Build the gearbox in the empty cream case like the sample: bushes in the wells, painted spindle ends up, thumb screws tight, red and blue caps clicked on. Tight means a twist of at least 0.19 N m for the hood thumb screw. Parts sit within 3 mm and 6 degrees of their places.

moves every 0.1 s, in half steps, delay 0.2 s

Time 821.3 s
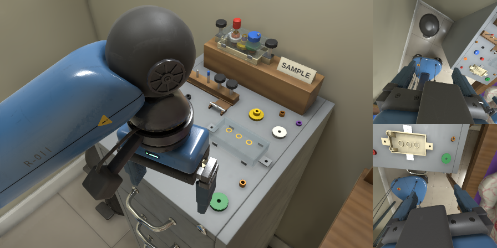C548 R486599304500600500590500457094e416564274 L423565401500600500590500457094e362530356

hold
B500497503
B499490511
B498481521
B498471530
B498463538
B498458544
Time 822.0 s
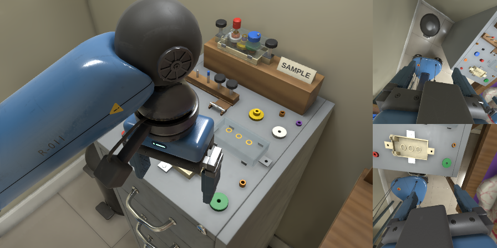C548 R489599308501600500592499461094e420564274 L421565402500600500592500461094e362530354

B498455548
B498454549
B499455549
L496500502 B499458546
B498463541
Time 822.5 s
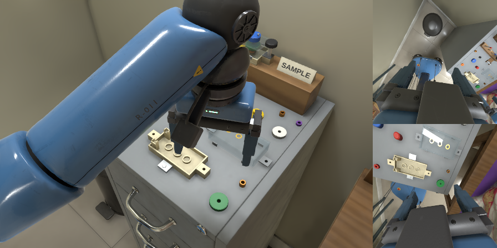C548 R502600320500600500597500476094e439564276 L421565402500600500597500476094e369530346

B498469534
B499477525
B499486515
hold
hold
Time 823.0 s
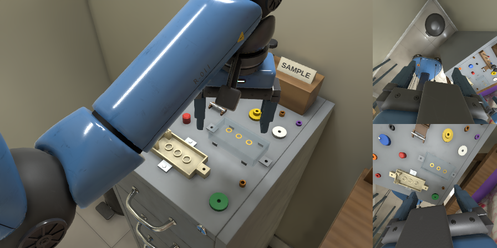C548 R512600335500600500600500491094e455564282 L419565404500600500600500491094e376530340

R496498500500500500460 B500500500
R498504496500496500460
R505512491500490500460
R512526479500470500500
R515538466500448500460
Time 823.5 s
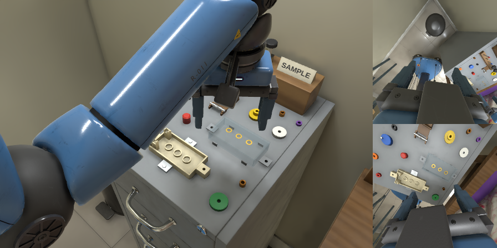C548 R511600336500600500600500493094e456564282 L417565404500600500600500492094e376530340

R515538457500432500460
R514536456500424500465
R514540460499422498500
R512548465499428498500
R509548478500450500500
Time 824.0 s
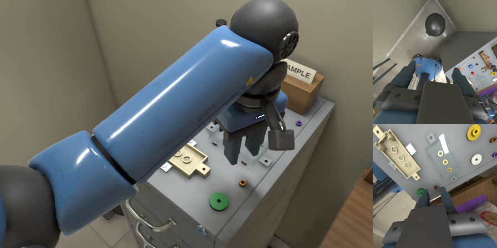C548 R515609326500600500590500543031e453564278 L418565404500600500600500491094e376530340

R505542491500472500500
R501526497
R499510498
hold
R498500501500500500500
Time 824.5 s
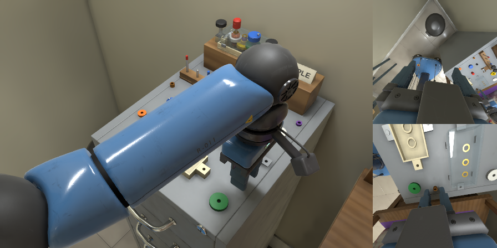C548 R517621321500600500566500575025e451565276 L418565404500600500600500492094e376530340

hold
R500498500
hold
R502504499
R502508499
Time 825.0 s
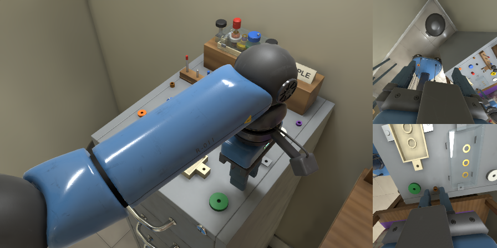C548 R517621321500600500566500575025e451565276 L418565404500600500600500492094e376530340

R504514498
R504520498
R502516499502500499500
R500508500
R500502500
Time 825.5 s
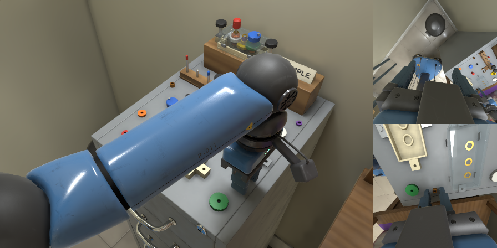C548 R518625321500600500566500575025e452565276 L418565404500600500600500492094e376530340

hold
R500500500500498500475
hold
R500500500500500500500
hold
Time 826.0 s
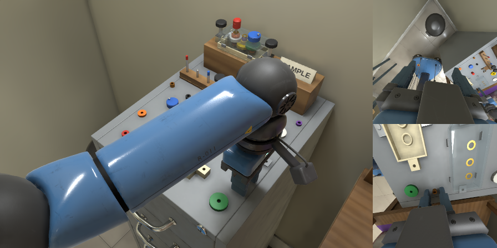C548 R518625321500600500565500576025e452565276 L418565404500600500600500492094e376530340

hold
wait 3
R499494498
R496490502
R485482510
R466474521
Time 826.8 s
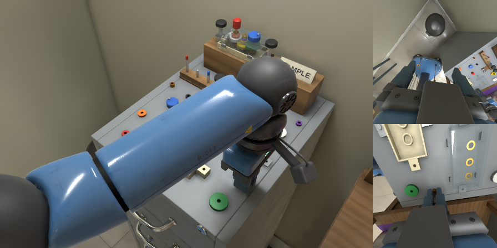C548 R518625321500600500565500576011e452565276 L418565404500600500600500492094e376530340

R445474533
R428478543
R419482548
R418486550
R420490550
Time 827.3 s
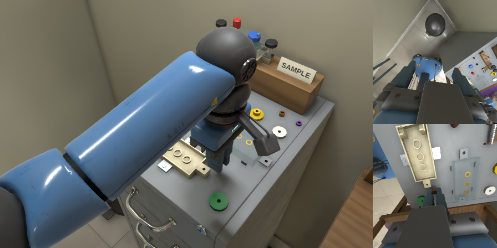C548 R504619330501600500565499576011e447565274 L418565404500600500600500492094e376530340

R427494546
R444498536
R462502523
R479502512
R494502505
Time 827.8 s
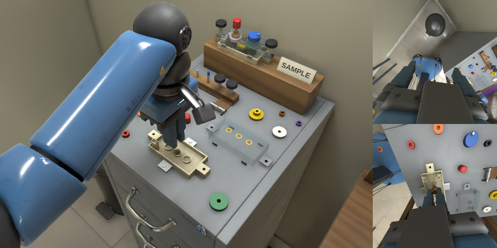C548 R486617341501600500565499576011e445565272 L418565404500600500600500492094e376530340

hold
R500500500
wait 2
R500504500
R500512500
R500522500
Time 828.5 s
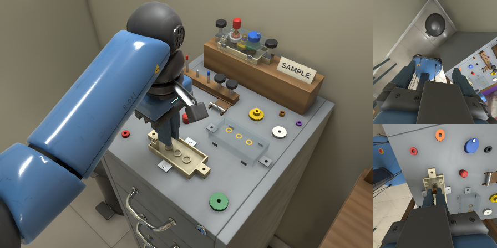C548 R483617342500600500566500576011e445565272 L418565404500600500600500492094e376530340

R500528500
R500524500
R500514500
R500508500
R500504500
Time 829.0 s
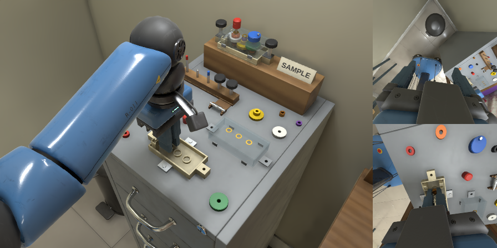C548 R483623343500600500565500576011e445565272 L418565404500600500600500492094e376530340

hold
hold
R500500500500500500510
R500500500500500500507
hold
hold
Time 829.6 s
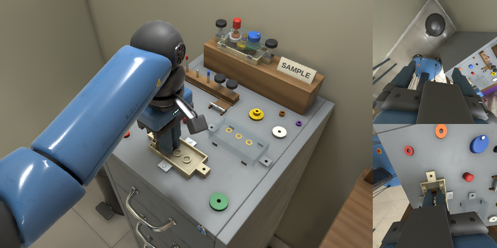C548 R483624343500600500565500576011e445565272 L418565404500600500600500492094e376530340

hold
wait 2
R500494500
R500486500
R500468500
R504452500500496500500
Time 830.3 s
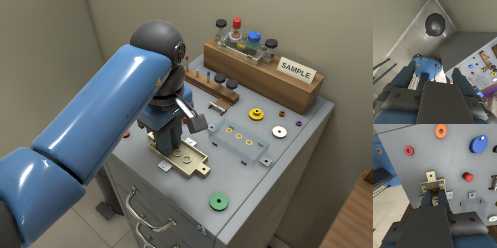C548 R483623343500600500565499576018e445565272 L418565404500600500600500492094e376530340

R529456510500478500500
R560472522498458501504
R581486530498450501500
R592494536500450500500
R597498536500452500500
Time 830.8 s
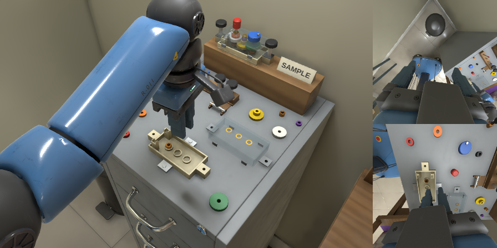C548 R492614346500600500547500588018e448565278 L417565404500600500600500492094e376530340

R597500536500452500500
R597500536501452497500
R597500536501452497500
R597502536502452499500
R595504537502450499500
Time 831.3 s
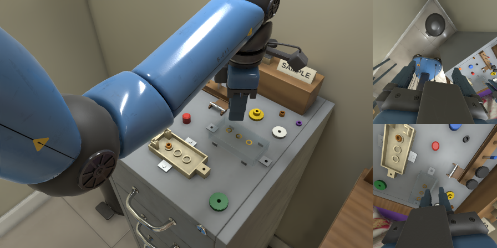C548 R519614356500600500503500600022e465560295 L418565404500600500600500492094e376530340

R589508533499446498500
R578512529499448498500
R544524519502468499500
R512532506
R497524499
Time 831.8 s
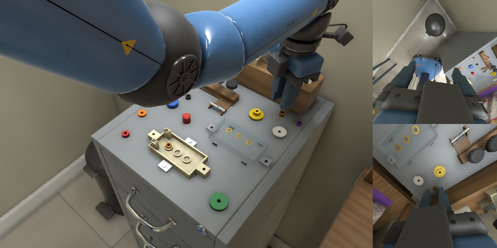C548 R543617365500600500457500590022e485546310 L418565404500600500600500492094e376530340

R497510499501500497500
hold
hold
hold
R500504500
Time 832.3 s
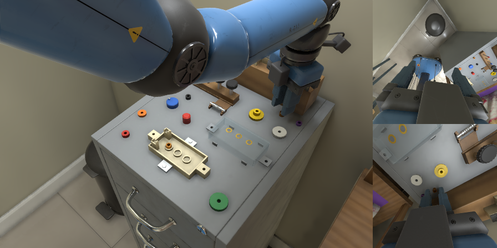C548 R543621365500600500455500589022e487543311 L418565404500600500600500492094e376530340

R500508500
R501514497
R501518497
R502514499
R500508500
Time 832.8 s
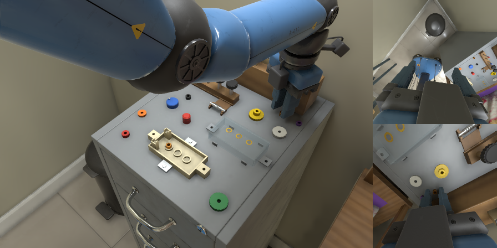C548 R544624365500600500455500589022e487543312 L418565404500600500600500492094e376530340

hold
hold
R499498498500500500478
hold
hold
R500500500
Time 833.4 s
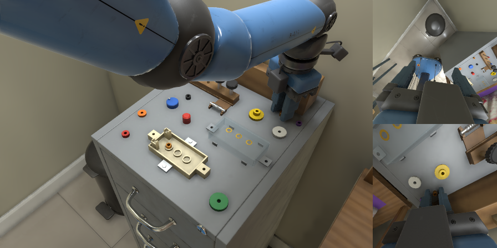C548 R544625365500600500455500589022e488542312 L418565404500600500600500492094e376530340

hold
hold
hold
hold
R500496500
R497490499500502500500
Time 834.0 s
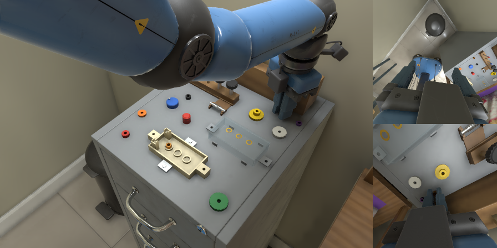C548 R544625365500600500455500589011e488542312 L418565404500600500600500492094e376530340

R488476493500512500500
R473464484500526500500
R449462471500538500500
R428466461498546501500
R416474454499550503500
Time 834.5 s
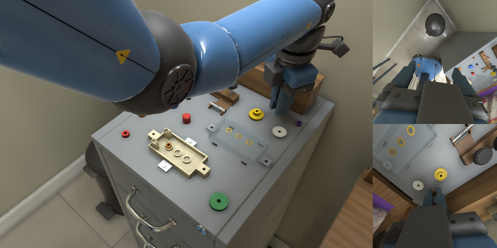C548 R540620363501600500468500595011e484547309 L418565404500600500600500492094e376530340

R412482451501550502500
R412490451500550500500
R412494451498550501500
R411498449499550503500
R411502449499550503500
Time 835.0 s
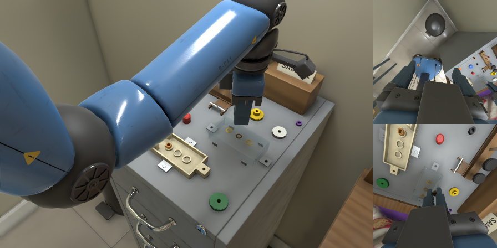C548 R516614350501600501515499599011e464560292 L418565404500600500600500492094e376530340

R416510454498550501500
R425518458500548500500
R446522470500538500500
R467524482501528502500
R485518492501516502500
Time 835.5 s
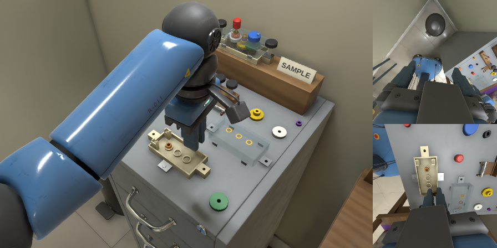C548 R494616337501600500557500582011e447565275 L418565404500600500600500492094e376530340

R497508499
hold
hold
hold
R499506498
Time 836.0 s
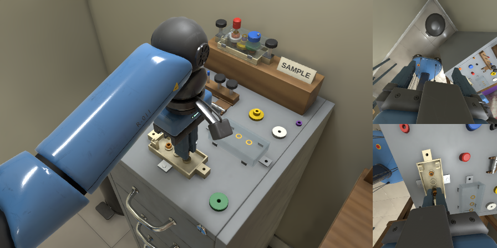C548 R491619336500600500565500576011e444565271 L418565404500600500600500492094e376530340

R499514498
R500520500
R500520500
R500514500
R500508500
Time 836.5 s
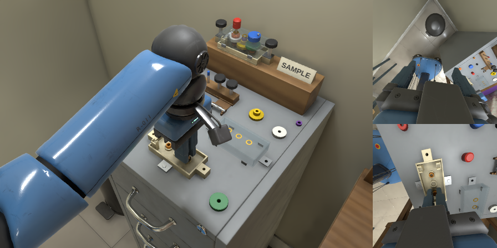C548 R491623336500600500565500576011e444565271 L418565404500600500600500492094e376530340

hold
hold
hold
R500502500498500501510
R500502500500500500507
hold
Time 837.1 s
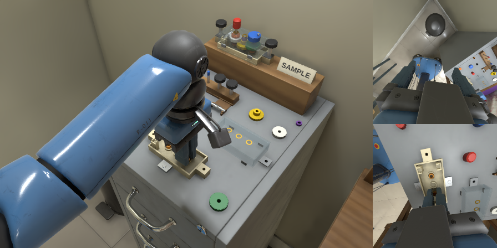C548 R491624336500600500565500576011e444565271 L418565404500600500600500492094e376530340

R500502500500500500500
hold
hold
R500496500
R500490500
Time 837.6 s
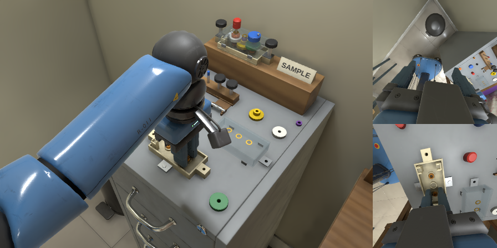C548 R491624336500600500565500576018e444565271 L418565404500600500600500492094e376530340

R498476505
R497460512
R493462537500500500507
R490480571
R487494597
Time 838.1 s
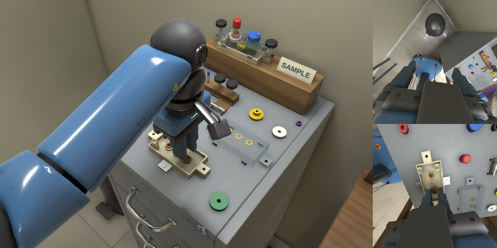C548 R491621337500600500565500576018e445565272 L418565404500600500600500492094e376530340

R483502608
R482506611
R484506610
R484506605
R483508603
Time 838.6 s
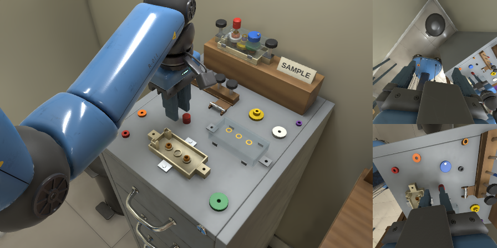C548 R487617360500600500565500576025e453563291 L418565404500600500600500492094e376530340

R486510591
R489510570
R492510544
R498506519
R500502504
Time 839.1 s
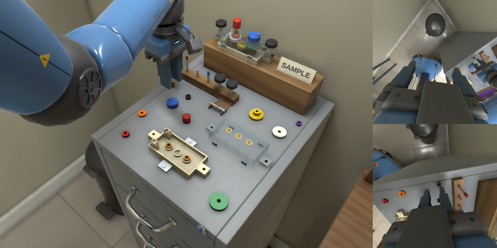C548 R483620387500600499565500576025e458553314 L418565404500600500600500492094e376530340

hold
hold
hold
hold
R500504500
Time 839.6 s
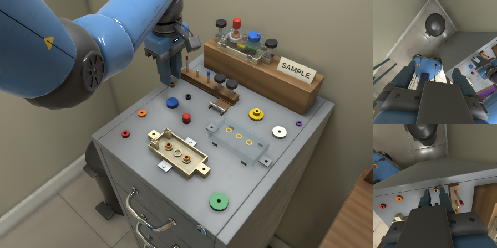C548 R482621391500600500565500576025e458552316 L418565404500600500600500492094e376530340

R502508499
R503514501
R502518499
R502514499
hold
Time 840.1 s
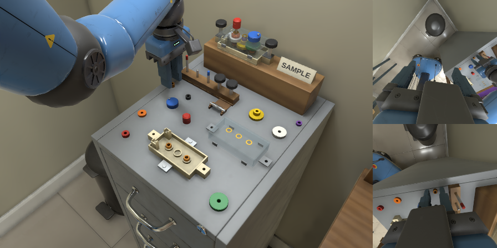C548 R483624392500600500565500576025e459551317 L418565404500600500600500492094e376530340

R500502500
R500500500500500500475
hold
hold
R499500498
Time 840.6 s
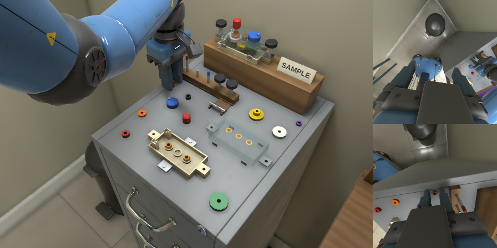C548 R483625392500600500565500576025e459551317 L418565404500600500600500492094e376530340

hold
hold
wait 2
R500496500
R500488496
R500476482
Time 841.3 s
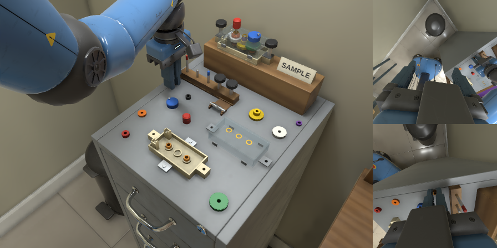C548 R483625392500600500565500576011e459551317 L418565404500600500600500492094e376530340

R502466463
R505466436
R507470412
R508476401
R508482396
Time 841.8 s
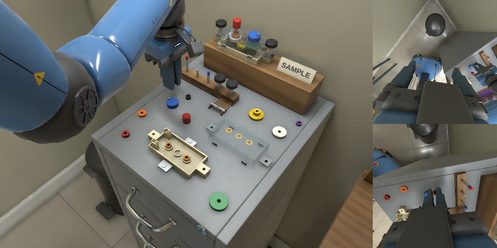C548 R483619384500600500565500576011e457556308 L418565404500600500600500492094e376530340

R509490394
R510496396
R507504399
R507512408
R506520433
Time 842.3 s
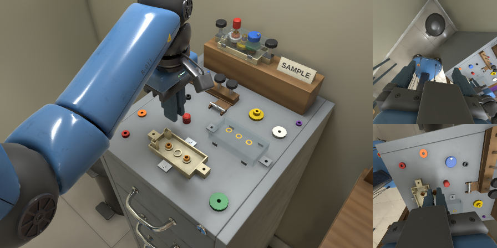C548 R486614353500600501565500576011e451564284 L418565404500600500600500492094e376530340

R502524459
R502518481
R502508495
hold
hold
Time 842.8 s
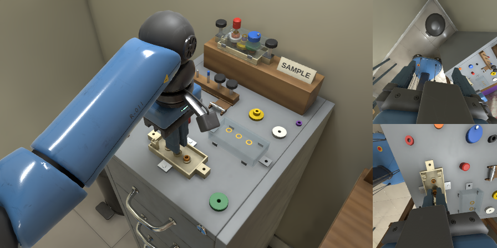C548 R487619339500600500565500576011e445565272 L418565404500600500600500492094e376530340

hold
hold
R500500500
R500504500
R498510501
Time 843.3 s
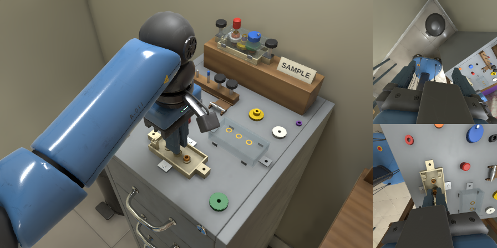C548 R487619339500600500565500576011e445565272 L418565404500600500600500492094e376530340

R498516501
R500520500
R500518500
R500510500
R500506500
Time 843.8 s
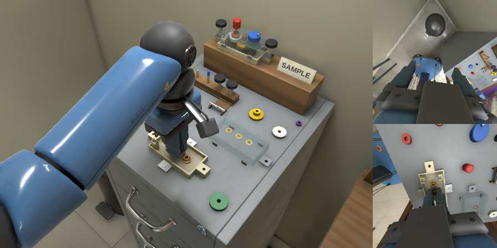C548 R487623339500600500565500576011e445565272 L418565404500600500600500492094e376530340

R500502500
hold
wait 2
R500502500500500500510
R500502500500500500507
hold
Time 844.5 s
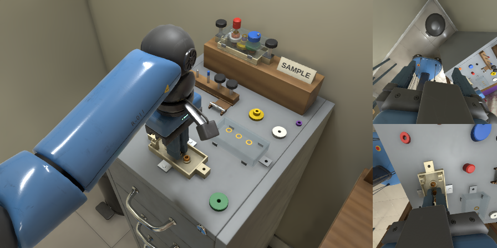C548 R487624339500600500565500576011e445565272 L418565404500600500600500492094e376530340

hold
R500496500
R500492500
R502480504501500502500
R503464507504500505500
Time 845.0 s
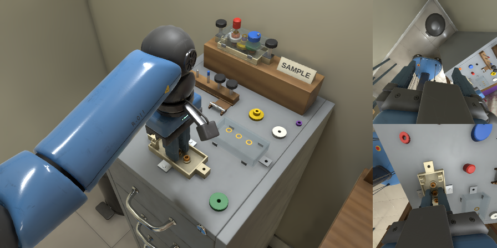C548 R487624339500600500565500576018e445565272 L418565404500600500600500492094e376530340

R517464527509502509500
R535478554512502516500
R548490572516500519504
R555494582518500520500
R555498582518500520500
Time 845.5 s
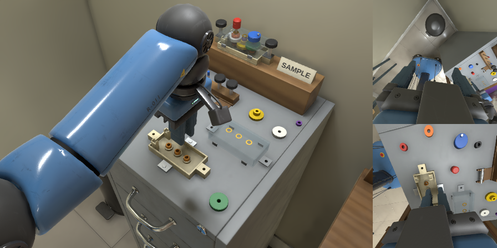C548 R491617346493600506566500575018e449565278 L418565404500600500600500492094e376530340

R552500577518500520500
R545502565518500518500
R531502547513500514500
R518502529509500509500
R507502514
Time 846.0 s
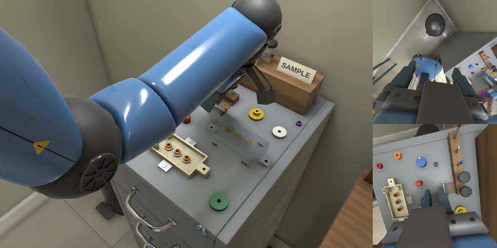C548 R505617367474594523566500576022e467559295 L418565404500600500600500492094e376530340

R502502504503500501500
hold
hold
hold
R499506498
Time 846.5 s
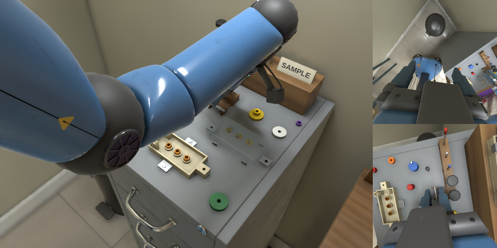C548 R508618371469591527565500576022e471557298 L418565404500600500600500492094e376530340

R499512498
R501522497
R502528499
R500520500
R500510500
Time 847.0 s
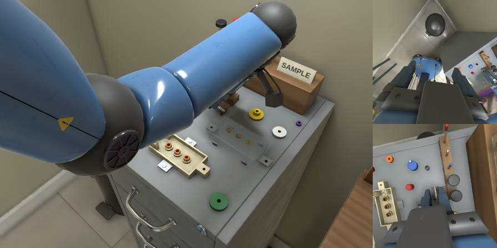C548 R508621371469591527565500576022e471557298 L418565404500600500600500492094e376530340

hold
hold
R499498498500500500478
hold
hold
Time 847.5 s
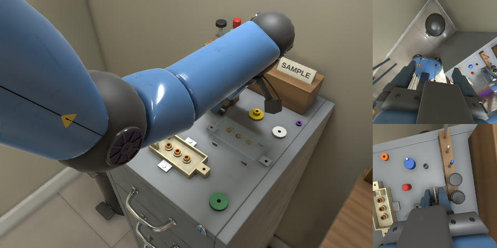C548 R508624371469591527565500576022e471556299 L418565404500600500600500492094e376530340

R500500500
hold
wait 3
R500494500
R499486498500502500500
R496468497500510500500
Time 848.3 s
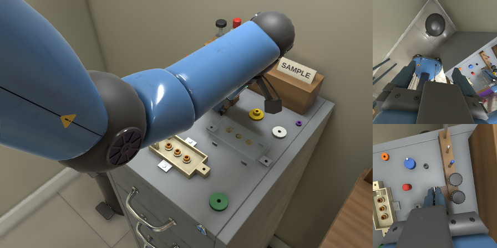C548 R508624371469591527565500576008e471556299 L418565404500600500600500492094e376530340

R493454495499522498500
R476462483496544497500
R458480467495568498500
R447492459495578498500
R444496456495578498500
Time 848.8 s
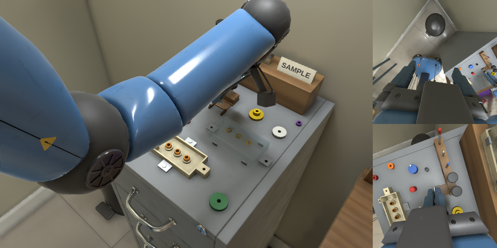C548 R506616369476592531579500562008e465560293 L418565404500600500600500492094e376530340

R443498454495578498500
R442500452496580500500
R444502452495578503500
R446502453495576503500
R456504459495570503500
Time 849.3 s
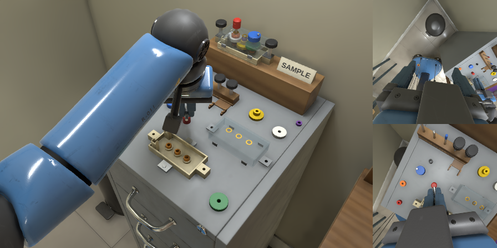C548 R492614358501594534600499498008e444565271 L418565404500600500600500492094e376530340

R466506470495558503500
R481506483497540504500
R492504493499522503500
hold
R500500500500502500500
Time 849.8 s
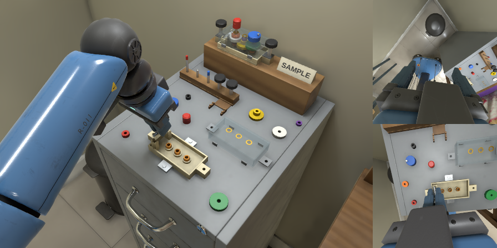C548 R480616347519596523578500437008e440564260 L418565404500600500600500492094e376530340

hold
hold
R500508500
R500516500
R500514500
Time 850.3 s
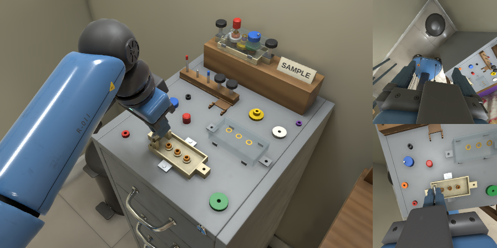C548 R479616347519596522575500434008e440564260 L418565404500600500600500492094e376530340

R502508499
R503504501502500499500
R502502504504500498500
R501502502506500495500
R500502500509500491500
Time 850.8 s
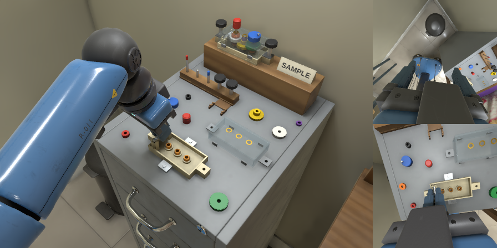C548 R480619347520595523575500434008e440564259 L418565404500600500600500492094e376530340

R500504500509500491500
R500504500509500491500
hold
hold
hold
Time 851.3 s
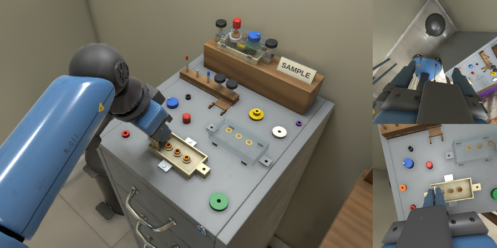C548 R480620348527592530575500434008e439564254 L418565404500600500600500492094e376530340

R500504500500500500510
R500504500500500500506
hold
hold
hold
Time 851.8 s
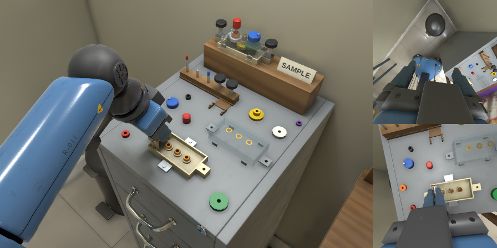C548 R480620348527591531575500434008e439563254 L418565404500600500600500492094e376530340

R500498500
R500496500
R499492498
R500480500500496500500
R501464502499492503500
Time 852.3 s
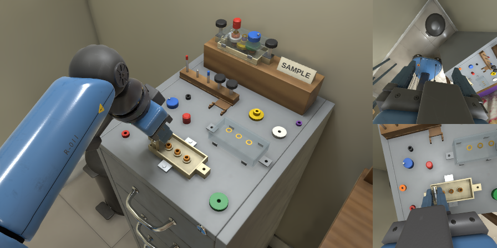C548 R480620348527591530575500434014e439563254 L418565404500600500600500492094e376530340

R507462519495476504500
R518472542487450506500
R528484560484436508505
R534490570484432508500
R535492574482430504500
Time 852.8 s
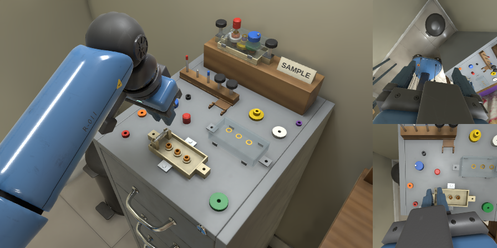C548 R482612354515594530590499457014e440565261 L418565403500600500600500492094e376530340

R537492573480430501500
R541492571481430498500
R541494571483430497500
R540496570482432495500
R538498566485434492500
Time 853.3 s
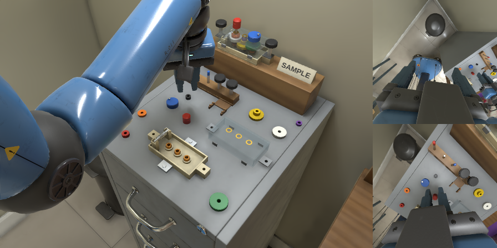C548 R493610374496599516597500523019e456562292 L418565404500600500600500492094e376530340

R533500555487440491500
R526502541489450492500
R517502525494464492500
R507500510497480495500
R503500501499492498500
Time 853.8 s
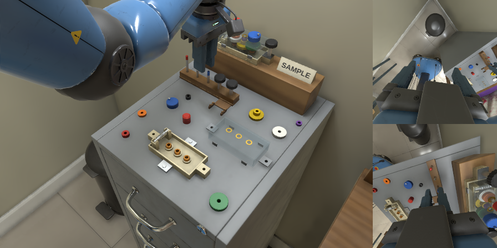C548 R502610389498600501573501569019e467549317 L418565404500600500600500492094e376530340

hold
hold
hold
R502508499
R502520499
R501534497
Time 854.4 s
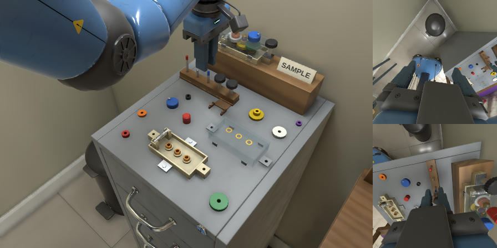C548 R503611390500600500566500575019e468548319 L418565404500600500600500492094e376530340

R501542497
R500534500
R500518500
hold
hold
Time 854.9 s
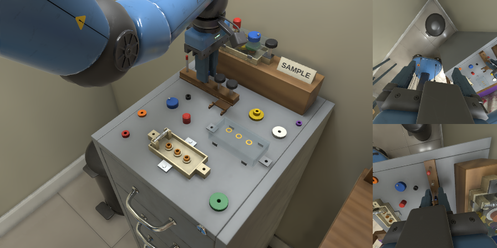C548 R504619390500600500566500575019e469547320 L418565404500600500600500492094e376530340

R500498500500498500481
hold
hold
hold
hold
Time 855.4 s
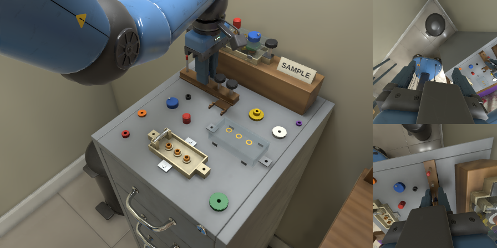C548 R504620390500600500565500576019e469547320 L418565404500600500600500492094e376530340

hold
hold
hold
R499494498
R499488498
R500470500
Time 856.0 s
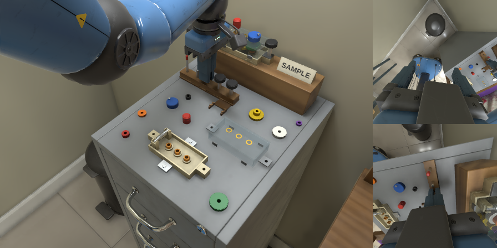C548 R504620390500600500565500576004e469547320 L418565404500600500600500492094e376530340

R498454496
R492456473
R486468447
R482484425
R478498408
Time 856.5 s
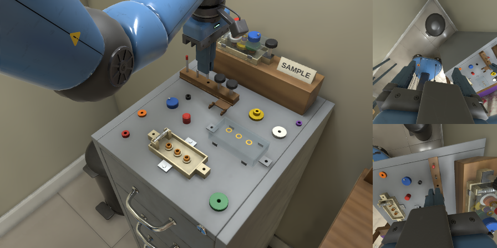C548 R503612388500600500565500576004e467550316 L418565404500600500600500492094e376530340

R477504400
R477506400
R475508401
R476510403
R477512407
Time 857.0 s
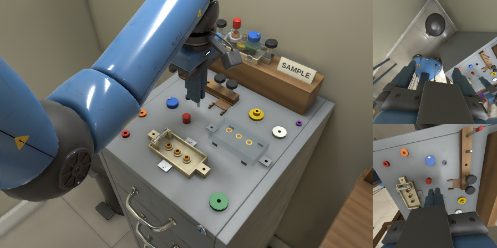C548 R497610363500600500565500576004e458561294 L418565404500600500600500492094e376530340

R478512413
R483512433
R490510456
R494508478
R498506492
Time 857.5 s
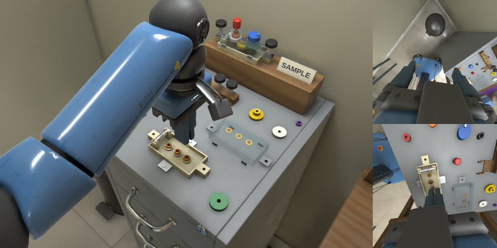C548 R491613338500600500565500576004e446565274 L418565404500600500600500492094e376530340

hold
hold
hold
hold
hold
R500504500
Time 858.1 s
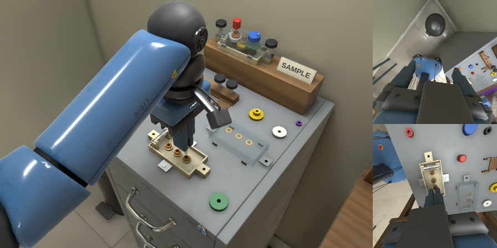C548 R490614336500600500565500576004e445565272 L418565404500600500600500492094e376530340

R500510500
R500516500
R500518500
R499518498
R499514498
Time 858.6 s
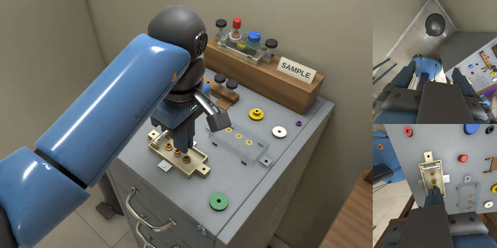C548 R490616336500600500565501576004e445565272 L418565404500600500600500492094e376530340

R500510500
R500506500
hold
hold
R500502500500500500511
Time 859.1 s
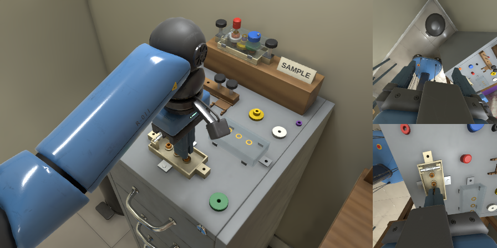C548 R490620336500600500565500576004e445565271 L418565404500600500600500492094e376530340

hold
hold
hold
hold
hold
R499494498
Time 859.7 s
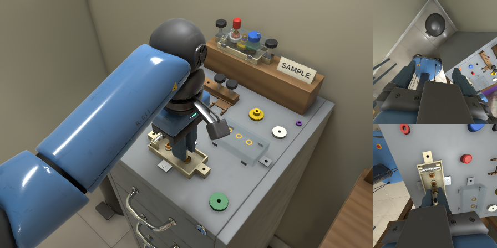C548 R490620336500600500565501576015e445565271 L418565404500600500600500492094e376530340

R499490498
R500474500
R500452500
R502442513
R503448530
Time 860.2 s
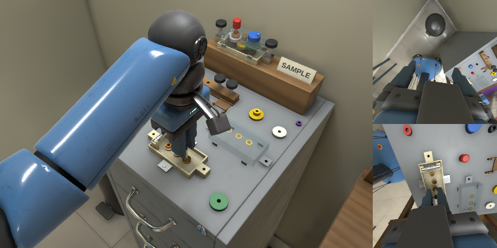C548 R490618336500600500565500576015e445565271 L418565404500600500600500492094e376530340

R505466557500500500503
R508488587
R513500605
R512506609
R512508609
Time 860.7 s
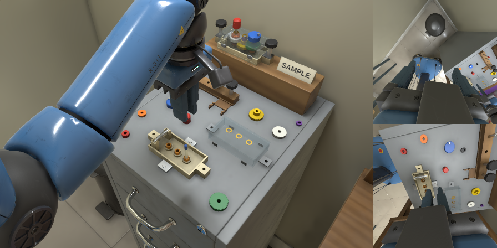C548 R492607352500600500565500576017e451564282 L418565404500600500600500492094e376530340

R512510608
R511512606
R510514604
R510516591
R509516569
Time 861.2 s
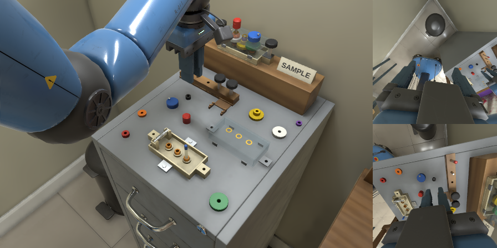C548 R495610382500600499565501576018e461556307 L418565404500600500600500492094e376530340

R506514544
R502508519
R500502504
hold
hold
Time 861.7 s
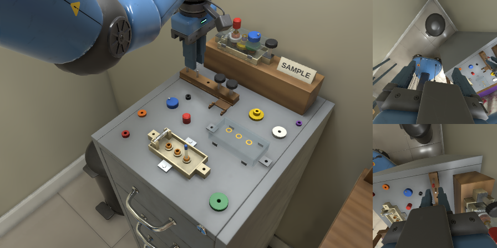C548 R497614396500600499565501576018e466546323 L418565404500600500600500492094e376530340

hold
hold
R502508499
R504516498
R504526498
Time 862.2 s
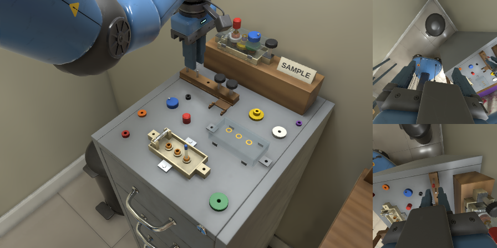C548 R497614396500600500565500576018e466546323 L418565404500600500600500492094e376530340

R501534497
R499526498
R500512500
R501504502
hold
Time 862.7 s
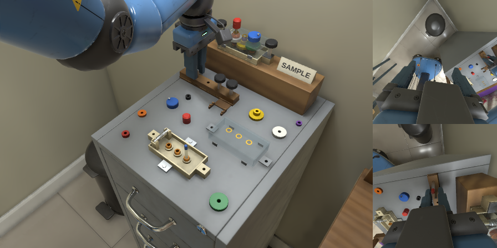C548 R497621395500600500565500576018e467545324 L418565404500600500600500492094e376530340

hold
R499500498500502500482
hold
hold
hold
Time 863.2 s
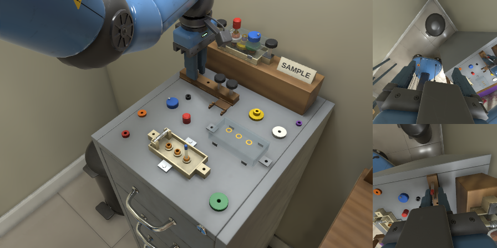C548 R497621395500600500566500575018e467544324 L418565404500600500600500492094e376530340

hold
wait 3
R500494500
R500486500
R499468498
R497456495
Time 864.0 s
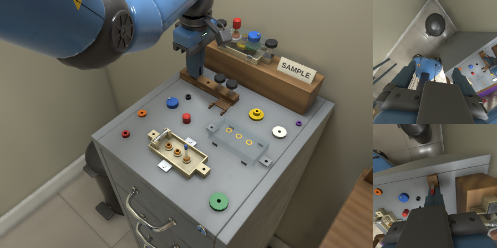C548 R497620395500600500566500575004e467545324 L418565404500600500600500492094e376530340

R492462470
R487474440
R484488417
R481498405
R478504399
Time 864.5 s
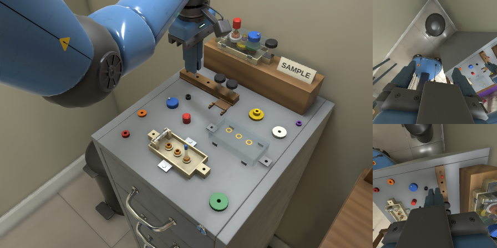C548 R495611387500600500566500575004e464551316 L418565404500600500600500492094e376530340

R478506399
R478508399
R479508401
R482510407
R483510413
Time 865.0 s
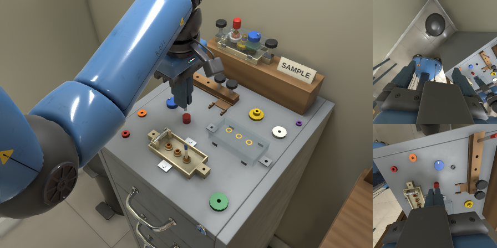C548 R490613359500600500566500575004e454562291 L418565404500600500600500492094e376530340

R485510432
R489510454
R496506478
R499504494
R500502500
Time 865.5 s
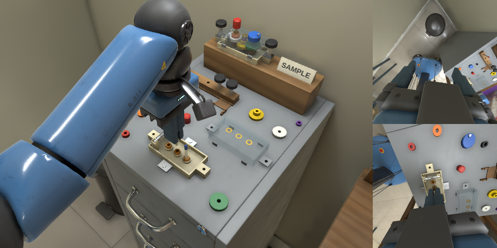C548 R486615341500600500566500575004e446565273 L418565404500600500600500492094e376530340

hold
hold
hold
R500504500
R502510499
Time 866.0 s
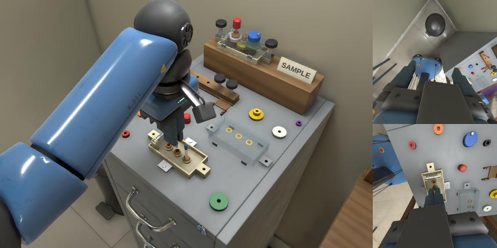C548 R486616340500600500566500575004e445565272 L418565404500600500600500492094e376530340

R502516499
R500518500
R500518500
R499514498
R499508498
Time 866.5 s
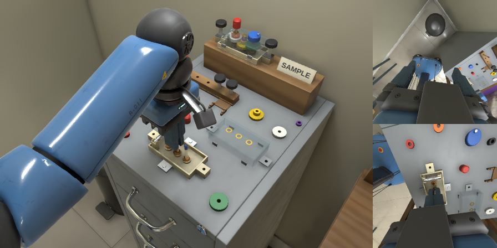C548 R486619340500600500566500575004e445565272 L418565404500600500600500492094e376530340

R500506500
hold
hold
hold
R500500500500498500511
hold
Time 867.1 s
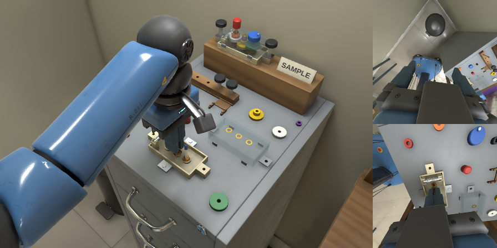C548 R486621340500600500566500575004e445565272 L418565404500600500600500492094e376530340

hold
hold
hold
hold
R500496500
R500492500
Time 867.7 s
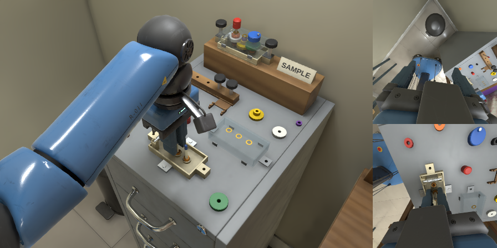C548 R486621340500600500565500576015e445565272 L418565404500600500600500492094e376530340

R500478500
R500456500
R501450520
R503460552
R505472580500500500504
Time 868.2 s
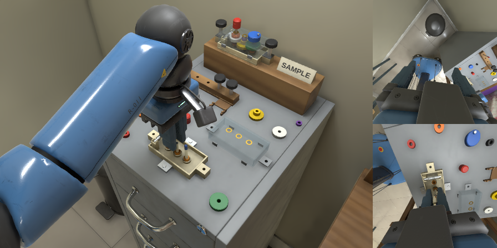C548 R486616340500600500565500576015e445565272 L418565404500600500600500492094e376530340

R508482596
R510486604
R509488607
R507490603
R507490603
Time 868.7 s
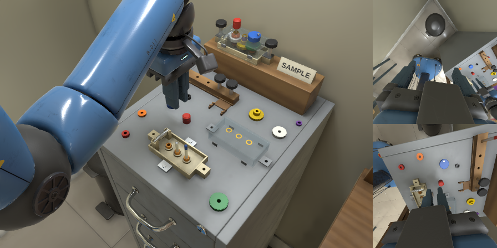C548 R488609362500600500565500576019e454562291 L418565404500600500600500492094e376530340

R507492603
R507494599
R507498583
R506500564
R504502540
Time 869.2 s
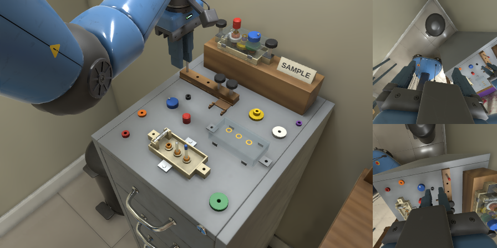C548 R490607391500600499565501576019e462551317 L418565404500600500600500492094e376530340

R501500517
hold
R499500498
hold
hold
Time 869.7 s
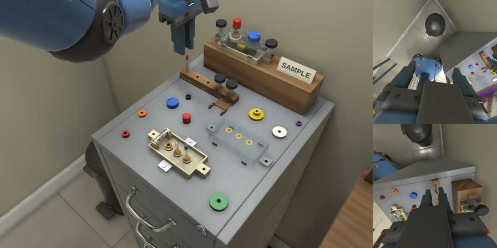C548 R491607401500600500565500576019e464544326 L418565404500600500600500492094e376530340

hold
R502510499
R504524498
R502540499
R500550500
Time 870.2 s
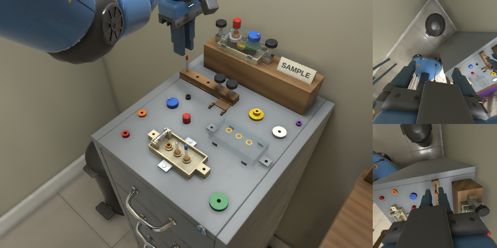C548 R491608401500600500565500576019e464544326 L418565404500600500600500492094e376530340

R500538500
R501520502
hold
R499500498
R499498498500500500481
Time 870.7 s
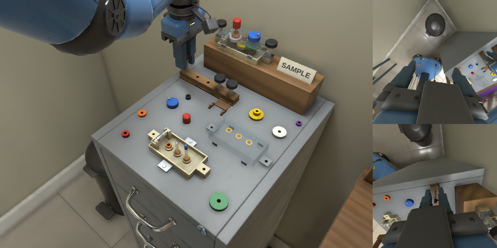C548 R491618401500600500565500576019e465542328 L418565404500600500600500492094e376530340

R499500498
hold
hold
hold
hold
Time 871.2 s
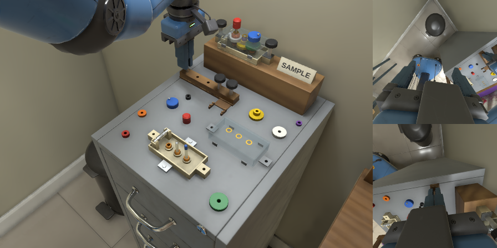C548 R491618401500600500565500576005e465542328 L418565404500600500600500492094e376530340

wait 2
R500494500
R500486500
R500466500
R499450494
R494452469
R489464439
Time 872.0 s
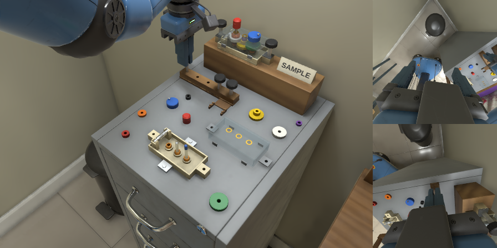C548 R491615401500600500565500576005e464543327 L418565404500600500600500492094e376530340

R485478414
R483488400
R483496395
R482500393
R480504394
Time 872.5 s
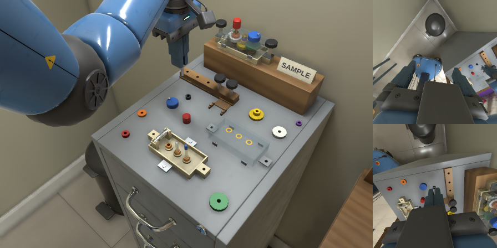C548 R488606384500600501565499576005e459555309 L418565404500600500600500492094e376530340

R481508396
R483514400
R485520408
R488524433
R494526459
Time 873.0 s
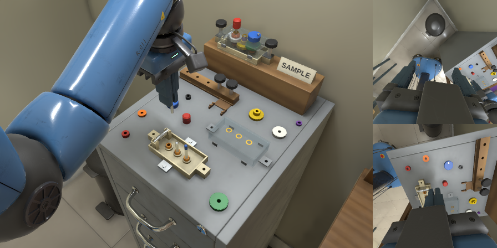C548 R483607355500600500565500576005e450564284 L418565404500600500600500492094e376530340

R498520481
hold
R500502500
hold
R499500498
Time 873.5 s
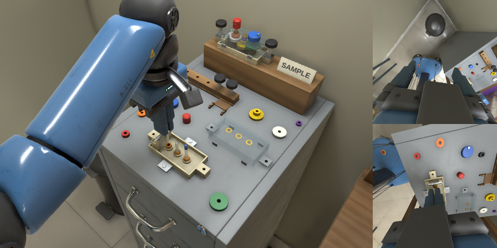C548 R481612344500600500565500576005e446565274 L418565404500600500600500492094e376530340

hold
hold
hold
R501504502
R501510502
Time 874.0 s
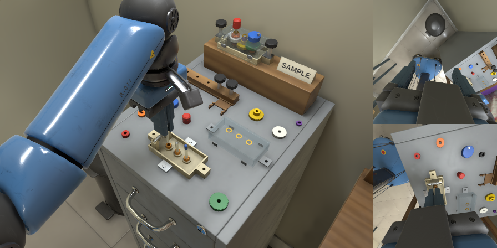C548 R481613344500600500565500576005e446565274 L418565404500600500600500492094e376530340

R500516500
R499520498
R499518498
R500514500
R500510500
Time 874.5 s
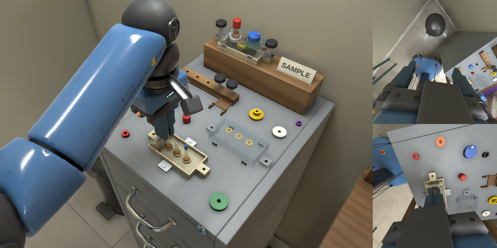C548 R481617344500600500565500576005e446565273 L418565404500600500600500492094e376530340

hold
R500502500
hold
hold
R500502500500500500510
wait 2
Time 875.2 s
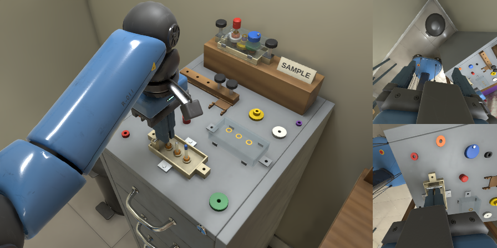C548 R481618344500600500565500576005e446565273 L418565404500600500600500492094e376530340

hold
hold
hold
R499496498
R499490498
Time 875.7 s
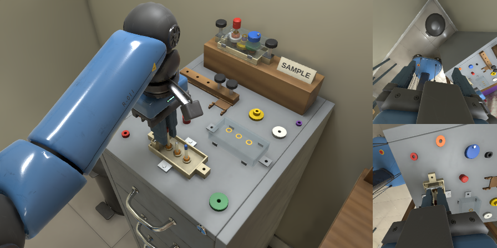C548 R481619345500600500565500576015e446565273 L418565404500600500600500492094e376530340

R500476500
R500458500
R500444504500502500500
R503438510
R508450531500504500500
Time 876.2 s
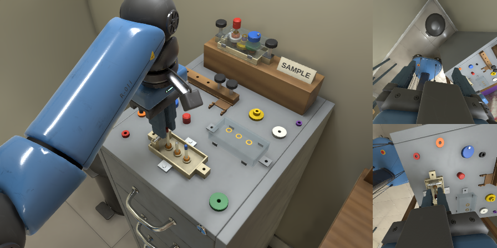C548 R481612344500600500566500575015e446565274 L418565404500600500600500492094e376530340

R519470562500506500500
R525490584498508501511
R528504595498510501500
R528518595500508500500
R525534590502508499500
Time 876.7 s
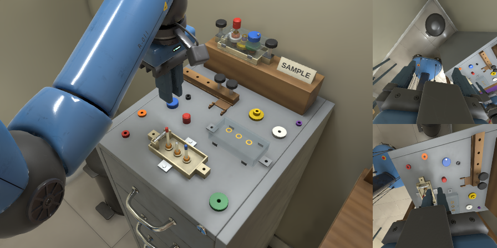C548 R486603360500600500570500572015e452563287 L418565404500600500600500492094e376530340

R520550575502508499500
R515564555502506499500
R509564533502504499500
R505550515
R502532504
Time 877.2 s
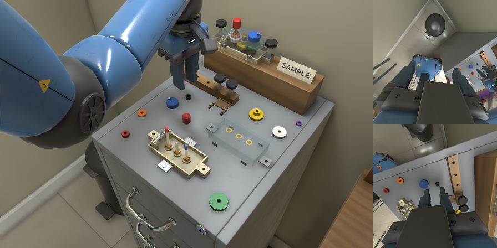C548 R491614379500600499574501567026e460556306 L418565404500600500600500492094e376530340

R500514500
hold
hold
hold
R500500500
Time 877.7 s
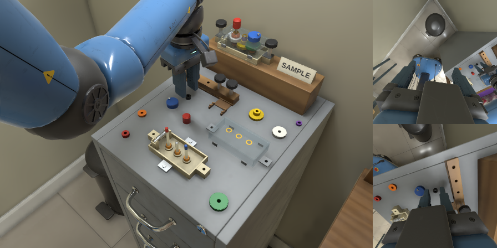C548 R492622381500600500575500566026e460555308 L418565404500600500600500492094e376530340

R500502500
R502506499
R502512499
R501520497
R499520498
R500512500
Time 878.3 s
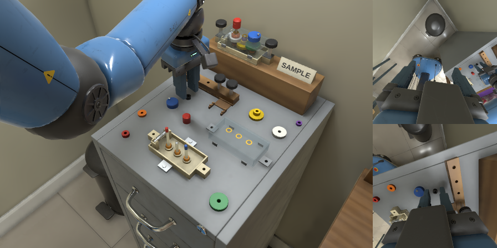C548 R492623381500600500575500566026e460555309 L418565404500600500600500492094e376530340

R500504500
hold
R499500498500500500474
hold
hold
hold
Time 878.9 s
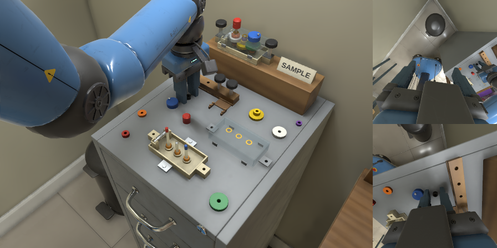C548 R492626381500600500575500566026e461555309 L418565404500600500600500492094e376530340

hold
hold
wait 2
R500494500
R501486497
R499470480500498500500
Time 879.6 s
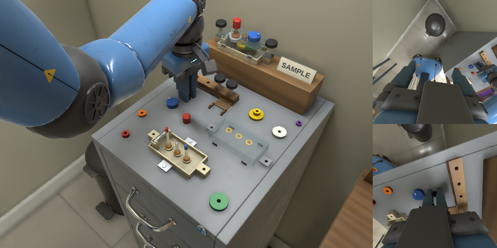C548 R492626381500600500575500566012e461555309 L418565404500600500600500492094e376530340

R498456459500496500500
R498452432500494500500
R499456410500494500500
R497464397498492501500
R497470393498492501500
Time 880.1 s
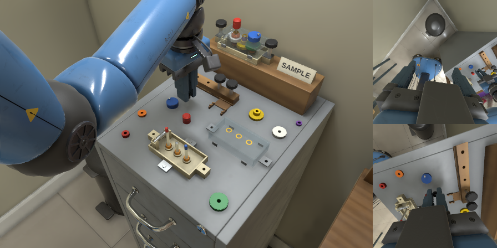C548 R492616370500600501572499569012e458559300 L418565404500600500600500492094e376530340

R498478394498492501500
R496484400498492501500
R497490419500494500500
R498496441499496498500
R500500467
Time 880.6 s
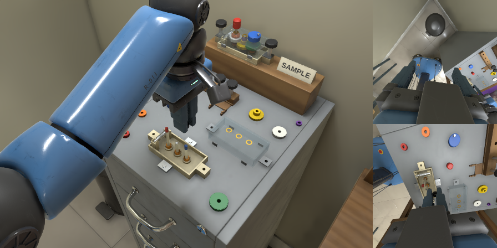C548 R491610342500600500567500574012e449565278 L418565404500600500600500492094e376530340

R500502487498498501500
hold
hold
R500500500
hold
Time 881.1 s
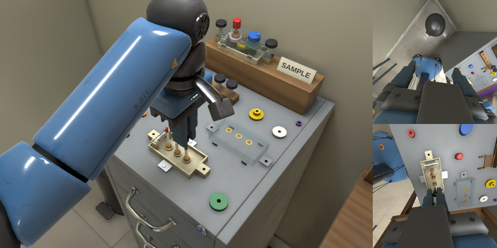C548 R491610336500600500566500575012e445565272 L418565404500600500600500492094e376530340

hold
hold
R500506500
R500512500
R499518498
R499524498
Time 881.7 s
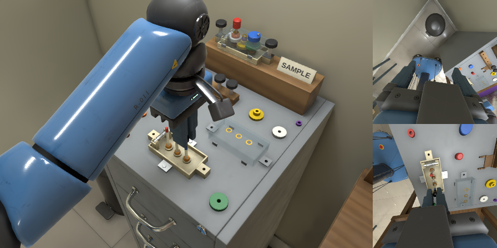C548 R491610336500600500566500575012e445565272 L418565404500600500600500492094e376530340

R500528500
R500534500
R500536500
R499534498
R499522498
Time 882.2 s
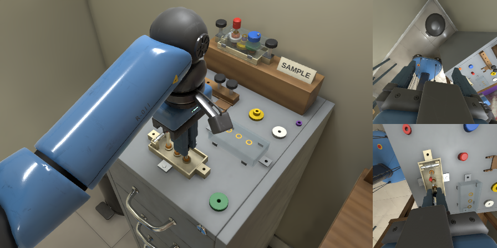C548 R491618336500600500566500575012e445565271 L418565404500600500600500492094e376530340

R500510500
hold
hold
R500500500500500500510
R500500500500500500507
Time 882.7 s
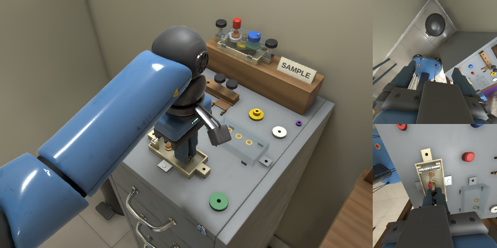C548 R491623336500600500566500575012e444565271 L418565404500600500600500492094e376530340

hold
hold
R500496500
R500490500
R500476500
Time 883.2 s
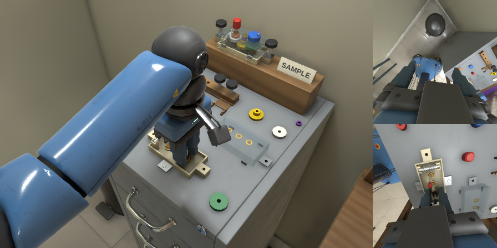C548 R491623336500600500566500575022e444565271 L418565404500600500600500492094e376530340

R499454498
R495438503
R486434507
R468448516
R445474529
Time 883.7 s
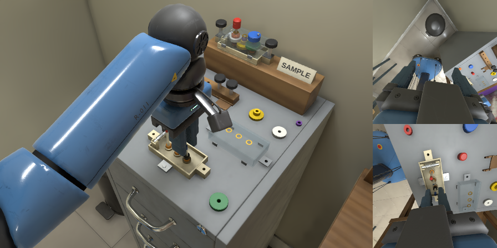C548 R491613336500600500566500575019e445565271 L418565404500600500600500492094e376530340

R426502540500500500509
R417524544
R417540544
R422550542
R437552535
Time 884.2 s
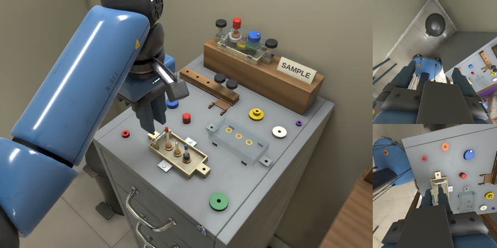C548 R474609344501600500566500575019e445565272 L418565404500600500600500492094e376530340

R458546523
R477534511
R491518504
hold
hold
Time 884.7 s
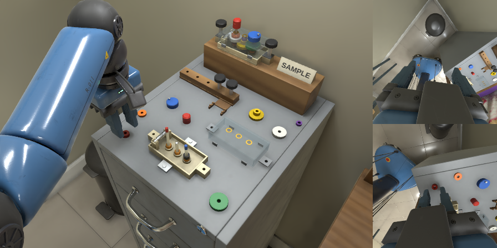C548 R460621352501600499566500575028e445565274 L418565404500600500600500492094e376530340

hold
R500504500
R500510500
R502516499
R502520499
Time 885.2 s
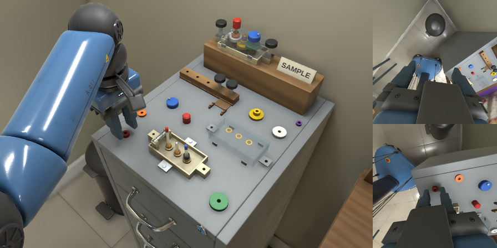C548 R459623353500600500566500575028e445565274 L418565404500600500600500492094e376530340

R500516500
R500508500
hold
hold
R499500498500500500472
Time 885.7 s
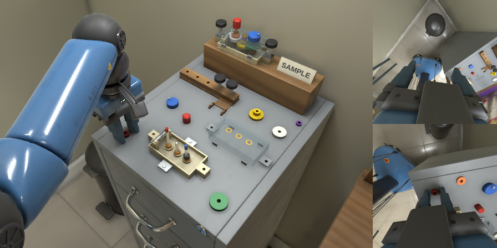C548 R460626353500600500566500575028e445565274 L418565404500600500600500492094e376530340

hold
hold
hold
hold
hold
hold
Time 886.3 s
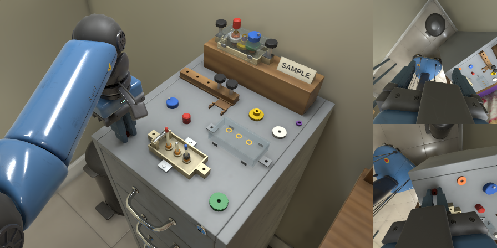C548 R460626353500600500566500575014e445565274 L418565404500600500600500492094e376530340

hold
R500494500
R502486499
R509464496
R523444491
R544438481
R562440472
R571448468
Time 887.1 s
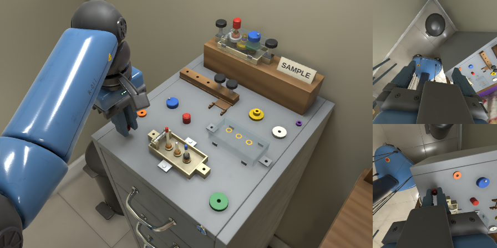C548 R461621352500600500566500575014e445565274 L418565404500600500600500492094e376530340

R574460469
R561476475
R543488484
R523496491
R507500497
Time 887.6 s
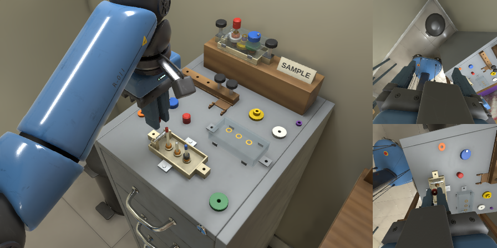C548 R479607344500600500566500575014e446565274 L418565404500600500600500492094e376530340

hold
hold
R500506500
R500512500
R500516500
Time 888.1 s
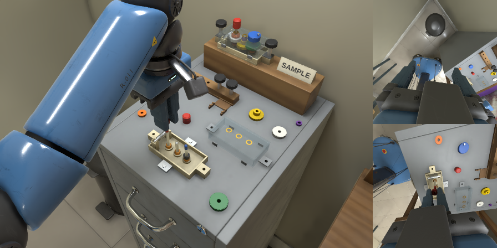C548 R483606343500600500566500575014e446565274 L418565404500600500600500492094e376530340

R500520500
R500526500
R499530498
R499536498
R500542500
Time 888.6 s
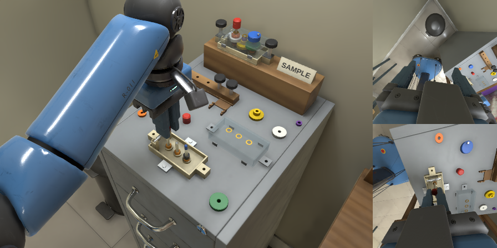C548 R483612343500600500566500575014e446565273 L418565404500600500600500492094e376530340

R500540500
R500532500
R500518500
R500506500
R500502500
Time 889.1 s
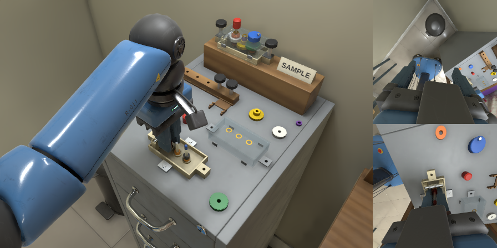C548 R483622343500600500566500575014e445565272 L418565404500600500600500492094e376530340

hold
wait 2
R500502500500500500510
R500502500500500500507
hold
hold
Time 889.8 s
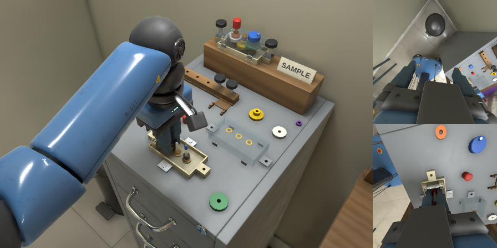C548 R483623343500600500566500575014e445565272 L418565404500600500600500492094e376530340

R500496500
R500492500
R499478498
R499458498
R500444500
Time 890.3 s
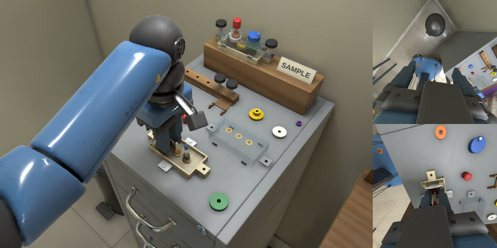C548 R483622343500600500566500575021e445565272 L418565404500600500600500492094e376530340

R500436500
R514444507
R537464518
R559484530498500501523
R577502536
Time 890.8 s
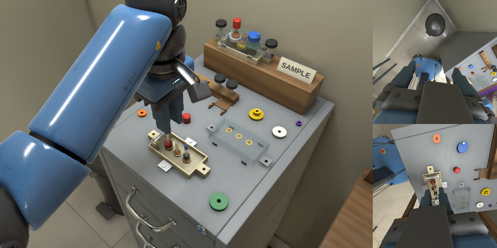C548 R485607344500600500566500575021e446565274 L418565404500600500600500492094e376530340

R586514541500500500500
R587518543
R587520543
R587522543
R583526540
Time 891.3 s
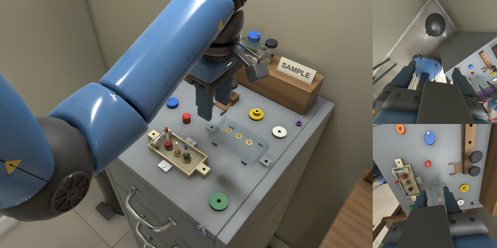C548 R507609354500600500566501575044e458562290 L418565404500600500600500492094e376530340

R578532538
R564532532
R543530520
R522522509
R508510503
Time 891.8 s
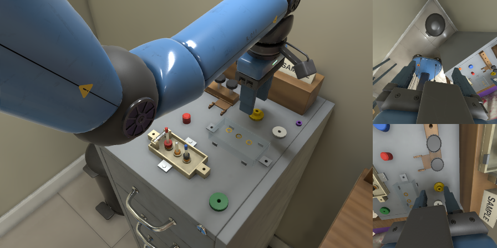C548 R528617364500600499566501575044e474553304 L418565404500600500600500492094e376530340

R501502502
R498500501
hold
hold
hold
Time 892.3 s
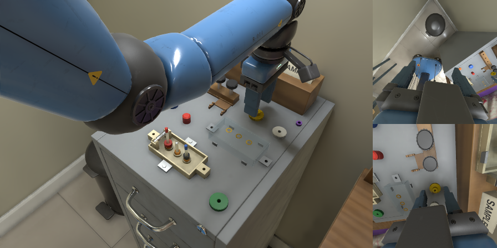C548 R530620365500600500566500575044e477551307 L418565404500600500600500492094e376530340

R501506497
R501514497
R501524497
R502530499
R502522499
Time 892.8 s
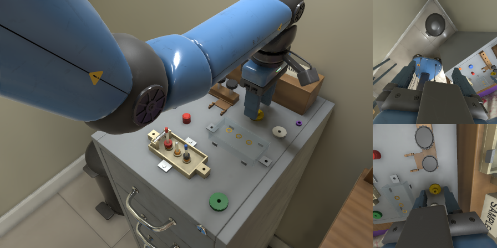C548 R530621365500600500566500575044e477551307 L418565404500600500600500492094e376530340

R499512498
hold
hold
R500498500500500500460
R500498500500500500460
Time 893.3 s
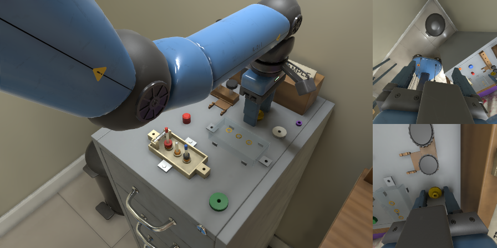C548 R530627365500600500566500575044e477551307 L418565404500600500600500492094e376530340

R500500500500500500460
hold
R500500500500500500470
hold
hold
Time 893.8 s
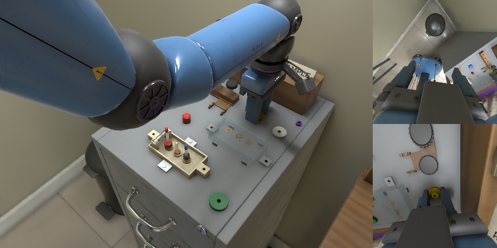C548 R530626365500600500566500575029e477551307 L418565404500600500600500492094e376530340

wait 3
R500494500
R497488499
R488472493
R474458483
R452454470
R432458459
R419466452
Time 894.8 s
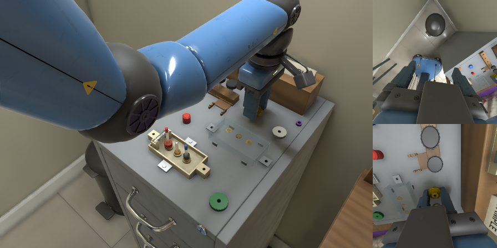C548 R527621363500600500566500575029e474553304 L418565404500600500600500492094e376530340

R414474450
R413480448
R413486448
R416492449
R422498453
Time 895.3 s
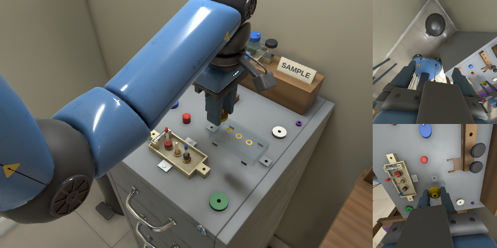C548 R506612350501600500566499575029e457563288 L418565404500600500600500492094e376530340

R441506464
R460510477
R480510490
R494508496
hold
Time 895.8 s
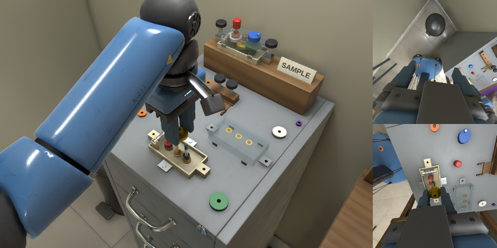C548 R488612340500600500566500575029e446565273 L418565404500600500600500492094e376530340

R500500500
hold
hold
hold
R500504500
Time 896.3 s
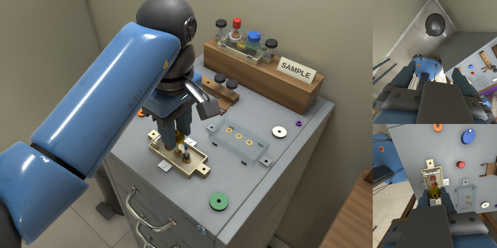C548 R487613339500600500566500575029e445565272 L418565404500600500600500492094e376530340

R500510500
R502516499
R502520499
R499522498
R499524498
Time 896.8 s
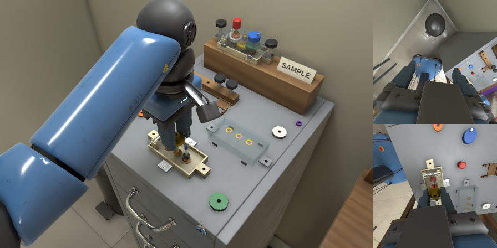C548 R487615339500600500566500575029e445565272 L418565404500600500600500492094e376530340

R500526500
R500524500
R500516500
R500508500
hold
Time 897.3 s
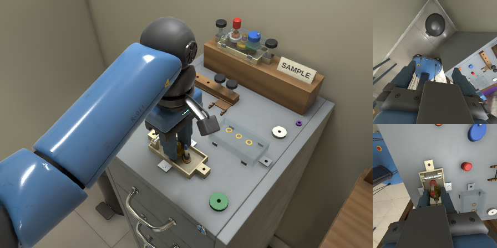C548 R487621339500600500566500575029e445565272 L418565404500600500600500492094e376530340

hold
hold
R500502500500500500510
R500502500500500500508
hold
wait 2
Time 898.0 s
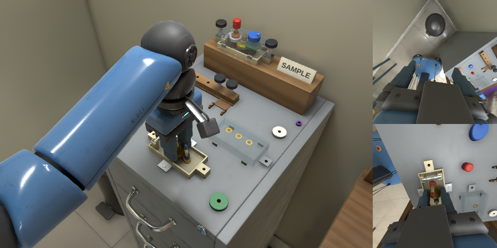C548 R487623339500600500566500575029e445565272 L418565404500600500600500492094e376530340

hold
R500498500
R500492500
R500476500
R500456500
R504440500500502500500
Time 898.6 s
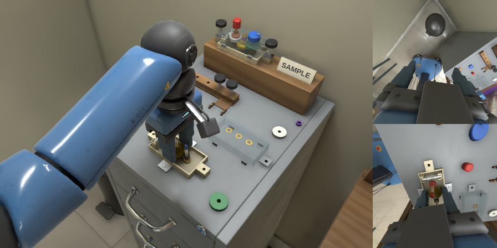C548 R487622339500600500566500575037e445565272 L418565404500600500600500492094e376530340

R515430504500506500500
R536432511500512500487
R561440517500516500500
R580450524498518501500
R590462526498520501500
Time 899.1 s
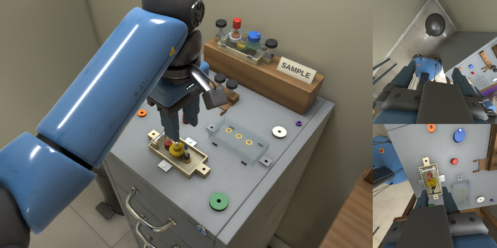C548 R490608340500600500568500573037e448565276 L418565404500600500600500492094e376530340

R595472528500520500500
R597482527502520499500
R597492527499520498500
R598502529499520498500
R595514528502520499500
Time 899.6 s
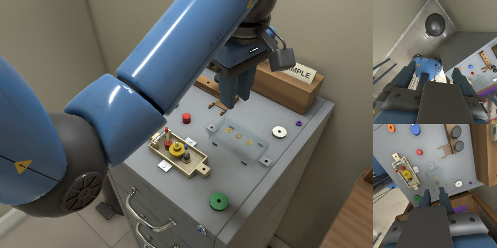C548 R513597347499600500580501560024e464561292 L418565404500600500600500492094e376530340

R594528526502520499500
R585546526499518498500
R575562522499516498500
R556572515501514497500
R536578511501512497500
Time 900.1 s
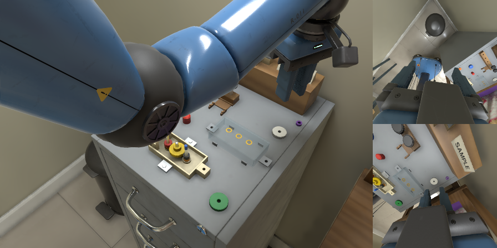C548 R540601354499600500590501543024e482550303 L418565404500600500600500492094e376530340

R519568507501508497500
R505548502
R500528500
R500512500502500499500
R500504500
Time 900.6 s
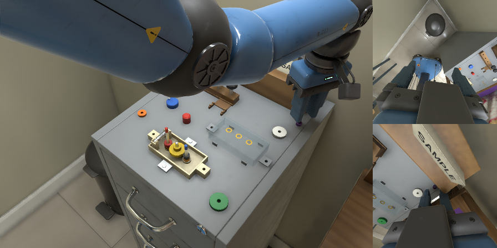C548 R552621357500600499594500533024e492542309 L418565404500600500600500492094e376530340

hold
hold
hold
R500502500
R499506498
R499514498
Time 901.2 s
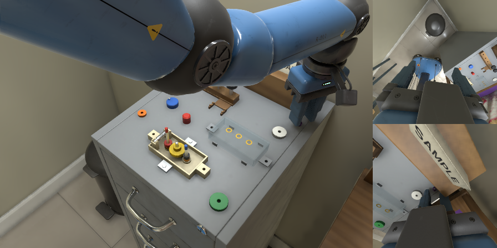C548 R552622357500600500594500533024e492541309 L418565404500600500600500492094e376530340

R499520498
R501514497
R501506497
R500502500
hold
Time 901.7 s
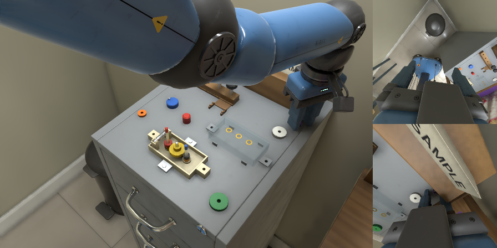C548 R552626357500600500594500533024e493540310 L418565404500600500600500492094e376530340

hold
R500498500500500500475
hold
hold
hold
hold
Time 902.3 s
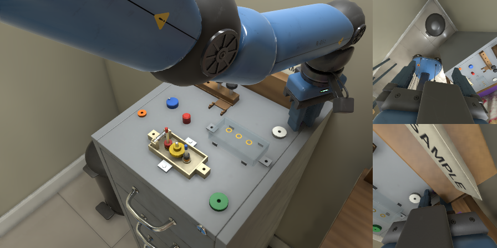C548 R552626357500600500594500533024e494540310 L418565404500600500600500492094e376530340

hold
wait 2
R499496498
R495488498
R480474494500494500500
R459464489500486500500
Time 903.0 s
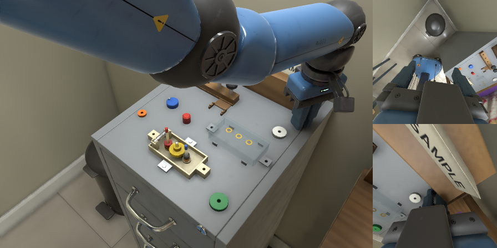C548 R552626357500600500594500533011e493540310 L418565404500600500600500492094e376530340

R432460479500482500500
R410460474498480501500
R400466472498478501500
R399472471499478503500
R399476469501480502500
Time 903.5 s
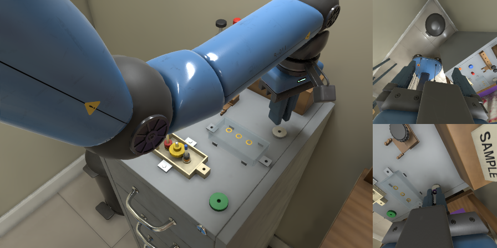C548 R535616353501600500589499546011e478553300 L418565404500600500600500492094e376530340

R398480471500480500500
R398484471498478501500
R397488470499478503500
R398494471499478503500
R405502472498480501500
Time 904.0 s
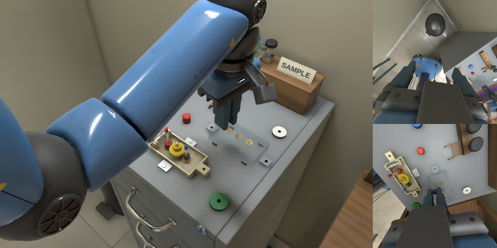C548 R510610345501600500579499561011e458563286 L418565404500600500600500492094e376530340

R428512479500482500500
R454520487501486502500
R477516493501492502500
R493508499
hold
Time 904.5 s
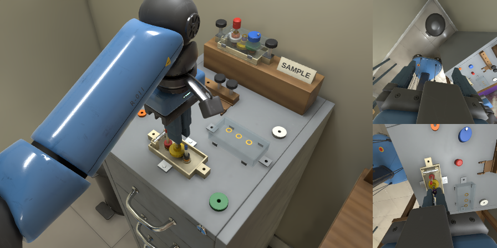C548 R488611339501600500567500574011e446565273 L418565404500600500600500492094e376530340

R500500500
hold
hold
R500506500
R500512500
R500516500
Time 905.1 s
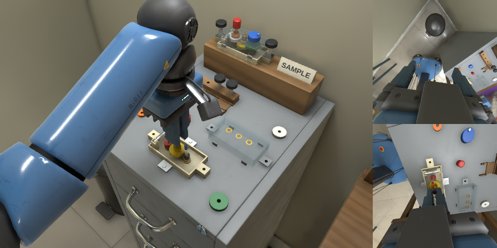C548 R487613339500600500566500575011e445565272 L418565404500600500600500492094e376530340

R499520498
R500520500
R500516500
R500508500
R500504500
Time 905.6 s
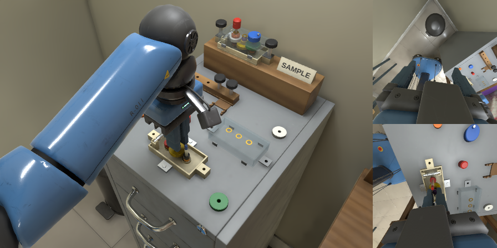C548 R487617339500600500566500575011e445565272 L418565404500600500600500492094e376530340

hold
R499502498
hold
hold
hold
R500502500498500501510
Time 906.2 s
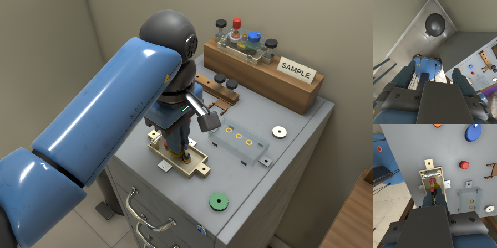C548 R487618339500600500566500575011e445565271 L418565404500600500600500492094e376530340

R500502500498500501507
hold
hold
hold
hold
R499496498
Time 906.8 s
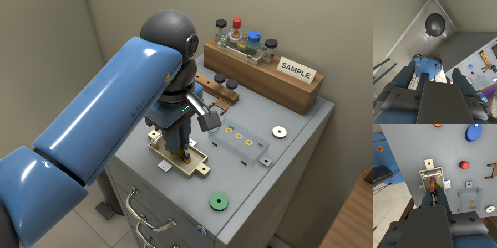C548 R487619339500600500566500575018e445565272 L418565404500600500600500492094e376530340

R499492498
R500480500
R503462501
R520458504
R550470512
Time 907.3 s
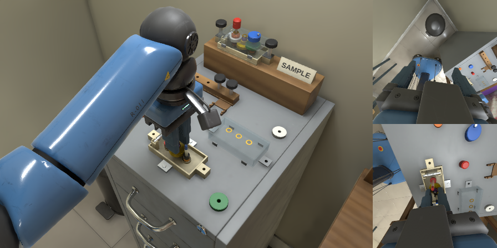C548 R487618339500600499566501575018e445565272 L418565404500600500600500492094e376530340

R576484519500500500523
R591494523
R597504522
R597510522
R595512523
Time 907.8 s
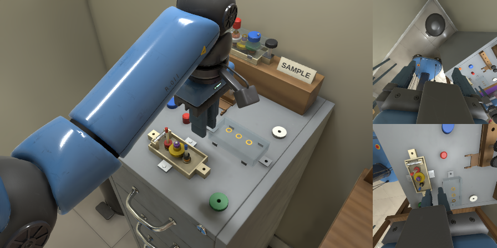C548 R503610343500600500566500575018e453564282 L418565404500600500600500492094e376530340

R595516523
R592522520
R586530521
R569532518
R543532511
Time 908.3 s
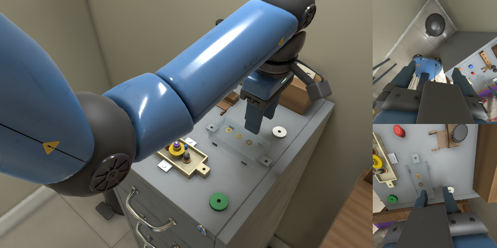C548 R527614348499600500566501575041e471558295 L418565404500600500600500492094e376530340

R521524503
R507512501
hold
hold
hold
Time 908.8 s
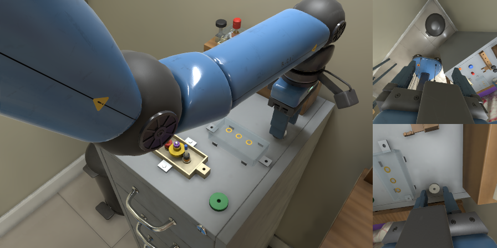C548 R541622351500600500566500575041e480552301 L418565404500600500600500492094e376530340

hold
R500506500
R499510498
R499516498
R499520498
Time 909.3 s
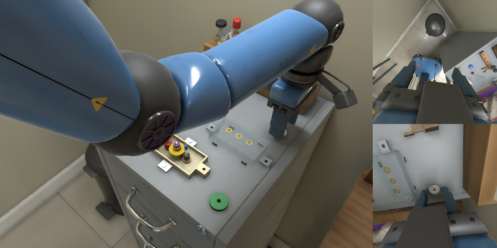C548 R541622351500600500566500575041e480552301 L418565404500600500600500492094e376530340

R499516498
R500508500
hold
hold
R500498500500500500460
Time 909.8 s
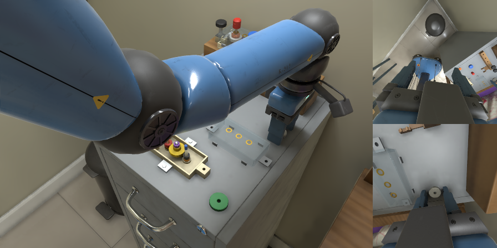C548 R540626351500600500566500575041e480552301 L418565404500600500600500492094e376530340

hold
hold
hold
hold
hold
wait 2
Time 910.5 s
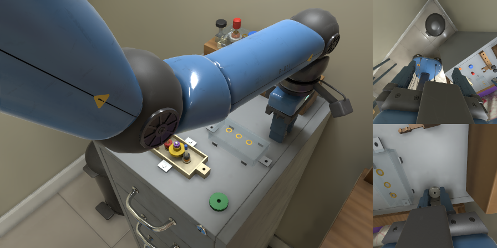C548 R540626351500600500566500575026e480552301 L418565404500600500600500492094e376530340

R499496498
R497488499
R488472497
R473458495
R450454493
R427454491
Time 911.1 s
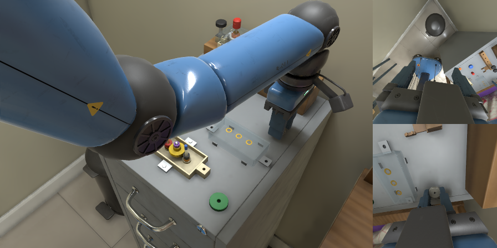C548 R539622351500600500566500575026e479553300 L418565404500600500600500492094e376530340

R413460489
R407468487
R405474486
R405476486
R405480486
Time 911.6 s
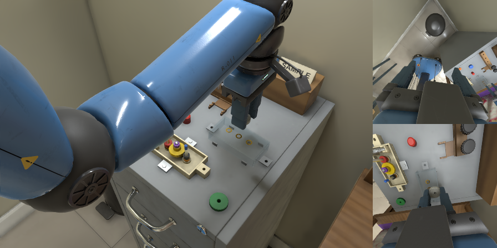C548 R517611348501600500566500575026e464561291 L418565404500600500600500492094e376530340

R403484487
R405488488
R414492488
R433496490
R456500492
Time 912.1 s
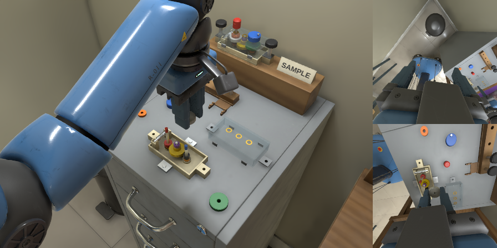C548 R491606344501600500566500575026e450565280 L418565404500600500600500492094e376530340

R479502497
R491502500
hold
hold
hold
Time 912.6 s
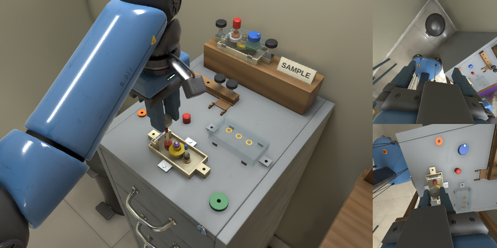C548 R482606343500600500566500575026e446565274 L418565404500600500600500492094e376530340

R502506499
R503514496
R503520496
R502524499
R500532500
R500538500
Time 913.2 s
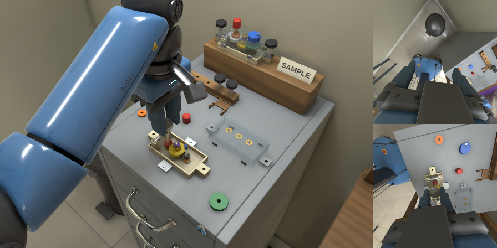C548 R483609343500600500566500575026e446565274 L418565404500600500600500492094e376530340

R500540500
R500538500
R500526500
R500510500
R499502498
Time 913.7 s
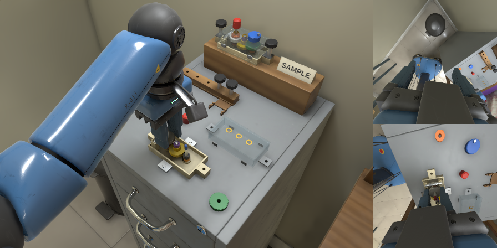C548 R483619343500600499566501575026e445565273 L418565404500600500600500492094e376530340

hold
hold
hold
R500502500500500500510
R500502500500500500508
hold
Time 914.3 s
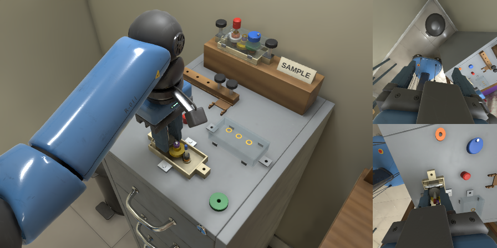C548 R483621343500600500566500575026e445565273 L418565404500600500600500492094e376530340

hold
R500496500
R500490500
R500474500
R500452500
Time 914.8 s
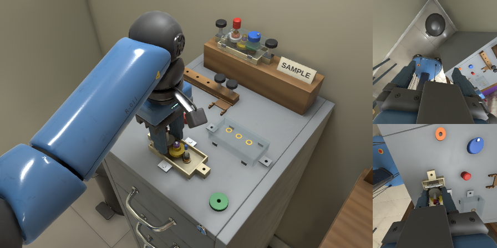C548 R483621343500600500566500575034e445565273 L418565404500600500600500492094e376530340

R503440496
R508438489
R522458472
R540492445
R555518425500500500511
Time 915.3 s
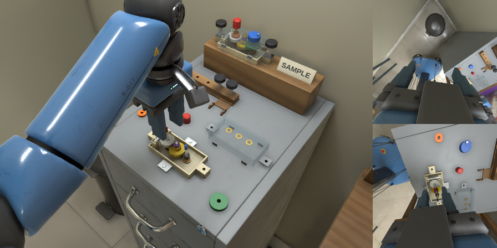C548 R484608342500600500566500575034e446565273 L418565404500600500600500492094e376530340

R561530420
R560538421
R557544424
R547546440
R531544458
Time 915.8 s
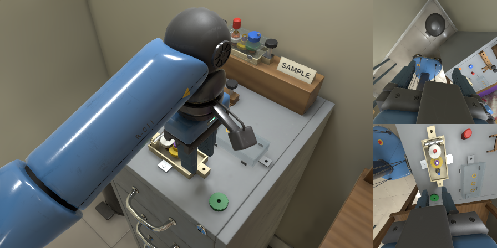C548 R498612323500600501566500575034e441565268 L418565404500600500600500492094e376530340

R516532477
R505518491
hold
hold
R500500500
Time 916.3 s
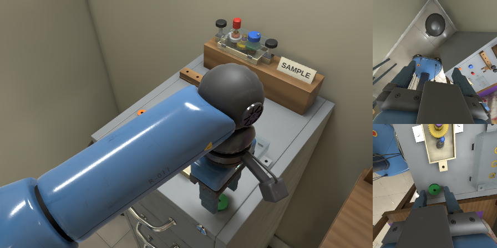C548 R506622313500600500566500575045e440565268 L418565404500600500600500492094e376530340

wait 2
R500502500
R500508500
R499516498
R501520497
R499516498
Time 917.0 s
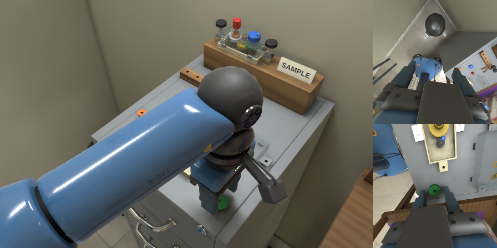C548 R506622313500600500566500575045e440565268 L418565404500600500600500492094e376530340

R500508500
hold
hold
R500500500500500500460
R500500500500500500460
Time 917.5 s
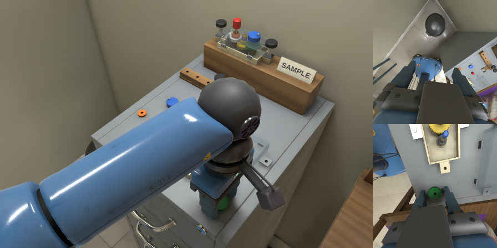C548 R506626313500600500566500575045e440565268 L418565404500600500600500492094e376530340

R500500500500500500460
hold
R499500498500500500469
hold
hold
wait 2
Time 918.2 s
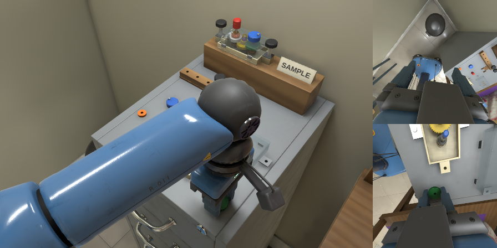C548 R506626313500600500566500575030e440565268 L418565404500600500600500492094e376530340

hold
R500494500
R499486503
R494470510
R486452522
R473446542
R462448560
R456458570
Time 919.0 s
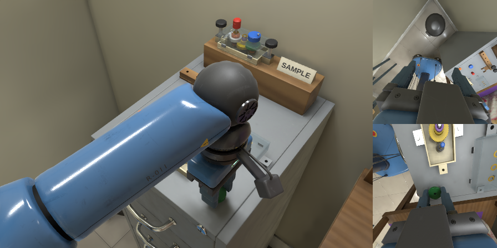C548 R504620315500600500566500575030e440565267 L418565404500600500600500492094e376530340

R457468572
R465482557
R476492538
R488498521
R495500507
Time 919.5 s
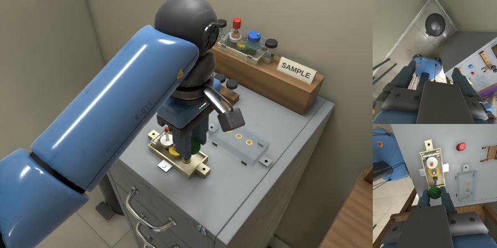C548 R494610331501600500566500575030e444565271 L418565404500600500600500492094e376530340

R498500501
R500500500
hold
hold
R500506500
R500512500
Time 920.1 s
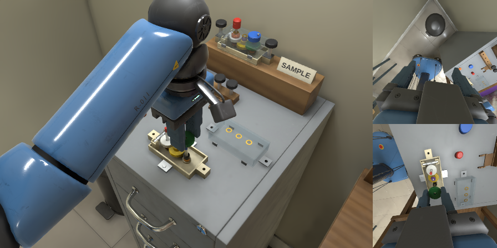C548 R492610335500600500566500575030e445565272 L418565404500600500600500492094e376530340

R499516498
R501520497
R502526499
R500528500
R500528500
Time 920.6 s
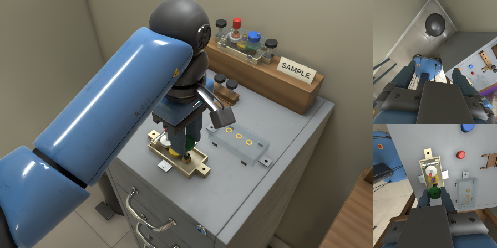C548 R492613335500600500566500575030e445565271 L418565404500600500600500492094e376530340

R500528500
R500518500
R499508498
hold
hold
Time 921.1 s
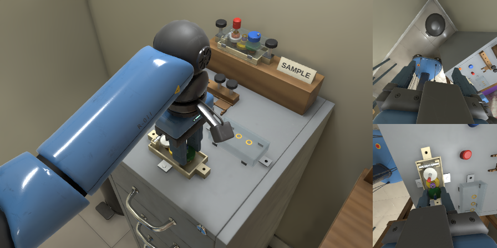C548 R492621335500600500566500575030e444565271 L418565404500600500600500492094e376530340

R500500500500498500510
R500500500500498500508
hold
hold
R500500500
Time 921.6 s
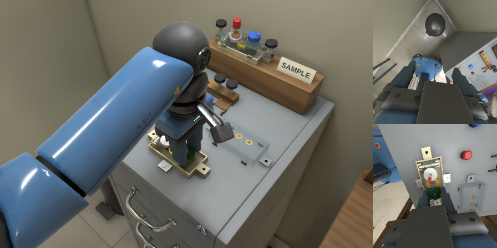C548 R492621335500600500565500576030e444565271 L418565404500600500600500492094e376530340

hold
R500496500
R500490500
R500476500
R500454500
R493444508
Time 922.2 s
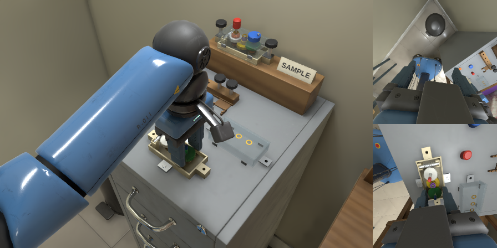C548 R492620335500600500565500576038e444565271 L418565404500600500600500492094e376530340

R479446526
R464462546498500501495
R451488564
R441512575
R439528580
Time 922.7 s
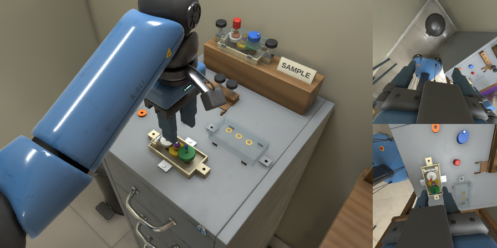C548 R489608339500600500565499576038e446565274 L418565404500600500600500492094e376530340

R441538577
R445546571
R455548559
R468542540
R482530522
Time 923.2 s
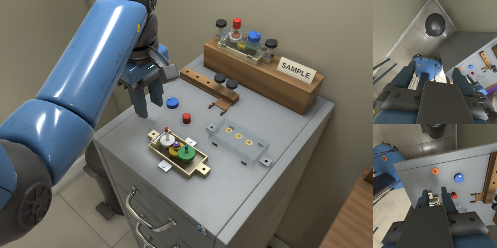C548 R471615362500600499565501576033e449564286 L418565404500600500600500492094e376530340

R494516510
hold
hold
hold
hold
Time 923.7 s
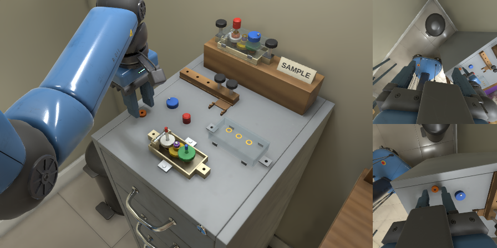C548 R467622368500600500565500576033e449563290 L418565404500600500600500492094e376530340

R500504500
R502508499
R502516499
R502520499
R500514500
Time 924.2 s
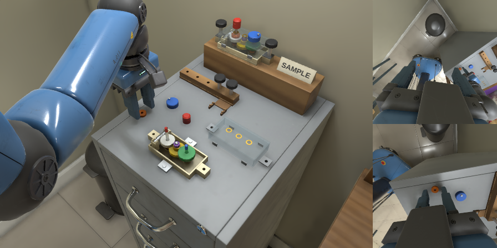C548 R467623368500600500565500576033e449563290 L418565404500600500600500492094e376530340

R500506500
R500502500
hold
R499500498500500500467
hold
hold
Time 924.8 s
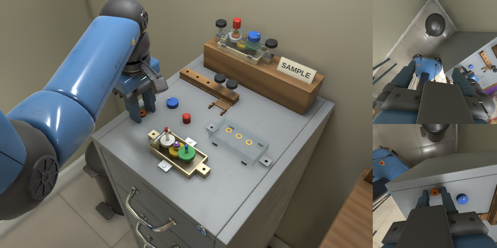C548 R467627368500600500565500576033e449563290 L418565404500600500600500492094e376530340

hold
hold
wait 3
R500492500
R502484499
R507462488
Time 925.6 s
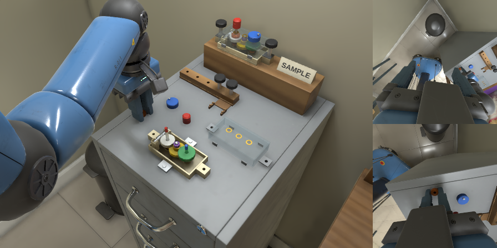C548 R467627368500600500565500576019e449563290 L418565404500600500600500492094e376530340

R517442472
R530438452
R541442434
R548450424
R550462423
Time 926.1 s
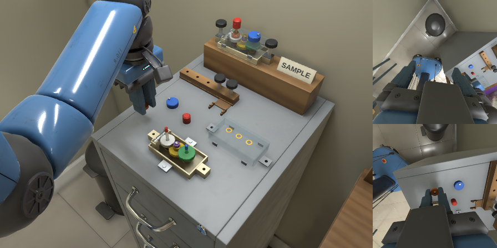C548 R471615362500600500565500576019e449564285 L418565404500600500600500492094e376530340

R540478436
R529488455
R517496474
R506500490
hold
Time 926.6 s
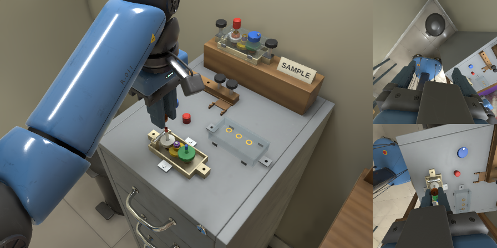C548 R482606344500600500565500576019e446565275 L418565404500600500600500492094e376530340

hold
R500508500
R500516500
R499520498
R500520500
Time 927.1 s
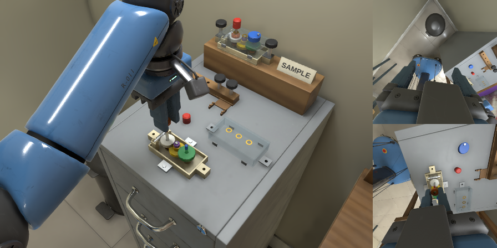C548 R483607343500600500565500576019e446565274 L418565404500600500600500492094e376530340

R500514500
R498506501
hold
R500500500
hold
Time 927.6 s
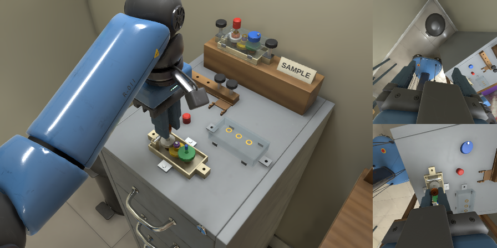C548 R483611343500600500565500576019e446565274 L418565404500600500600500492094e376530340

hold
R499508498
R501518497
R501528497
R500534500
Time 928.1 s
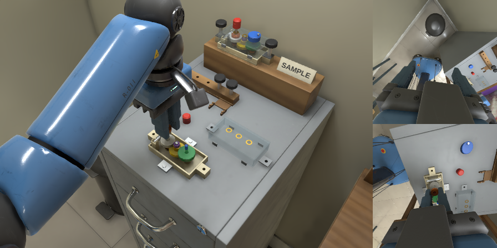C548 R483612343500600500565500576019e446565273 L418565404500600500600500492094e376530340

R500526500
R500512500
R500504500
hold
hold
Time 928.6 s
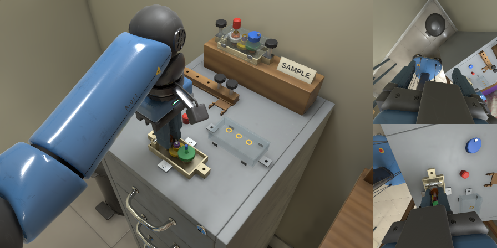C548 R483619343500600500565500576019e445565273 L418565404500600500600500492094e376530340

R500500500500500500510
R500500500500500500507
hold
hold
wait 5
R500500500
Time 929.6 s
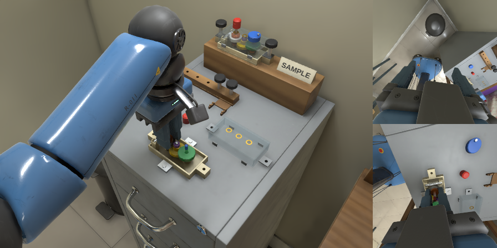C548 R483619343500600500565500576025e445565273 L418565404500600500600500492094e376530340

R500498500
R500492500
R500478500
R500462500
R504448498
R509442500
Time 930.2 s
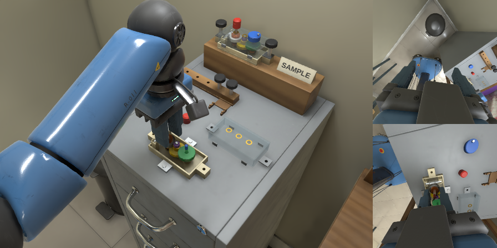C548 R483616343500600500565500576026e445565273 L418565404500600500600500492094e376530340

R530458503500502500500
R562488504
R584510504500500500540
R594520506500500500540
R594526506500502500540
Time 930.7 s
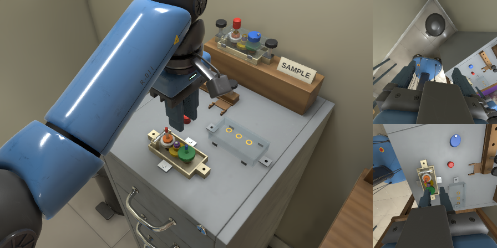C548 R493606343500600500566500575026e449565278 L418565404500600500600500492094e376530340

R587530505500502500540
R569530505499500498540
R544528503499500498528
R522520500
R509510500
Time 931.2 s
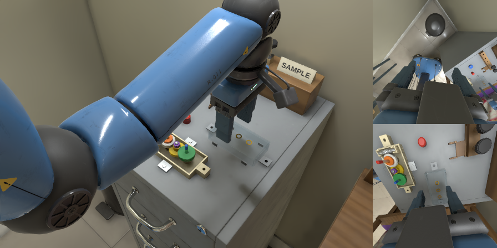C548 R514613345499600500566501575055e460562287 L418565404500600500600500492094e376530340

hold
hold
hold
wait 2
R499506498
R499516498
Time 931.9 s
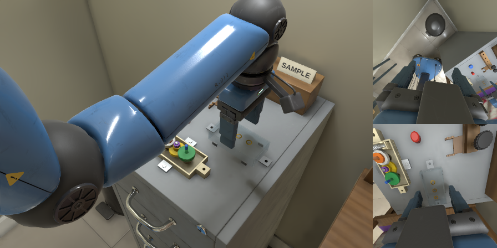C548 R518616345500600500567500575069e462562288 L418565404500600500600500492094e376530340

R499528498
R499534498
R499526498
R500512500
R500504500
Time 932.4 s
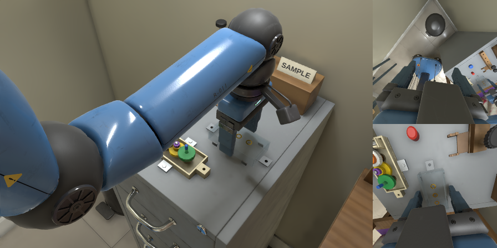C548 R517623344500600499567501575069e461562288 L418565404500600500600500492094e376530340

R500500500
R500500500502500499483
hold
hold
hold
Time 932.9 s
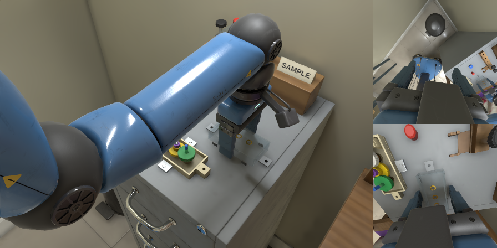C548 R517624345500600500567500575069e461562288 L418565404500600500600500492094e376530340

hold
hold
R500490500500500500495
R497478499
R485454496
R468434493
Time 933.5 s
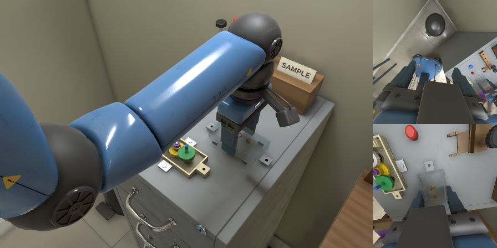C548 R517622345500600500567500575056e461562288 L418565404500600500600500492094e376530340

R441430488
R420436485
R405454483498498501500
R403472482
R422492484
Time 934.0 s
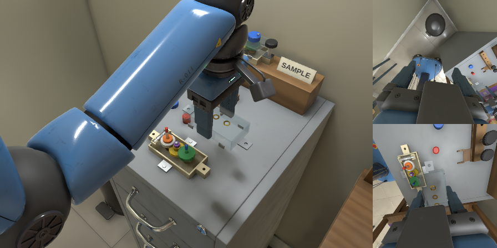C548 R503606342501600501566499575056e454564282 L418565404500600500600500492094e376530340

R446506488
R471510494
R491508500
hold
hold
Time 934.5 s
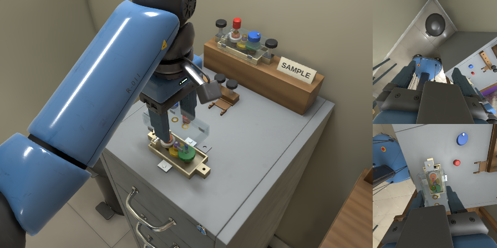C548 R487605339500600500566500575056e446565273 L418565404500600500600500492094e376530340

hold
hold
R499508498
R499520498
R499534498
R498542501
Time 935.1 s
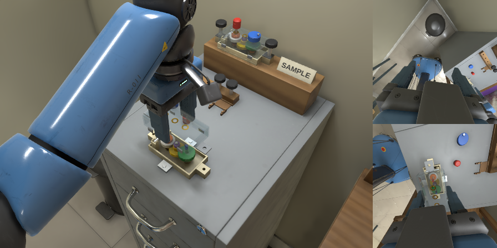C548 R487606339500600500566500575056e446565273 L418565404500600500600500492094e376530340

R498536501
R500522500
R500512500
R500506500
hold
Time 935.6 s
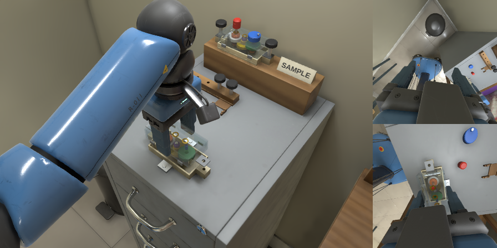C548 R487615339500600500566500575056e445565272 L418565404500600500600500492094e376530340

hold
R499504498
R499510498
R500518500
R500522500
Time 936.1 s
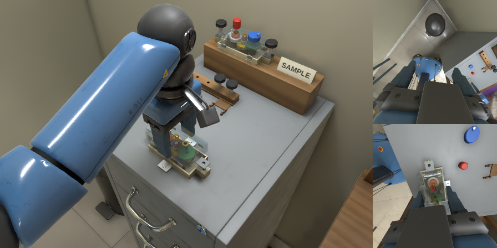C548 R487617339500600500566500575056e445565272 L418565404500600500600500492094e376530340

R500516500
R500508500
hold
hold
R499502498500500500510
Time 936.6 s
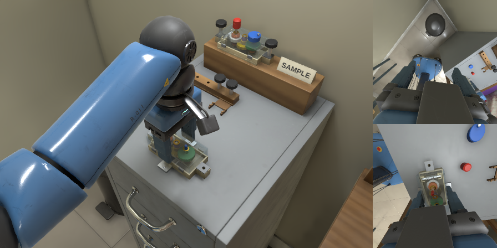C548 R487621339500600500566500575056e445565272 L418565404500600500600500492094e376530340

R499502498500500500508
hold
hold
hold
hold
R500496500
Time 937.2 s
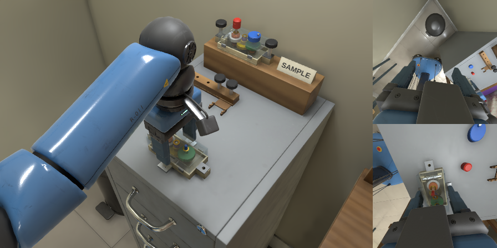C548 R487621339500600500566500575064e445565271 L418565404500600500600500492094e376530340

R500490500
R500476500
R500456500
R501442502
R503434505500498500500
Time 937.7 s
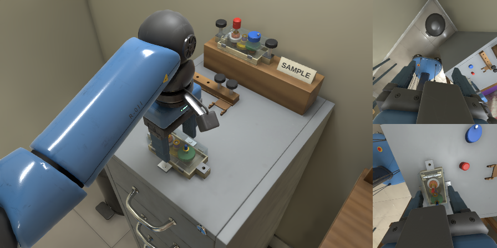C548 R487619339500600500566500575064e445565271 L418565404500600500600500492094e376530340

R514446524500496500472
R530474554498494501500
R542494578498494501500
R548502590500494500500
R549506592500492500500
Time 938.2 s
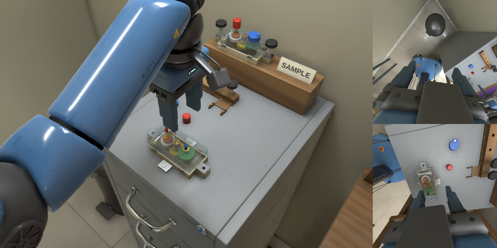C548 R490605345500600500564500577054e449565279 L418565403500600500600500492094e376530340

R549508592500492500500
R547510588502494499500
R545510585502494499500
R537512573502494499500
R529512555502496499500
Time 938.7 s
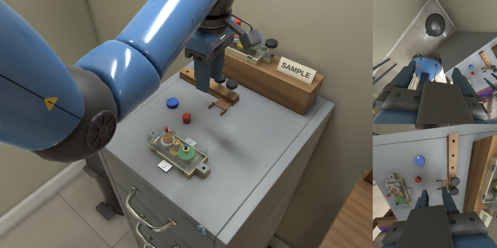C548 R504607371500600499559501581036e463557303 L418565404500600500600500492094e376530340

R518512533502496499500
R507506514
R501502502
hold
hold
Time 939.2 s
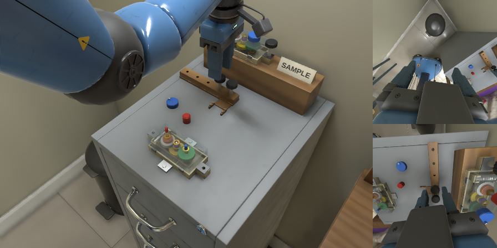C548 R511610384500600500555500583036e470549315 L418565404500600500600500492094e376530340

hold
hold
R500504500
R500510500
R502518499
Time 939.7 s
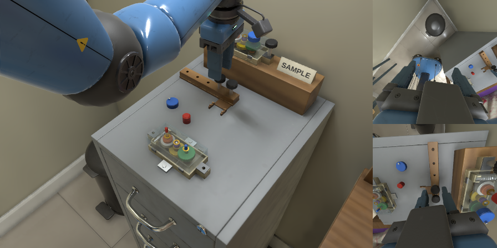C548 R511610384500600500555500583036e470550315 L418565404500600500600500492094e376530340

R502524499
R502518499
R499510498
hold
hold
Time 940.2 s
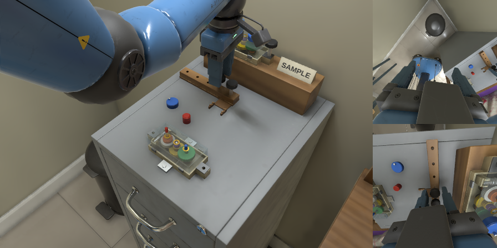C548 R511615384500600500555500583036e470549315 L418565404500600500600500492094e376530340

R500498500500500500464
hold
hold
hold
hold
hold
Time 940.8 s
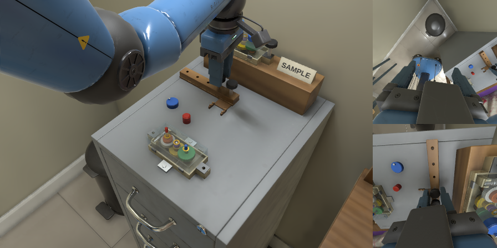C548 R511616384500600500555500583023e470549315 L418565404500600500600500492094e376530340

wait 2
R500494500
R499486498
R499468498500496500500
R495454494500488500500
R474456479500462500500
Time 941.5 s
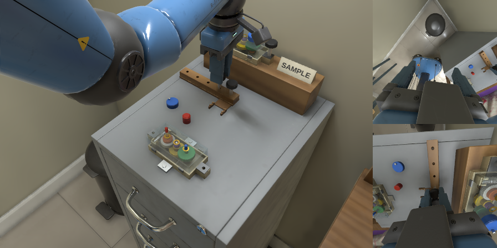C548 R511613383500600500555500584022e470549315 L418565404500600500600500492094e376530340

R453468458500438500500
R440476444500428500500
R433480439498426501500
R429486434498424501500
R429492434498424501500
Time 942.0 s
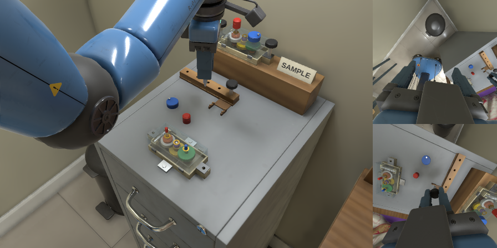C548 R502604376500600501517499599022e463556306 L418565404500600500600500492094e376530340

R429500434498424501500
R430508436498426501500
R437520443501430502500
R448528452501436502500
R465534468500452500500
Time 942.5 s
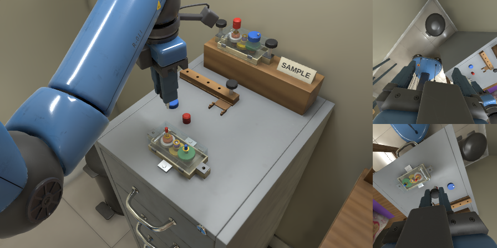C548 R481603356501600500442500581022e451563287 L418565404500600500600500492094e376530340

R483532484500472500500
R496522495498486501500
R500510500
hold
hold
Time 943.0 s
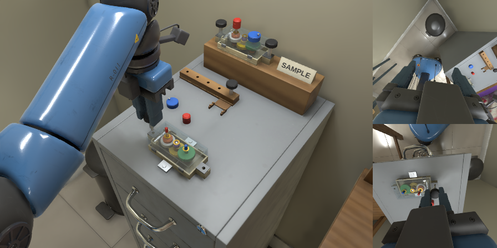C548 R474611350500600500419500558022e446565277 L418565404500600500600500492094e376530340

hold
hold
hold
R499498498
hold
hold
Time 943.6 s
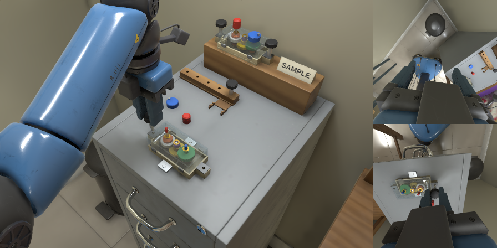C548 R474611350500600500419500558022e446565277 L418565404500600500600500492094e376530340

hold
R500504500
R501510502
R501516502
R500518500
R499512498
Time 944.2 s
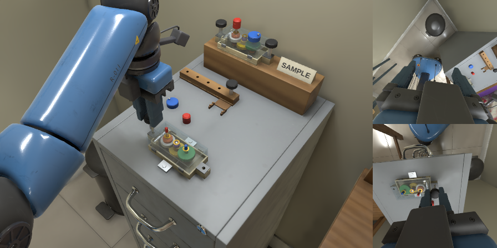C548 R474611350500600500419500558022e446565277 L418565404500600500600500492094e376530340

R499506498
hold
hold
R499502498500536500500
R499502498500574500500
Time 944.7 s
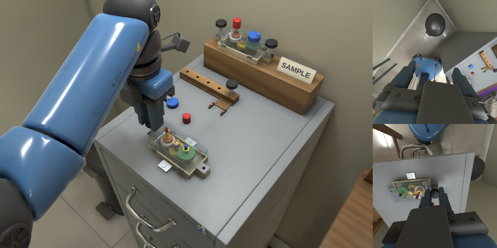C548 R474615350500600500419500559022e446565276 L418565404500600500600500492094e376530340

R500502500500594500500
R500502500500606500500
R500502500500612500500
R500502500500614500500
R500502500500614500500
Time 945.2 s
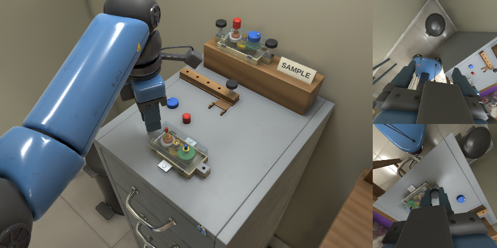C548 R474615350500600500473500596022e446565276 L418565404500600500600500492094e376530340

R500502500500614500500
R500502500500614500500
R500502500500614500500
R500502500500614500500
R500502500500614500500
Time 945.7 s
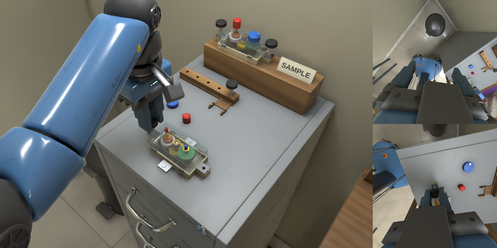C548 R474615350500600500565500576022e446565276 L418565404500600500600500492094e376530340

R500502500500612500500
R500502500500612500500
R500502500500614500500
R499502498498614501500
R499502498498614501500
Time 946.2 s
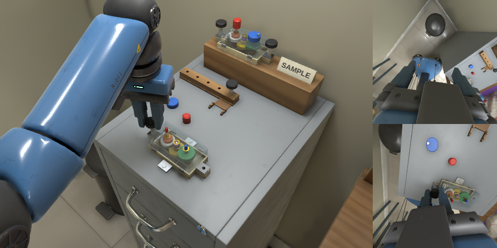C548 R474615350500600501595500468022e446565276 L418565404500600500600500492094e376530340

R499502498500614500500
R499502498500612500500
R499502498498612501500
R499502498498614501500
R499502498500614500500
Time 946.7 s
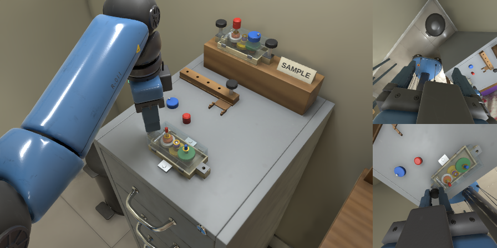C548 R474615350500600500516500401022e446565276 L418565404500600500600500492094e376530340

R499502498500612500500
R499502498498612501500
R499502498500614500500
R499502498500610500510
R499502498498592501506
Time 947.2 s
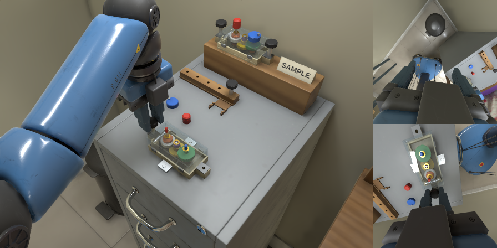C548 R474615350500600500420500439022e446565276 L418565404500600500600500492094e376530340

R499502498500566500500
R499502498500506500500
R500500500500446500500
R501498502500410500500
R501498502500396500500
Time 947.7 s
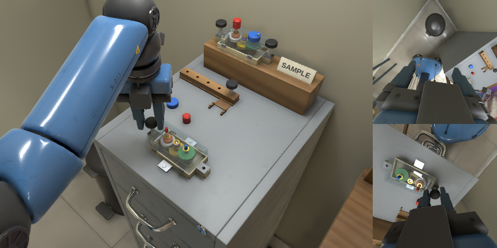C548 R474615350500600500400500500028e446565276 L418565404500600500600500492094e376530340

R500500500500394500500
R500500500500392500500
R500498500500392500500
R500498500500392500500
R499500498498392501500
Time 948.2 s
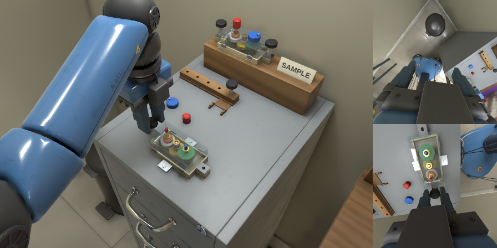C548 R474615350500600500443500418028e446565276 L418565404500600500600500492094e376530340

R499500498498390501500
R500500500500392500500
R500500500501392502500
R500500500500392500500
R500498500500392500500
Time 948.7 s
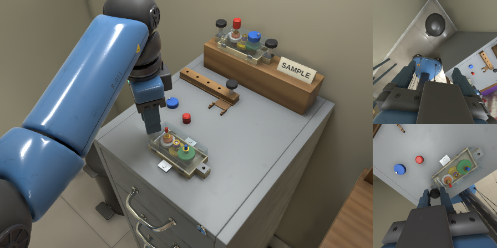C548 R474615350500600500542500409028e446565276 L418565404500600500600500492094e376530340

R500498500500390500500
R500500500500390500500
R500500500500392500500
R499500498500392500500
R500498500500392500500
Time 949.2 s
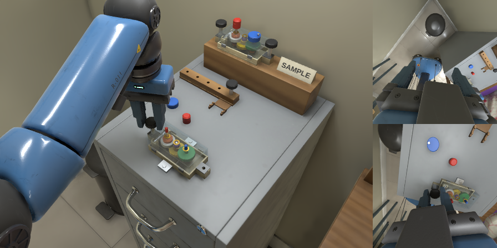C548 R474615350500600500600500491028e446565276 L418565404500600500600500492094e376530340

R500498500500392500500
R500500500500392500500
R499500498500392500500
R499500498500392500500
R500500500500392500500
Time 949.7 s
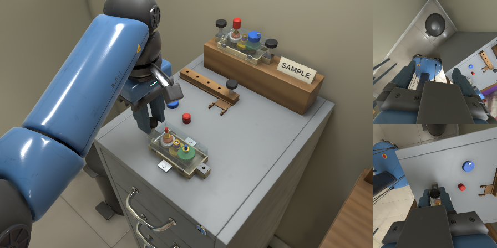C548 R474615350500600500566500575028e446565276 L418565404500600500600500492094e376530340

R500500500500392500500
R500498500500394500472
R500498500500410500500
R500500500500430500500
R500500500500460500500
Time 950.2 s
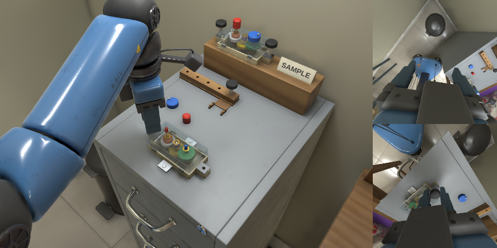C548 R474615350500600500460500592028e446565276 L418565404500600500600500492094e376530340

hold
hold
hold
hold
R500500500500536500500
R500500500500572500500
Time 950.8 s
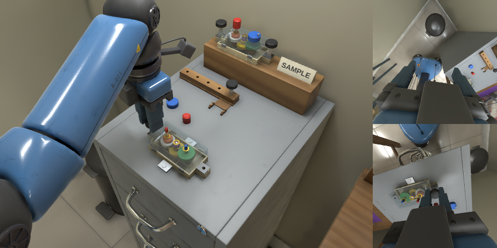C548 R474615350500600500432500573022e446565276 L418565404500600500600500492094e376530340

R500500500500592500500
R500500500500602500500
R500500500500608500500
R500500500500610500500
R500500500500608500500
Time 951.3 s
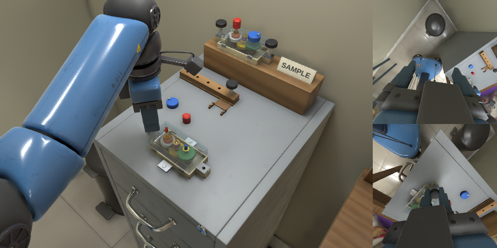C548 R474615350500600500491500600022e446565276 L418565404500600500600500492094e376530340

R499500498500608500500
R499500498500608500500
R499500498500608500500
R499500498500610500500
R499500498500610500500
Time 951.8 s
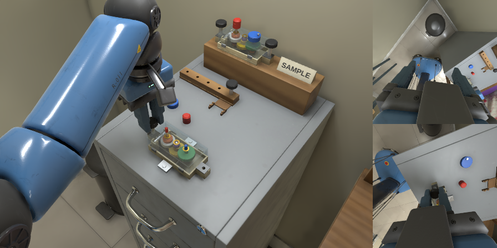C548 R474615350500600500582500558022e446565276 L418565404500600500600500492094e376530340

R499500498500608500500
R499500498500608500500
R499500498500608500500
R499500498500608500500
R499500498498608501500
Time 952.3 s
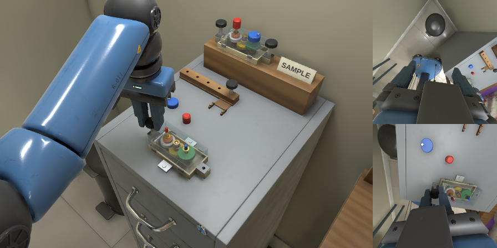C548 R474615350500600500591500458022e446565276 L418565404500600500600500492094e376530340

R499500498498608501500
R499500498500610500500
R499500498500610500500
R499500498498608501500
R499500498498608501500
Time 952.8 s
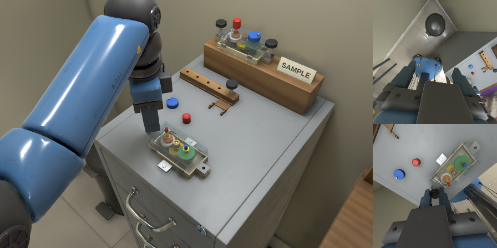C548 R474615350500600500520500402022e446565276 L418565404500600500600500492094e376530340

R499500498500608500500
R499500498498608501500
R499500498498608501500
R499500498500606500510
R500500500500592500506
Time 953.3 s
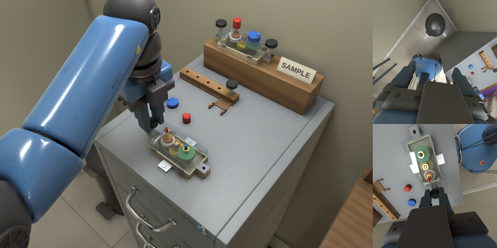C548 R474615350500600500419500442022e446565276 L418565404500600500600500492094e376530340

R500500500498564501500
R500500500500504500500
R500500500500444500500
R500498500500410500500
R500498500500398500500
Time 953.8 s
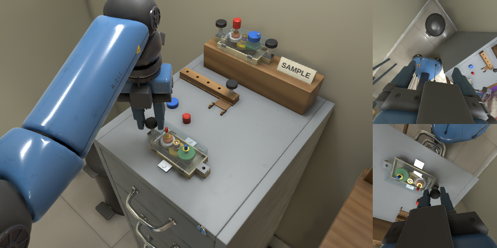C548 R474615350500600500400500504028e446565276 L418565404500600500600500492094e376530340

R500500500500392500500
R500500500500390500500
R500498500500392500500
R500498500500392500500
R500500500500392500500
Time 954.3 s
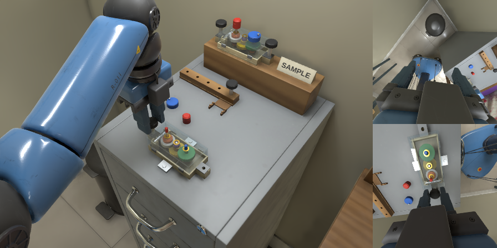C548 R474616350500600500443500418028e446565276 L418565404500600500600500492094e376530340

R500500500500392500500
R499500498498392501500
R499500498498392501500
R500500500500392500500
R500498500500390500500
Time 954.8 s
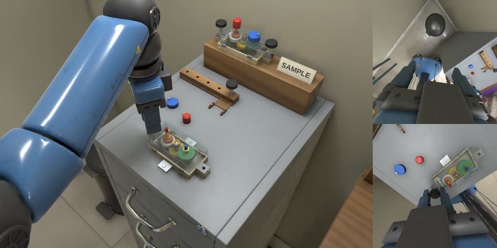C548 R474615350500600500542500409028e446565276 L418565404500600500600500492094e376530340

R500498500500390500500
R500500500500392500500
R500500500500392500500
R500500500500392500500
R500498500500392500500
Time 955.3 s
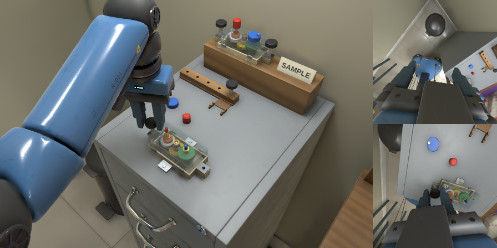C548 R474615350500600500600500491028e446565276 L418565404500600500600500492094e376530340

R499498498500392500500
R500500500500392500500
R500500500500392500500
R500500500500390500500
R499500498500390500500
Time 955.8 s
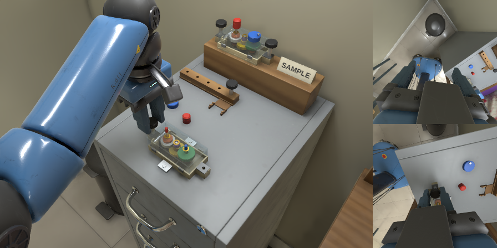C548 R474615350500600500558500581028e446565276 L418565404500600500600500492094e376530340

R499500498500392500500
R500498500500396500472
R500498500500410500500
R500500500500430500500
R500500500500462500500
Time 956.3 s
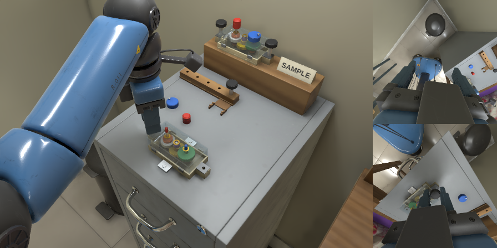C548 R474615350500600500469500595028e446565276 L418565404500600500600500492094e376530340

R500500500500488500500
hold
hold
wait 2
R500500500500534500500
R500500500500572500500
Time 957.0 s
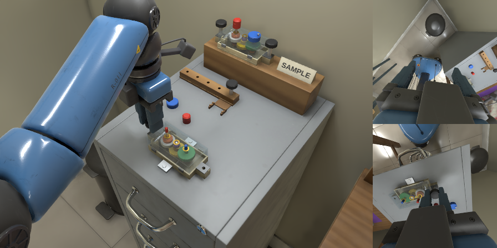C548 R474615350500600500432500573022e446565276 L418565404500600500600500492094e376530340

R500500500500592500500
R500500500500602500500
R500500500500608500500
R500500500500608500500
R500500500500608500500
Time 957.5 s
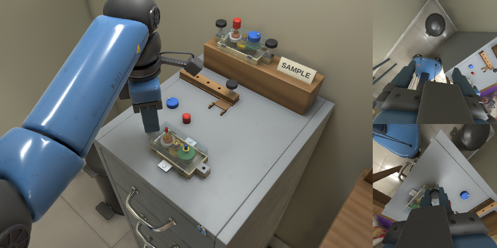C548 R474615350500600500491500600022e446565276 L418565404500600500600500492094e376530340

R499500498500610500500
R499500498500610500500
R499500498500608500500
R499500498500608500500
R499500498500608500500
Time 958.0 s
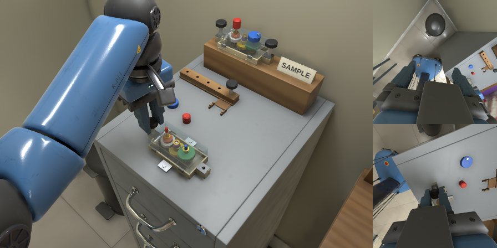C548 R474615350500600500582500557022e446565276 L418565404500600500600500492094e376530340

R499500498500608500500
R499500498500610500500
R499500498500608500500
R499500498500608500500
R499500498500608500500
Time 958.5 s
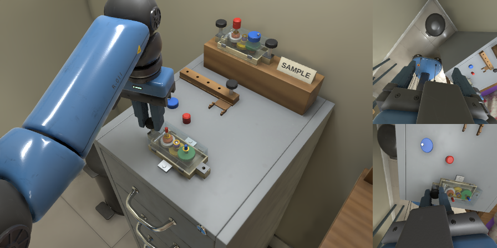C548 R474616350500600500591500458022e446565276 L418565404500600500600500492094e376530340

R499500498500608500500
R499500498500610500500
R499500498500610500500
R499500498500608500500
R499500498500608500500
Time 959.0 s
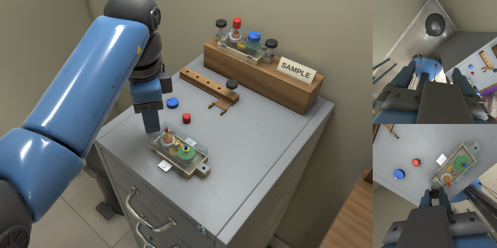C548 R475616350500600500509500400022e446565276 L418565404500600500600500492094e376530340

R499500498500608500500
R499500498500608500500
R500500500500608500500
R500500500500606500510
R500500500500590500506
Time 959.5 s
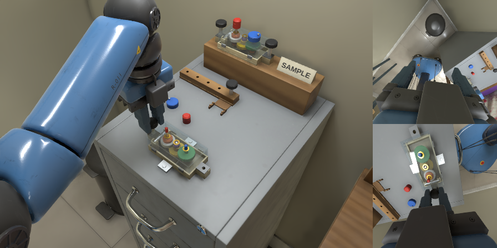C548 R474616350500600500419500442022e446565276 L418565404500600500600500492094e376530340

R500500500500564500500
R500500500500504500500
R500500500500444500500
R500498500500412500500
R500498500500398500500
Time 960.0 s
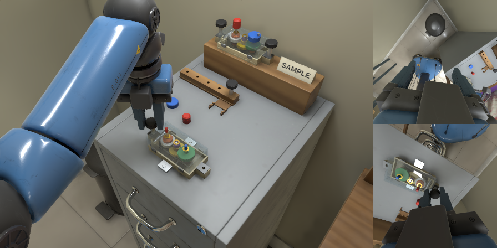C548 R474616350500600500400500499028e446565276 L418565404500600500600500492094e376530340

R500498500500392500500
R500500500500390500500
R500500500500392500500
R499500498500392500500
R499500498500392500500
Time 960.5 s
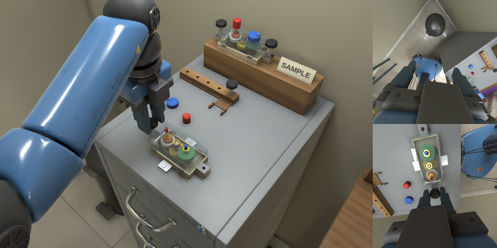C548 R474616350500600500443500418028e446565276 L418565404500600500600500492094e376530340

R500498500498392501500
R500498500498392501500
R500500500500392500500
R500500500500392500500
R500500500500390500500
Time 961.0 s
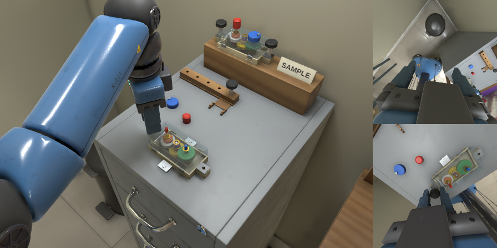C548 R474615350500600500542500409028e446565276 L418565404500600500600500492094e376530340

R500500500500390500500
R499500498500392500500
R500498500500392500500
R500498500500392500500
R500500500500392500500
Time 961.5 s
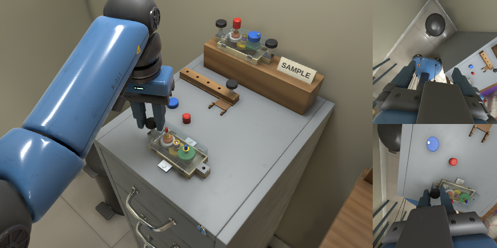C548 R474616350500600500598500481028e446565276 L418565404500600500600500492094e376530340

R500500500500392500500
R500500500500392500500
R500498500500392500500
R499498498500390500500
R499500498500392500500
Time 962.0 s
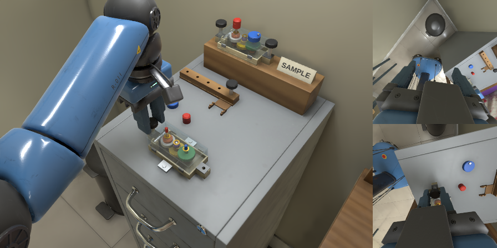C548 R474616350500600500566500575028e446565276 L418565404500600500600500492094e376530340

R500500500500392500500
R500500500500394500472
R500500500500410500500
R500500500500430500500
R500498500500462500500
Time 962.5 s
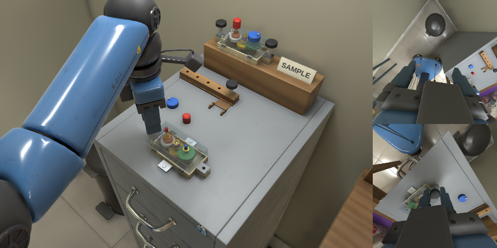C548 R474616350500600500460500592028e446565276 L418565404500600500600500492094e376530340

R500498500500488500500
hold
hold
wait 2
R500498500500536500500
R500498500500572500500
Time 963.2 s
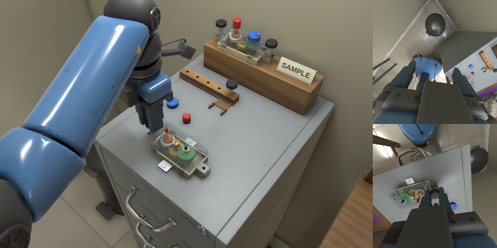C548 R474616350500600500432500573021e446565276 L418565404500600500600500492094e376530340

R500498500500592500500
R500498500500602500500
R500498500500606500500
R500498500500608500500
R499498498500608500500
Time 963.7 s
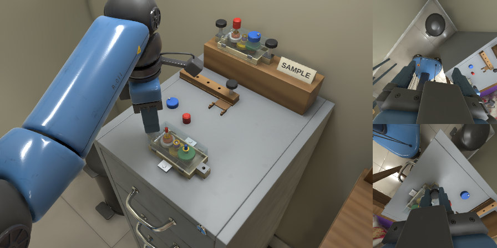C548 R474616350500600500492500600021e446565276 L418565404500600500600500492094e376530340

R499498498500610500500
R499498498500610500500
R499498498500608500500
R499498498500608500500
R499498498500608500500
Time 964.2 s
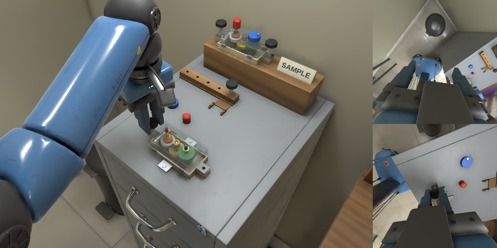C548 R474616350500600500582500557021e446565276 L418565404500600500600500492094e376530340

R499498498500608500500
R499498498500608500500
R499498498500608500500
R499498498500610500500
R499498498500610500500
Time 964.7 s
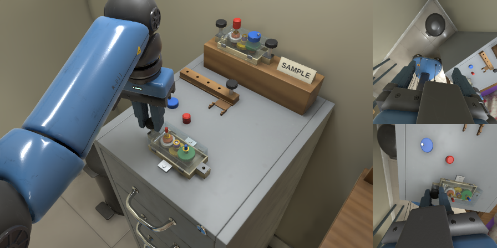C548 R474616350500600500595500468021e446565276 L418565404500600500600500492094e376530340

R499498498500608500500
R499498498500608500500
R499498498500608500500
R499498498500608500500
R499498498500608500500
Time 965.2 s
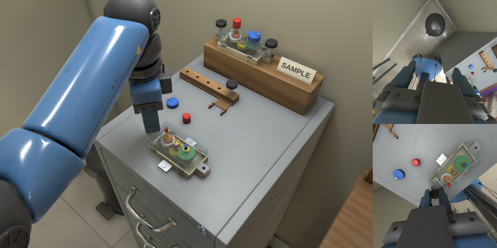C548 R474616350500600500509500400021e446565276 L418565404500600500600500492094e376530340

R499498498500610500500
R499498498500610500500
R499498498500608500500
R500498500500604500510
R500498500500590500506
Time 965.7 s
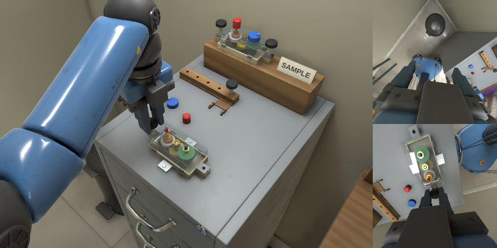C548 R474616350500600500418500442021e446565276 L418565404500600500600500492094e376530340

R500498500500564500500
R500498500500504500500
R499498498500442500500
R499500498500406500500
R500500500500392500500
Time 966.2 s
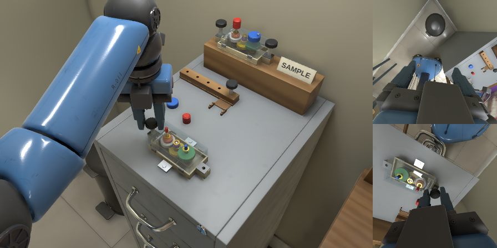C548 R474616350500600500400500499027e446565276 L418565404500600500600500492094e376530340

R500500500500388500500
R500500500500388500500
R500500500500388500500
R500500500500388500500
R500498500500388500500
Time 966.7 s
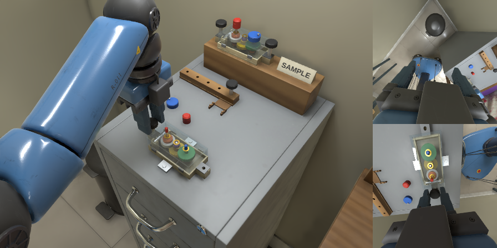C548 R474616350500600500446500416027e446565276 L418565404500600500600500492094e376530340

R499498498498386501500
R499500498498386501500
R500500500500386500500
R500500500500386500500
R500498500500388500500
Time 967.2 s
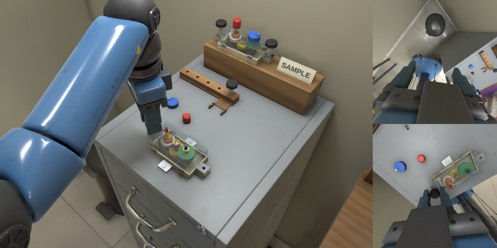C548 R474616350500600500540500408027e446565276 L418565404500600500600500492094e376530340

R500498500500388500500
R500500500500388500500
R500500500500388500500
R500500500500386500500
R500498500500386500500
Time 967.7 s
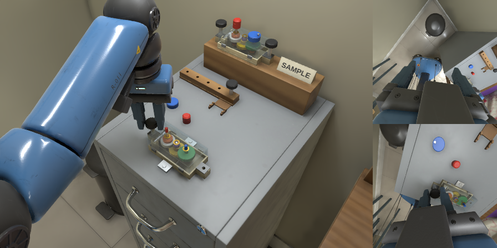C548 R474616350500600500600500493027e446565276 L418565404500600500600500492094e376530340

R499498498500388500500
R500500500500388500500
R500500500500386500500
R500500500500386500500
R499500498500388500500
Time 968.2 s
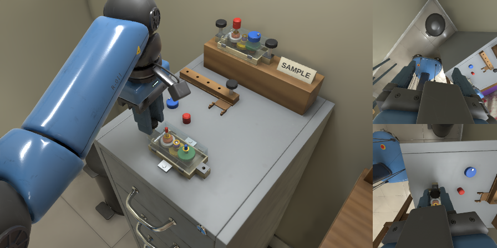C548 R474616350500600500544500590027e446565276 L418565404500600500600500492094e376530340

R500498500500388500500
R500498500500390500472
R500500500500406500500
R499500498500428500500
R500500500500460500500
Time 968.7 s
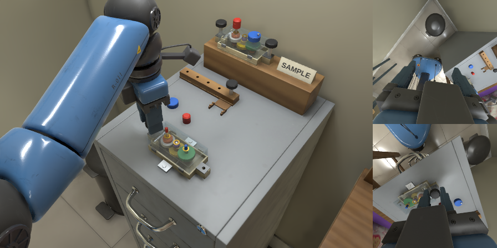C548 R474616350500600500441500581027e446565276 L418565404500600500600500492094e376530340

hold
hold
R500500500500500500500
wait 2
R500500500500536500500
R500500500500572500500
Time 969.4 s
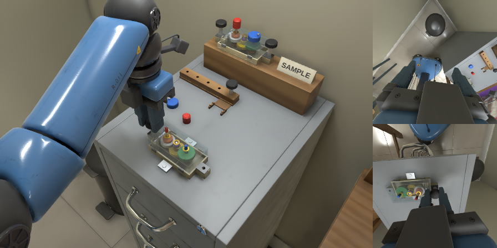C548 R474616350500600500417500556022e446565276 L418565404500600500600500492094e376530340

R500500500500592500500
R500500500500604500500
R500500500500608500500
R500500500500608500500
R500500500500610500500
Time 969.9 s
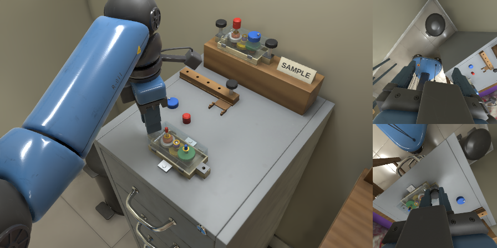C548 R474616350500600500470500595022e446565276 L418565404500600500600500492094e376530340

R500500500500610500500
R499500498500608500500
R499500498500608500500
R499500498500610500500
R499500498500610500500
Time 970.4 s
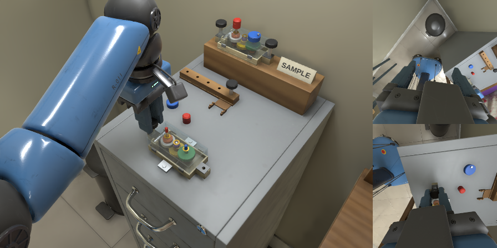C548 R474616350500600500568500574022e446565276 L418565404500600500600500492094e376530340

R499500498500608500500
R499500498500608500500
R499500498498610501500
R499500498498610501500
R499500498500610500500
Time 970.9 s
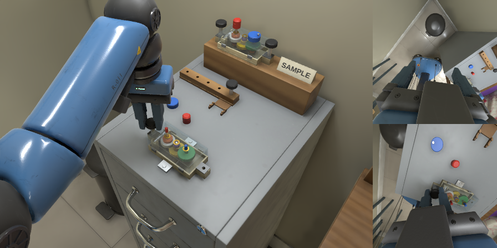C548 R474616350500600500599500489022e446565276 L418565404500600500600500492094e376530340

R499500498500610500500
R499500498500610500500
R500500500500610500500
R500500500500612500500
R502500499500612500500
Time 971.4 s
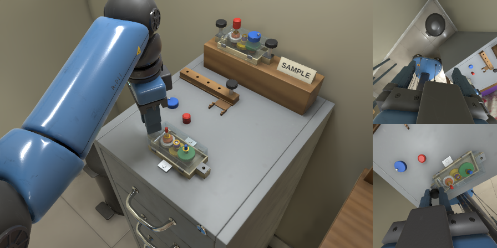C548 R474616350500600500531500405022e446565276 L418565404500600500600500492094e376530340

R502500499500612500500
R501500497500610500500
R499500498500594500500
R499500498500572500500
R500498500500542500500
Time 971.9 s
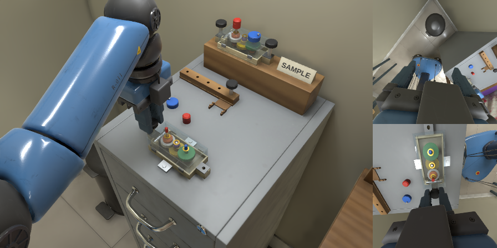C548 R474616350500600500442500419022e446565276 L418565404500600500600500492094e376530340

hold
R500498500500504500500
hold
R500498500500502500510
R500498500500502500508
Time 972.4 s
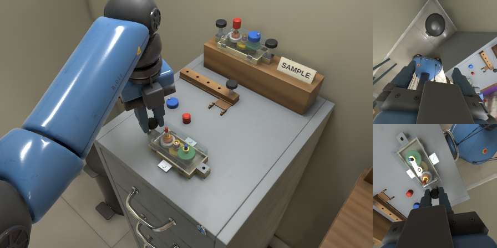C548 R474616350500600500413500451022e446565276 L418565404500600500600500492094e376530340

hold
hold
hold
R499496498
R499490498
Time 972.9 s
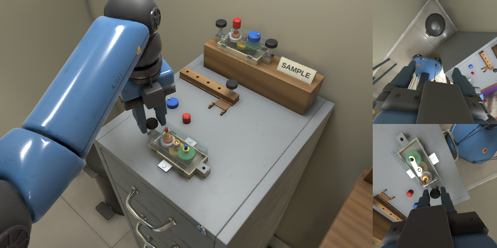C548 R474616350500600500412500452030e446565276 L418565404500600500600500492094e376530340

R500476500
R501466502500494500500
R512468507500470500500
R526478517500444500506
R536488525500432500500
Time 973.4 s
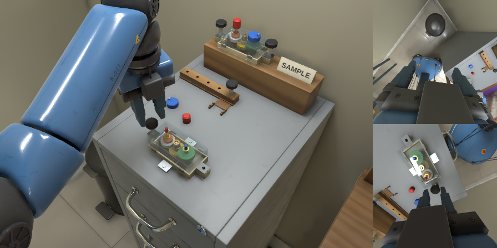C548 R475610351500600500415500448030e446565277 L418565404500600500600500492094e376530340

R542494527498432501500
R545496529500432500500
R546498531500432500500
R548500530500432500500
R549500532500432500500
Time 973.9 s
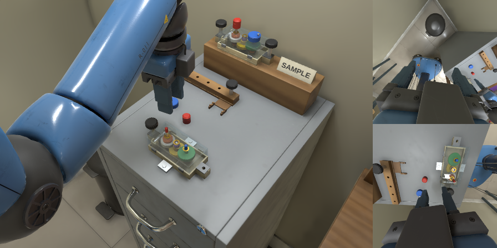C548 R486608358500600500463500407036e451564286 L418565404500600500600500492094e376530340

R549500532502432499500
R550500531502432499500
R549502532500432500500
R549502532500432500500
R548502530502432499500
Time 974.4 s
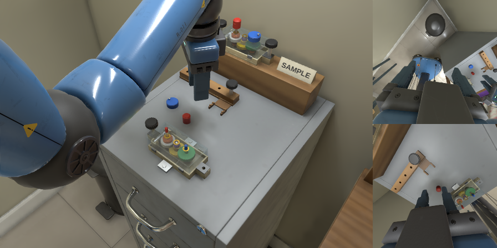C548 R500608367499600500527500404036e459560297 L418565404500600500600500492094e376530340

R546502531502432499500
R543502530499434498500
R539504526499436498500
R532504520502442499500
R523504516502452499500
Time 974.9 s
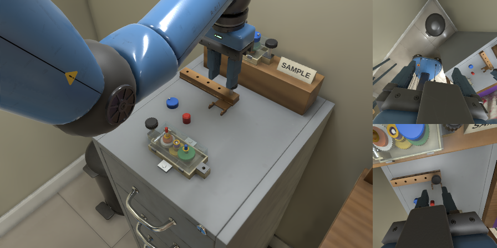C548 R512609375500600499580500440036e468554308 L418565404500600500600500492094e376530340

R512504507500468500500
R504502503500484500500
R500500500
hold
hold
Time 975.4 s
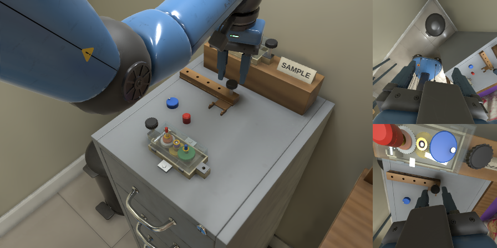C548 R517610378500600500595500468036e472550312 L418565404500600500600500492094e376530340

R500504500
R499510498
R501518497
R501524497
R500518500
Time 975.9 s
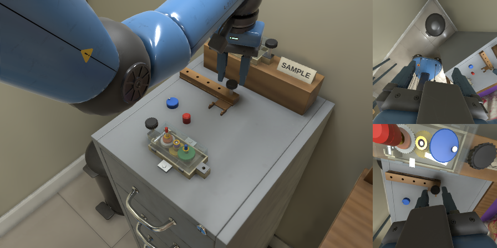C548 R517612378500600500595500468036e472550312 L418565404500600500600500492094e376530340

R500508500
hold
hold
R500500500500500500464
hold
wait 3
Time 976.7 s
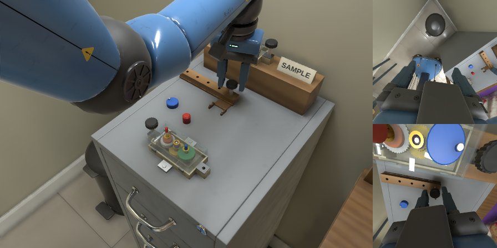C548 R517616378500600500595500468036e472550312 L418565404500600500600500492094e376530340

hold
hold
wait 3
R499494498
R499486498500498500500
R499472498500492500500
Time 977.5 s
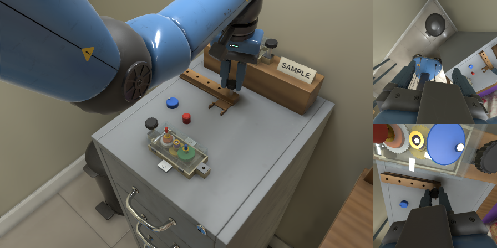C548 R517615378500600500595500468022e472550312 L418565404500600500600500492094e376530340

R497458493500482500500
R491460477500458500500
R485470460500434500500
R483474451500426500500
R482476444500426500500
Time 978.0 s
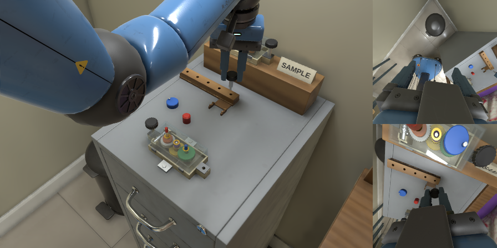C548 R516607375500600500600500492022e471552310 L418565404500600500600500492094e376530340

R480478441498426501500
R479480441498424501500
R479484441500424500500
R480486439500426500500
R480488439498426501500
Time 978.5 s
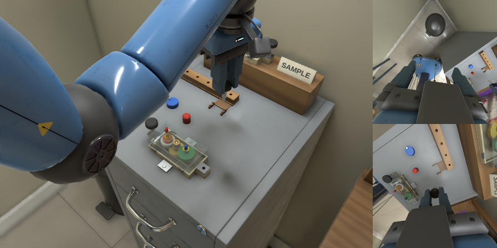C548 R510601359500600500580500560022e464559298 L418565404500600500600500492094e376530340

R478492440498426501500
R480498439500424500500
R480502441500424500500
R480508443500424500500
R480518445500424500500
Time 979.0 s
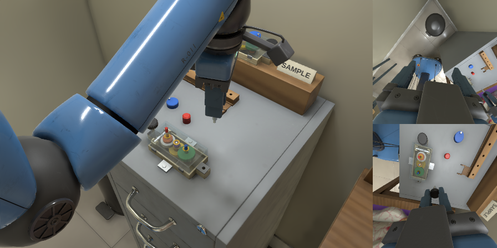C548 R504599342500600500520500598022e456563285 L418565404500600500600500492094e376530340

R483534451500428500500
R485544460500436500500
R491542476499454498500
R497534490499474498500
R499520498500488500500
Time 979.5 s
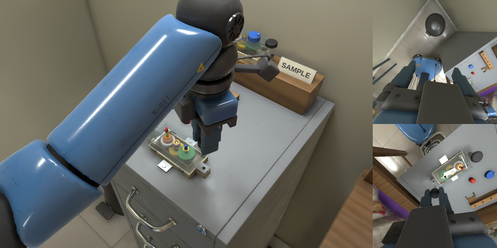C548 R500607329500600500456500590022e447565273 L418565404500600500600500492094e376530340

R500508500
R500502500
R499500498500500500500
hold
R500498500
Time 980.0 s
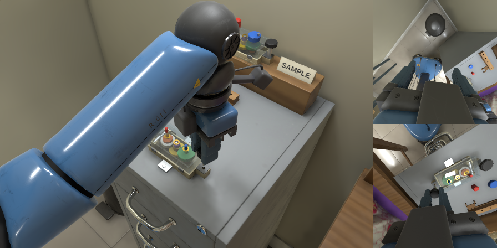C548 R500611328500600500448500586022e445565271 L418565404500600500600500492094e376530340

hold
hold
hold
R501500502
hold
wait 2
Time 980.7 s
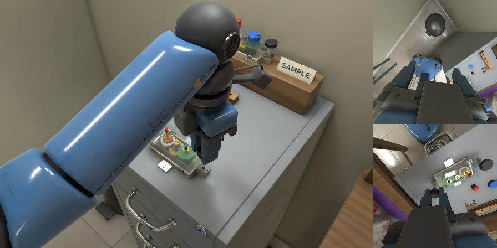C548 R500611328500600500448500586022e445565272 L418565404500600500600500492094e376530340

R499504498
R497510499
R497516499
R500516500
R500512500
R500508500
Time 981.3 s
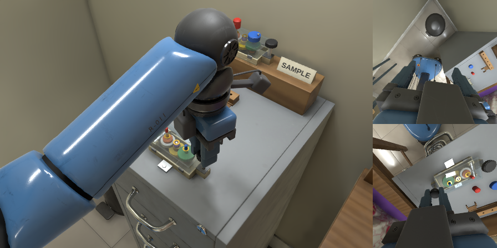C548 R499614328500600500448500586022e445565271 L418565404500600500600500492094e376530340

hold
hold
hold
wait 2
R500502500500536500500
R500502500500574500500
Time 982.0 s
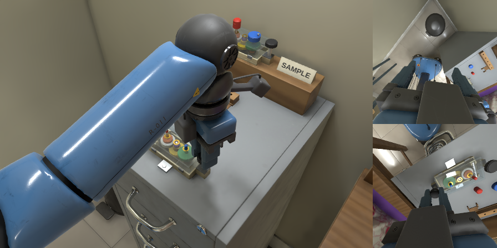C548 R500615328500600500448500586022e445565271 L418565404500600500600500491094e376530340

R500502500500596500500
R500502500500608500500
R500502500500612500500
R500502500500612500500
R500502500500614500500
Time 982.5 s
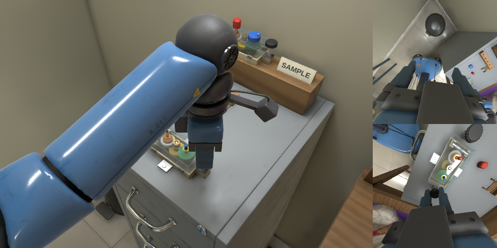C548 R500615328500600500514500599022e445565271 L418565404500600500600500492094e376530340

R500502500500614500500
R500502500500614500500
R500502500500614500500
R500502500500614500500
R500502500500614500500
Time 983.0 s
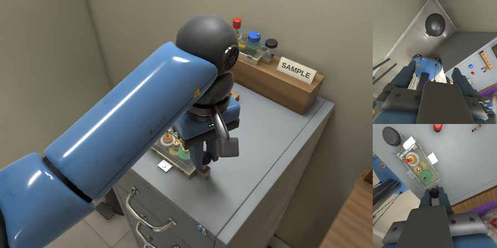C548 R500615328500600500594500535022e445565271 L418565404500600500600500492094e376530340

R500502500500614500500
R500502500500614500500
R500502500500614500500
R500502500500614500500
R500502500500614500500
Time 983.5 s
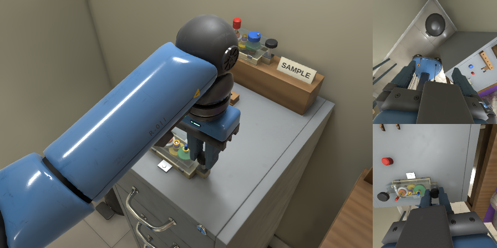C548 R500615328500600500582500442022e445565271 L418565404500600500600500492094e376530340

R500502500500614500500
R500502500500614500500
R500502500500614500500
R500502500500614500500
R500502500500614500500
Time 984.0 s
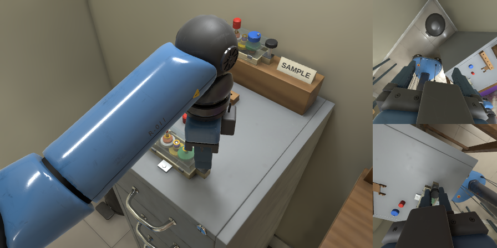C548 R500615328500600500476500403022e444565271 L418565404500600500600500492094e376530340

R500502500500614500500
R500502500500614500500
R500502500500614500500
R500502500500610500510
R500502500500594500506
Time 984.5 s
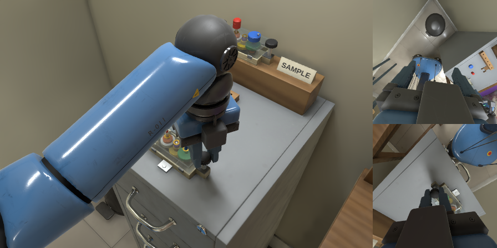C548 R500615328500600500403500475022e444565271 L418565404500600500600500492094e376530340

R500502500500568500500
R500502500500508500500
R500500500500446500500
R500498500500410500500
R499498498500398500500
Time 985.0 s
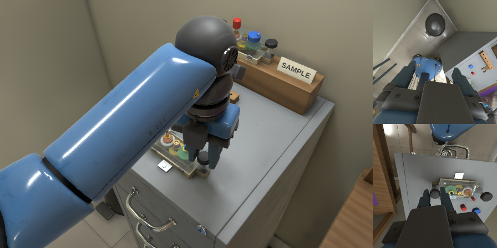C548 R500615328500600500408500539028e444565271 L418565404500600500600500492094e376530340

R499500498500392500500
R500500500501392502500
R500500500501392502500
R500498500500392500500
R500500500500392500500
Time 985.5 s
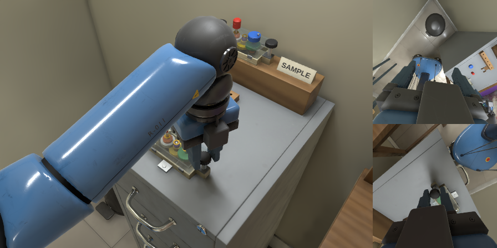C548 R499615328500600500410500456028e444565271 L418565404500600500600500492094e376530340

R500500500500390500500
R500498500500392500500
R500498500500392500500
R500500500500392500500
R500500500500392500500
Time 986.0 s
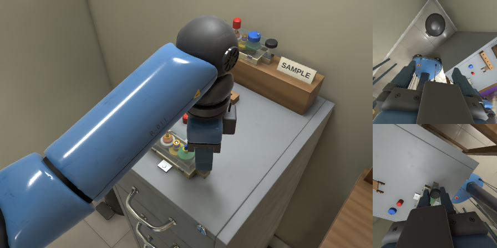C548 R500615328500600500493500400028e445565271 L418565404500600500600500492094e376530340

R500500500500390500500
R499500498500390500500
R499500498500392500500
R500498500500392500500
R500498500500392500500
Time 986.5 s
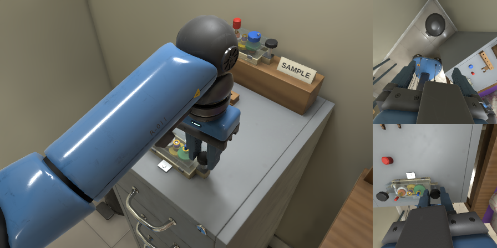C548 R500615328500600500583500444028e445565271 L418565404500600500600500492094e376530340

R500500500500392500500
R500500500500392500500
R500500500500392500500
R500500500500392500500
R499500498500392500500
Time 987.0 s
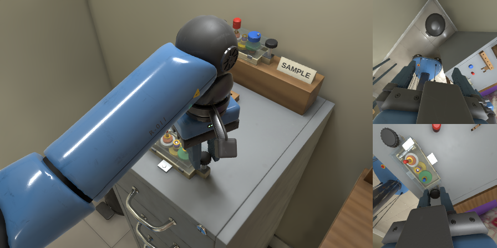C548 R500615328500600500585500552028e445565271 L418565404500600500600500492094e376530340

R500498500500392500500
R500498500500394500472
R500500500500410500500
R499500498501430502500
R499500498501460502500
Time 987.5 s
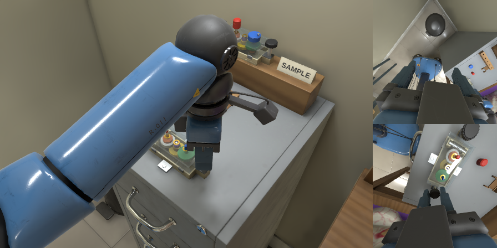C548 R500615328500600500509500600028e445565271 L418565404500600500600500492094e376530340

hold
hold
hold
hold
R500500500500536500500
R500500500500572500500
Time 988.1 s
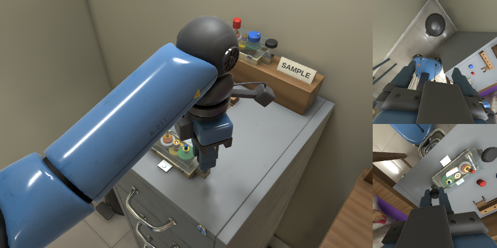C548 R499615328500600500466500594022e445565271 L418565404500600500600500492094e376530340

R500500500500592500500
R500500500500602500500
R500500500500608500500
R500500500500608500500
R500500500500608500500
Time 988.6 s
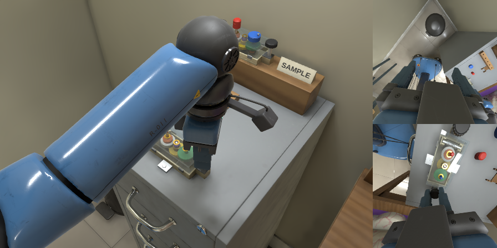C548 R499615328500600500531500595022e445565271 L418565404500600500600500492094e376530340

R500500500500608500500
R500500500498608501500
R500500500498608501500
R500500500500610500500
R500500500500610500500
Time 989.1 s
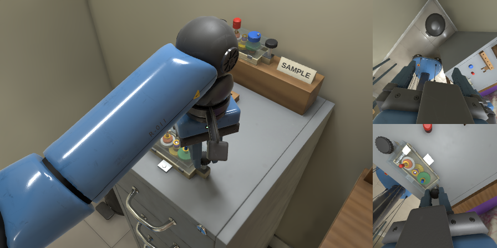C548 R500615328500600500598500521022e445565271 L418565404500600500600500492094e376530340

R500500500500608500500
R500500500500608500500
R500500500500608500500
R500500500500608500500
R500500500500610500500
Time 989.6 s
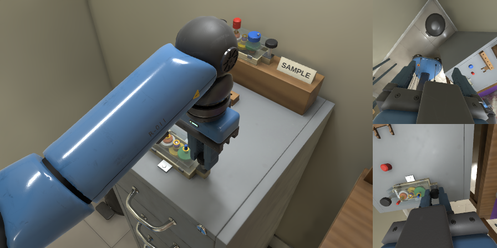C548 R500615328500600500567500426022e444565271 L418565404500600500600500492094e376530340

R500500500500608500500
R500500500500608500500
R500500500500610500500
R500500500500608500500
R500500500500608500500
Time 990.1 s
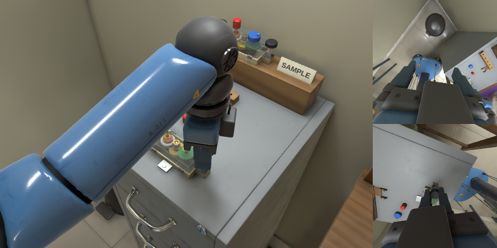C548 R500615328500600500470500405022e444565271 L418565404500600500600500492094e376530340

R500500500500610500500
R500500500500608500500
R500500500500608500500
R500500500500606500510
R500500500500590500506
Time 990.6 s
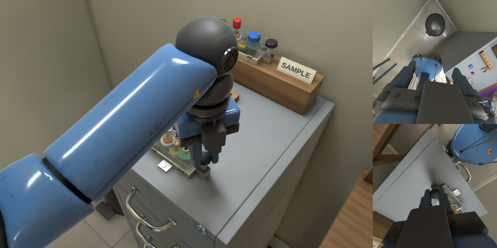C548 R500615328500600500402500478022e444565271 L418565404500600500600500492094e376530340

R500500500500564500500
R500500500500504500500
R500498500500444500500
R500498500500410500500
R500500500500398500500
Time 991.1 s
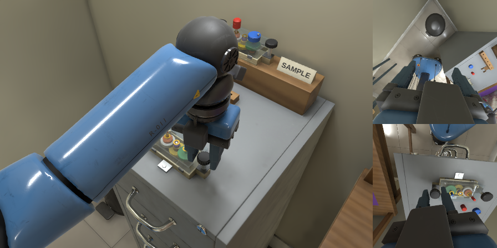C548 R500615328500600500408500539032e445565271 L418565404500600500600500492094e376530340

R500500500500394500500
R500500500500390500500
R500500500500390500500
R499500498500392500500
R499498498501392502500
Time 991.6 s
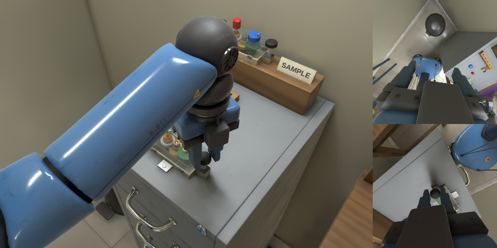C548 R500615328500600500410500456028e445565271 L418565404500600500600500492094e376530340

R500498500501392502500
R500500500500392500500
R500500500500392500500
R500500500500392500500
R500500500500392500500
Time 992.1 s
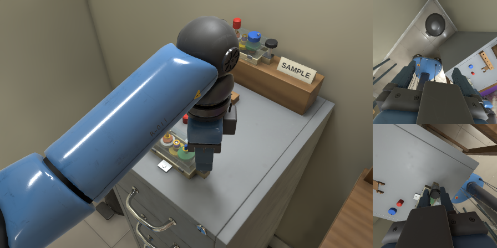C548 R500615328500600500503500400028e445565271 L418565404500600500600500492094e376530340

R499500498500390500500
R499498498500390500500
R500498500500392500500
R500500500500392500500
R500500500500392500500
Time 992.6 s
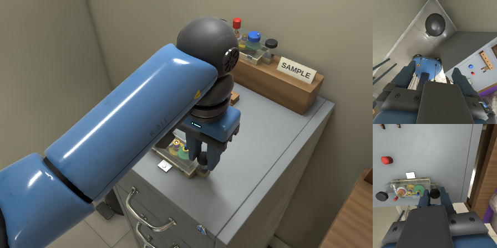C548 R500615328500600500588500453028e445565271 L418565404500600500600500492094e376530340

R500500500500392500500
R500500500500392500500
R500498500500392500500
R500498500500390500500
R500500500502390499500
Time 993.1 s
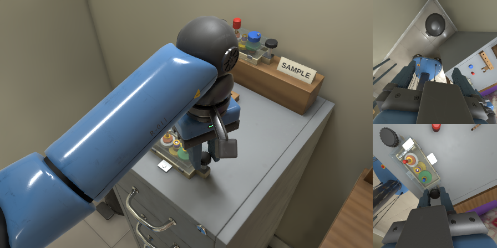C548 R500615328500600500590500543028e445565271 L418565404500600500600500492094e376530340

R499500498500392500500
R499500498500396500472
R500500500500410500500
R500500500500432500500
R500498500500462500500
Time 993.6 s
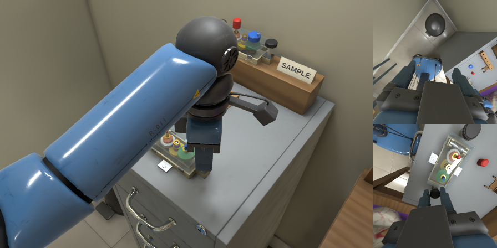C548 R500615328500600500499500600028e444565271 L418565404500600500600500492094e376530340

hold
R500498500500498500500
hold
hold
hold
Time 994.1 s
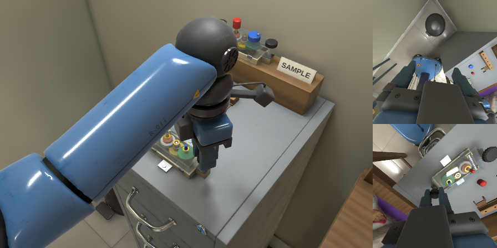C548 R500616328500600500466500594022e444565271 L418565404500600500600500492094e376530340

R500498500500536500500
R500498500500572500500
R500498500500592500500
R500498500500602500500
R500498500500608500500
R500498500500608500500
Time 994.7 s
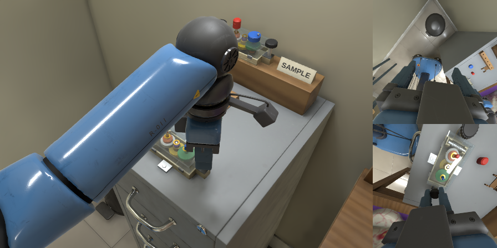C548 R500616328500600500521500598022e445565271 L418565404500600500600500492094e376530340

R500498500500608500500
R500498500500608500500
R500498500500610500500
R500498500500610500500
R500498500500608500500
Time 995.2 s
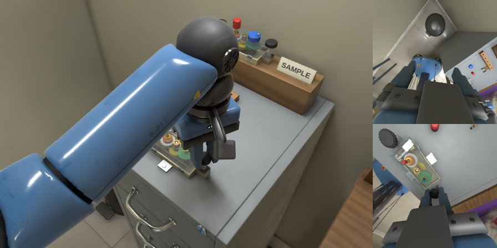C548 R500616328500600500595500531022e445565271 L418565404500600500600500492094e376530340

R500498500500608500500
R500498500500608500500
R500498500500608500500
R500498500500610500500
R500498500500610500500
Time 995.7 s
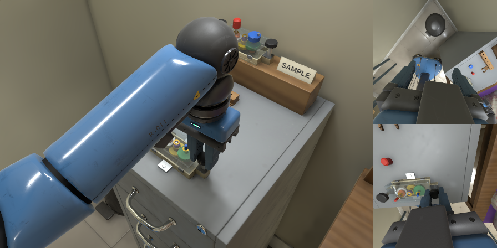C548 R500616328500600500575500434022e444565271 L418565404500600500600500492094e376530340

R500498500500608500500
R500498500500608500500
R500498500500608500500
R500498500500608500500
R500498500500610500500
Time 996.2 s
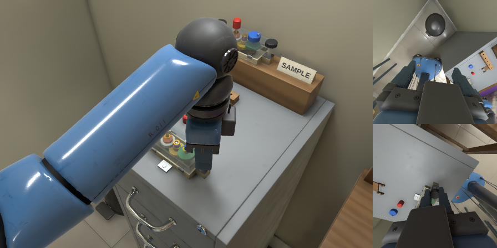C548 R499616328500600500480500402022e444565271 L418565404500600500600500492094e376530340

R500498500500610500500
R500498500500608500500
R500498500500608500500
R500498500500608500500
R500498500500606500510
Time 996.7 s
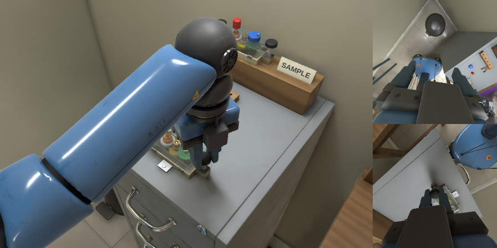C548 R500616328500600500405500468022e444565271 L418565404500600500600500492094e376530340

R500498500500590500506
R500498500500564500500
R499498498500504500500
R499500498500444500500
R500500500500410500500
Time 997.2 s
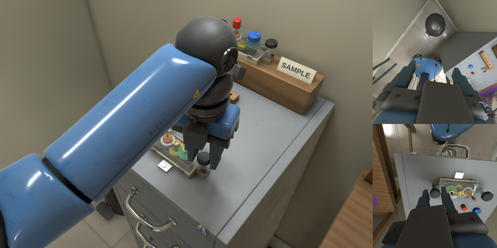C548 R500615328501600500410500543032e444565271 L418565404500600500600500492094e376530340

R500500500500396500500
R500500500500392500500
R499500498498392501500
R499500498498392501500
R500500500501392502500
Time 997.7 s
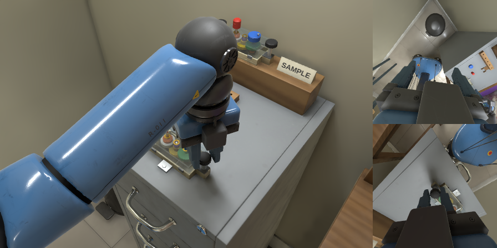C548 R500616328500600500410500456028e444565271 L418565404500600500600500492094e376530340

R500500500501392502500
R500498500500392500500
R500498500500392500500
R500500500500390500500
R500500500500392500500
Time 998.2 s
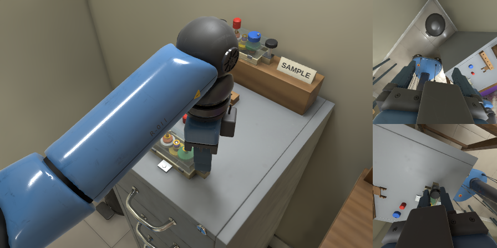C548 R500616328500600500493500400028e445565271 L418565404500600500600500492094e376530340

R499500498500392500500
R499500498500392500500
R500498500500392500500
R500498500500392500500
R500500500500392500500
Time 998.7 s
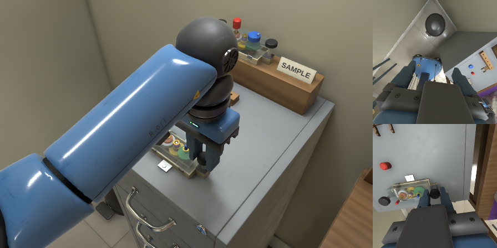C548 R500616328500600500583500444028e444565271 L418565404500600500600500492094e376530340

R500500500500390500500
R500500500500390500500
R500498500500392500500
R500498500500392500500
R500500500500392500500
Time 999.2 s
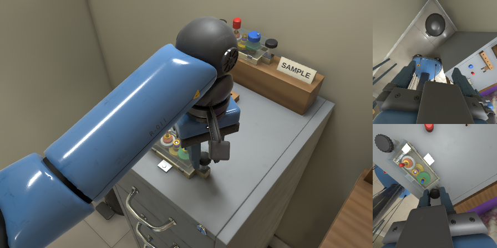C548 R500616328500600500590500543028e445565271 L418565404500600500600500492094e376530340

R499500498500392500500
R499500498500392500500
R500500500500394500472
R500500500500410500500
R500498500500432500500
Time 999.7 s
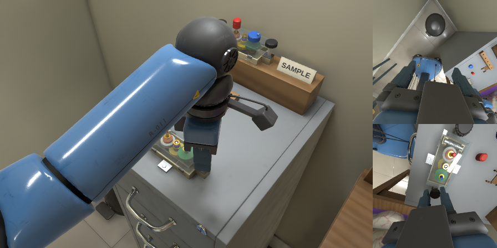C548 R500616328500600500519500598028e444565271 L418565404500600500600500492094e376530340

R500498500500462500500
hold
R500498500500498500500
hold
hold
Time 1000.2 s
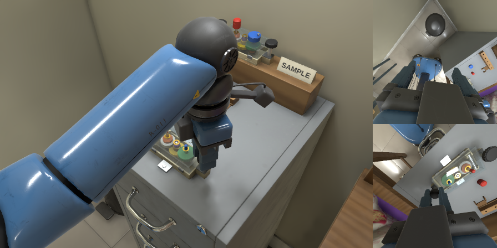C548 R500616328500600500466500594022e444565271 L418565404500600500600500492094e376530340

hold
R500498500500534500500
R500498500500572500500
R500498500500592500500
R500498500500602500500
R500498500500608500500
R500498500500610500500
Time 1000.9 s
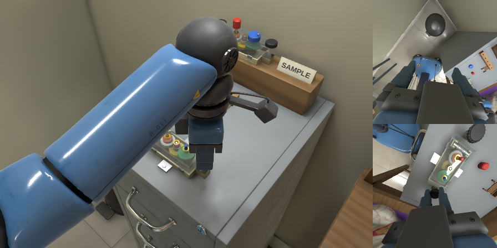C548 R500616328500600500502500600022e445565271 L418565404500600500600500492094e376530340

R500498500500608500500
R500498500500608500500
R500498500500608500500
R500498500500608500500
R500498500500608500500
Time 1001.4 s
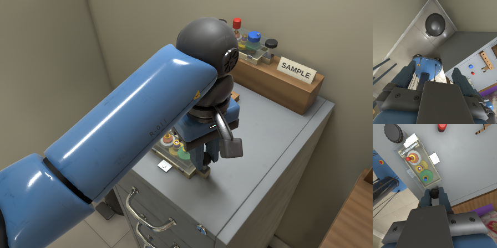C548 R500616328500600500591500541022e445565271 L418565404500600500600500492094e376530340

R500498500500610500500
R500498500500610500500
R500498500500608500500
R500498500500608500500
R500498500500608500500
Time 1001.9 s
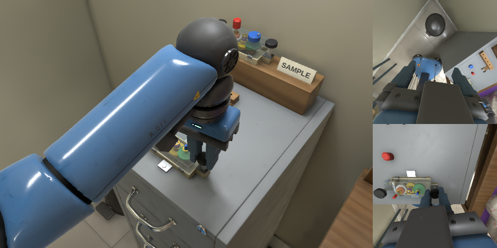C548 R500616328500600500581500441022e444565271 L418565404500600500600500492094e376530340

R500498500500608500500
R500498500500608500500
R500498500500608500500
R500498500500610500500
R500498500500610500500
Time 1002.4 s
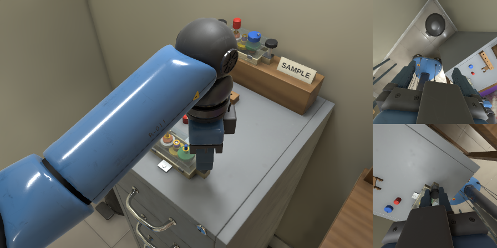C548 R499616328500600500491500400022e444565271 L418565404500600500600500492094e376530340

R500498500500608500500
R500498500500608500500
R500498500500610500500
R500498500500608500500
R500498500500604500510
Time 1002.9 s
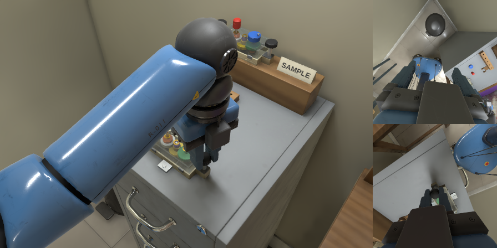C548 R500616328500600500409500458022e444565271 L418565404500600500600500492094e376530340

R500498500500590500506
R500498500500564500500
R500498500500504500500
R499500498500442500500
R499500498500406500500
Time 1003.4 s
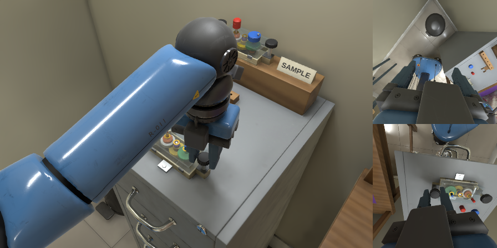C548 R500616328501600500410500543031e444565271 L418565404500600500600500492094e376530340

R499500498500392500500
R500500500500388500500
R500500500500388500500
R500500500498388501500
R500500500498386501500
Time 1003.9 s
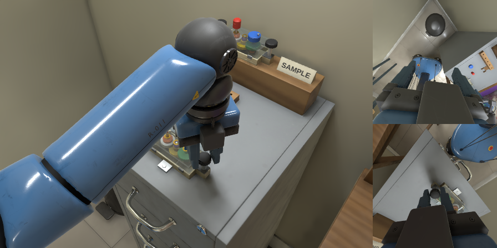C548 R500616328501600500404501473028e444565271 L418565404500600500600500492094e376530340

R500498500500386500500
R499498498501388502500
R499500498500388500500
R500500500500386500500
R500500500500386500500
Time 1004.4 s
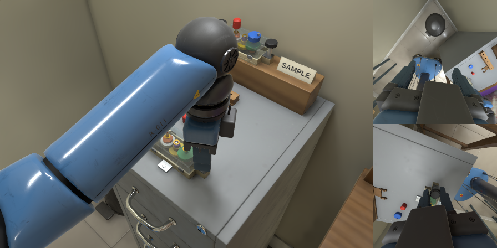C548 R500616328500600500490500400028e445565271 L418565404500600500600500492094e376530340

R500500500500388500500
R500500500500388500500
R500498500500386500500
R500498500500386500500
R500500500500388500500
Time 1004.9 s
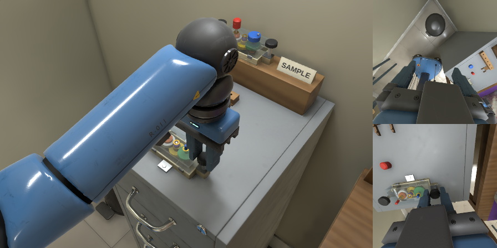C548 R500616328500600500583500445028e444565271 L418565404500600500600500492094e376530340

R500500500500388500500
R499498498500388500500
R499498498500388500500
R500500500500386500500
R500500500500386500500
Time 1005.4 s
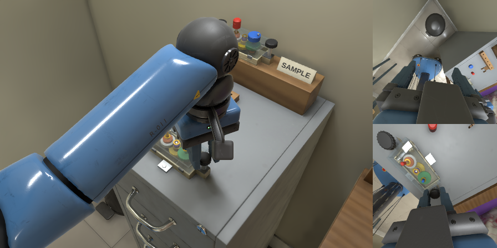C548 R500616328500600500592500538028e445565271 L418565404500600500600500492094e376530340

R500500500500388500500
R500500500500388500500
R500500500500390500472
R500498500500406500500
R500498500500428500500
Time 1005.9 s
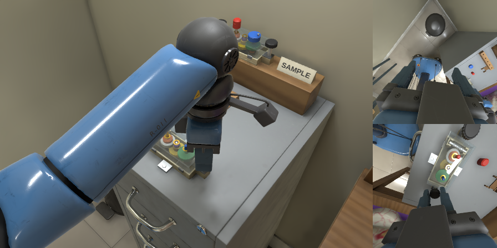C548 R500616328500600500509500600028e445565271 L418565404500600500600500492094e376530340

R500500500500460500500
hold
hold
hold
hold
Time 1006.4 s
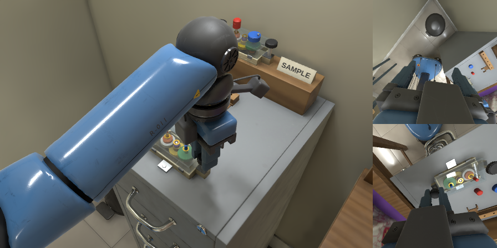C548 R500616328500600500446500584022e445565271 L418565404500600500600500492094e376530340

R500500500500534500500
R500500500502570499500
R500500500502592499500
R500500500500604500500
R498500501500608500500
R498500501500608500500
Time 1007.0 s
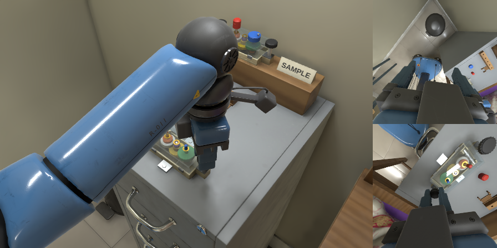C548 R500616328500600500489500599022e445565271 L418565404500600500600500492094e376530340

R498500501500610500500
R500500500500610500500
R500500500500608500500
R500500500500608500500
R500500500500610500500
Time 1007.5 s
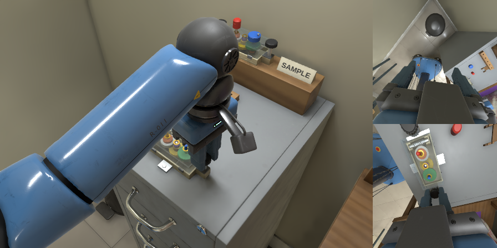C548 R500616328500600500574500567022e445565271 L418565404500600500600500491094e376530340

R500500500500610500500
R501500502500608500500
R501500502500608500500
R501500502500610500500
R501500502500610500500
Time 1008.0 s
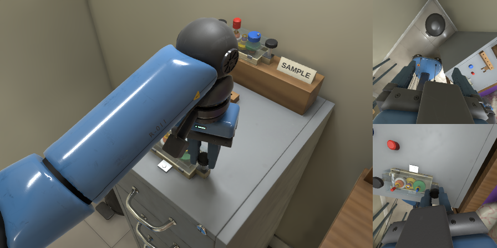C548 R499616328500600500592500460022e444565271 L418565404500600500600500492094e376530340

R500500500500608500500
R500500500500608500500
R500500500500610500500
R500500500500610500500
R500500500500610500500
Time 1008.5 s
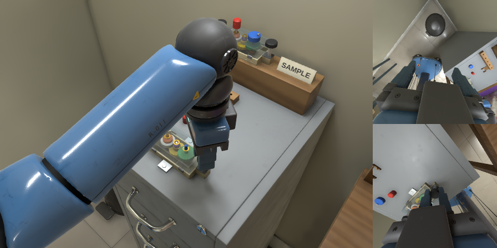C548 R499616328500600500512500401022e444565271 L418565404500600500600500492094e376530340

R500500500500612500500
R500500500500612500500
R500500500500608500500
R500500500500594500500
R502500499500572500500
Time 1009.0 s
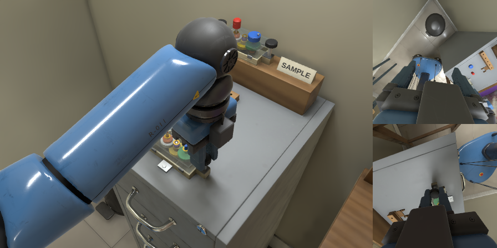C548 R499616328500600500420500440022e444565271 L418565404500600500600500492094e376530340

R501500497500542500500
R500500500
hold
R500500500
R500500500500502500510
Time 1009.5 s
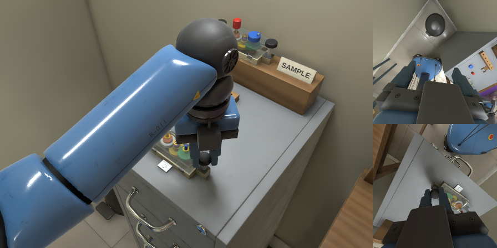C548 R500616328500600500401500489022e444565271 L418565404500600500600500492094e376530340

R500500500500502500508
hold
R500500500500500500500
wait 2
R500498500
R500494500
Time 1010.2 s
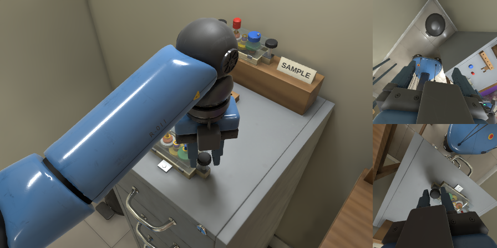C548 R500616328500600500401500490030e444565271 L418565404500600500600500492094e376530340

R500486500
R499470503500498500500
R496460511500496500500
R490472538500486500500
R483494570500478500500
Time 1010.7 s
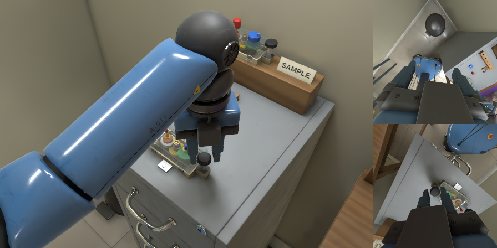C548 R500612329500600500401500489030e445565271 L418565404500600500600500492094e376530340

R479512590500474500500
R477520595500474500500
R478526593500476500500
R480530583501476502500
R485528561501480502500
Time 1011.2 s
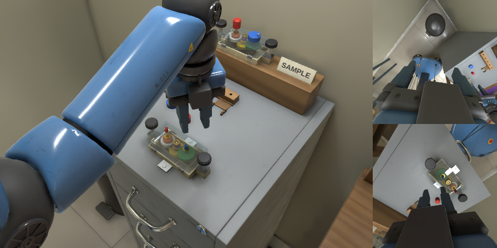C548 R495611348500600500405500470030e451564282 L418565404500600500600500492094e376530340

R491524537502486499500
R495516518
R498508505
hold
hold
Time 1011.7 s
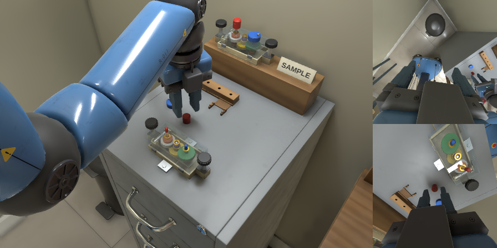C548 R491618362500600500410500456030e455562291 L418565404500600500600500492094e376530340

hold
hold
R499504498
R501512497500498500500
R502522499
R502528499
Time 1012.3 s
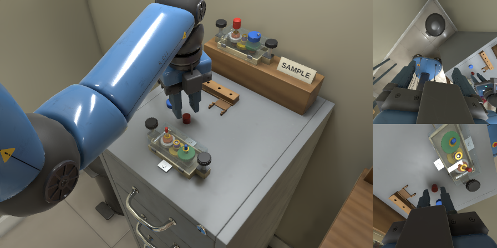C548 R491620362500600500410500456030e455562291 L418565404500600500600500492094e376530340

R500520500
R500510500
hold
hold
R499500498500500500470
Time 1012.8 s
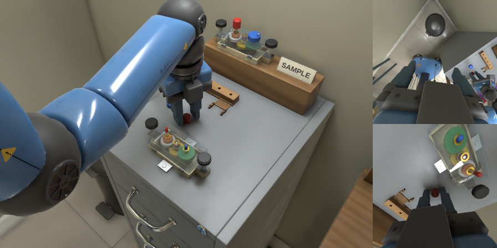C548 R492625362500600500411500455030e455562291 L418565404500600500600500492094e376530340

hold
hold
hold
R500498500
hold
hold
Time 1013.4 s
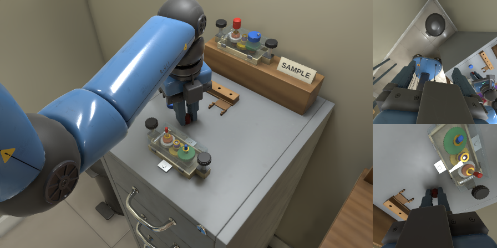C548 R492625362500600500411500455017e455562291 L418565404500600500600500492094e376530340

hold
R500492500
R499480498500498500500
R492454484500490500500
R484432466500480500500
R474426446500470500500
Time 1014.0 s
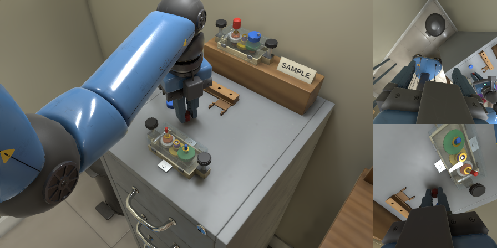C548 R492623362500600500411500454017e455562291 L418565404500600500600500492094e376530340

R466434430498462501500
R467454431498464501500
R475474443498470501500
R486490467498480501500
R494500487498490501500
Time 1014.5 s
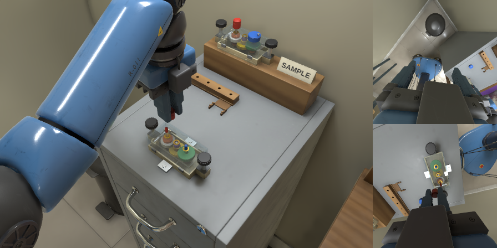C548 R484605346501600501429501430017e448565278 L418565404500600500600500492094e376530340

hold
R500502500500498500500
R500500500
hold
hold
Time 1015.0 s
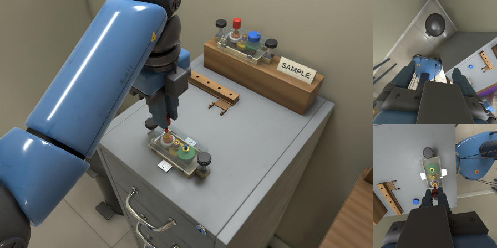C548 R483605343500600500435500424017e446565275 L418565404500600500600500492094e376530340

hold
R500506500
R500514500
R500518500
R500518500
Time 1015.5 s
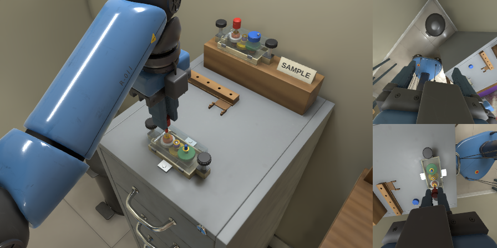C548 R482606343500600500435500424017e446565275 L418565404500600500600500492094e376530340

R499514498
R499508498
hold
R500500500
hold
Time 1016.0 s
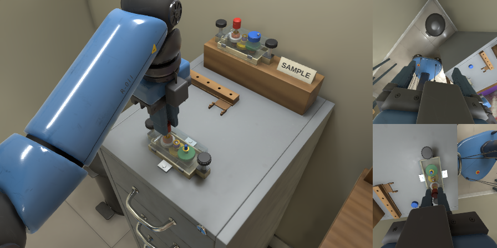C548 R482609343500600500435500424017e446565274 L418565404500600500600500492094e376530340

hold
R500504500
R500510500500500500510
R499508498500500500507
hold
R500500500
hold
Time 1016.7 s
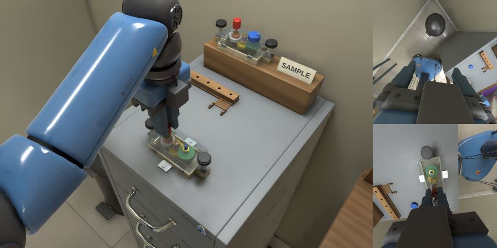C548 R482611343500600500435500424017e446565274 L418565404500600500600500492094e376530340

hold
R500498500
R500490500
R500484500
R500482500
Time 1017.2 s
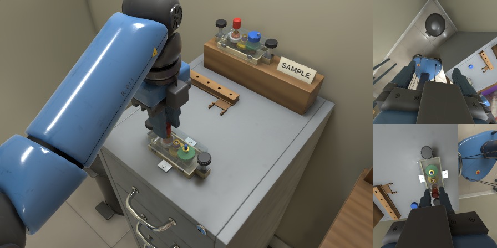C548 R482611343500600500435500424024e446565274 L418565404500600500600500492094e376530340

R499484498
R499490498
R500496500
hold
R500500500500500500476
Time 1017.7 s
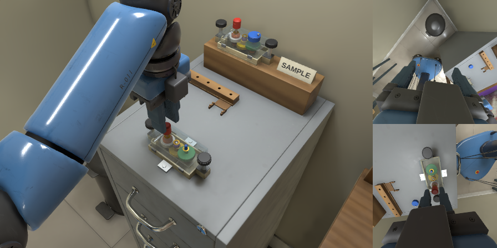C548 R482607343500600500435500424024e446565274 L418565404500600500600500492094e376530340

hold
hold
hold
hold
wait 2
R500504500
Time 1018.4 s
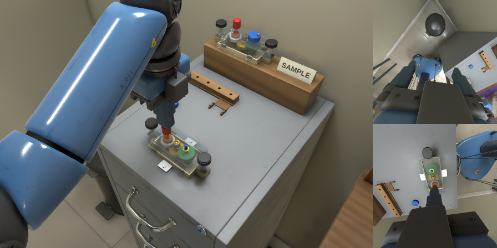C548 R483607343500600500435500424000e446565274 L418565404500600500600500492094e376530340

R500510500
R499514498
R499518498
R499526498
R499532498
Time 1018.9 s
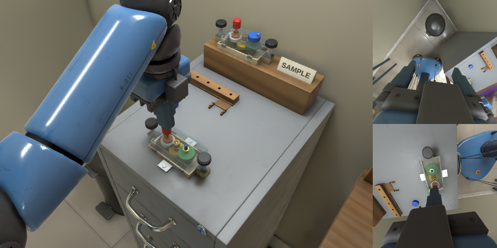C548 R482608343501600500435501424000e446565274 L418565404500600500600500492094e376530340

R501536497
R501540497
R501542497
hold
R504504505498500501510
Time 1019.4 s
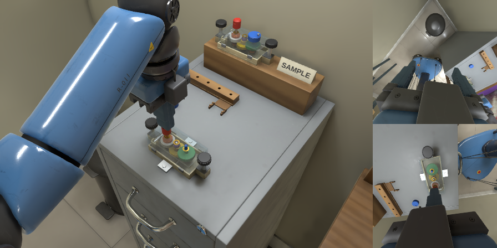C548 R482608343501600501435502424000e446565274 L417565403500600500600500492094e376530340

R504504505498500501505
hold
hold
hold
R498502496
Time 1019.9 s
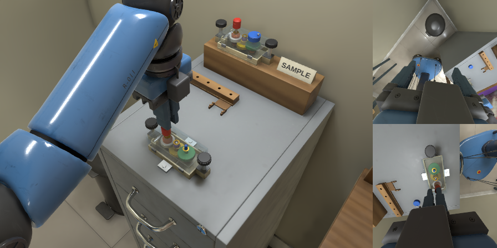C548 R483608345501600501435501424010e446565275 L418565404500600500600500492094e376530340

hold
R503502501
hold
L500502500
hold
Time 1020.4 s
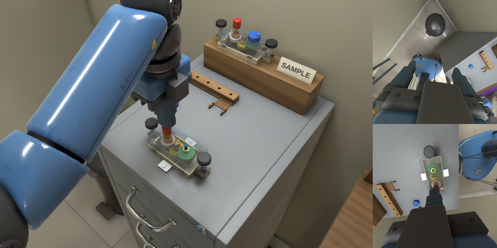C548 R483608344501600501435501424000e446565274 L418565404500600500600500492094e376530340

hold
R499500498
R498498496499500503500
R497498495
R500498496
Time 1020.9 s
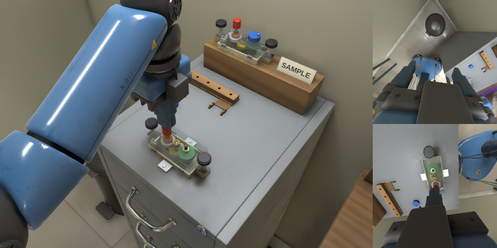C548 R483608344501600501435501424000e446565274 L418565404500600500600500492094e376530340

R498504496
R499512498
R499518498
R499526498
R499532498
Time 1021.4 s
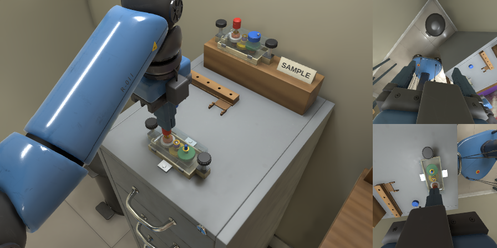C548 R483608343500600501435501424000e446565274 L417565403500600500600500492094e376530340

R499538498
hold
R504504505498500501500
hold
hold
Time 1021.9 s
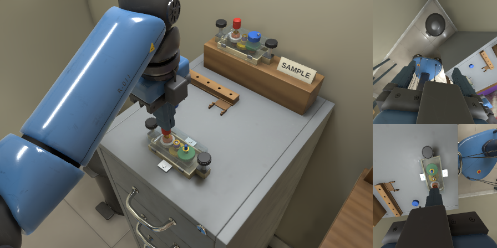C548 R482608343501600501435501424000e446565274 L417565403500600500600500492094e376530340

hold
hold
R501504497
R502504499
hold
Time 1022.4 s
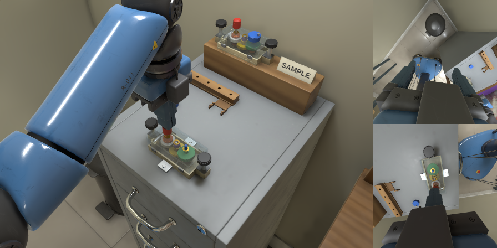C548 R483608344500600501435501424000e446565274 L417565403500600500600500492094e376530340

R501502502
R500498500
R499488503
R500474509502498499500
R500472527502496499540
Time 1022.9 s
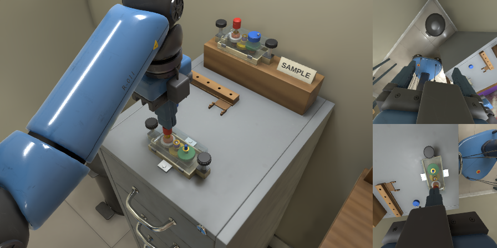C548 R483608344500600501435501424000e446565274 L418565404500600500600500492094e376530340

R500494555500492500540
R500518580498490501540
R500532589498490501540
R502540588500490500530
R500544580500490500500
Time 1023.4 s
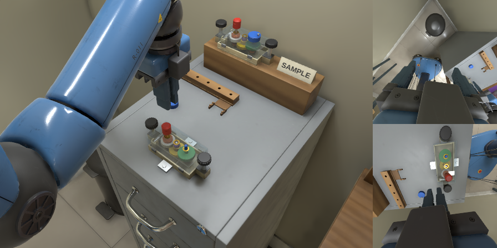C548 R483607358500600501440501420018e450564284 L418565404500600500600500492094e376530340

R499544563502492499500
R500540538502496499500
R500530518502498499500
R501514506503498501500
R500506500
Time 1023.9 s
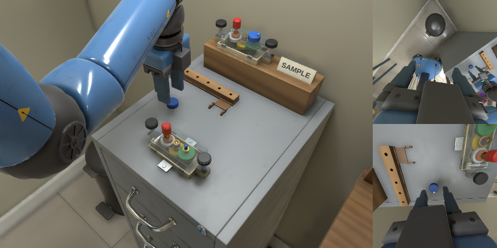C548 R483619375501600500445500416041e455560300 L418565404500600500600500492094e376530340

R500502500500500500500
hold
hold
R500506500
R502512499
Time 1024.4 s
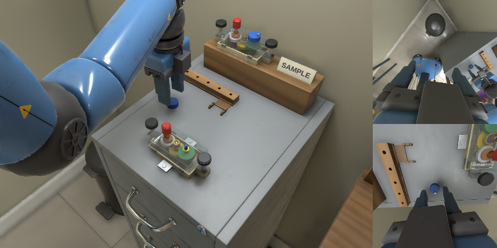C548 R483620375500600500446500416041e455559300 L418565404500600500600500492094e376530340

R502522499
R500528500
R500522500
R500510500
hold
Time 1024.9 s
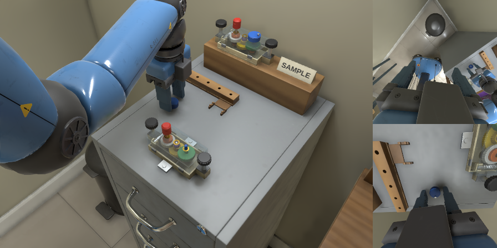C548 R483625375500600500446500416041e455559301 L418565404500600500600500492094e376530340

hold
R500500500500500500460
hold
hold
hold
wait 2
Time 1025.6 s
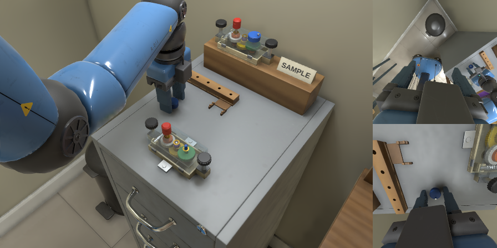C548 R484626376500600500446500416041e455559301 L418565404500600500600500492094e376530340

hold
hold
R499494498500498500500
R499486498500494500500
R501470493500474500500
R502456486500450500500
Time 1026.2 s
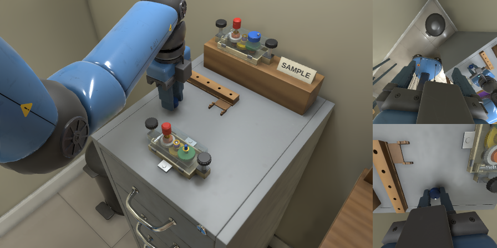C548 R483625375500600500447500415027e455559301 L418565404500600500600500492094e376530340

R503454474500434500500
R507460468500426500500
R508466465500424500500
R507472463499424498500
R507478463497426499500
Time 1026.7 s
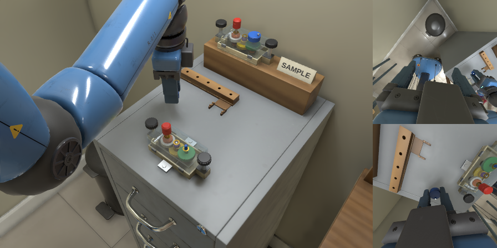C548 R484615370500600501492501400027e454561296 L418565404500600500600500492094e376530340

R507480463498426501500
R508482461500424500500
R508484461500424500500
R507486459499424498500
R508488461499426498500
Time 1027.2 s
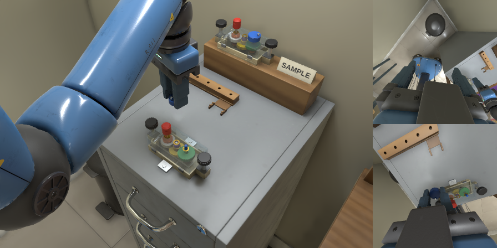C548 R487608359500600501566501425027e453563288 L418565404500600500600500492094e376530340

R508492461500426500500
R508494461500424500500
R509494463499424498500
R509496463499426498500
R507500463500426500500
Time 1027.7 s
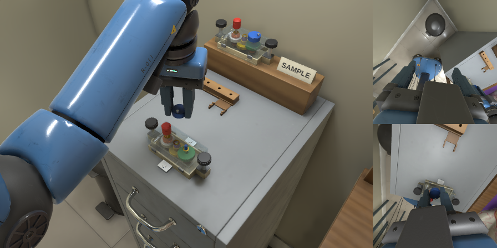C548 R489606348500600501599500488027e450564281 L418565404500600500600500492094e376530340

R507502463498424501500
R506506466499424498500
R505510469499426498500
R504516476500436500500
R504518485500448500500
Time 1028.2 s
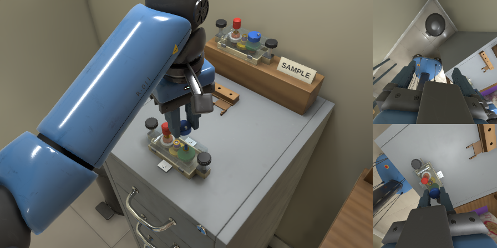C548 R491606338500600501583499556027e447565274 L418565404500600500600500492094e376530340

R503512492499468498500
R501506497499488498500
R500502500500496500500
hold
hold
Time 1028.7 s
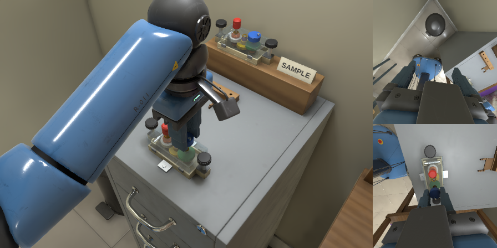C548 R492610335501600500560500580027e445565272 L418565404500600500600500492094e376530340

R498506501
R498514501500502500500
R500518500
R500518500
R500512500
R500506500
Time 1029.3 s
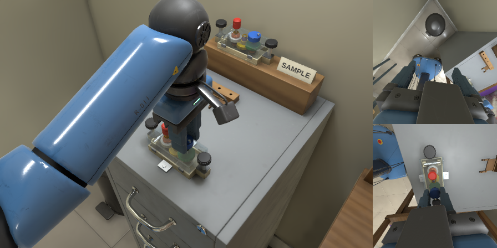C548 R491612335500600500560500580027e445565271 L418565404500600500600500492094e376530340

hold
hold
R499500498
hold
R500500500
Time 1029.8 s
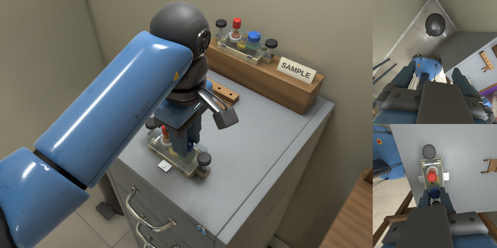C548 R492614335500600500560500580027e445565271 L418565404500600500600500492094e376530340

hold
R500502500
R500504500
R499504498500500500510
R499502498500500500507
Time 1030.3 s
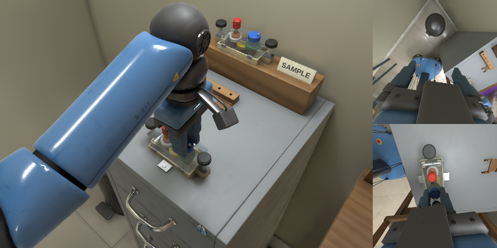C548 R492615335500600500560500580027e445565271 L418565404500600500600500492094e376530340

hold
hold
R500492500500504500500
R500480500500512500500
R500480500500514500478
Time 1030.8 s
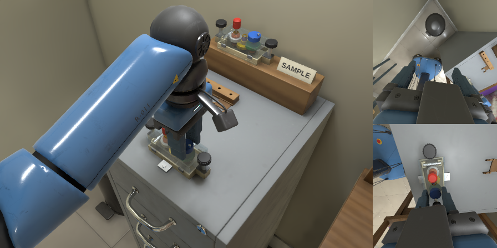C548 R491615335500600500560500580034e444565271 L418565404500600500600500492094e376530340

R500490500
hold
hold
R500504500
R499508498
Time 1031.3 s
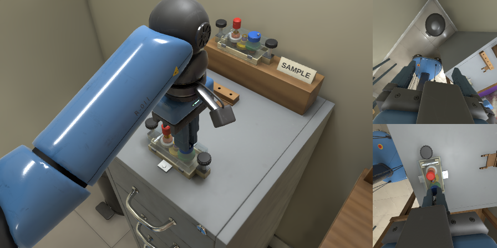C548 R492612335500600500566500575012e445565272 L418565404500600500600500492094e376530340

R498514496
R496518497
R496526497
R498530496
R499532498
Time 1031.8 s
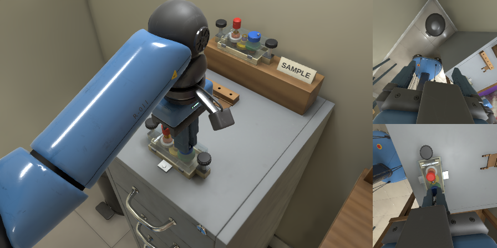C548 R491613335501600501566499575012e445565271 L417565404500600500600500492094e376530340

R499532498
hold
hold
hold
hold
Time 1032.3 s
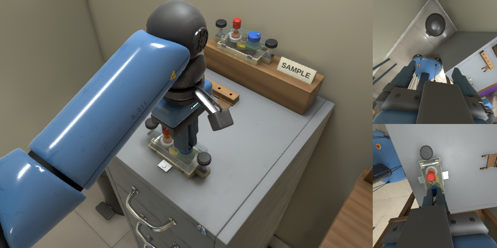C548 R491613335501600501566498575012e445565271 L417565403500600500600500492094e376530340

R498534496
R498536496
hold
hold
R499538498
R499540498
R498540496
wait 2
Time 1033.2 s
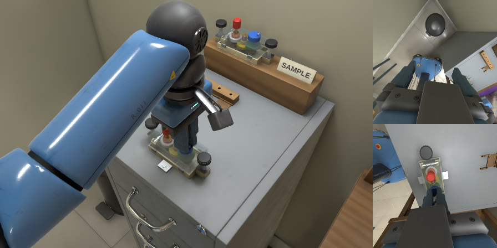C548 R491613335502600501566498575012e445565271 L417565403500600500600500492094e376530340

R498544496
hold
R498546496
hold
R507504505498500501500
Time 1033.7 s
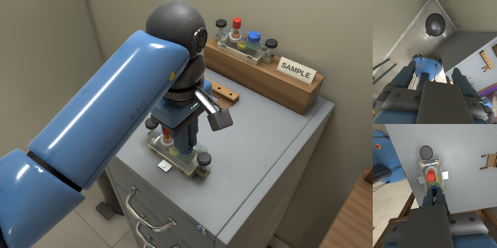C548 R491613335502600501566498575012e445565271 L417565403500600500600500492094e376530340

hold
hold
R499506498
R499506498502500499500
hold
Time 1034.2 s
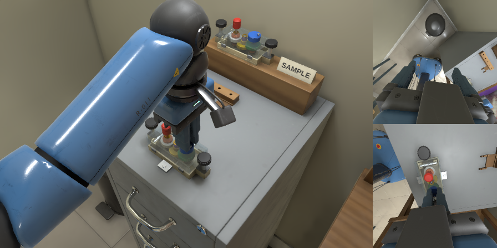C548 R492613336501600500566499575013e445565272 L418565404500600500600500492094e376530340

hold
R503502501
R501496502
R500478504
R499456512
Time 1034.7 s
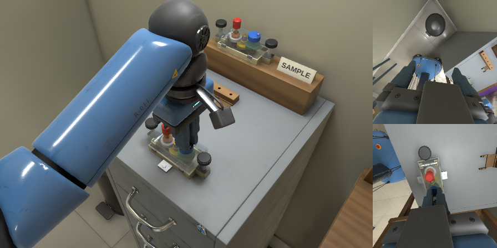C548 R492613336501600501566499575012e445565272 L418565404500600500600500492094e376530340

R497448535
R495452558500500500540
R493462574500500500540
R495472578500500500540
R496484562500500500540
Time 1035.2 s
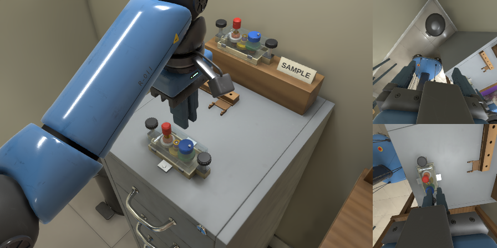C548 R491603343501600501566498575012e449565278 L418565403500600500600500492094e376530340

R496494542500500500540
R497498521500500500540
R498500505501500502540
R500500500503500501540
R502500499502500499531
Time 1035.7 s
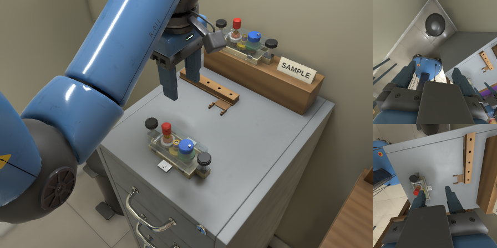C548 R490599358502600501566498575052e454563290 L418565404500600500600500492094e376530340

hold
hold
hold
hold
hold
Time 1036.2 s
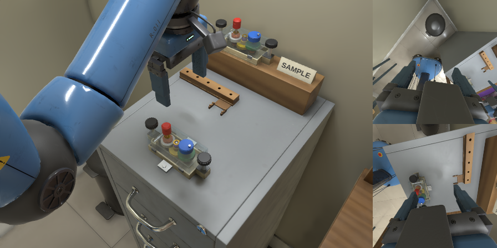C548 R490599358501600501566498575092e454563290 L418565404500600500600500492094e376530340

hold
hold
hold
hold
hold
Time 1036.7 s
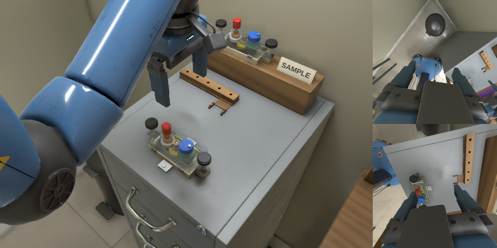C548 R490599358502600501566498575094e454563290 L418565404500600500600500492094e376530340

hold
hold
hold
hold
hold
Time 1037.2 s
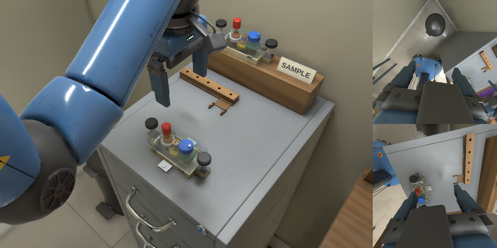C548 R490599358501600501566498575094e454563290 L418565404500600500600500492094e376530340

done
